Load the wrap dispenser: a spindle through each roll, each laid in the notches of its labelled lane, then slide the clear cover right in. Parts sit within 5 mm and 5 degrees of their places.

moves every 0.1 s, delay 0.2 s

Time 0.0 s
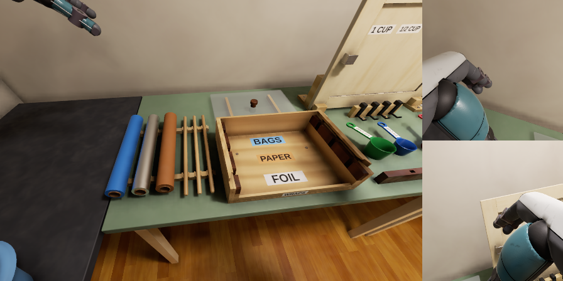C547 R604519326447559561545459579119t521486652i530630654m506630655e653603235 L436518356565566538552498414119t521513652i530370654m506370654e341550251

hold
R500498500 L500498500
R500492499e502491496 L500492499e505503506
R500485499e503483494 L500484499e508502509
R500478499e503477494 L500477499e509496510
R500474499e505473496 L500474500e510491510
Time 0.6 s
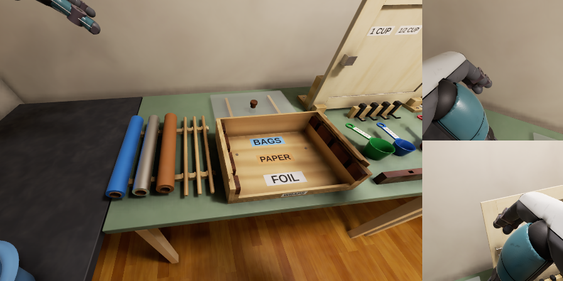C547 R604518327447559561545459579119t521486652i530630654m506630655e653603235 L436518356565566538552498414119t521513652i530370654m506370654e342552252

R500471500501500500500e506470497 L501471500501500501500e509488510
R500475500e504474498 L501475500e507487508
R500481500e501480498 L500480500500500500500e505487504
R500482500e500481499 L500482500e505488503
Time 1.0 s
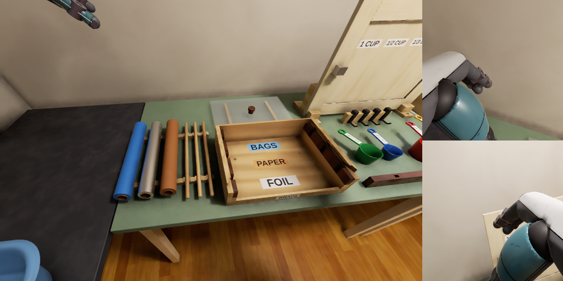C547 R604516329447559561545458579119t521486652i530630654m506630655e655601236 L436516358565566538551499414119t521513652i530370654m506370654e346558259

R500480500e501479499 L500480500e505487504
R500480500e501479499 L500480501e505486504
R500481500e501480499 L500481501e505486503
R500481500e501480499 L500481500e505487503
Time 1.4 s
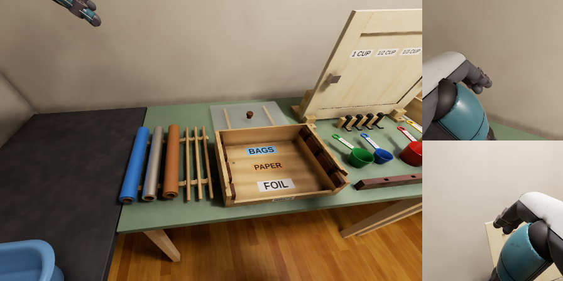C547 R604516331447559561545458579119t521486652i530630654m506630655e656600237 L435516360565566538551498414119t521513652i530370654m506370654e348561263

R500482500e500481499 L500483500e505488503
R500482501e500481499 L500483500e506489503
R500485501499500500500e499483497 L500486501e507491503
R500492501e497489495 L500492501e507495501
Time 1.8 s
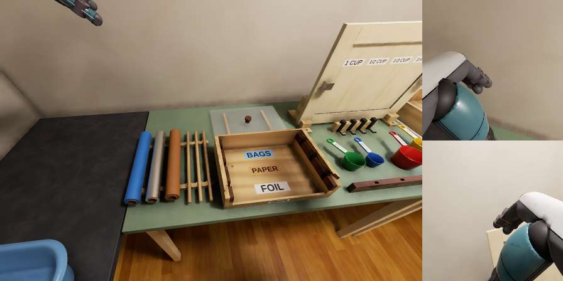C547 R604516333447559561545458579119t521486652i530630654m506630655e656600239 L435516362565566538551498414119t521513652i530370654m506370654e350564266

L500499501e505501501
L500502501499500500500
hold
hold
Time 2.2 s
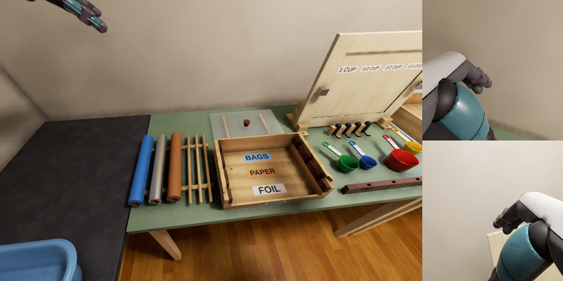C547 R603520335447559560545459580119t521486652i530630654m506630655e655601239 L435520364565566538551498414119t521513652i530370654m506370654e352568268

hold
B498500500
B488498500
B473496500
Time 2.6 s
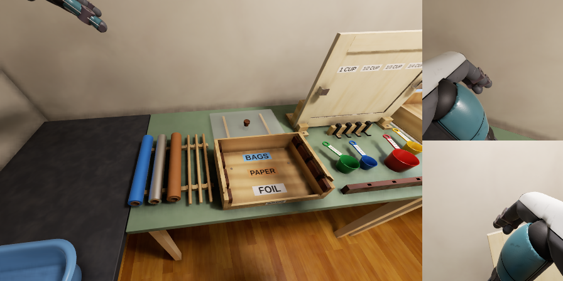C547 R603519335447559560545459580119t521486652i530630654m506630655e655601239 L435519364565566537551498414119t521513652i530370654m506370654e352568269

B458495500
B448494500
B443493500
B444493500
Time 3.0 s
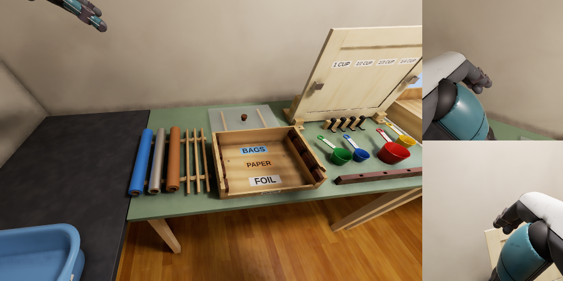C547 R603520335447559560545459580119t521486652i530630654m506630655e655601240 L435520364565566537551497414119t521513652i530370654m506370654e352567270

R500501503 B451493501
B462495501
B477497500
B492499499
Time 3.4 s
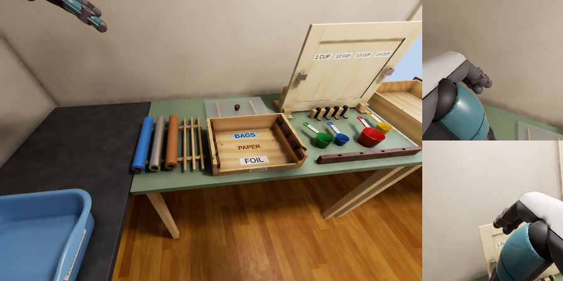C546 R603519335447559561545459579119t521486652i530630654m506630655e654601242 L435519364565566538551498414119t521514652i530370654m506370654e351568272

hold
hold
hold
hold
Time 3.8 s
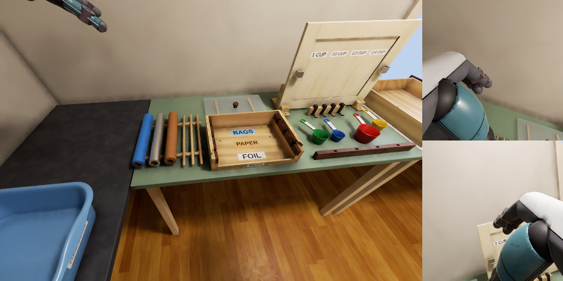C547 R603519335447559561545459579119t521486652i530630654m506630655e655601238 L435519364565566537552498414119t521514652i530370654m506370654e352568268

hold
hold
hold
hold
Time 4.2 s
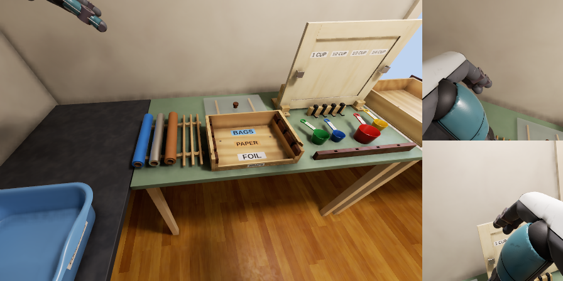C546 R603519335447559561545459579119t521486652i530630654m506630655e655601239 L435519364565566537551498414119t521514652i530370654m506370654e352568269

hold
R499502504502500497500t500501500i500499500m500499500 L502503502499499502500t500499500i500501500m500501500
R498505511504499492500t500504501i500496501m500496500 L505508505498498505500t500496501i500504501m500504500
R497509520506498487500t500507501i500493501m500493500 L508514511496497508500t500493501i500507501m500508500
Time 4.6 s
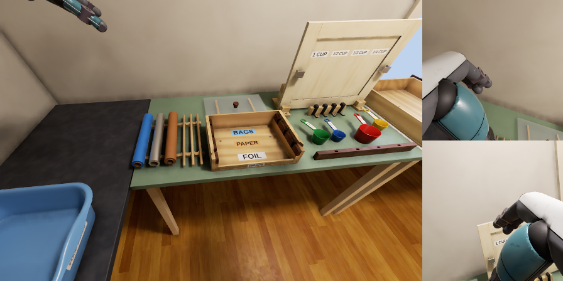C547 R603519335447559561544458579119t521486652i530629654m506630655e655601239 L435519364565566537552498414119t521514652i530371654m506370654e352568269

R496511527508498484500t500509501i500491501m500490500 L510518515495495511500t500491501i500509501m500510500
R493515533511497479500t500510500i500490500m500489500 L513523517497493515500t500490500i500510500m500510500
R490517536514496475500t500510500i500491500m500489500 L516527519500491517500t500490500i500509500m500510500
R486518537515495473500t500510500i500491500m500490500 L518530520505490519500t500490500i500509500m500510500
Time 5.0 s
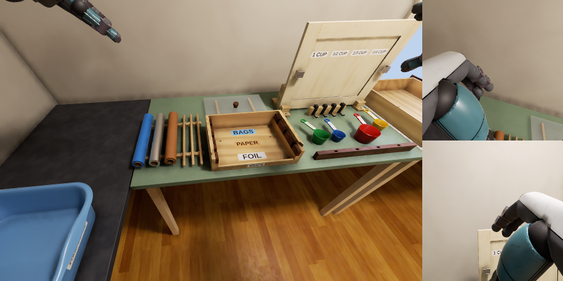C547 R602523344458563565532443576104t522496653i530620655m506621654e655601238 L438526369553576537557500418104t522504653i530380655m506380654e355565274

R480518537514495471500t500510500i500490500m500490500 L519533520510490520500t500490500i500510500m500511500e515501517
R474517535514494470500t500511500i500490500m500489500 L519534520515492522500t500489500i500510500m500511500e512506512
R469516531514493470500t500511500i500490500m500489500 L519534519518494523500t500489500i500510500m500511500e510511508
R465516528513492470500t500510500i500490500m500489500 L519535519520499523500t500490500i500510500m500511500e508516502
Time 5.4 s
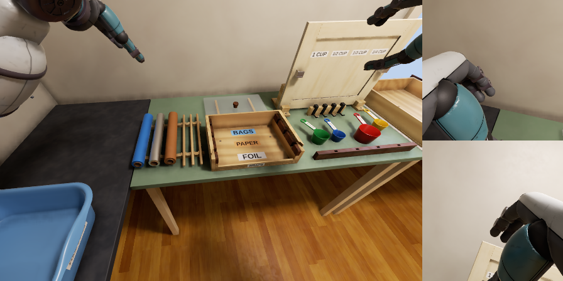C547 R596531361479562575498423563078t522509653i530607655m506607654e656600237 L444539378524583550565525428078t522491653i530393655m506393654e362564283

R462516525513491470500t500509500i500496500m500495500 L519536518522503524500t500490500i500511500m500511500e503519495
R460516523513490470500t500502500i500495500m500495500 L517537518522508524500t500491500i500511500m500511500e497519488
R459515520513490471500t500502500 L516537518521512524500t500491500i500511500m500510500e491517483
R458514518513490472500m500499500 L515536519518517524500t500491500i500511500m500510500e486512479
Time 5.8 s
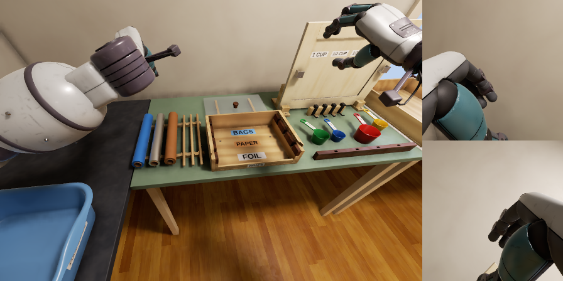C547 R582538373496553585456423546056t522521653i530597655m506596655e661590241 L451553387497568573549565442051t522479653i530407655m506407655e365570285

R458515516513489472500t500506499i500495499m500498499e504473525 L515536519515521523500t500490500m500511500e484506478
R458515514512488472500t500501500i500499500m499500500e499482527 L512533518511525523500t500490500i500507500m500505500
R459516513511487473500m500500501e493492530 L512532518506527522500t500498500i500503500m500501500
R460518513510487474500i500502500m500501500e491496531 L511531518502528521500t500497499i500506499m500502499
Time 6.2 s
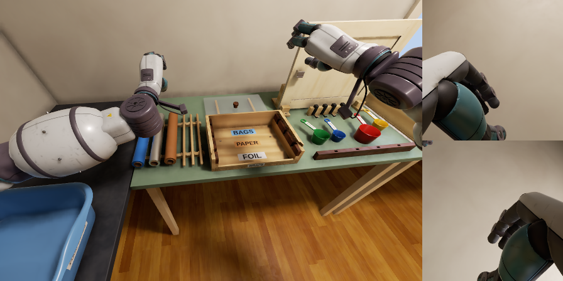C547 R565543381502536593421443523048t522524653i530592654m506593654e664577250 L458567396497546589507589454026t522467653i530419655m506421655e361574278

R462522513508486475500e489496531 L510531518498529520500t500499500i500502500m500502500
R464524514505486475500e489496531 L509528518494529520500i500501500m499500500
R468526514502487477500e486498532 L508525518490528519500t500496499i500503499m500501500
R475528513497488481500e488494529 L509522516487525517500t500499500i500499500
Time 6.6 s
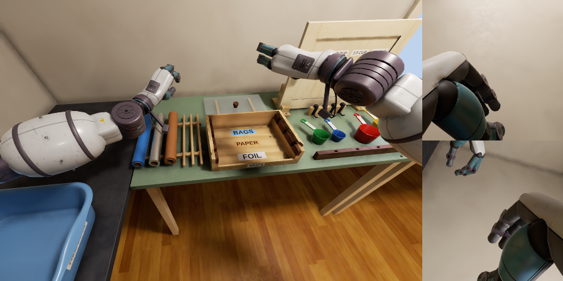C547 R548551386495523597403475501051t521522653i530593655m506594654e660576263 L465580404517547587462584462020t522463653i530424655m506423654e356570273

R483528513492490485500 L508517515486521515500t500499500i500500499m500501500
R490526513487493489500 L508514514486519514500t500496499i500502499
R494526511481495493500 L508514513485517514500t500492498i500505499m500502499
R497525510478497496500 L507514513485514514500t500494498e528448533
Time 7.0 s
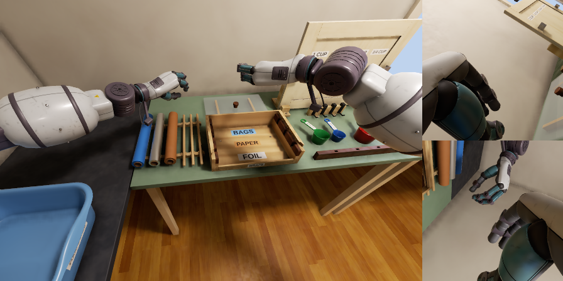C547 R538564392487531594401501486051t521522653i530594655m506594654e655574275 L469590410529566570430564468017t522462653i530425654m506423654e357554281

R500524509473498499500 L509515515482513515500i500501500e539452538
R503522507467500504500 L511521517478514518500t499505502i500495501m500499501e555454546
R505517505464500508500 L513521519476514520500
R505511503465500512500 L514522519475513521500e576483548
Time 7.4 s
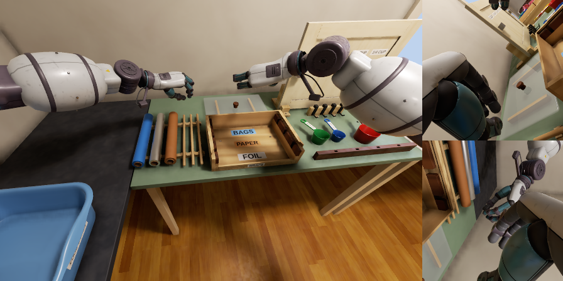C547 R537575395485562577402500481051t521522653i530594655m506594654e649573286 L473599415526585545412540473008t522455651i530428653m506425653e369534295

R504505500466500516500 L514525517477511519500e576509544
R503501497467501517500 L512531514481509516500e572525536
R502500496470501517500 L509535509486506512500
R501498497475501515500 L506530505492504507500
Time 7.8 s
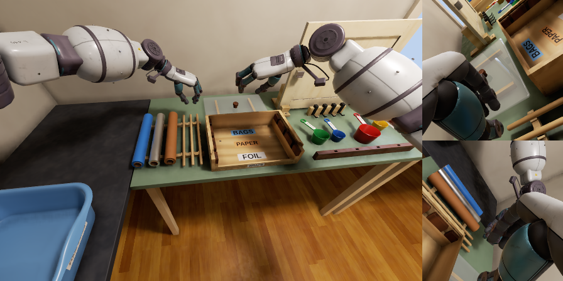C547 R537581394470588538405472488051t521522653i530594655m506594654e641574294 L477609421505599511402507483016t521461653i530424654m506424654e398527314

R501501497480500511500 L503524501496502504500
R500500497486500508500 L501518500
R500500498492500505500 L500511500
hold
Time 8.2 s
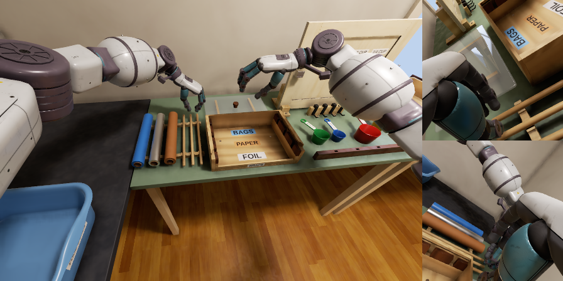C547 R537581391453588507412452501051t521522653i530594655m506594654e637578297 L479621422495600499401495488016t521461653i530424654m506424654e417537322

R500500500499500500500
hold
L500501500
L500501500
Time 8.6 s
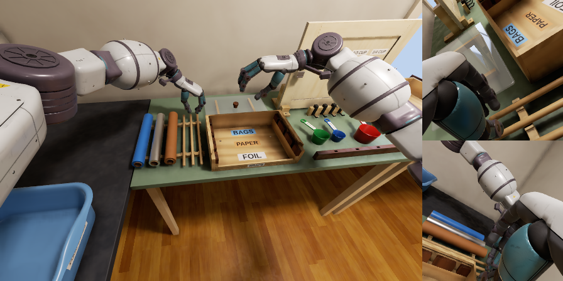C547 R537580391450587502414450504051t521522653i530594655m506594654e636579297 L479623422495600499401495488016t521461653i530424654m506424654e418539322

hold
hold
L500501500
hold
hold
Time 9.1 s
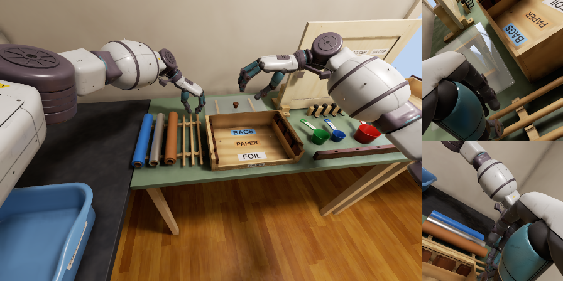C547 R537581391450587502413450504051t521522653i530594655m506594654e636579297 L479623422495600499401495488016t521461653i530424654m506424654e418539322

hold
L507496501
L513494501501500499500
L514503501501501499500
L508516500
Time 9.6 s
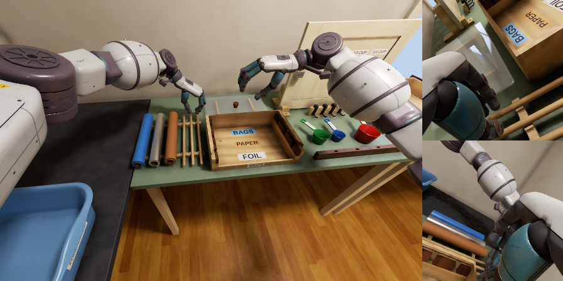C547 R538581391450587502413450504051t521522653i530594655m506594654e636579297 L480623422495600499401495488016t521461653i530424654m506424654e419539322

L504522500
L500520500
L500516500
L499513500
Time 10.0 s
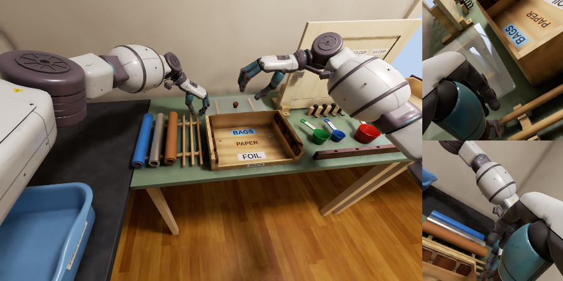C547 R537581391450587502413450504051t521522653i530594655m506594654e636579297 L484628423496600500401496488016t521461653i530424654m506424654e422542323

L500508499
hold
hold
Lm500498500
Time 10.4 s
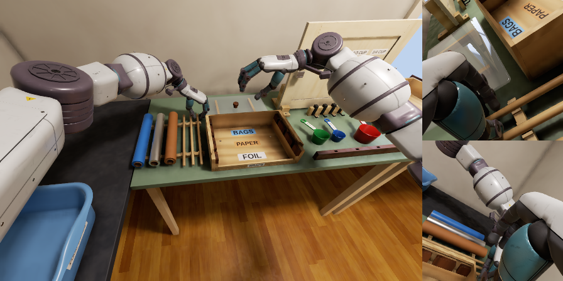C547 R537580391450587502413450504051t521522653i530594655m506594654e636579298 L484633423496600500401496489016t521461653i530424654m506425654e423546323

hold
hold
Lm500498501
L501499501
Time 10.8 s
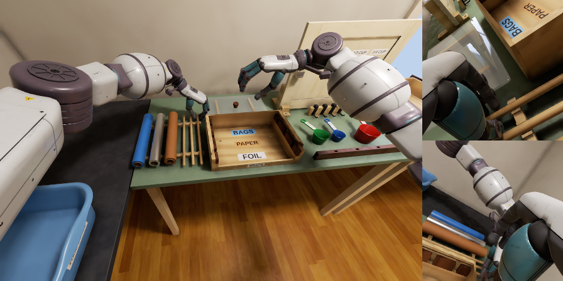C547 R537580391450587502413450504051t521522653i530594655m506594654e636579297 L484633422496600500401496488016t521461653i530424654m506424654e423546323

Lm500498501
Lm500498501
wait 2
Lt500496500i500503500m500503500
Lt500495500i500504500m500505500
Lt500495500i500504500m500505500
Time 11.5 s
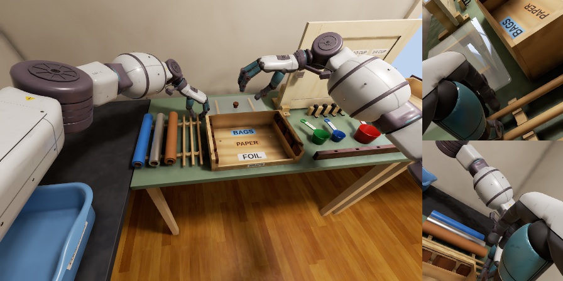C547 R537580391450587502413450504051t521522653i530594655m506594654e636579298 L484633423496600500401496488017t521461653i530424654m506424655e423546323

Li500504500m500505500
Lt501500500i500505500m500500499
Lt501495498i500502499m500502499
Lt501487496i500505498m500504498
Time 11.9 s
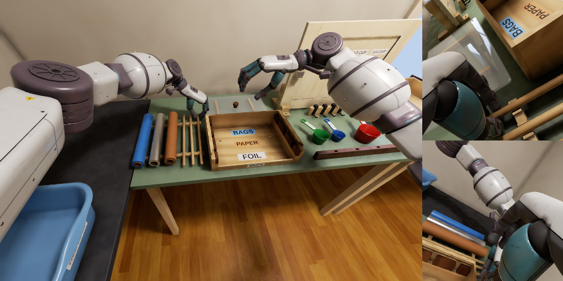C547 R537581391450587502413450504051t521522653i530594655m506594654e636579297 L484633423496600500401496489009t521457654i530427655m506428655e423546323

Lt502480494i500509496m500506498
L500496500t502480494i500511496m500507497
L500489500
R496501499500500499500 L499481499500500499500
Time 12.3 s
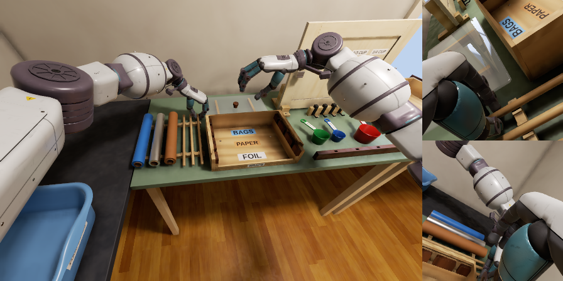C547 R537581391450587502413450504051t521522653i530594655m506594654e636579297 L484633423496600500401496489007t521456653i530428654m506428655e423546323

R489502498500500498500 L497475497500500497500m501507497
R477504497500499495500 L492470494501500493500
R466506497500499492500 L484464490501500488500
R455508496500498489500e482492521 L473465487501500486500
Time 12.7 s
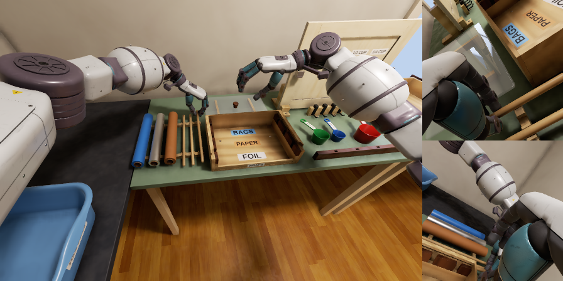C547 R535581390451587502413451504051t521522653i530594655m506594654e635579298 L483626422498600501401498489006t521455653i530428654m505428654e419541323

R449509496501498488500e477490525 L461471487501500487500e450494480
R446510495501498487500e471491527 L453479487501500490500
R446510495501498487500e467491528 L449485488500500492500
R446510495501498487500e464490529 L448489488500500493500
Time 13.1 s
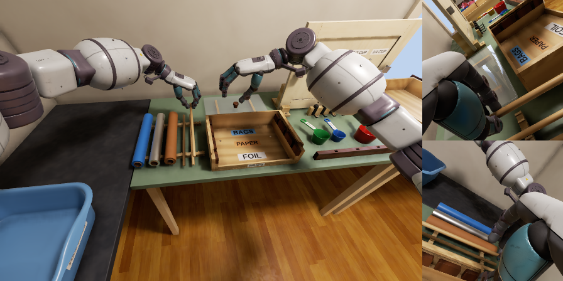C547 R519585389465594501407465502051t521522653i530594655m506594654e627577307 L474612417515599503402515489006t522455653i530428654m506428654e400537316

R446511495501497487500e460490529 L448491488500500494500
R445511496500497488500e456489528 L448489488500500494500
R445511495500498488500e453488527 L448488488500500494500
R445511495501498487500e451487525 L448489488500500494500
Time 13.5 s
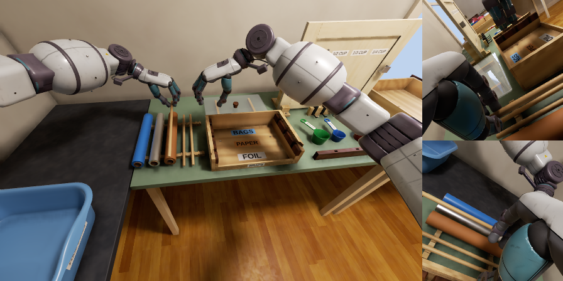C547 R497590386483599501401484498051t521522653i530594655m506594654e612573319 L452606412525597504404525489006t522455653i530428654m506428654e383537306

R445511495501498487500e447486524 L449490489500500494500
R445510495501498487500e444485521 L449490489500500494500
R446512495501498487500e441486518 L448490488500500495500
R445511495501498488500e438485515 L448489488500500495500
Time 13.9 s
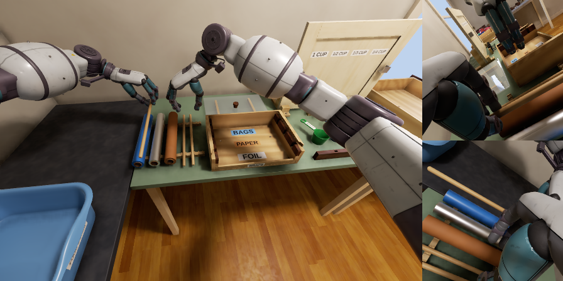C547 R474594384502600501400503495051t521522653i530594655m506594654e590567330 L431601407533594505406534489006t522455653i530428654m506428654e372539298

R445512494501497488500e435485511 L449490488500500495500
R445511495501497487500e430483507 L449489489500500494500
R445512495501498487500e428484502 L449490489500501494500
R446516495501498488500e429488496 L452492489500501495500
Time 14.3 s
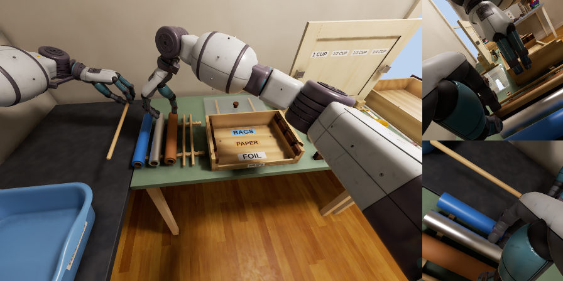C547 R452599382521598502403521491051t521522653i530594655m506594654e563561337 L409596402541591506409541489006t521455653i530428654m506428654e365541291

R449521495501498490500e432490492 L459492491500500496500
R457525495501498493500e444488491 L468492493500500497500
R466527496501499496500e457485492 L478495495500500498500
R477525499e472491493 L489497497
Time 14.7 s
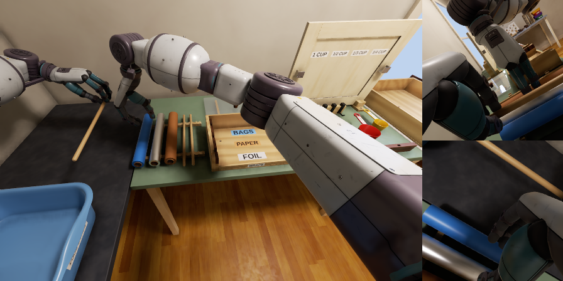C547 R430606380539592503409539488051t521522653i530594655m506594654e532555335 L389592397548587507413549490006t521455653i530428654m506428654e364543289

R486520500501500500500 L497500499
R494513500
L501501501
hold
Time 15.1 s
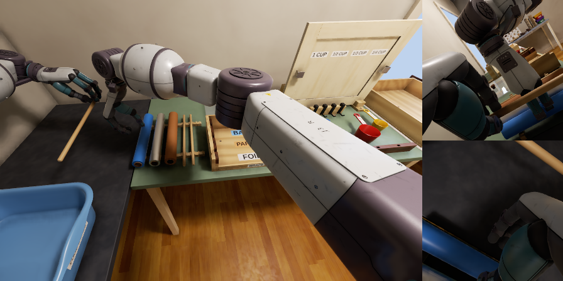C547 R419616379543590505411543488051t521522653i530594655m506594654e517552332 L382591396550586507414550490006t521455653i530428654m506428654e364544290

R500499500
hold
R501504500
R504510500
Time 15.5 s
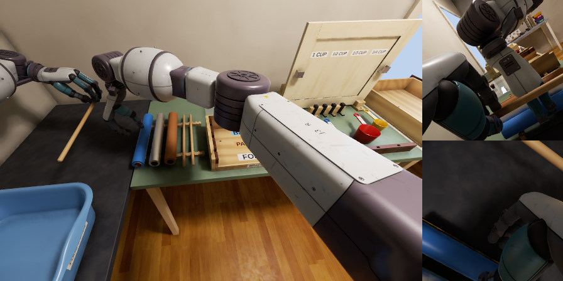C547 R418618379543590505410543488051t521522653i530594655m506594654e517552332 L382591396550587507414550490006t521455653i530428654m506428654e364544290

R507515501
R508517501
R508517500
R507516500
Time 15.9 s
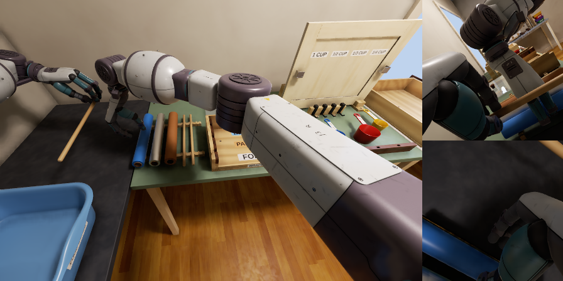C547 R419621379543590505410543488051t521522653i530594655m506594654e518555332 L382591396550587507414550490006t521455653i530428654m506428654e364544290

R507514501
R506513501
R504509501e504502501
R502504500e502499501
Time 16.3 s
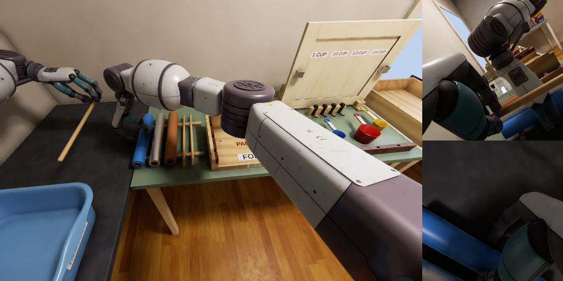C547 R422628379542590505410543488051t521522653i530594655m506594654e521559332 L382591396550587507414550490006t521455653i530428654m506428654e364544290

hold
hold
hold
Rt500504500i500497500m500497500
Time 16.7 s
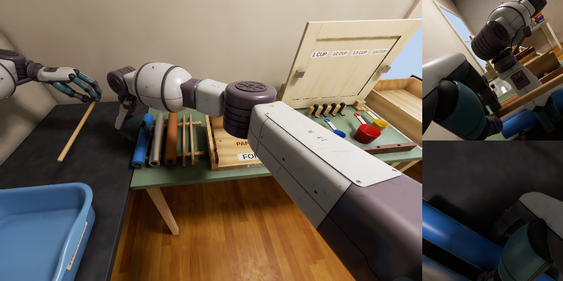C547 R424630380543590505410543488051t521522653i530594655m506594654e522559332 L382591396550587507414550490006t521455653i530428654m506428654e364544290

Rt500505500i500495500m500496500
Rt500505500i500495500m500496500 Lt501482494i499512496m500508497
Rt500499500i500495500m500496500
Ri501500500m500496500
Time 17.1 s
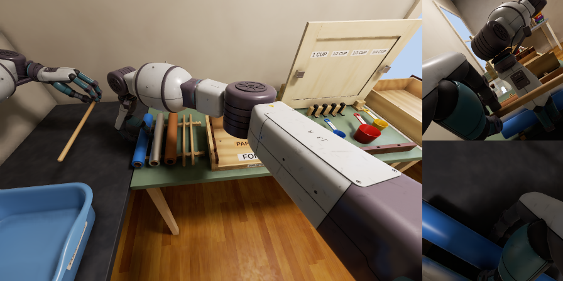C547 R424630380543590505410543488045t522525653i530590655m506591654e522559332 L382591396550587507414550490006t521455653i530428654m506428654e364544290

Ri500501500m500496500
Rm500496500
Rt500504500i500497500m501500500
Rt500510499i500493499m500499499
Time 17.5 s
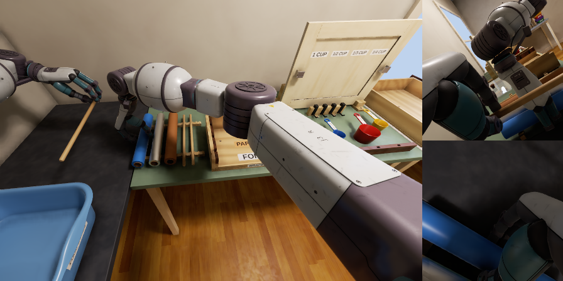C547 R424630380542590505410543488044t521524653i530589655m506587654e522559332 L382591396550587507414550490006t521455653i530429655m505429655e364544290

Rt501515497i500490498m500497498
R500496500m500495498
R500488500t501514497i500490498m500494499
R500477500t501513498
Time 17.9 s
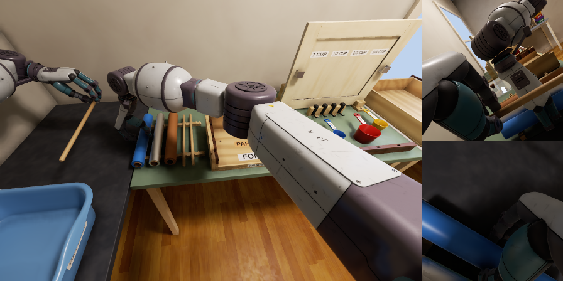C547 R424630380543590505410543488040t522527653i530587654m506587654e522559332 L382591396550587507414550490006t521455653i530429655m505429655e364544290

R501468500
R506462500501502502500e515480507
R515461500502504504500e532481510
R528467500504507507500e553488512
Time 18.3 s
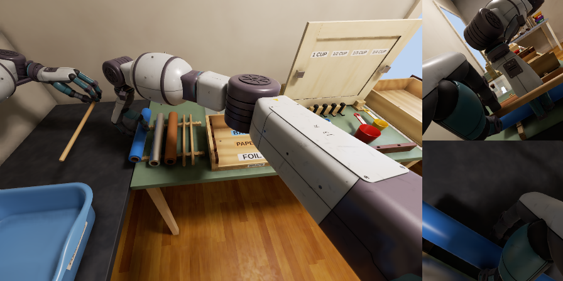C547 R424620380542591505410542488039t521527653i530586654m506586654e524555333 L382591396550587507414550490006t521455653i530429655m505429655e364544290

R541475500505510510500e573496510
R548481500506511512500e583501505
R550483500507512513500e581503500
R549485499507512513500e579505494
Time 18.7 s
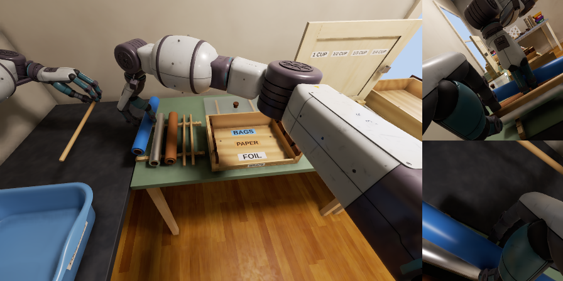C547 R437607380532594508405532502039t522526653i530586654m506586654e545550338 L382591396550587507414550490006t521455653i530429655m505429655e364544290

R548484499507512513500e575505489
R548485499506512513500e571506484
R549484499506512513500e568506480
R549485500507512512500e566507476 L502500499500499500500
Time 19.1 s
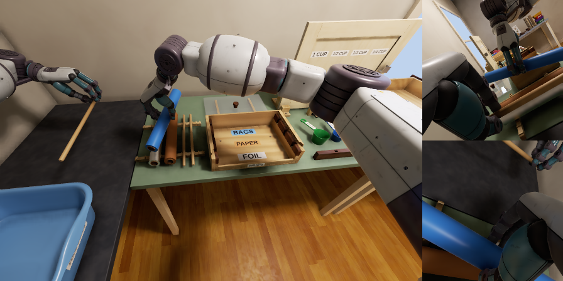C547 R457601380515598515403512521039t522526653i530586654m506586654e579551336 L382591396550587507414550490006t521455653i530429655m505429655e364544290

R548486499507512512500e561509473 L505500497500496499500
R548486499507512512500e560509469 L509500494501492499500
R549489498507512512500e557510466 L514501490501488498500
R551491498506513511500e554511463 L519501487501485497500
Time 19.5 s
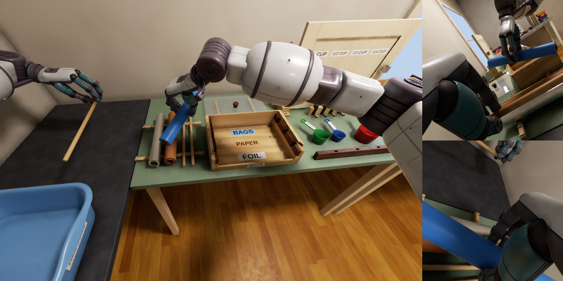C547 R476594380499597524408490539039t522526653i530586654m506586654e606555326 L384591395550586509415551487006t521455653i530429655m505429655e362543287

R552494499506514511500e550511460 L522500486502483497500
R553497500506515510500e547510458 L524500485502482497500
R555500499506515510500e544510456 L525501485502481496500
R555503499505515509500e541509455 L525502485502481496500t500483494i499512495m501508496
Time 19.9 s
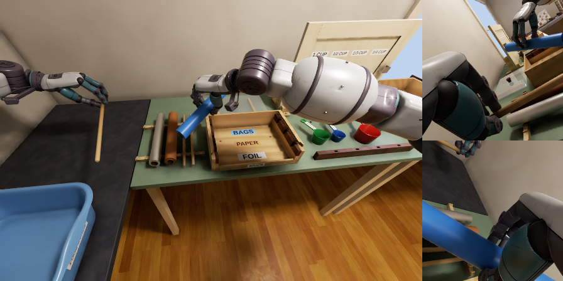C547 R498591380489593534421471554039t522526653i530586654m506586654e630559311 L392592391549585521421553470006t521455653i530429655m505429655e348542269

R555506500505516508500e536507456 L526502485502481496500
R554507500504516507500 L527501486503481497500
R554510500504516507500 L527504486502481497500
R554511500504516507500 L528503486502481497500
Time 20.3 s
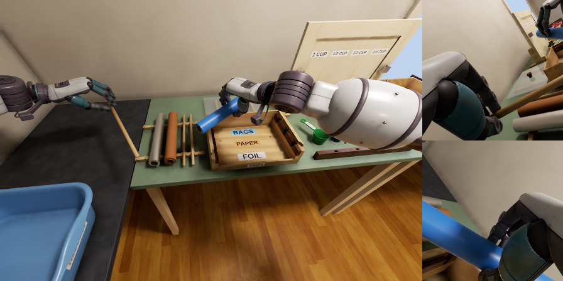C547 R521592381485588544440456567039t522526653i530586654m506586654e648562291 L403592386545582536435558451006t520456653i529430654m506429654e338541250

R553512500504516507500 L530504486502481498500
R553511500503516506500e521493463 L532504486502481498500
R553511500503516506500e518489466 L533505486501481498500
R551510500503515506500e515490469 L533505487501481499500
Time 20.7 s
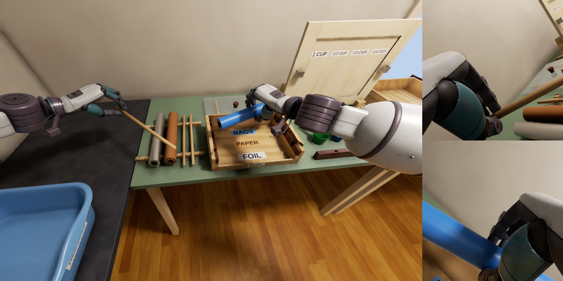C547 R545596381487584552463447576039t522526653i530586654m506586654e659563273 L414594381535579550453561437006t520456653i529430654m506429654e335541239

R545510500503514506500e512490475 L534506488501481499500
R536508501502511504500 L535507488501481499500
R525505501502508502500 L535507489501481500500
R514503500501505501500 L536508489500481500500
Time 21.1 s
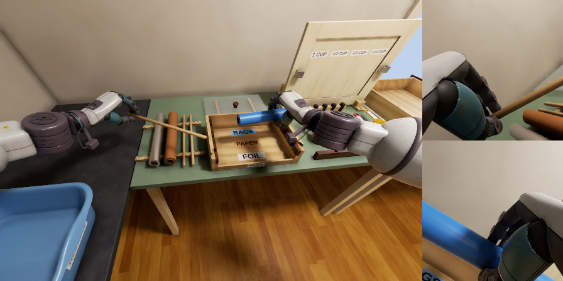C547 R565600381491581558485441579039t522526653i530586654m506586654e666559260 L428596376522577559474563427006t520456653i529430654m506429654e335538241

R506501500 L536507489500481500500
L534506489501482500500e524512549
L531506491501484500500e525511548
L525505493500487501500t502481493i500510496m501507497e523510541
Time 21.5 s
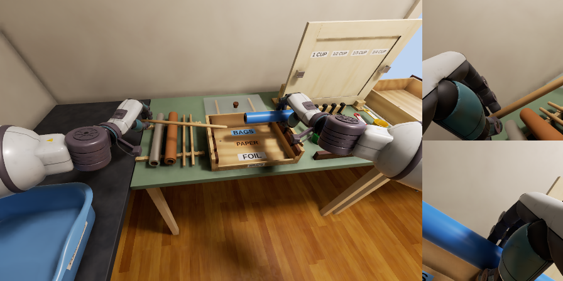C547 R571601382493580560490440579039t522526653i530586654m506586654e668557256 L442599371506577564495564423006t520456653i529430654m506429654e341542255

L518504495500491501500e518508530
L511501497500495500500
hold
L501500500500499500500
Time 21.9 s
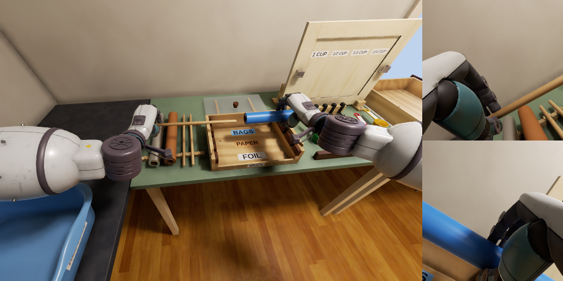C547 R571601381493580559490440580039t522526653i530586654m506586654e667557256 L451600368495576564508565424006t521456653i529430654m506429654e349546271

hold
L500500501
hold
hold
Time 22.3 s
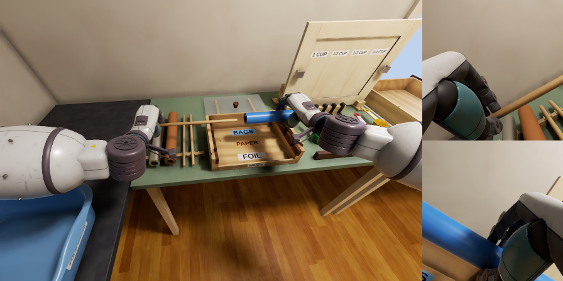C547 R571601381493580559490440579039t522526653i530586654m506586654e668557257 L451600368494576564509564424006t521456653i529430654m506429654e351547273

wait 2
R495501499500500501500
R489502499
R484503498500499501500
R482502498 L499500501
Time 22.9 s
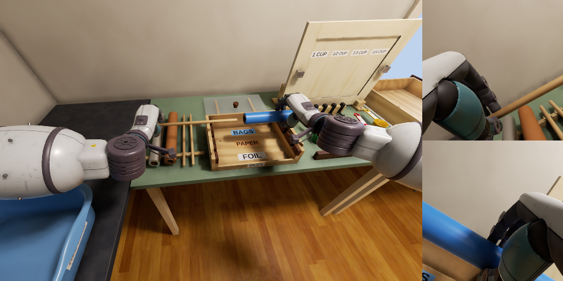C547 R569602381492580559490440580039t522526653i530586654m506586654e667558257 L451600368494576564509564424006t521456653i529430654m506429654e351547273

R480501497
R481499498 L501500500
R483499498 L507500500
R488499498 L515500501
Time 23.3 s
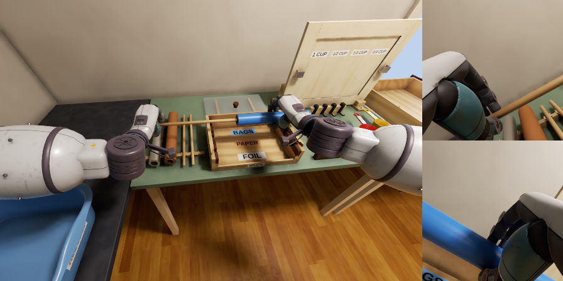C547 R562603380491580559490440579039t522526653i530586654m506586654e665563261 L451600368494576564509564424006t521456653i529430654m506429654e351547273

R493500499 L527500503e519503525
L537500504e526504533
L545500505e534506539
R501500500500500501500 L549501506e540508541
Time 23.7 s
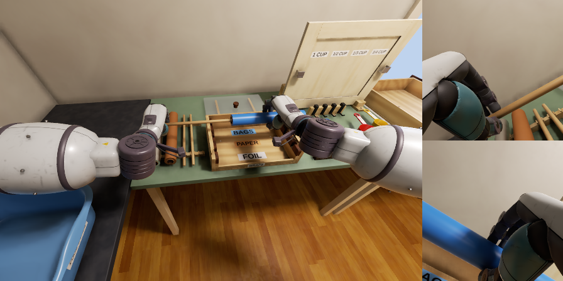C547 R557602380491580559490440579039t522526653i530586654m506586654e663566264 L460600369494576564509564424006t521456653i529430654m506429654e355548279

L552500506e544509541
L552500506e546509538
L552501505e545509534
L551500505e546508531
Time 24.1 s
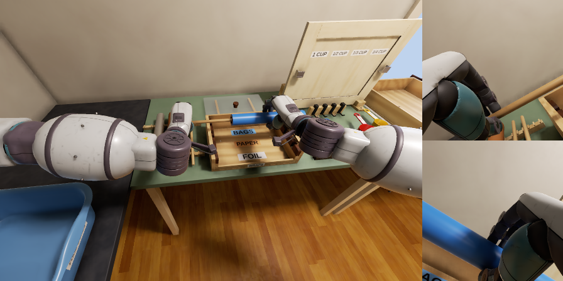C547 R557602380491580559491440579039t522526653i530586654m506586654e663566264 L481601371494577564509564424006t521456653i529430654m506429654e371551296

L546500504e543507526
L538500504e536506520
L527499504e526505513
L518500502e517504508
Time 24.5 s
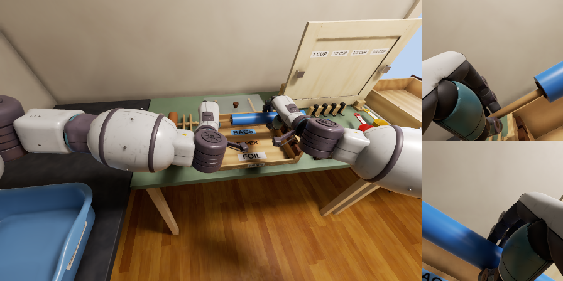C547 R557602380491580559491440579039t522526653i530586654m506586654e662566264 L501601373494577564509564424006t521456653i529430654m506429654e391554309

L509499501
hold
L499500500
hold
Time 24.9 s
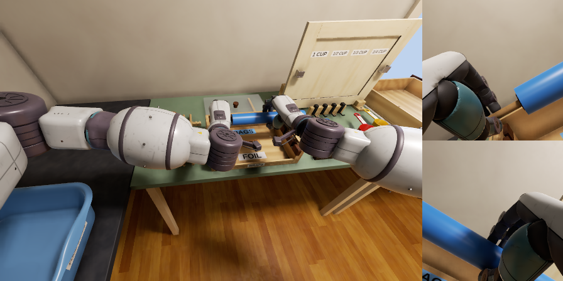C547 R557602380491580559491440579039t522526653i530586654m506586654e663566264 L508601374494577564509564424006t521456653i529430654m506429654e399556314

hold
hold
L500500499
hold
hold
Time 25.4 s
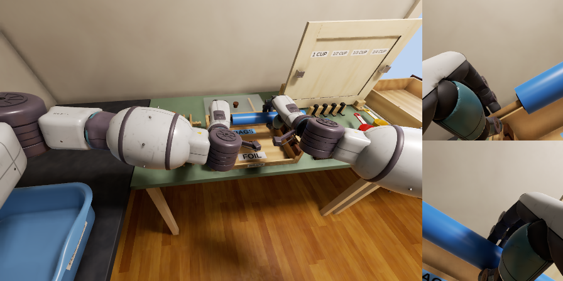C547 R557602380491580559491440579039t522526653i530586654m506586654e663566264 L508601374494576564509564424006t521456653i529430654m506429654e399556313

hold
Lt501491497i500505498m500503498
L500499499t501500500i500501500m500501500
Lt500501500i500499500m500499500
L500498498
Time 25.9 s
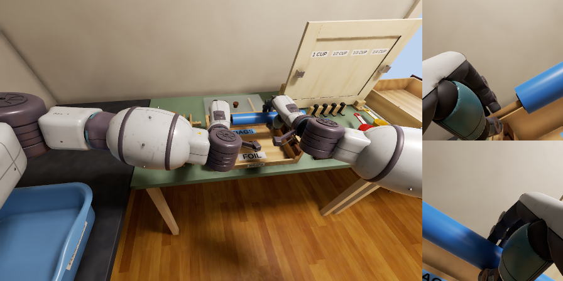C547 R557602380491580559491440579039t522526653i530586654m506586654e663566264 L508601374494576564509564424007t521457653i529429654m506429654e399556313

L500493494t500500499i500499500m500499500
L499488490500501500500i500499500m500499500
L489485489500504500500t500502500i500497500m500497500e481487492
L477484491500508500500t500503500e464480483
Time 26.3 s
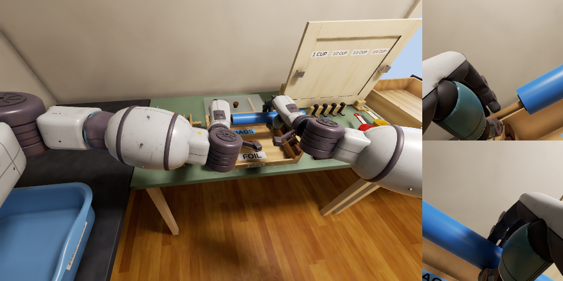C547 R557602380491580559491440579039t522526653i530586654m506586654e663566264 L508599372495576564509564424010t521459653i529428654m506427654e399556313

L470487499501513500500t500502500e448480472
R499499500500500499500t502515497i499492498 L470495509501516500500i500499500m500499500e445484466
R500498503 L475498518502518499500i501499500m500499500e450486465
R501499507501500498500 L481502522502519499500e460490468
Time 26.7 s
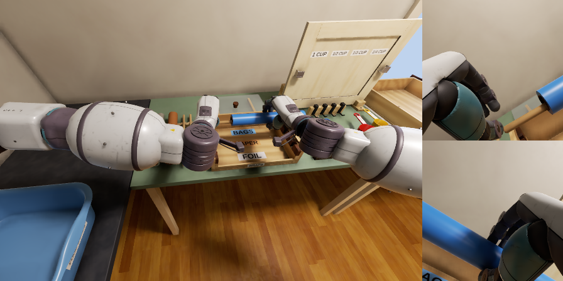C547 R557603380491580559491440579039t521526653i530585654m506586654e663566264 L499593371503576565498565424015t521461653i529425654m506425654e385549307

R502499511502500497500 L484503523502519499500e467493471
R502498513503500496500 L485503523502519499500i500499500e471495473
R501497514503500496500 L484504523501519499500e476497476
R501496515504500496500 L484503524500520500500e481497480
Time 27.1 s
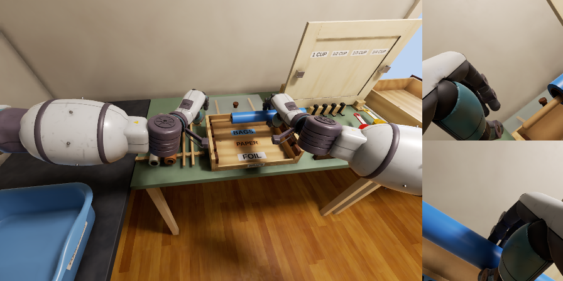C547 R558602383494579561488439578039t522526653i529586654m506586654e662567265 L492594380520574564479567429016t521461653i530424654m506424654e368544294

R501497515504499495500 L485504524500519502500e488497487
R502497516503499495500 L486505525499519503500e493495493
R502497515503500496500 L488507524497518505500
R502497514503500497500e496501507 L488507523496517506500
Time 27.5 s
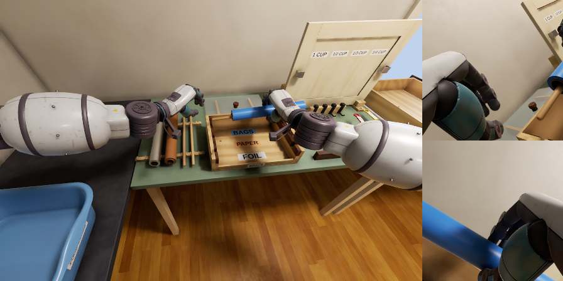C547 R559601390498576565483436575039t522526653i529586654m506586654e660569268 L487596389535574557459567438016t521461653i530423654m506424654e361542286

R501497510502499497500e498498505 L491507522495516508500
R501497507502500498500 L493509520494514510500
R501500503501500499500 L496509519493512511500
Rt500515497 L497509518493511513500
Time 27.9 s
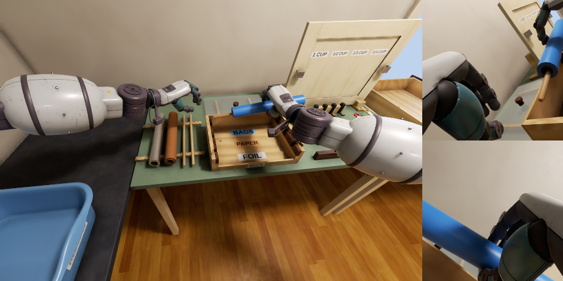C547 R559599395502574567479434573039t522526653i529586654m506586654e659570271 L482599398539582543438558447017t521461653i530423654m506424654e363537288

L497509517493511514500
L497509516493511514500
L497510516492510514500
L498510516492510514500
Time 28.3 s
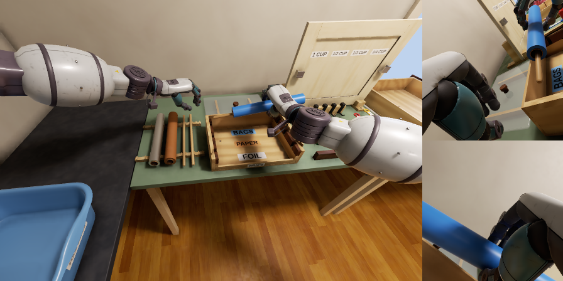C547 R559600396502573568479434572039t522526653i529586654m506586654e658570272 L480604405529591528420539455017t521461653i530423654m506424654e375521298

L499510516493510514500
L499511516493510514500
L498510516493510514500e542502522
L498511516493510514500e540510520
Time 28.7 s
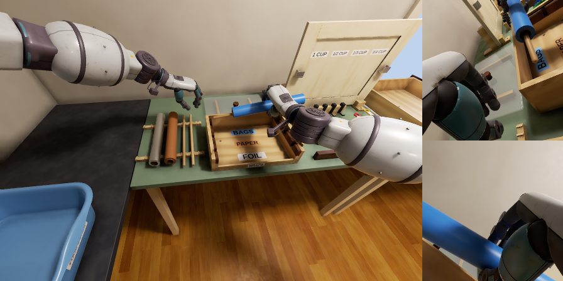C547 R559600396502573568479434572039t522526653i529586654m506586654e658570272 L479609411513598515408518465017t521461653i530423654m506424654e392512309

L498512516493510514500e540517520
Re501501499 L499512516494510514500e542523519
L499517513494509512500e538528516
L500517511496507510500e531530513
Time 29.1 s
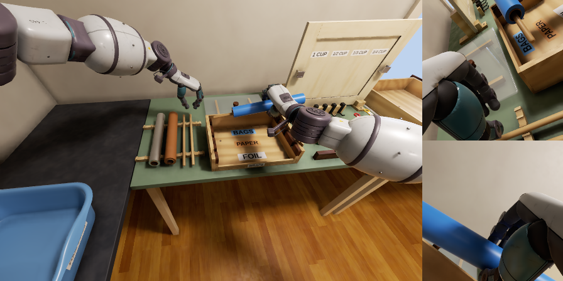C547 R559599396502574568479434572039t522526653i529586654m506586654e658570272 L477613418495600504402496479017t521461653i530423654m506424654e410515317

L499520505497504506500e518529508
L500517502e506521503
L499509500e500509501
Le498503500
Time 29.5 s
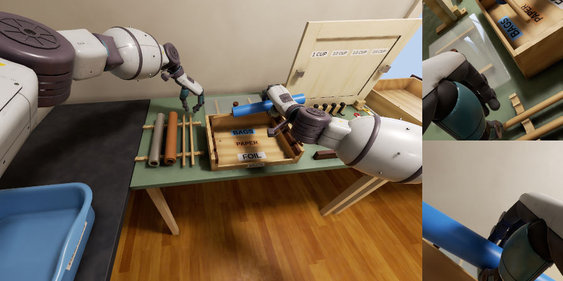C547 R559600396502573568479434572039t522526653i529586654m506586654e658570271 L476621421483599498402483488017t521461653i530423654m506424654e422528323

L500500500
hold
R500501500 L500502500
R501505500 L500505500
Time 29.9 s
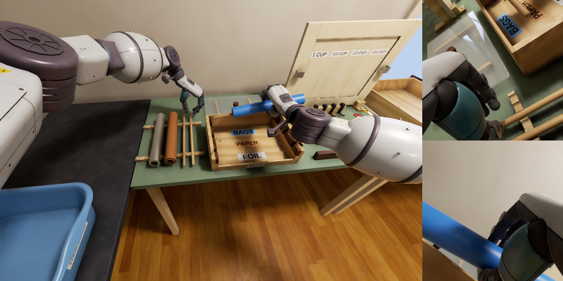C547 R559600396502573568479434572039t522526653i529586654m506586654e658570272 L476623422483599499402483487017t521461653i530423654m506424654e422532323

R501510500499499501500 L499510500
R498513500 L499513500e499512500
R496513500 L499514500e497515499
R493514500 L498515500e499514500
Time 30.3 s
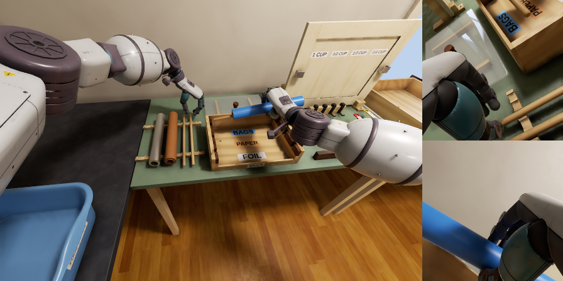C547 R560603396501574567479434573039t522526653i529586654m506586654e658571271 L476626422483599499402483487017t521461653i530423654m506424654e422533323

R492513499 L497513500e500509500
R490511498 L498511499e500507500
R489509498 L499509499
R485509498 L499505500
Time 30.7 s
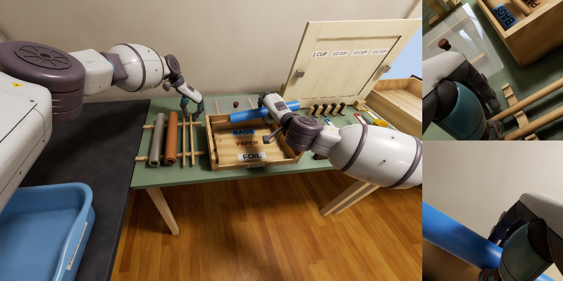C547 R557608396501574567479434573039t522526653i529586654m506586654e656575272 L475631421483599499402483487017t521461653i530423654m506424654e422538323

R480510498e489512510
R476508497e487513512
R475504497e487513512
R477503496e487513511
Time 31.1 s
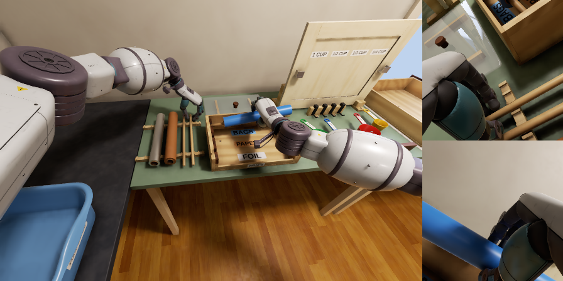C547 R549613395501574567479434572039t522526653i529586654m506586654e652580275 L475634421483599499402483487017t521461653i530423654m506424654e422540323

R480502497e489511510
R487505498500500501500e492509506
R492508499500500502500e495507502
R498512500500499504500
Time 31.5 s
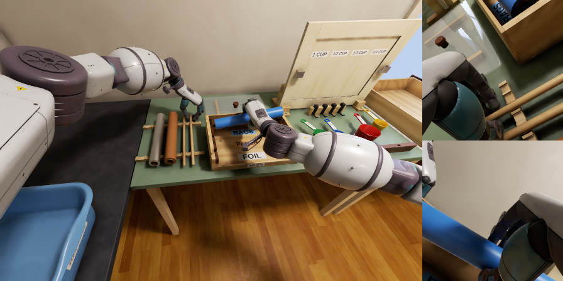C547 R540614394501574567479434573039t522526653i529586654m506586654e647585280 L475633421483599499402483487017t521461653i530423654m506424654e422540323

R501516500500499506500
R503519500499500507500
R503517500499500507500t499515497
R502515500499500506500
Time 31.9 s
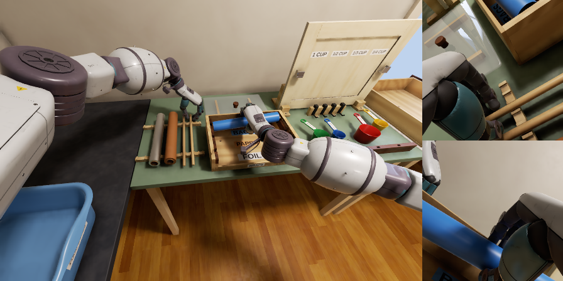C547 R539620394496574567483433573039t522526653i529586654m506586654e646588279 L475634421483599499402483487017t521461653i530423654m506424654e422540323

R503511500500500505500
R502506500
hold
hold
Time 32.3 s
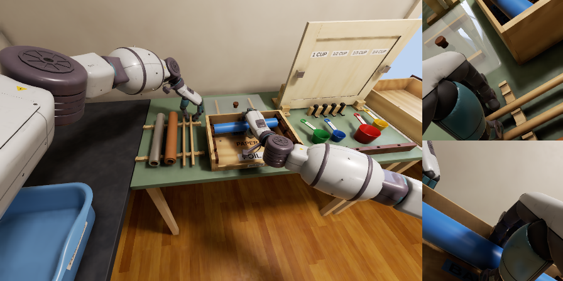C547 R540626394489574566489433573039t520526653i529586654m506586654e646592276 L475634421484599499402483487017t521461653i530423654m506424654e422540323

hold
Rt501507499i500496499m500498499 Lt501498500i500502500m499503500
Rt501500500i500499500m500499500 Lt501497500i500503500m499504500
R500499499t500499500i500501500m500501500 Lt500497500m500505500
Lt500497500i500503500m500505500
R500499500t499500500i500501500m500502500 Lt500502500i500503500m500502500
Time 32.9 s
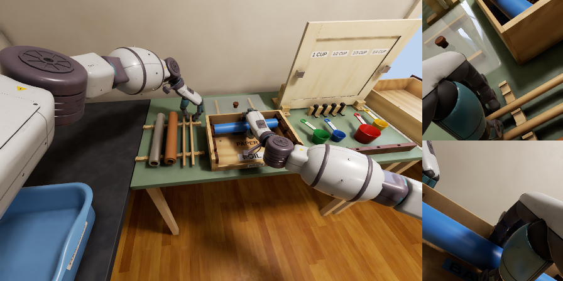C547 R540626394489574566489433573041t521525653i529586654m506587654e646592275 L475634421483599499402483487013t521459653i530425654m506426654e422540323

Ri500502500 Li500503501m500499500
Rt500496500i500505500m500505500 Lt500501500i500504500
Ri500505500m500505500 Li500505500
Rt501498500i500504500m500504500 Li500502499m500501499
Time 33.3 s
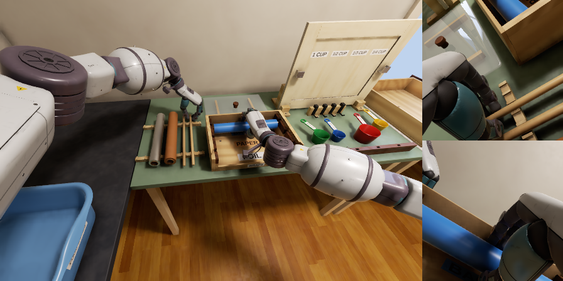C547 R540626394489574566489433573044t520524653i529588654m506588654e646592275 L475633421483599499402483487011t521460653i530428655m506428655e422540323

Rt501501500 Lt501493498i500505498m500503499
Lt501485496i500509496m500505498
Lt502482495i500512496m500506498
hold
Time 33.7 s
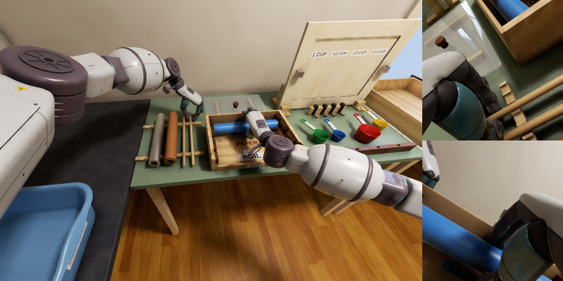C547 R540626394489574566489433573052t521521653i529593654m506593654e646592275 L475633421483599499402483487009t521460653i530431654m506429654e422540323

R500499499 Lm501506498
R500496496 Li499512495
R501491492e506492499
R502483491e508488499
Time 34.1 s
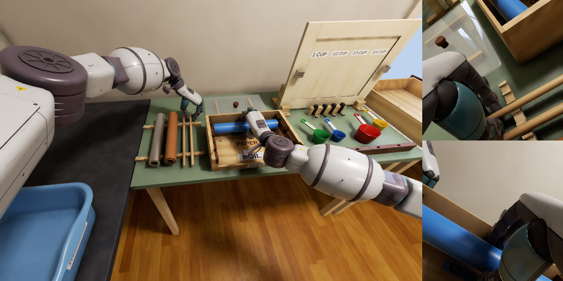C547 R540626394489574566489433573051t521522653i529593654m506593654e646592275 L475633421483599499402483487006t522458653i531431655m506430654e422540323

R502474492e508486500
R498465495500498500500e507483502
R494460497501495501500e508480503
R489465499502490501500
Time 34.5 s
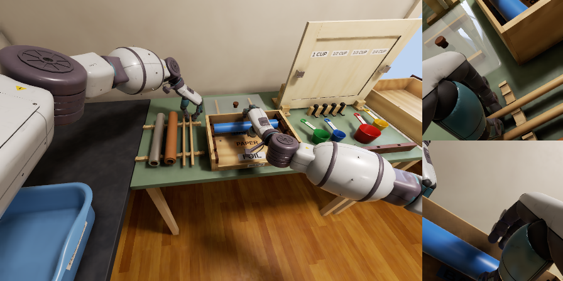C547 R541619390489574566489433573051t521522653i529593654m506593654e649587275 L475633421483599499402483487006t522458653i530431654m506431654e422540323

R482479499503485502500
R480488500504482502500
R479492499504481502500
R479492499503481502500 L500496500
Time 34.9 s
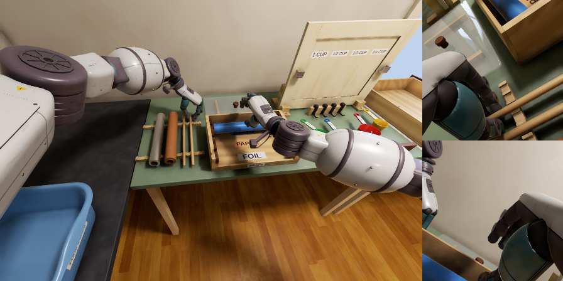C547 R535605389479572566480430569051t521522653i529593654m506593654e652581276 L475633421484599499402483487006t522458653i530431654m506431654e422540323

R478493499503481503500 L500489500
R478494499503481502500 L499481500
R476495499503481501500 L497475498500501497500
R474495500502481500500 L494471495501501493500
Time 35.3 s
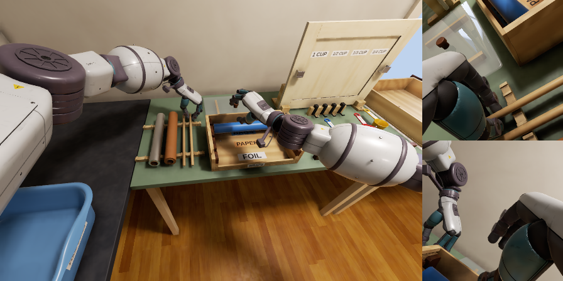C547 R525601389460568562465426558051t521522653i529593654m506593654e652579276 L475631421483599499402483487006t522458653i530431654m506431654e421539323

R471497500501481498500 L488469492501500488500
R470499500500481497500 L481469489501500485500
R471501500499483496500 L474472487502500484500
R472502500498485495500 L470474487502500484500
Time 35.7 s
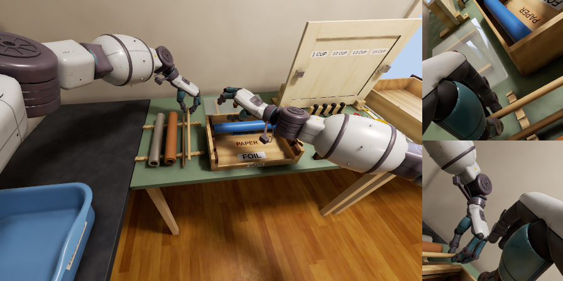C547 R514599388445566551450425544051t521522653i529593654m506593654e649575283 L473619419492600501401492488006t522458653i530431654m506431654e411533320

R472502500498486494500 L465477486501500486500
R471503500497486493500e479463535 L461480486500500487500
R469505500497485491500 L457481485501500487500
R466507500497485490500 L454481484501500486500
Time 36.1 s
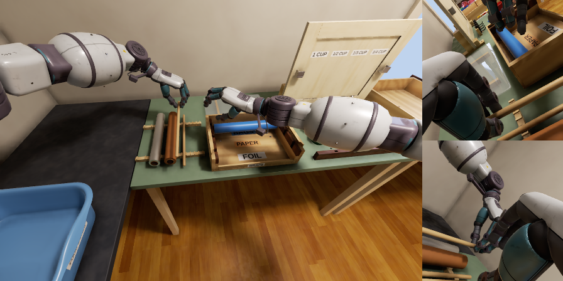C547 R501600387440571537436429531051t521522653i529593654m506593654e643562297 L462608414514599504402514488006t522458653i530431654m506431654e391533311

R464507500497485489500 L452480483501501486500
R464507500496485488500 L452480484501501486500
R464506500496485488500 L457482485501500487500e474508477
R464507500497485489500 L462485487500500489500
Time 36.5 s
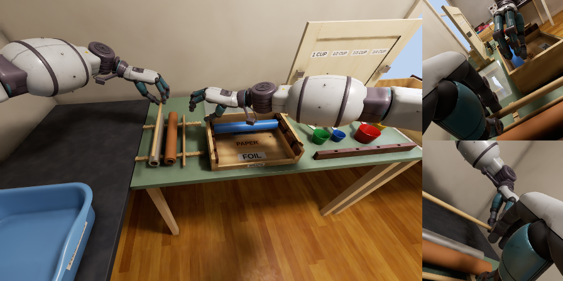C547 R487603386443580521422440518051t521522653i529593654m506593654e630547313 L443599407532594506406533489006t522458653i530431654m506431654e374537299

R463507499497485489500 L472488490500500492500
R463508500497486489500 L481492494500500494500
R467512500497487490500 L490496496
R473519499497489492500
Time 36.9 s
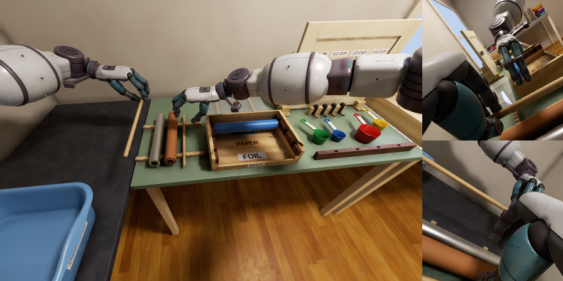C547 R472607385454589505411454502051t521522653i529593654m506593654e609534327 L428592402547588507413547490006t522458653i530432654m506431654e365540291

R484521499499493495500
R494518500500498497500
R500511500500500499500 L501499500
hold
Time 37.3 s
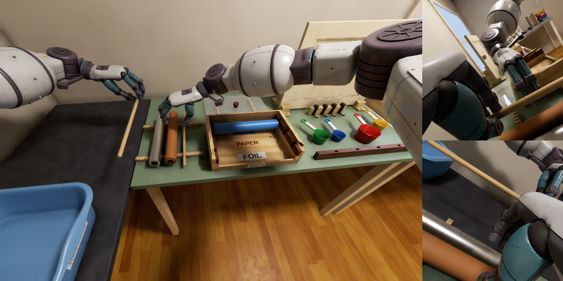C547 R461614384465594495407465489051t521522653i529593654m506593654e590532334 L425591401550587507414550490006t522458653i530432654m506431654e364541289

hold
hold
R497507500
R494513500
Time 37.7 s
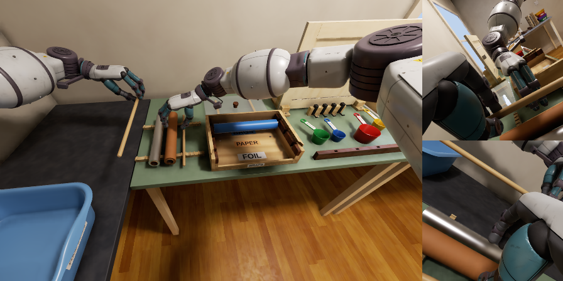C547 R461617385466594495407466488051t521522653i529593654m506593654e589533334 L425591401549587507414550490006t522458653i530432654m506431654e363541289

R493517500 Lt502483494i499510496m500506497
R493516500
R494516499
R494515499
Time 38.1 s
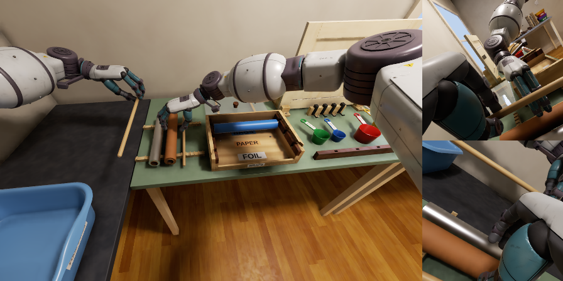C547 R459621385466594495407466488051t521522653i529593654m506593654e587536335 L425591401549587507414550490006t522458653i530431654m506431654e363541289

R495513500
R496512500
R498508499
R499502500
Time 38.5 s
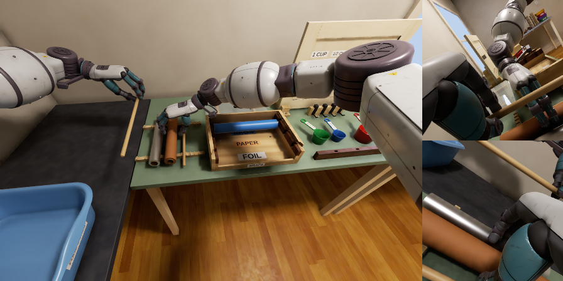C547 R456627384466594495407466488051t521522653i529593654m506593654e584541336 L425591401549587507414550490006t522458652i530431654m506431654e363541289

hold
hold
Rt500503500i500499500m500498500
Rt500506500i500495500m500495500
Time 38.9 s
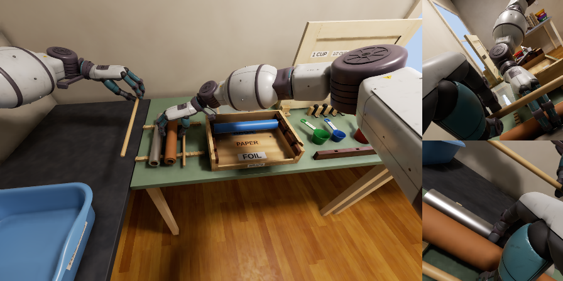C547 R456629384466594495407466488051t521522653i529593654m506593654e583542336 L425591401549587507414550490006t522458652i530431654m506431654e363541289

Rm500495500
Rt501500500i500495500m500495500
Rt500502500i500499500m500499500
Rt501508498i500497499m500499499
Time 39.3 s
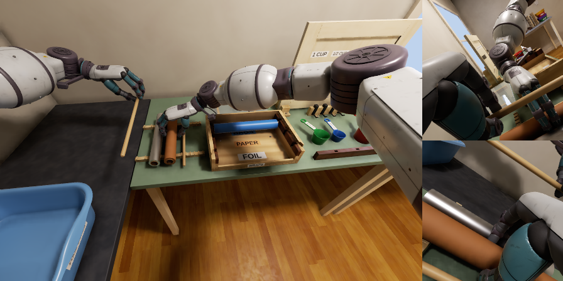C547 R456629384466594495407466489043t521526653i529589655m506589655e583542336 L425591401549587507414550490006t522458652i530431654m506431654e363541289

Rt501515497i500494499m500498499
Rt501515497i500493498m500496498
R500498500i500491499m500495499
R500492500m500494499
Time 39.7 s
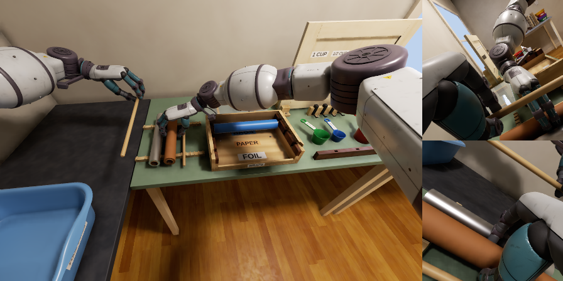C547 R456629384466594495407466488041t522528653i529589654m506589654e583542336 L425591401549587507414550490006t522458652i530431654m506431654e363541289

R500483500
R500472500i500492498
R502464499
R510462499501504502500
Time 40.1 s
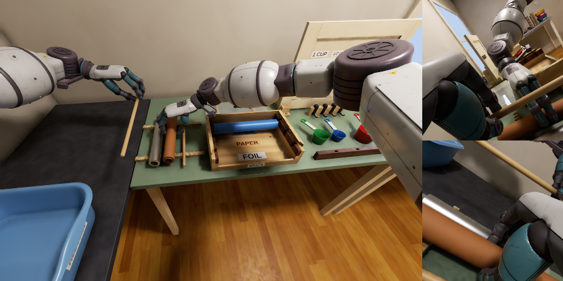C547 R456625384466594496407466489039t522528653i530588655m505588654e584540336 L425591401549587507414550490006t522458652i530431654m506431654e363541289

R521466498501508503500 L500500499
R534476498501512505500 L500500497500497499500
R542484498501515507500 L500500495500494499500
R546490497502517507500 L497501491501490499500
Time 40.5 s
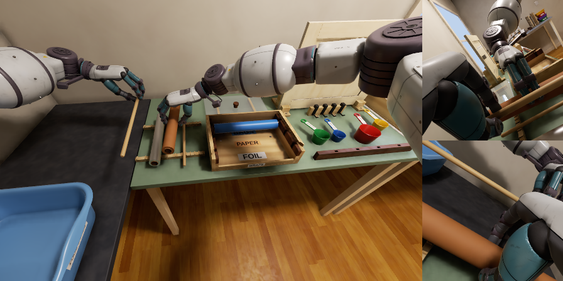C547 R462610384463593500407463496039t522528653i530588654m505588654e592530333 L425591401550587507414550490006t522458652i530431654m506431654e364541289

R546489497502517507500 L496500487501487498500
R545490496502517507500 L493501484502484497500
R545491496502517507500 L493501483502482496500
R545492497502517507500 L494501482502481496500
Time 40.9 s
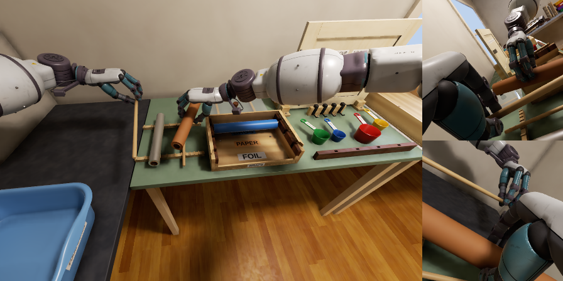C547 R481605384455588513413454517039t522528653i530588654m505588654e616529322 L424592397550585516418552477006t522458652i530431654m506431654e355541280

R546492498501517506500 L495501482502481497500
R546493497501517506500 L497502482502481497500
R546493497502518505500 L498502483502481497500
R546496497502518504500 L501503483502481497500
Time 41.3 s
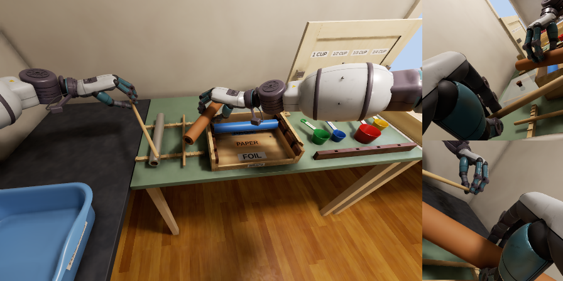C547 R500601383452584527425445537039t522528653i530588654m505588654e636533308 L421592390547583532429556457006t522458652i530431654m506431654e344542261

R545495498501518503500 L504503484502481497500
R546498498501518503500 L508504485501481497500
R546499498501519502500e523502467 L512504486501481498500
R547501498500519501500e519498470 L517504486501481498500
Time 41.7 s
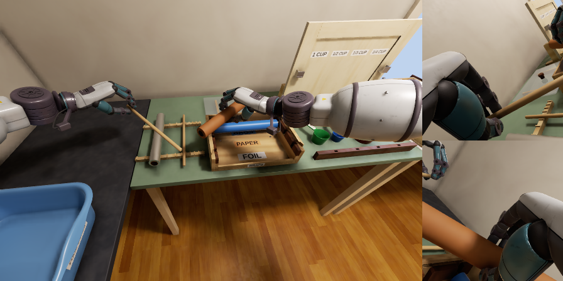C547 R520599383456580541441440554039t522528653i530588654m505588654e651537292 L422593384539580546447561441006t522458652i530431654m506431654e337542247

R546500498500519500500e516499472 L519505486501481499500
R545501498500519500500e515500473 L522506487501481499500e502500506
R545502498500519500500e513501475 L525506488501481499500e505506514
R545503499499518499500e511501477 L527508488501481499500e508508522
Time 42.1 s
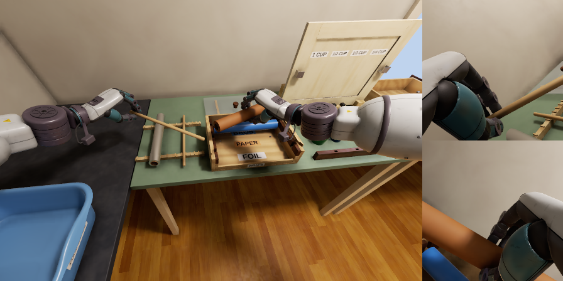C547 R541600383468579552460439568039t522528653i530587654m505588654e660538278 L428595379527578557467563430006t522458652i530431654m506431654e336538243

R545502500499518499500e509501479 L530505489501481500500e513505533
R541502500500517499500t500513498e508500483 L531506489501480500500
R535502499500515499500 L530507490500481500500
R525501500500511500500 L527507491500483500500
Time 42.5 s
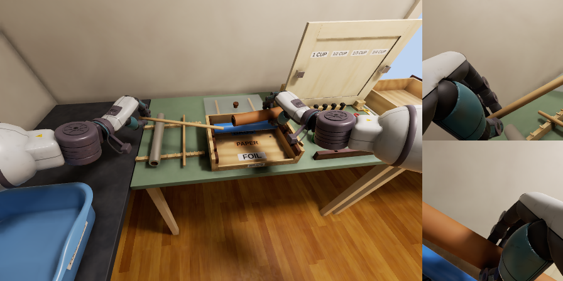C547 R561600382483580558479439577039t522528653i530587654m505588654e665538268 L439597374511576563489564424006t522458652i530431654m506431654e339540251

R516500500500507500500 L524504493501485500500
R507499500 L518504495501488500500
R501499500500501499500 L512503497500492500500e516505524
R499499500 L506501499
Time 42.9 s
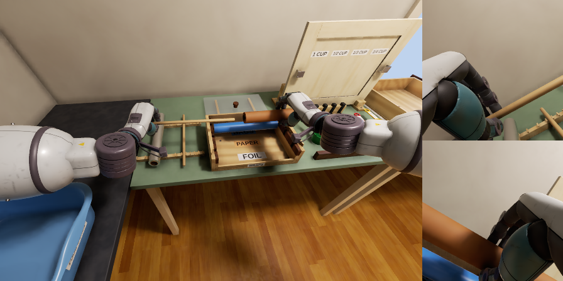C547 R571601382491580560490439579040t521528653i530587654m505588654e667539263 L449600369497576565508565424006t522458652i530431654m506431654e348545268

hold
hold
L501500500
hold
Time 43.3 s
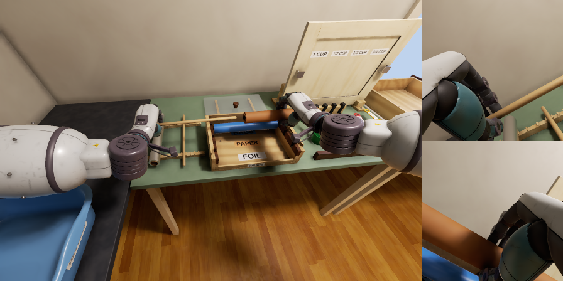C547 R571601382492580560490440579040t521528653i530587654m505588654e667539263 L451600369494576565512565425006t522458652i530431654m506431654e352547274

hold
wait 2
L501500500t501483495m500507497
hold
hold
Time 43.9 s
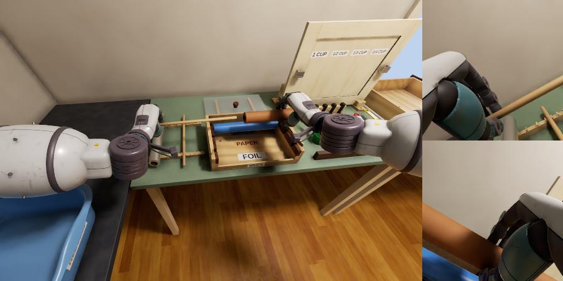C547 R571601382492580560490440579040t521528653i530587654m505588654e667539263 L451600369494576565511565425006t522458652i530431654m506431654e352547275

hold
R495499500
R489498500
R484499499
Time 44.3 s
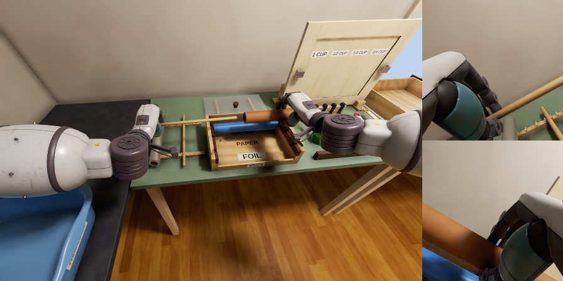C547 R571601382492580560490440579040t521528653i530587654m505588654e667539263 L452600369494576565511565425006t521458653i530431654m505431654e352547275

R482499498
R481500498
R481500498 L501499500
R484500498 L507499501
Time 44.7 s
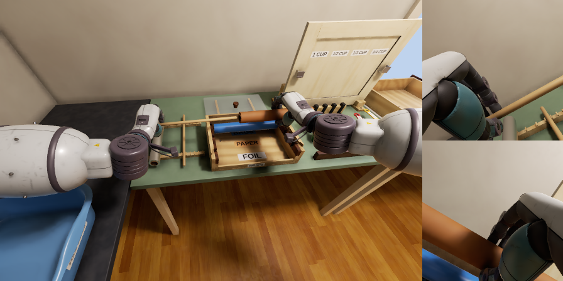C547 R565600382492580560490440579040t521528653i530587654m505588654e665539268 L452600369494576565511565425006t521458653i530431654m505431654e352547275

R488499498 L515500502
R494499499 L526500503e519503524
L536500504e527505532
L545499506e536505539
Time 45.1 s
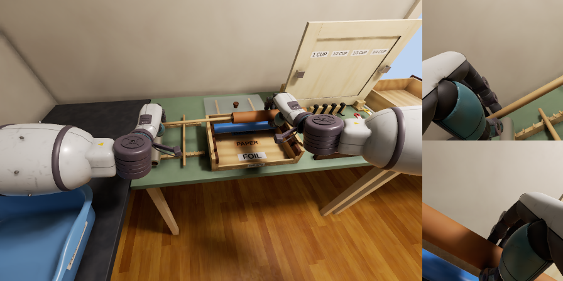C547 R558600381492580560490440579040t521528653i530587654m505588654e662539274 L455600369494576565511565425006t521458653i530431654m505431654e354548278

L550500506e542508541
L552499506e544510539
L552499506e546509537
L551499506e548507534
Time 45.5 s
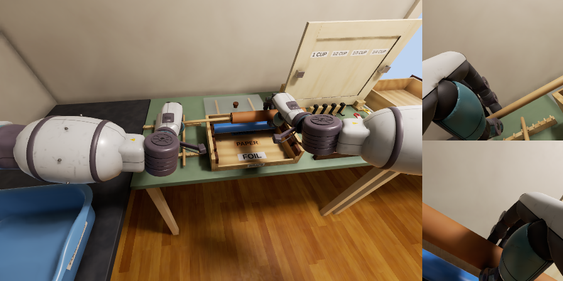C547 R558601381492580560490440579040t521528653i530587654m505588654e662539274 L473600372494576565512565425006t521458653i530431654m505431654e368550293

L550499506e547508530
L545500505e543509524
R500500499 L539500504e537507519
L528498503e526503513
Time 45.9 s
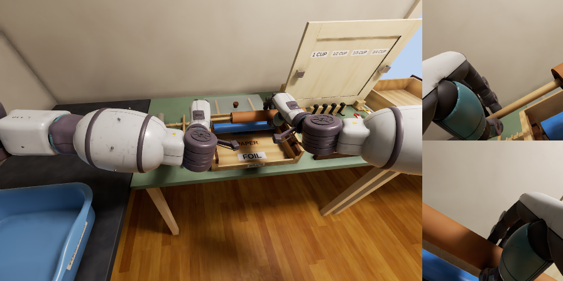C547 R558600381492580560490440579040t521528653i530587654m505588654e662539274 L495600374494576565512565425006t521458653i530431654m505431654e388553308

L518499502e518502508
L508500501
hold
hold
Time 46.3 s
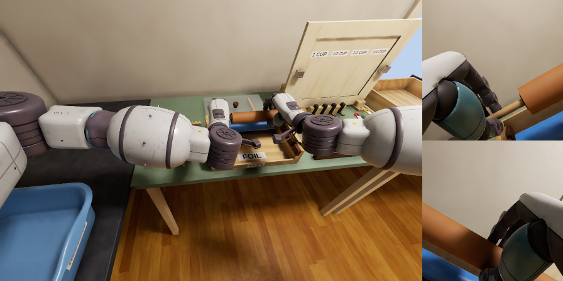C547 R558601381492580560490440579040t521528653i530587654m505588654e662539274 L508600376494576564512565425006t521458653i530431654m505431654e400556314

hold
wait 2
Lt500491497i500505498m501504498
Lt500499500i500501500m500501500
L500499499t500501500i500499500m500499500
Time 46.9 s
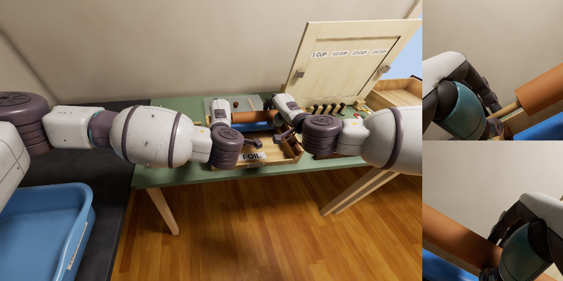C547 R558601381492580560490440579040t521528653i530587654m505588654e662539274 L508600376494576565512565425006t521458653i530431654m505431654e400556314

hold
Lt500500499i500499500m500499500
Lt500501500i500499500m500499500
Lt500504500i500496500m500495500
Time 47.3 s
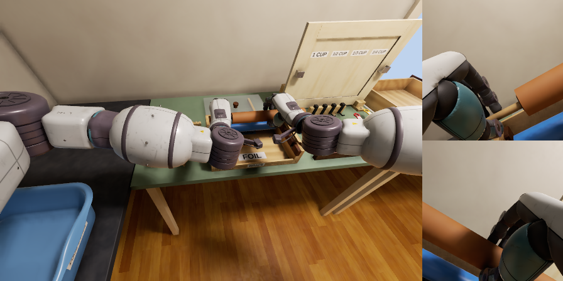C547 R558601381492580560490440579040t521528653i530587654m505588654e662539274 L508600376494576565512565425010t521460653i530430654m505430654e400556314

Lt500504500
Lt500502500i500495500m500496500
Li500496500m500497500
Lt500498500i500497500
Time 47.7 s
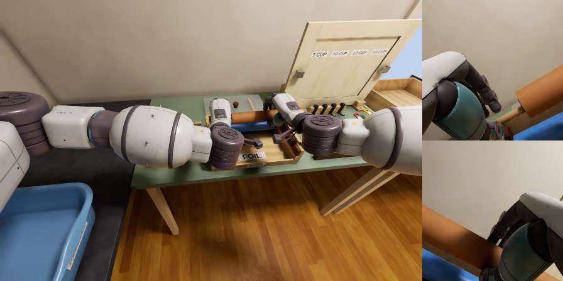C547 R558601381492580560490440579040t521528653i530587654m505588654e662539274 L508600376494576565512565425017t521463653i530427654m505425654e400556314

Li500498500
L500496496
L501490491
L493485489500502500500
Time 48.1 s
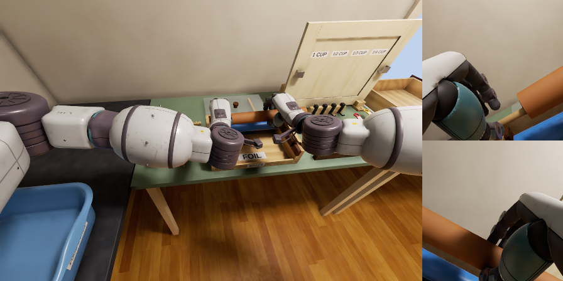C547 R558601381492580560490440579039t521528653i530587654m505588654e662539274 L508600376494576565512565425019t521463653i530423654m505423654e400556314

L479483489500506500500e468483486
L468485496500511500500e449478475
L466491506500516500500e442478467
L468499514499519500500e444482462
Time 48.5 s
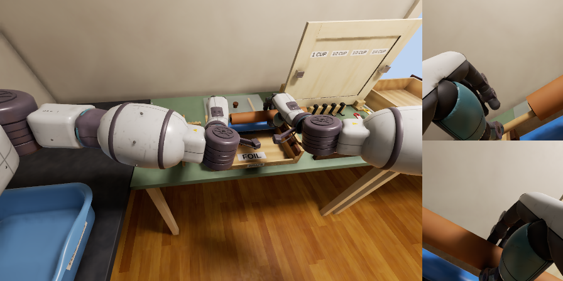C547 R558601381492580560490440579039t521528653i530587654m505588654e662539274 L505595371496576565509565424019t521462653i530422654m505423654e394552311

R501499499500500499500 L473502519499520501500e450484462
R503499498500500498500 L476502522499520501500e459486465
R503499497500500498500 L477503523499520500500e464489467
R503498497501500497500 L477503523499520500500e471491471
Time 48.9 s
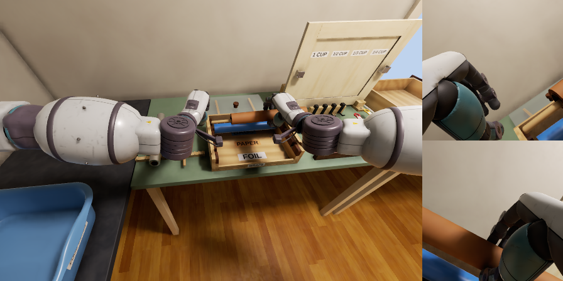C547 R558600381493580560490440579039t521528653i530587654m505588654e662539274 L493593377511576564488564424019t521462653i530422654m505422654e372544297

R504498496501499495500 L476505522499520500500e477493475
R505499495501499495500 L477506523499520500500e483494481
R505498495501500495500 L478507524499520501500
R504499496501500496500 L479509524498520502500
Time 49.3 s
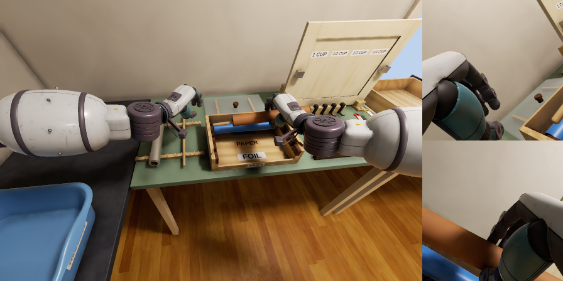C547 R559600380496579561486440578039t521528653i530587654m505588654e663539272 L484595386527578557466563430019t521462653i530422654m505422654e360540286

R503499497501499497500 L480510524498519502500
R503499497501500497500 L481512524498519503500
R502499498 L482514524498519503500
R501499499500500499500 L483515524497519504500
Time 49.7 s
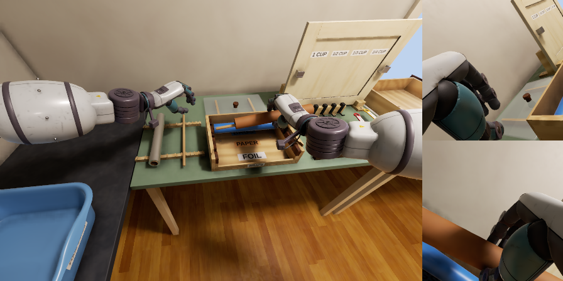C547 R561600378501578562482439577039t521528653i530587654m505588654e664539271 L476598395539580546446560441019t521462653i530422654m505422654e358539283

L484517524497519504500
L486516525497518505500
L487518524497518505500
L487518523497518505500
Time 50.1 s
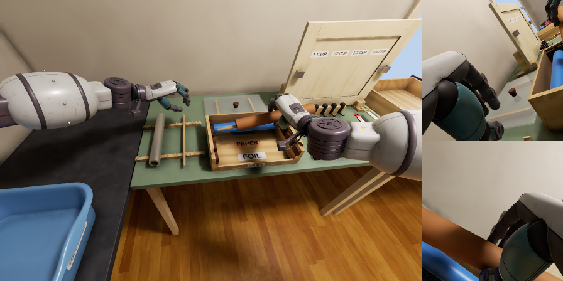C547 R562599377503578562481439577039t521528653i530587654m505588654e664539270 L469605405545584531428555458019t521462653i530422654m505422654e364541290

L487519523497518506500
L488520522498517506500
L491523519498514505500
L494524513498510503500
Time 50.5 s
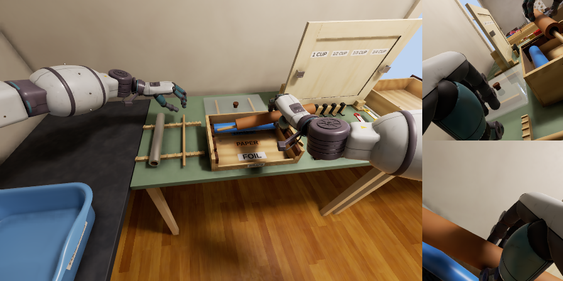C547 R562599377503578562481439577039t521528653i530587654m505588654e664539270 L463613414545588515415547477019t521462653i530422654m505422654e379545303

L498520506499505502500
L499514501
hold
hold
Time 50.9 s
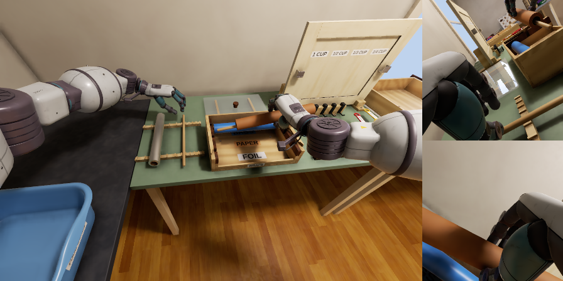C547 R562600377503578562481439577039t521528653i530587654m505588654e664539270 L460622419543590506410543489019t521462653i530422654m505422654e396553312

hold
hold
hold
R499505499499497503500e502498496 L502505500
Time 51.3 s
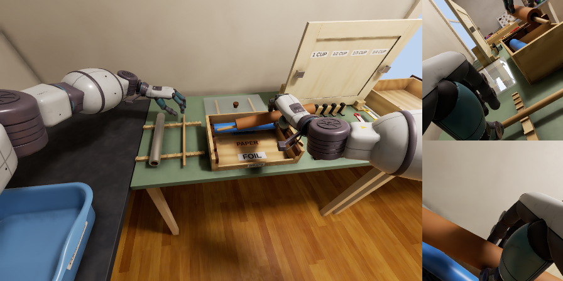C547 R562599377503578562481439577039t521528653i530587654m505588654e664539270 L460624420542590506410543489019t521462653i530422654m505422654e396554313

R498510498498495506500t501514497m501496498 L505510501
R497513499 L507513501
R495514499500499502500 L508512501
R492514499 L507513501
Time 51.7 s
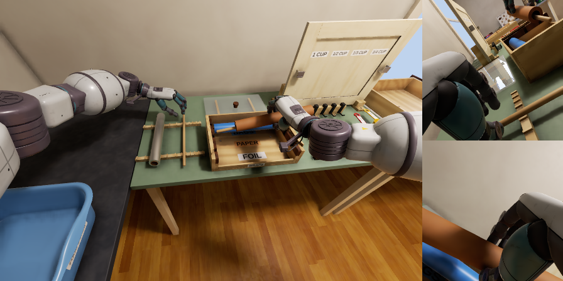C547 R561602377497579561480440577039t521528653i530587654m506588654e665539269 L461626420542590506410543489019t521462653i530422654m505422654e398555313

R491513499 L505513500
R490511499 L504510500
R489510498 L504508500
R486509497 L503505500
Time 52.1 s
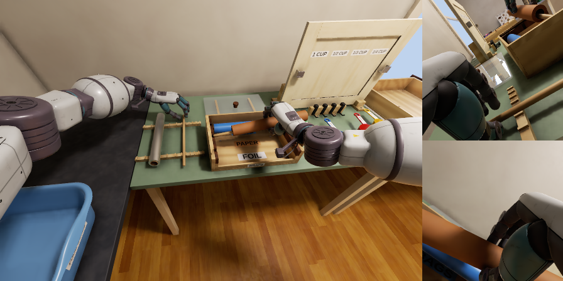C547 R558608377495579561481439577039t521528653i530587654m506588654e663541272 L464631420542590506410543489019t521462653i530422654m505422654e401559314

R483509498e490503518
R479507498e487501522
R477505497e487501522
R479503497
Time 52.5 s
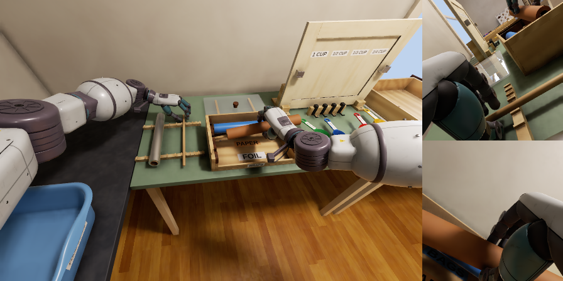C547 R553612376495579561481439577039t521528653i530587654m506588654e659543279 L465634420542591506410543489019t521462653i530422654m505422654e402560314

R482502497
R489504498499500501500
R494508499499500503500
R499512500500500505500
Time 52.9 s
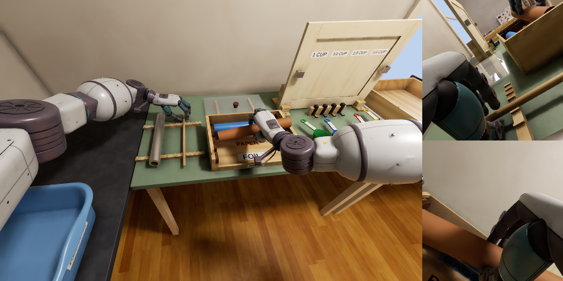C547 R544614375495579561481439577039t521528653i530587654m506588654e654544287 L465634420542590506410543489019t521462653i530422654m505422654e402560314

R501516499500500506500
R502518500500500507500t502514497e501506499
R503518500499500507500e502507497
R503515500499499506500e502506496
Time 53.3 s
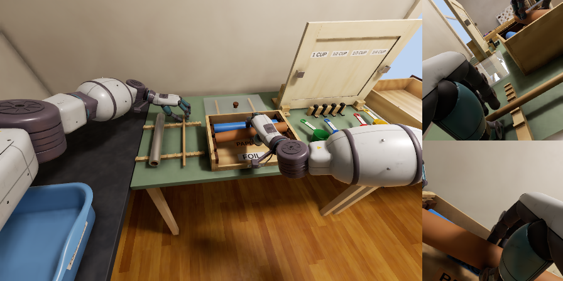C547 R542619375490579560485439578039t521528653i530587654m506588654e653548288 L465634420542591506410542489019t521462653i530422654m505422654e402560314

R503511500500500505500
R502505500
hold
hold
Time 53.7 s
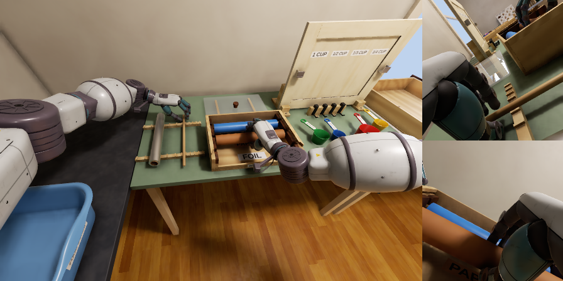C547 R543626375483578560490438578039t522528653i530587654m506588654e654550287 L465634420542591506410542489019t521462653i530422654m505422654e402560314

L500500500
hold
Rt501507499i500496500m500498500 Lt500498500i500503500m500502500
Rt500499500i500499500m500499500 Lt500496500i500504500m500504500
R500499499i500501500m500501500 Li500504500
R500498499 Lt500497500i500504500m500504500
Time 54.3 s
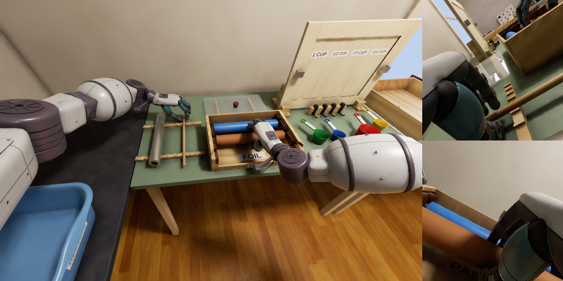C547 R543626375483578560490438578040t522528653i530588654m506588654e654550287 L465634420542590506410543489018t521462653i530423654m505423654e402560314

R501495497t500500499i500502500m500502500 Lt500497500i500504500m500504500
R502491493t500499500m500502500 Lt500497500i500505500m500504500
R503483491t500496500i500503500m500503500 Lt500499500i500502500m501500500
R502475492i500503500 Lt501491497i499505498m501501499
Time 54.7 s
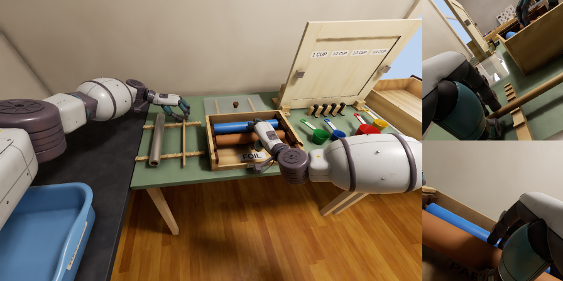C547 R543625374483578560490438578043t522526653i530589654m506589654e654550286 L465634420542590506410543489010t521458653i530428655m505428654e402560314

R497467496500498500500t500498500m500502500e508486490 Lt502484495i499509496m500504498
R489461500500494500500i500502500e505481494 Lt502483494i499511495m500505497
R478465503500490499500 Lt502483495i500512496m500506498
R468478505501486498500 Li500511496
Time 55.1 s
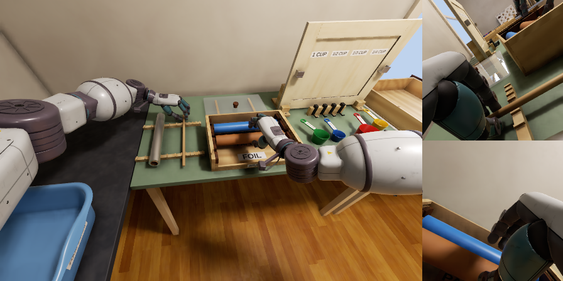C547 R544615371482578560490438578049t521523653i530592655m506592654e657546282 L465634420542590506410543489007t521456653i530429654m506428654e402560314

R461489506501482498500
R460493507501481499500e487493519
R460492507501481499500 L500496501
R460493506501481499500 L500489500
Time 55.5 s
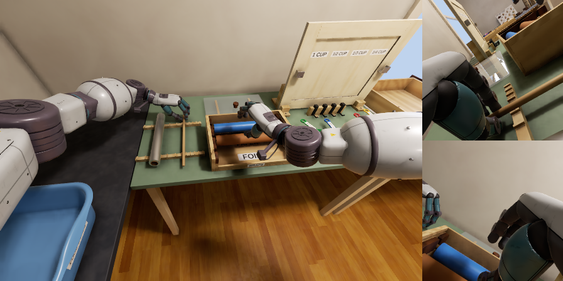C547 R531605373473578556473438574050t521523653i530593655m506593654e656542285 L465634420542590506410543489006t521456653i530429654m506428654e402560314

R459494506501481499500 L499480499
R459496506501481499500e481496524 L497474497
R460497506500481499500e479495525 L493468494500500499500
R460500506500482499500e478499525 L486464490500500498500
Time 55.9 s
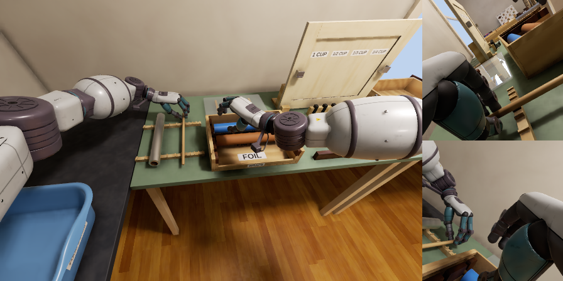C547 R513602375460578548453438563050t521523653i530593655m506593654e649539294 L465630420542591506410542489006t521456653i530429654m506428654e400558314

R460501507500482499500 L477462486500501497500
R461502507500481499500 L466465484
R461505507500481499500 L458473483499500498500
R461507507500482499500 L454477484500500498500
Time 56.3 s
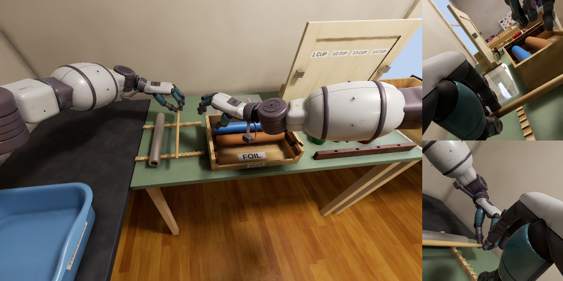C547 R495601377451579536437439547050t521523653i530593655m506593654e640538305 L459615416544590507411544490006t521456653i530429654m506428654e389548309

R461509507500482499500 L452480484500501498500e473490480
R462509507500482499500 L451480484499501498500e476490481
R462510507500482499500 L452480484499500498500e477491481
R462511507499482500500 L452481484500500498500e478492480
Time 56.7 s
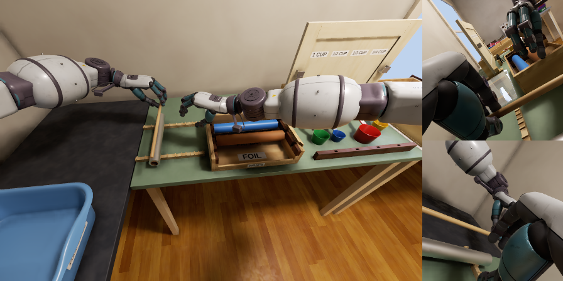C547 R478604379444580522425440528050t521523653i530593655m506593654e627545315 L440604409546589507412546490006t521456653i530429654m506428654e375543300

R461511507499482500500 L455481486500500498500e482492483
R461512507500482499500 L460484487
R465513507500483499500 L469488490499501499500
R472520506500487499500 L478491493
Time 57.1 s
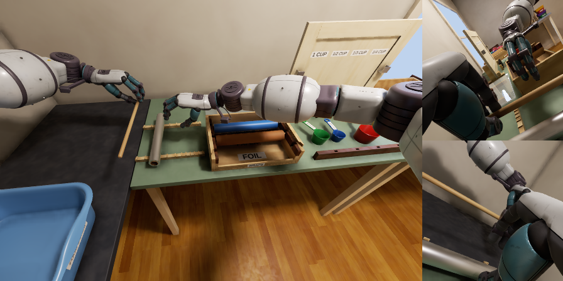C547 R462608381442581505419441507050t521523653i530593655m506593654e610556325 L420596402548587508413549490006t521456653i530429654m506428654e365539291

R482523504500492499500 L488495496
R492519502500496500500
R498513500 L500499499500500500500
hold
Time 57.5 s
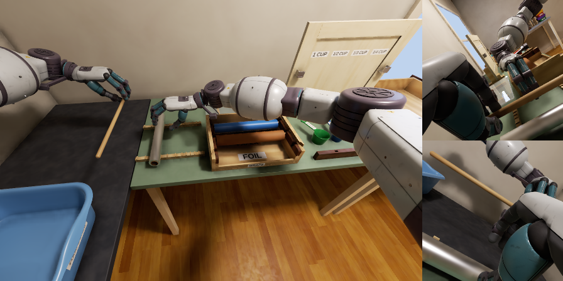C547 R450616383443582493419443490050t521523653i530593655m506593654e592562331 L410592399549587507414550490006t521456653i530429654m506428654e362538288

hold
hold
hold
L501500501
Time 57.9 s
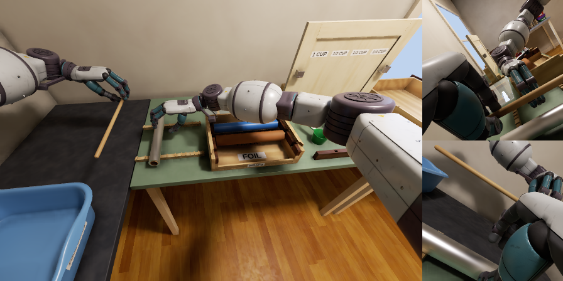C547 R449619383443582493419442489050t521523653i530593655m506593654e590565331 L410591399549587507414550490006t521456653i530429654m506428654e362538288

R500501500
R496506500
R492511499
R490514499
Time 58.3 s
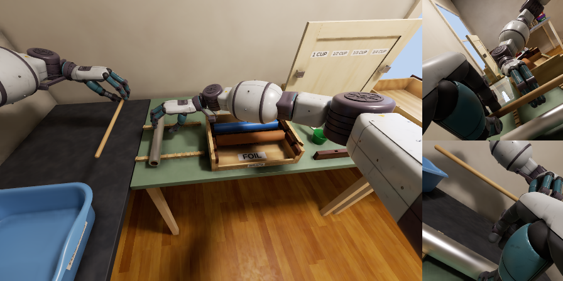C547 R449619383443582493419442489050t521523653i530593655m506593654e590565331 L410591399549587507414550490006t521456653i530429654m506428654e362538288

R489514499
R490514499
R491514499
R492512498
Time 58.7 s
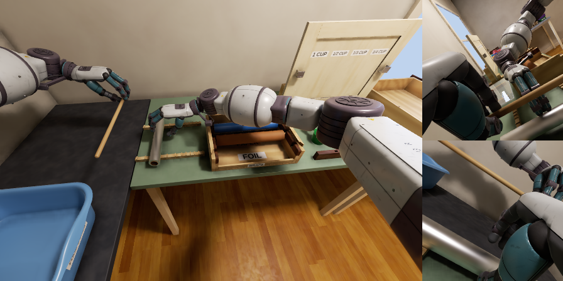C547 R445625383443582493419442489050t521523653i530593655m506593654e586568331 L410591399549587507414550490006t521456653i530429654m506428654e362538288

R493510499
R496506500
hold
hold
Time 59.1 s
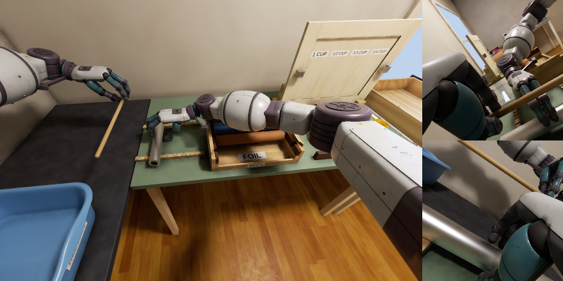C547 R442630382443582493419442489050t521523653i530593655m506593654e582572331 L410591399549587507414550490006t521456653i530429654m506428654e362538288

Lt502483494m500506497
Rt500502500i500498500m500499500
Rt500505500i500495500m500496500
Rt500505500
Rt500504500i500495500m500496500
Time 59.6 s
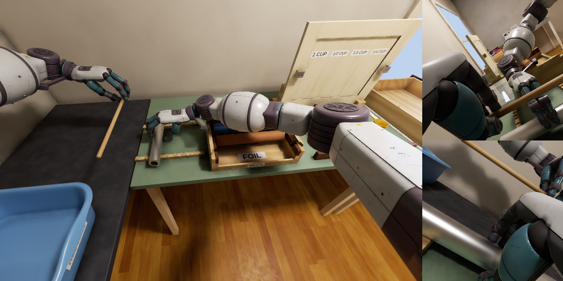C547 R441631382443582493419442489050t521523653i530593655m506593654e582572331 L410591399549587507414550490006t521456653i530429654m505429654e362538288

Rt500504500i500495500m500496500
Ri500499500m500496500
Rt500501500i500498500m499500500
R500500500t500506499i500495499m500499500
Rt501511498i500492498m500497499
Rt501513497i500491498m500496499
R500499500t501514497i500490498m500495499
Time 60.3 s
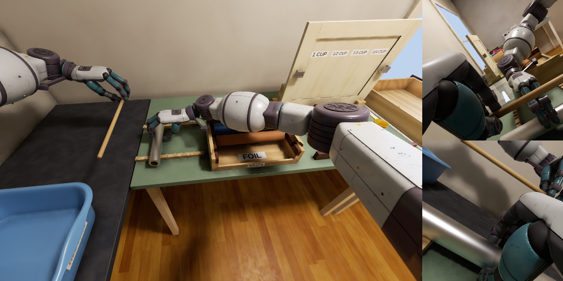C547 R441630382443582493419442489039t522528653i530587655m506588654e582572331 L410591399549587507414550490006t521456653i530429654m505429654e362538288

R500492500
R500483500
R500472500
R502465500
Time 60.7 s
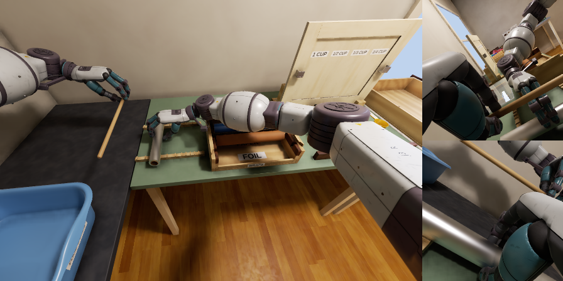C547 R441630382443582493419442490037t522530653i530586655m506587655e582572331 L410591399549587507414550490006t521456653i530429654m505429654e362538288

R510463499500503500500
R521467499500507500500
R536475498500512501500
R547482498500516502500 L501499499
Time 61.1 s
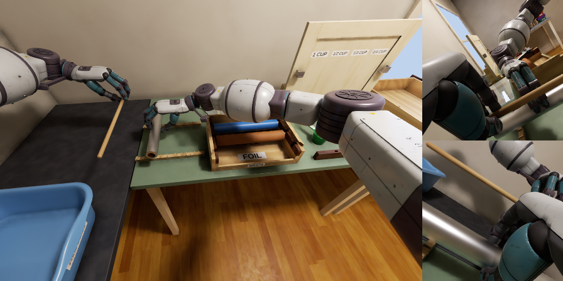C547 R443616382443582494419443491037t522529653i530586655m506587655e587563332 L410591399549587507414550490006t521456653i530429654m505429654e362538288

R553487498500518502500 L502500497500497500500
R553489497500518501500 L503500495500494499500
R552489497500517501500 L503500491501490498500
R552490497500517501500 L503501488501486498500
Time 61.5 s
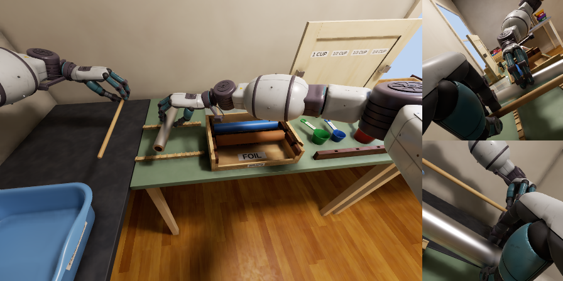C547 R460608382442581507420441509037t522529653i530586655m506587655e609555325 L410591399549587508414550489006t521456653i530429654m505429654e361538287

R552490497501518501500 L505501485502483497500
R552490497501518501500 L507501484502482497500
R552492498500518501500 L508501483502481496500
R552494499500518501500 L508502483502481496500
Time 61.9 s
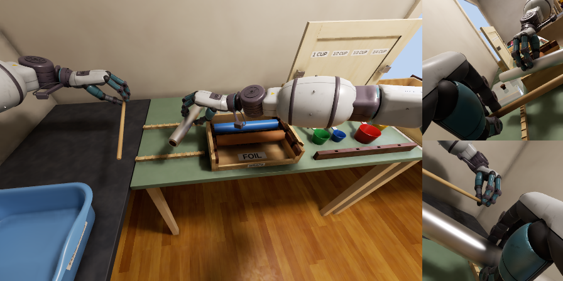C547 R483604382444580523426440529037t522529653i530586655m506587655e630547312 L412592395549585518419552474006t521456653i530429654m505429654e351537273

R552495498500518500500e530478469 L509503483502481497500
R552496498500518500500 L510502484502481497500
R551496499500519500500 L512502484502481497500
R552500499499519499500 L514504484502481497500
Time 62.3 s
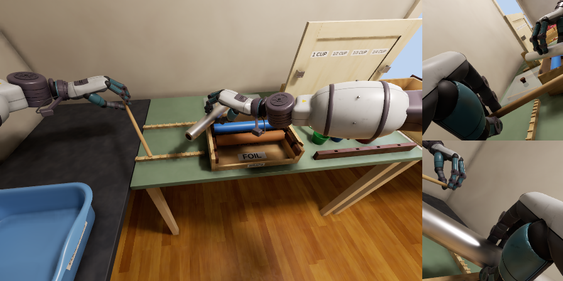C547 R506601382451579537437439548037t522529653i530586655m506587655e645540298 L415593389546582534431557454006t521456653i530429654m505429654e341538256

R552499499499518499500e520492470 L517504486502481498500
R551500499500518499500e519496470 L519505486502481498500
R551501500500518499500e517499471 L522504486502481498500
R551502500500519499500e517501471 L523505486501481499500
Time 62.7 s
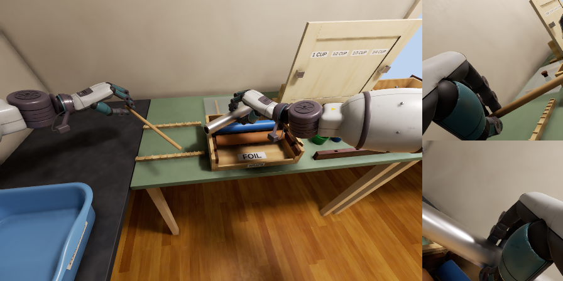C547 R529600382463579549453439564037t522529653i530586655m506587655e656536285 L421594383537580548449560439006t521456653i530429654m505429654e336539244

R551501500500519499500e514502473 L525506487501481499500
R550502500499518500500e512501475 L527506487501481499500
R545502500499516500500 L529506488501481500500
R538501501500514499500 L530506489501481500500
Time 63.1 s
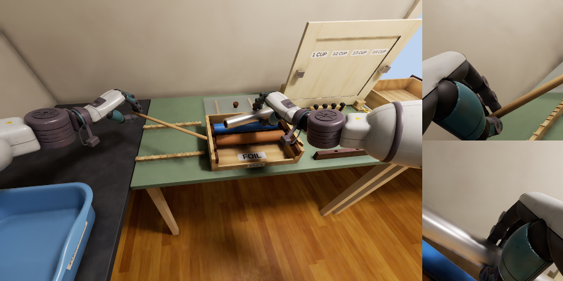C547 R552601382478579557472439574037t522529653i530586655m506587655e663537272 L430596378524578558469563429006t521456653i530429654m505429654e336541243

R528501501500511499500 L530507489501481500500
R518500501500507499500 L529507489501481500500
R509500501 L527506491501482500500
L524505492500485500500
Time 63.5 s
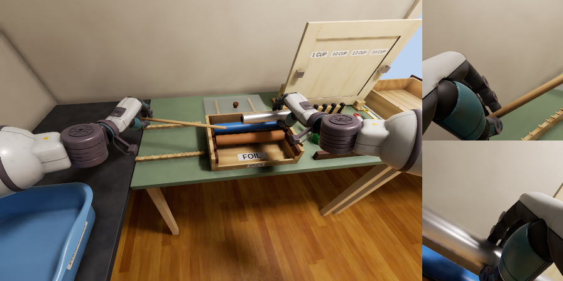C547 R569601382490580559488440579037t522529653i530586655m506587655e667538264 L441598373508577564491564424006t521456653i530429654m505429654e340546254

L518504494500489500500e521510533
R499499499500501500500 L512502497501492501500
R499499499 L506501499
hold
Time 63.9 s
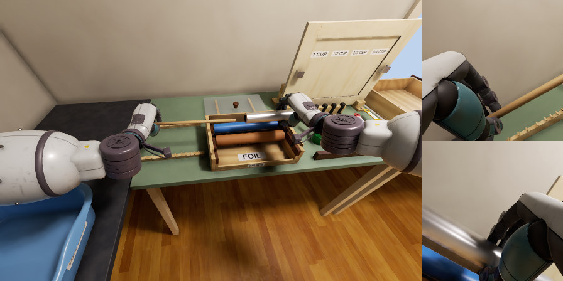C547 R571601382492580560489440579037t522529653i530586655m506587655e667538263 L450600368495576564508565424006t521456653i530429654m505429654e349553269

hold
Rm500495498
R499500500
R495501499
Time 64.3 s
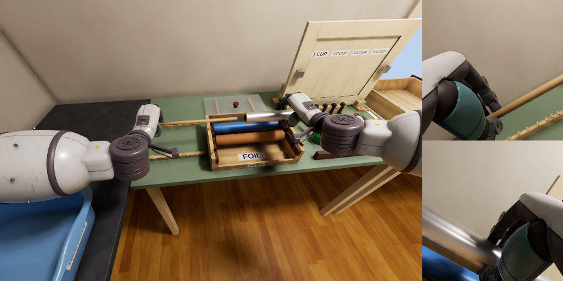C547 R571601382493580560490440579037t522529653i530586655m506587655e667538263 L452600368492576565510565425006t521456653i530429654m505429654e352553273

R490501499
R484500498e494497514
R481500498500499501500e492497516
R480500498e492496517
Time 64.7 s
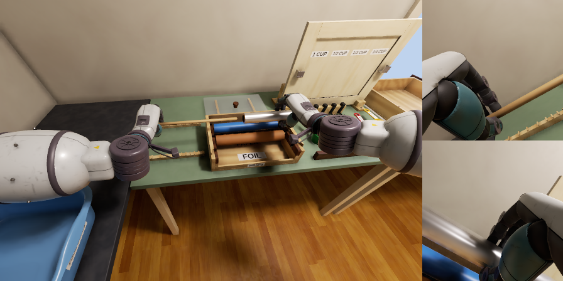C547 R569602382493580560490440579037t522529653i530586655m506586654e666538265 L452600368492576565510565425006t521456653i530429654m505429654e351553273

R481500497500500500500 L501501500
R484499498 L507500500
R488499498 L515499501500500499500
R493500499 L527500503e519505524
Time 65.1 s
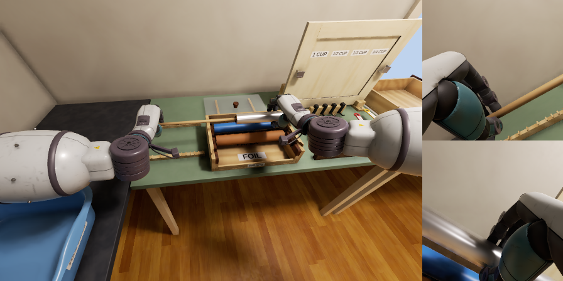C547 R561602381492580560490440579037t522529653i530586655m506586654e663536272 L452600368492576565510565425006t521456653i530429654m505429654e352554273

L537500505e528506533
L545500506e535509538
L549500506e541510540
L552500506e544510540
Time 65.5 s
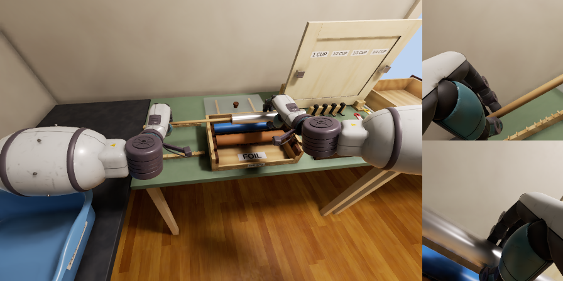C547 R558602380492580560490440579037t522529653i530586655m506586654e662536275 L463600369493576565511565425006t521456653i530429654m505429654e359556282

L552500506e548509538
L552500505e548510534
L551499505500500500500e547509530
L546500505e543508525
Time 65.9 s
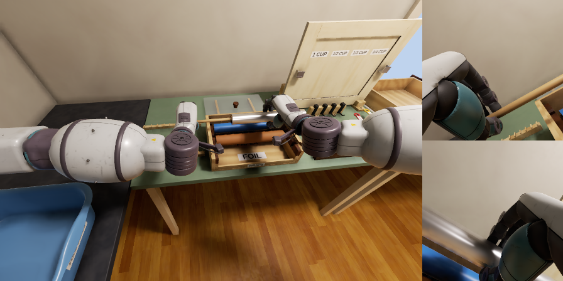C547 R558602380492580560490440579037t522529653i530586655m506586654e661536275 L484601372492576565511565425006t521456653i530429654m505429654e377560299

L538500504e538505520
L527501503
L518499502
L509499501
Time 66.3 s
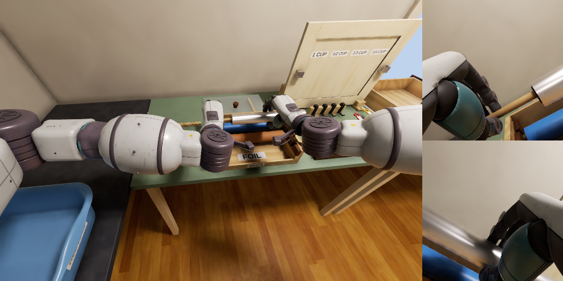C547 R558602380492580560490440579037t522529653i530586655m506586654e661537275 L503601374492576564511565425006t521456653i530429654m505429654e395563310

hold
hold
hold
hold
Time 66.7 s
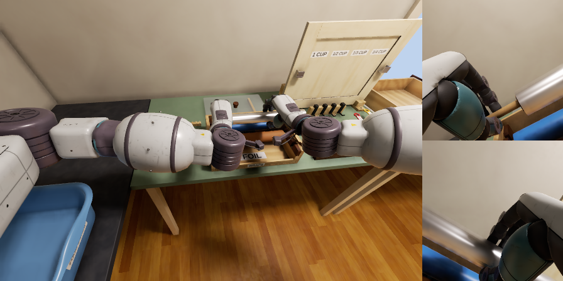C547 R558602381492580560490440579037t522529653i530586655m506586654e661537275 L509600375492576564511565425006t521456653i530429654m505429654e400564312

hold
L499500499
hold
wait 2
Lt500491497i500505498m500503499
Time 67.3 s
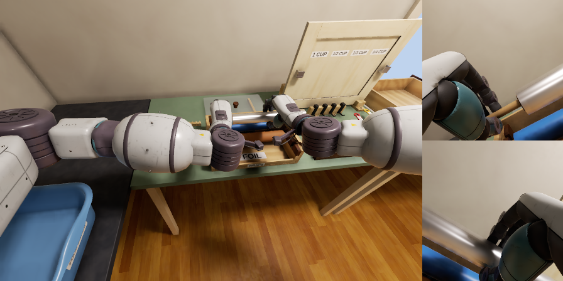C547 R558602381492580560490440579037t522529653i530586655m506586654e662537275 L508600375492576565511565425006t521456653i530429654m505429654e400564312

L500499500t501500500i500501500m500501500
Lt500501500i500499500m500499500
hold
Li500499500m500499500
Lt500500499i500499500m500498500
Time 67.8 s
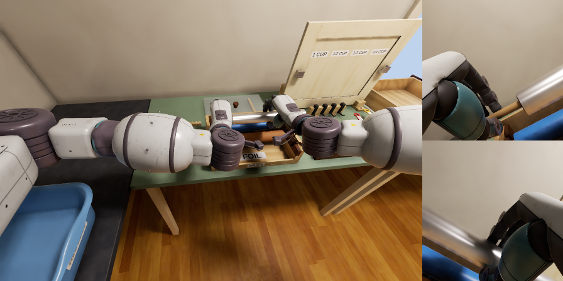C547 R558602380492580560490440579037t522529653i530586655m506586654e661537275 L508600375492576564511565425009t521458653i530429655m505428654e400564312

Lt500504500i500494500m500494500
Lt500509500i500491500m500491500
Lt501511500i500489500m500489500
Lt501509500i500491500m501491500
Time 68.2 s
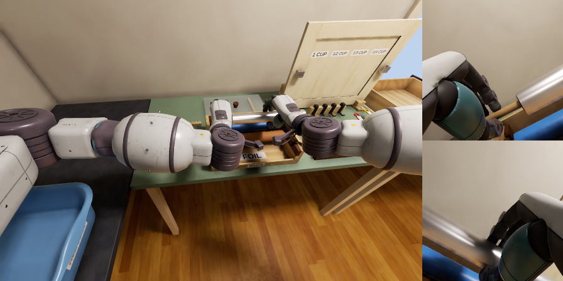C547 R558602380492580560490440579037t522529653i530586655m506586654e661537275 L508600375492576565511565425013t521459653i530426654m505425654e400564312

Li500494500
hold
hold
hold
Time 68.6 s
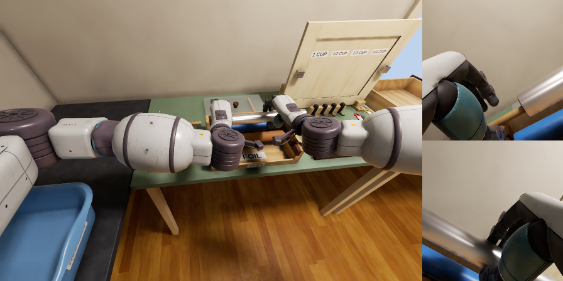C547 R558602380492580560490440579037t522529653i530586655m506586654e661537275 L508600375492576565511565425036t522470653i530414654m506413654e400564312

L500500499
L500499499
L500496496
L501491493
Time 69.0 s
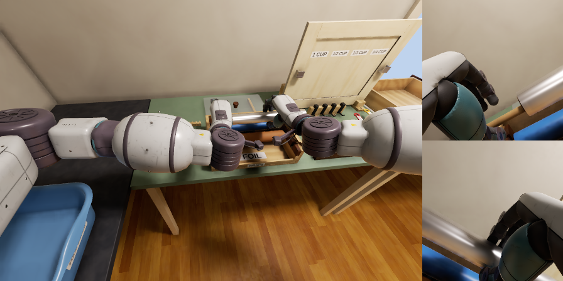C547 R558602381492580560490440579037t522529653i530586655m506586654e661537275 L508600374492576565511565425038t522471653i530413654m506413654e400564312

L496485490500501500500e492490499
L486480489500504500500e478483493
L479478497498508501500e464477486
L480478510495513501500e459474481
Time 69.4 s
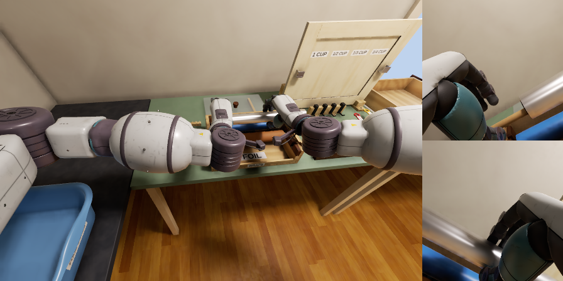C547 R558602380492580560490440579037t522529653i530586655m506586654e661537275 L508597372493576565511565425038t522471653i530413654m506413654e399563312

R500499498499500499500 L489481525493515500500e466472483
R502499495497500499500 L501486536490515501500e482472492
R504498491494501498500 L511490543488514501500e495475500
R505498487491501496500 L516495547488514502500e506477506
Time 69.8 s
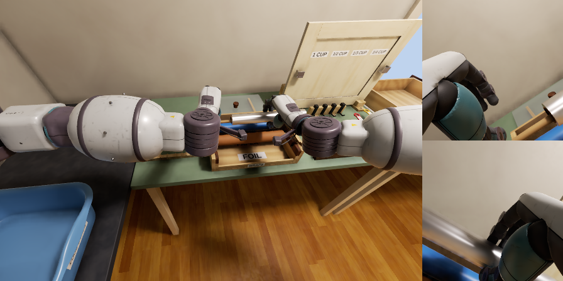C547 R558602380492580559490440579037t522529653i530586655m506586654e662536275 L501588375501580560497561420038t522471653i530413654m506413654e384552306

R505496484489501494500 L519499548488513502500e515479511
R505496480488501494500 L520504548488512502500e525482516
R505496479487501494500 L522511548488510502500e532486519
R506495479487501494500 L525516546489508503500e539490521
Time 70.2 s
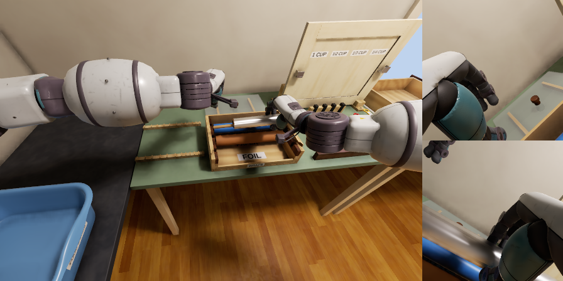C547 R560602375498587550488450586037t522529653i530586655m506586654e663534273 L507587394508589544479545413038t522471653i530413654m506413654e386542308

R506496480487501494500 L527519545490507503500e544493521
R505497482488500494500 L526521544490507504500
R503497486491500495500 L526520544491507504500
R503497490493500497500 L526522544491507504500
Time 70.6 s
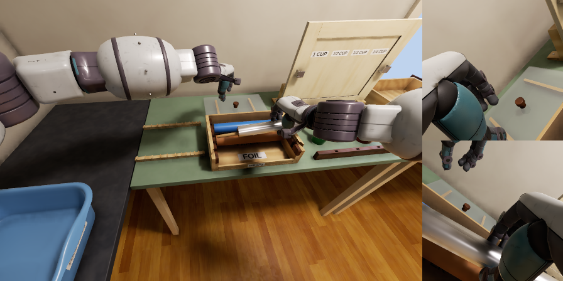C547 R563600365506594533485468594037t522529653i530586655m506586654e664530270 L517593412508596527466528410038t522471653i530413654m506413654e402536317

R502499494496501498500 L525521542491506504500
R501499498 L523519539492506503500
R500499500499500500500 L521519535493505503500
L518522530494504503500
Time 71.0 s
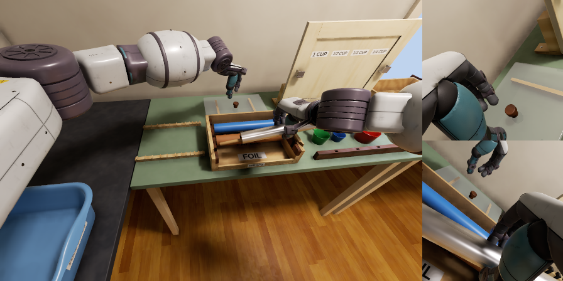C547 R564600360512597523484479597037t522529653i530586655m506586654e664528270 L527602429503599511455511411038t522471653i530413654m506413654e427538324

L516524523496504502500
L509523513498502501500
L504518506
L500510502
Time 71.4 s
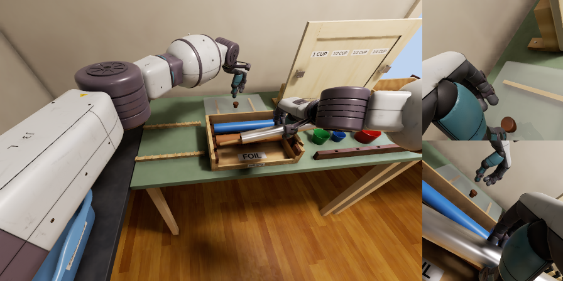C547 R564600360512597522484480597037t522529653i530586655m506586654e663528270 L535611441500600500448500414038t522471653i530413654m506413654e455547326

hold
hold
hold
hold
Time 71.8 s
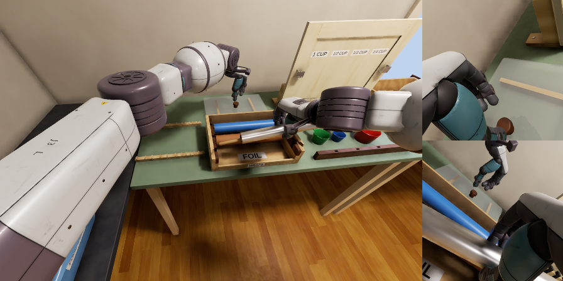C547 R564599360512597522484480597037t522529653i530586655m506586654e664528270 L536615443500600500448500414038t522471653i530413654m506413654e460550325

hold
R500504500500500501500 L500508500
R500510500500500502500 L501515500e507504499
R499514500 L501519500
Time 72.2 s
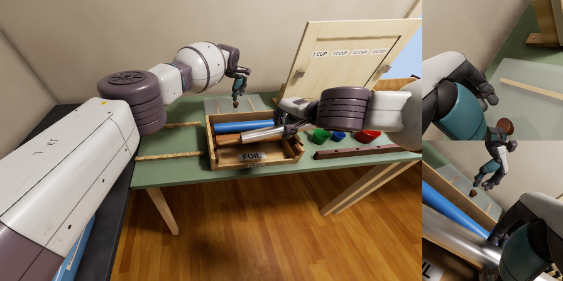C547 R564600360512597522484480597037t522529653i530586655m506586654e664528270 L536616443500600500448500414038t522471653i530413654m506413654e460550325

R496514499 L501517500
R493514499 L500519500
R491512499 L500516501
R490511498 L500515500
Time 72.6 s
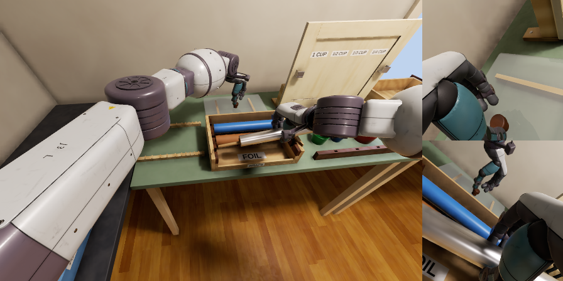C547 R564605360510597522485480597037t522529653i530586655m506586654e663529271 L536623443500600500448500415038t522471653i530413654m506413654e462553325

R489510498e493498514 L500513499
R485510498e490497518 L500507499
R480509498e486498523
R476507497e485499525 L499501500
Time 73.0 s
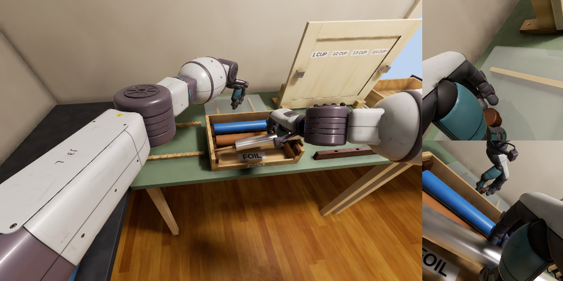C547 R560610359510597522485480597037t522529653i530586655m506586654e660530276 L536629443500600500448500414038t522471653i530413654m506413654e465557324

R475505497e483497526
R476504497e483496525
R480503498
R487504498500500501500
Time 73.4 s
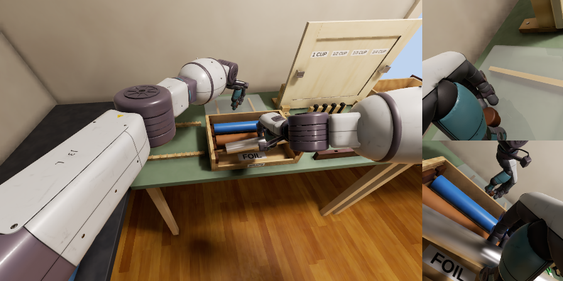C547 R550614358510597522485480597037t522529653i530586655m506586654e654529287 L536630443500600500448500414038t522471653i530413654m506413654e465557324

R493507499500500503500
R498512499499500505500 Lt499500501
R502516500499500506500
R503518501499500507500
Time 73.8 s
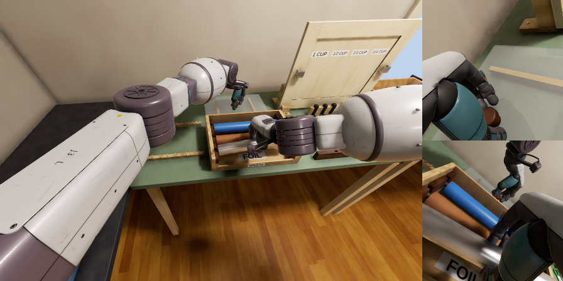C547 R544616357509597522485479597037t522529653i530586655m506586654e650529293 L536629443500600500448500414038t522471653i530413654m506413654e465557324

R503518500499500508500 Lt499501500
R503515500500500507500e508507490
R503511501500500505500
Lt499501500
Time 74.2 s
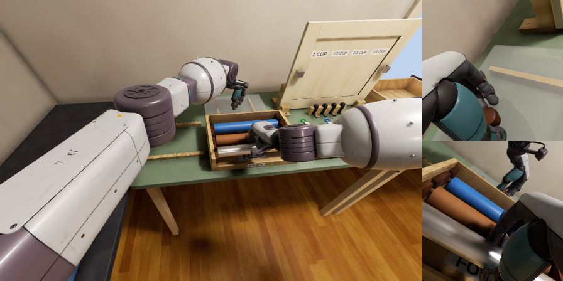C547 R544623357499598520487480597037t522529653i530586655m506586654e653534289 L536629443500600500448500414037t522471654i530413654m506413654e465557324

R501502500 Lt499501500
hold
hold
R500499500t501510498i499493498m501496499 Lt499499500i500501500m500501500
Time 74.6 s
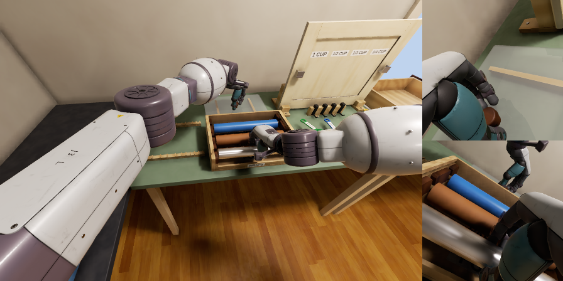C547 R545626357495598520488479597037t522529653i530586655m506586654e654536288 L536630443500600500448500414037t521471653i530413654m506413654e465557324

R500498500t500503500i500498500m500499500 Lt500495500i500504500m500504500
Rt500499500i500501500m500501500 Li500504500
R500497500 Lt500494500i500504500m500504500
R500491498i500501500m500501500 Lt500495500i500504500m500504500
R501483497t500499500i500501500m500501500 Lt500495499i500504500m500504500
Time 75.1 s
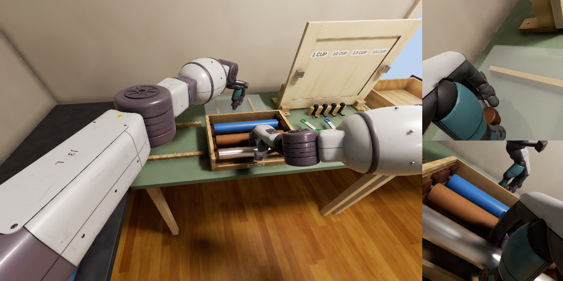C547 R545626357495598520488479597040t521527653i530587655m506587654e654536287 L536629443500600499448500414031t522468654i530417654m506416654e465557324

R501475497t500497500i500504500m500504500 Lt500494499i500504500m500504500
R503468499i500504500e507486489 Lt500499499i500505500m500504500
R511462503502500500500e513487479 Li500505500m500504500
R523461508504500500500e518493468 Lt500499500i499500500m500499500
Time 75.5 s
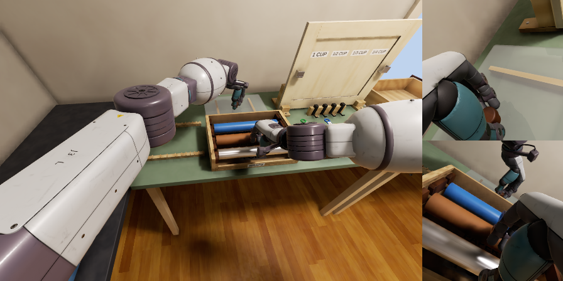C547 R545617356495598520488479597044t521526653i530590655m506590654e656534285 L536629443500600499448499414023t522465653i530421655m506421654e465557324

R537469512506500501500e523502456 Lt500489498i500504498m500501499
R546479514508500501500e525509448 Lt502479495i500510497m500504498
R551484516510500501500 Lt502473492i500515495m500508497
R552485517510500501500 L501500502
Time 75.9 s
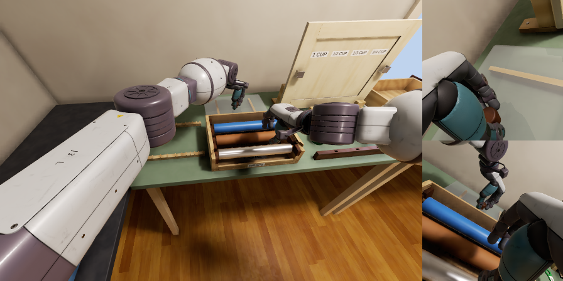C547 R557603360494596527488472595046t521525653i530591655m506591654e663531272 L536630443500600499448500414021t521464653i530423654m506422654e465557324

R552486516509500500500 L500494501t502482495i499512496
R551484516509501500500 L500487501t502484496i499511497m500507498
R550484516510501501500 L499479501t502482495i499512496
R550484515510500501500 L500473500t502479493i499513495m501508497
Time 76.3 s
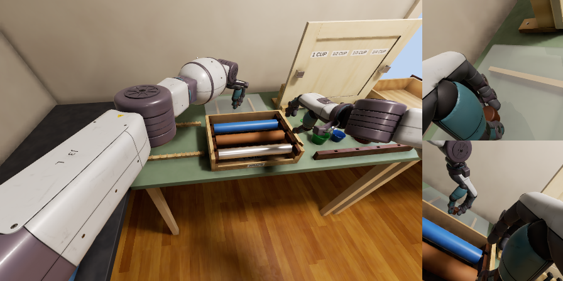C547 R578596368494592540488460591046t521525653i530591655m506591654e671537249 L536629443500600499448499415018t521462653i530424654m506422654e465557324

R551484515510500501500e503512466 L500466499t502477492i500515495m501508497
R550484515510501501500e503512471 L501462499t502475492m501509497
R546485514509501500500e501510478 L500462500
R540488512507500500500 L500467500t502476492
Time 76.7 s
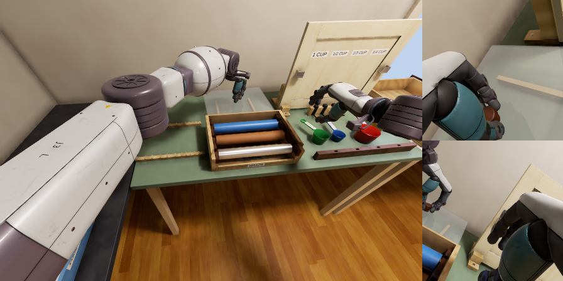C547 R600589375492585552489447584046t521525653i530591655m506591654e674542233 L536617443500600500448500414018t522462653i530425654m506423654e461552325

R529490510506500500500 L500474500
R519495506504500500500 L500483500
R509498503 L500490500
hold
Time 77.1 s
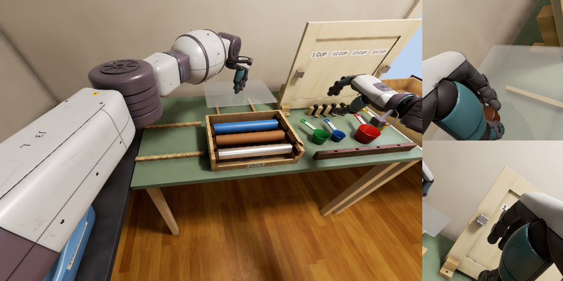C547 R615584381493579560489439579046t521525653i530591655m506591654e675545226 L536605443500600500448500414018t522462653i531425654m506423654e459545326

hold
hold
L501498492e489495502
L502497483e475492502
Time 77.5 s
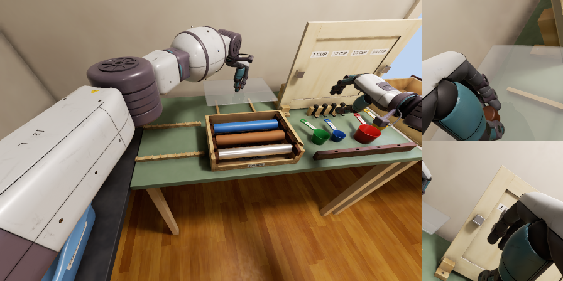C547 R617584381492579561490439578046t521525653i530591655m506591654e675545225 L536604443500600500448500414018t522462653i531425654m506423654e459544326

R500499499 L502496471e462490502
L503496462e458488500
L504497453e457485498
L506497447499499500500e462485497
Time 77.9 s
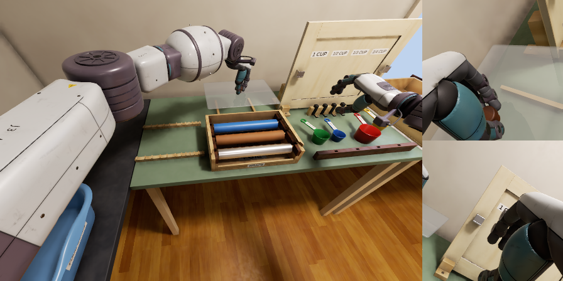C547 R617584381492579561490439578046t521525653i530591655m506591654e675545225 L537603434500600500448500414017t522462653i531425654m506423654e449541326

L508498445e469487497
L509499445499498500500e474487496
L508499446499498500500e478488496
L508498446499498500500e481491496
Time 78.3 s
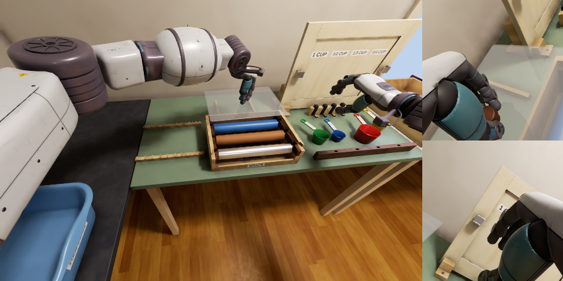C547 R617584381492579561490439578046t521525653i530591655m506591654e675545225 L540603413500600501450501414017t522462653i531425654m506423654e432535325

L508499446499498500500e486492497
L509499446499498500500e489491497
L508499446499498501500e493493498
L508499446499498501500e497496499
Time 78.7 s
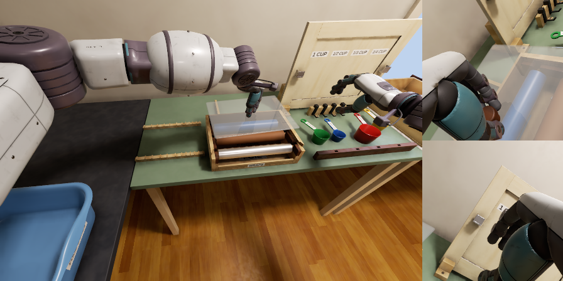C547 R617584381492579561490439578046t521525653i530591655m506591654e675545225 L543603390500600501453501412017t522462653i531425654m506423654e424531323

L509499446499498501500e498494499
L509499446499498500500e502496500
L509500446499498500500e505498501
L508500447499498501500e505497501
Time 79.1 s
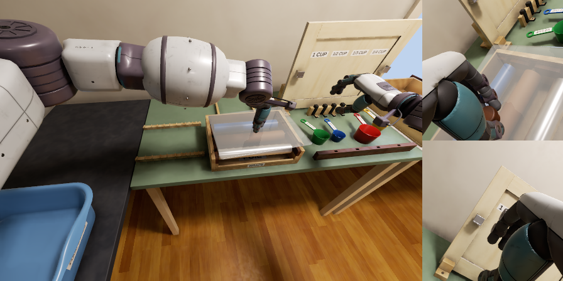C547 R617584381492579561490439578046t521525653i530591655m506591654e675545225 L546604367500600501456501410017t522462653i531425654m506423654e421529323

L508498447499498501500e511497502
L509498446499498500500e513496502
L509501445499498500500e517500503
L509498448500498500500e518499504
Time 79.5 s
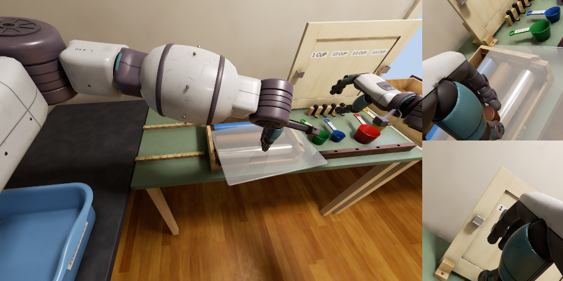C547 R617584381492579561490439578046t521525653i530591655m506591654e675545225 L550604344500600501459501409017t522462653i531425654m506423654e423528323

L508502447499498501500e521502505
L508502452499498501500e524501504
L506508465t503476492i498515494m501510495e523504502
L504518478500499501500e515511503
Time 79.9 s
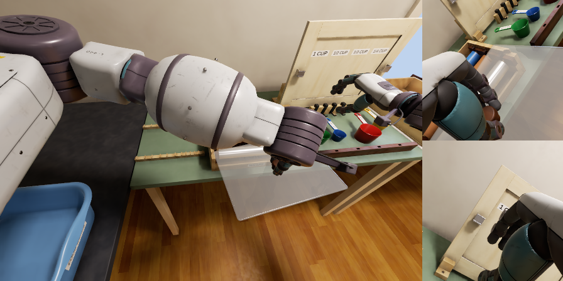C547 R617583381492579561490439578046t521525653i530591655m506591654e675545225 L553604322500600501462501408017t522462653i531425654m506423654e430528324

L502519490e509513502
L501514497499500501500e505509501
L500506500e502503500
hold
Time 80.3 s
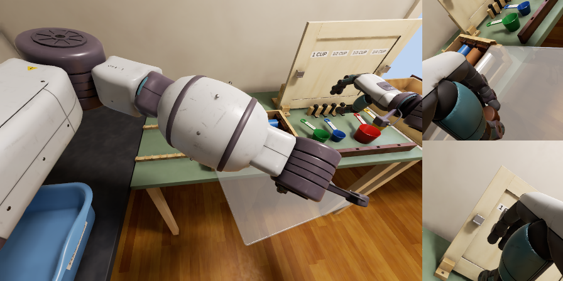C547 R617584381492579561490439578046t521525653i530591655m506591654e675545225 L555612314500600501463501407017t522462653i530425654m506424654e437533326

hold
hold
L499499504499502499500
L499500509498503498500
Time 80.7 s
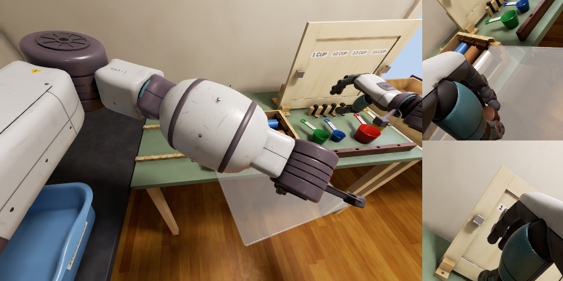C547 R617584381492579561490439578046t521525653i530591655m506591654e675545225 L555613314499600500463500407017t522462653i530425654m506424654e437534326

L498500514498502498500
L497500517e491499498
L498499518e492496499
L498498518500501500500e491496499
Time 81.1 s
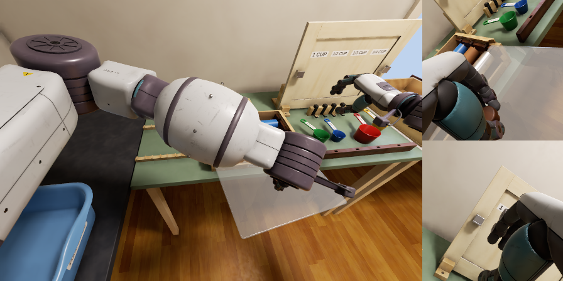C547 R617584381492579561490439578046t521525653i530591655m506591654e675545225 L554614318501600498460498408017t522462653i530425654m506424654e433535325

L497499517500505499500e486498498
L495498516501508499500e482496497
L494499514501509499500t501476492m500508497e483497496
L493498514500508499500e484497496
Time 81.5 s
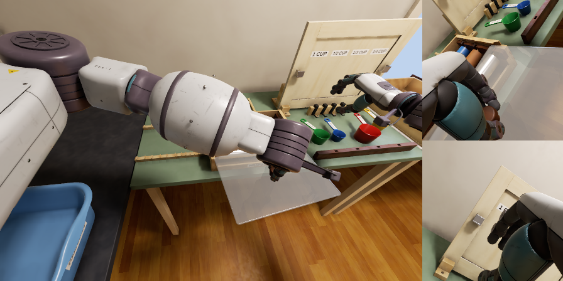C547 R617583381492579561490439578046t521525653i530591655m506591654e675545225 L553614325501600498456498410017t522462653i530425654m506424654e429533325

L493499514500506500500e486497497
L494499514500504500500e488499497
L496497511500503500500e492496498
L497498508e495497499
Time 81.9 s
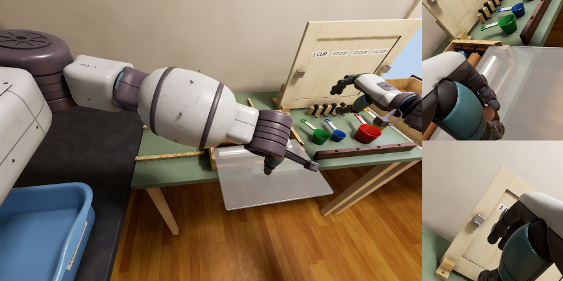C547 R617584381493579561490439578046t521525653i530591655m506591654e675545225 L550614331501600498447499415017t522462653i529425654m505424654e423533323

L499499505e497499500
L500497502e499499499
Le500499500
hold
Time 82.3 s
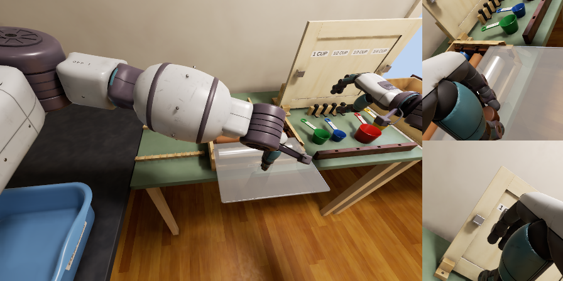C547 R617583381492579561490439578046t521525653i530591655m506591654e675545225 L549613334501600497445498417017t522462653i529425654m505423654e420532322

hold
hold
hold
L499499508
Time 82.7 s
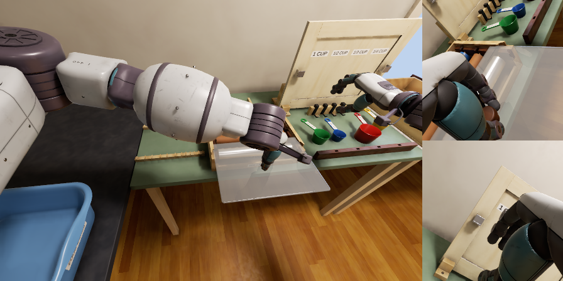C547 R617583381492579561490439578046t521525653i530591655m506591654e675545225 L549613334501600497445498417017t522462653i529425654m505423654e420532322

L498499517501501500500
L496499529e495496498
L495499536e494496498
L495499541e497497499
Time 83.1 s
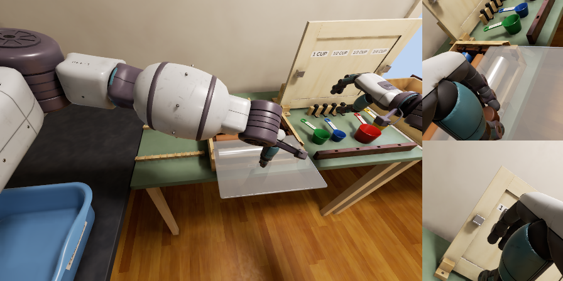C547 R617583381492579561490439578046t521525653i530591655m506591654e675545225 L548614339501600498444498417017t521462653i529425654m505424654e419532322

L495499543i500513496e497499499
L495498543e500500500
L495498543e500498500
L495499538e503501501
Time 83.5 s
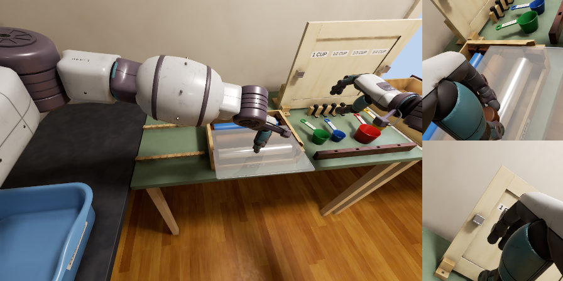C547 R617584381492579561490438578046t521525653i530591655m506591654e675545225 L546614356500600498444498417017t521463653i530425654m505424654e418532322

L496498534e504501501
L497499525e503502501
L498498518e501499500
L498498513e501499500
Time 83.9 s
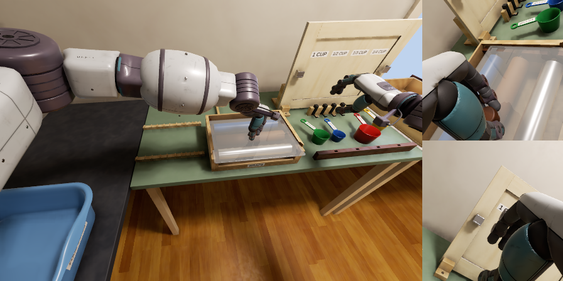C547 R617584381493579561490439578046t521525653i530591655m506591654e675545225 L544614371501600497444498417017t522463653i530426654m505424654e419532322

L499498510e501499500
L499499506e500498500
hold
Lt500475492i499513495
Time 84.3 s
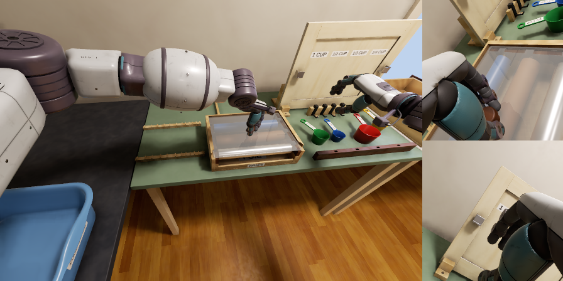C547 R617584381492579561490439578046t521525653i530591655m506591654e675545225 L544615377501600497444498417017t522463653i530426654m505424654e420533323

hold
L499500502t500481494i499510496m501506497
Lt500493498i500503499m500502499
L499499501t500501500i500499500m500499500
hold
L499499501i500499500m500499500
L499498501t500500499i500499500m500499500
L499496500t499502500i500497500m500497500
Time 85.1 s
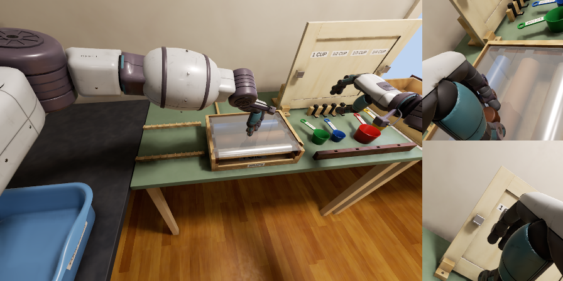C547 R617584381492579561490439578046t521525653i530591655m506591654e675545225 L544614377501600498444498417021t522465653i530424654m505423654e420532323

L499491500t499505500i500491500m500493500
L499485499t499509500i500487500m500490501
L497479496501499499500t499510500i500487500m500489501
L494475493503499498500t500510500i500489500m500489500e486486495
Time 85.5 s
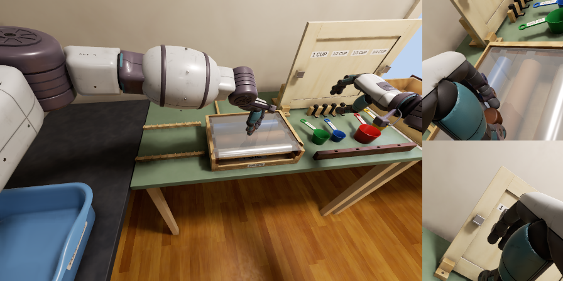C547 R617584381492579561490439578046t521525653i530591655m506591654e675545225 L543612377501600498444499417028t522468653i530420654m505419654e419531322

L486472485507499496500t500508500i500492500m500490500e472485490
L478470477511499494500t500505500e462491486
L472468471514498493500e451495481
L471467469514498492500
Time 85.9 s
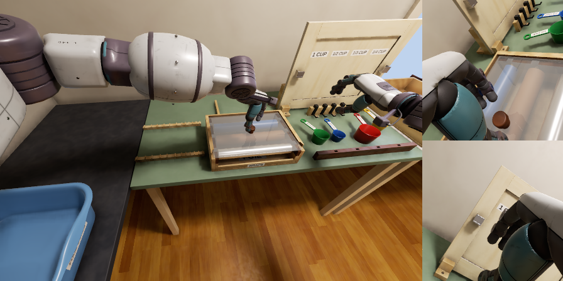C547 R617584381492579561490439578046t521525653i530591655m506591654e675545225 L540602374504600503445505416055t521480653i530404654m505405655e413526320

L474469472513498492500
L478476476511499494500
L484483483508499496500e474502486
L490489489505499497500
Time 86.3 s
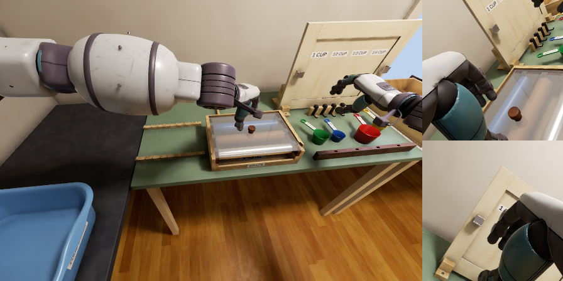C547 R617584381492579561490438578046t521525653i530591655m506591654e675545225 L530588363515596524450529418059t521482653i530402654m505402655e393526312

L495495495
hold
hold
L500501500500500500500
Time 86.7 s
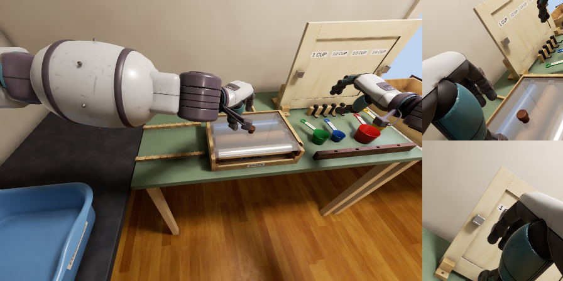C547 R617584381492579561490439578046t521525653i530591655m506591654e675545225 L525582358519592533452538421059t521482653i530402654m505402655e386528307

hold
hold
hold
hold
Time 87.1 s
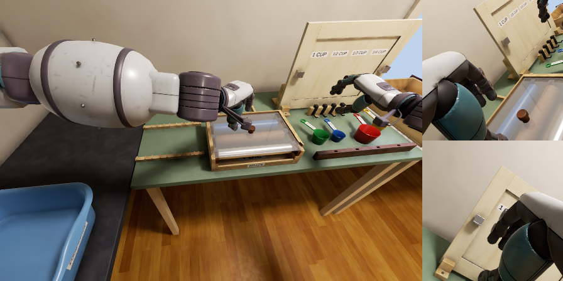C547 R617584381492579561490439578046t521525653i530591655m506591654e675545225 L524582358519592533452538421059t521482653i530402654m505402655e385528307

hold
hold
hold
hold
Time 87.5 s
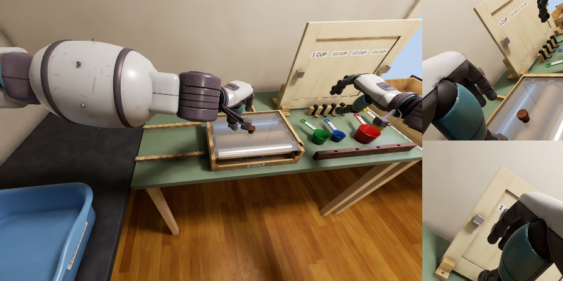C547 R617584381492579561490439578046t521525653i530591655m506591654e675545225 L524582358519592533452538421059t521482653i530402654m505402655e385528307

hold
hold
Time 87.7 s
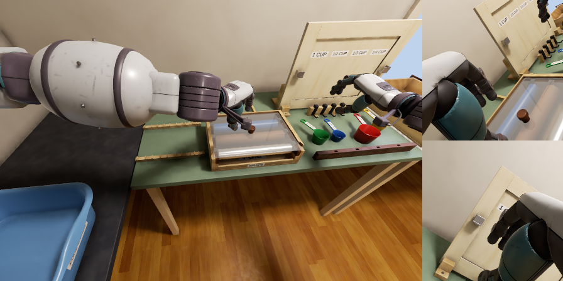C547 R617584381492579561490439578046t521525653i530591655m506591654e675545225 L524582358519592533452538421059t521482653i530402654m505402655e386528307

hold
hold
hold
hold
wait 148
done
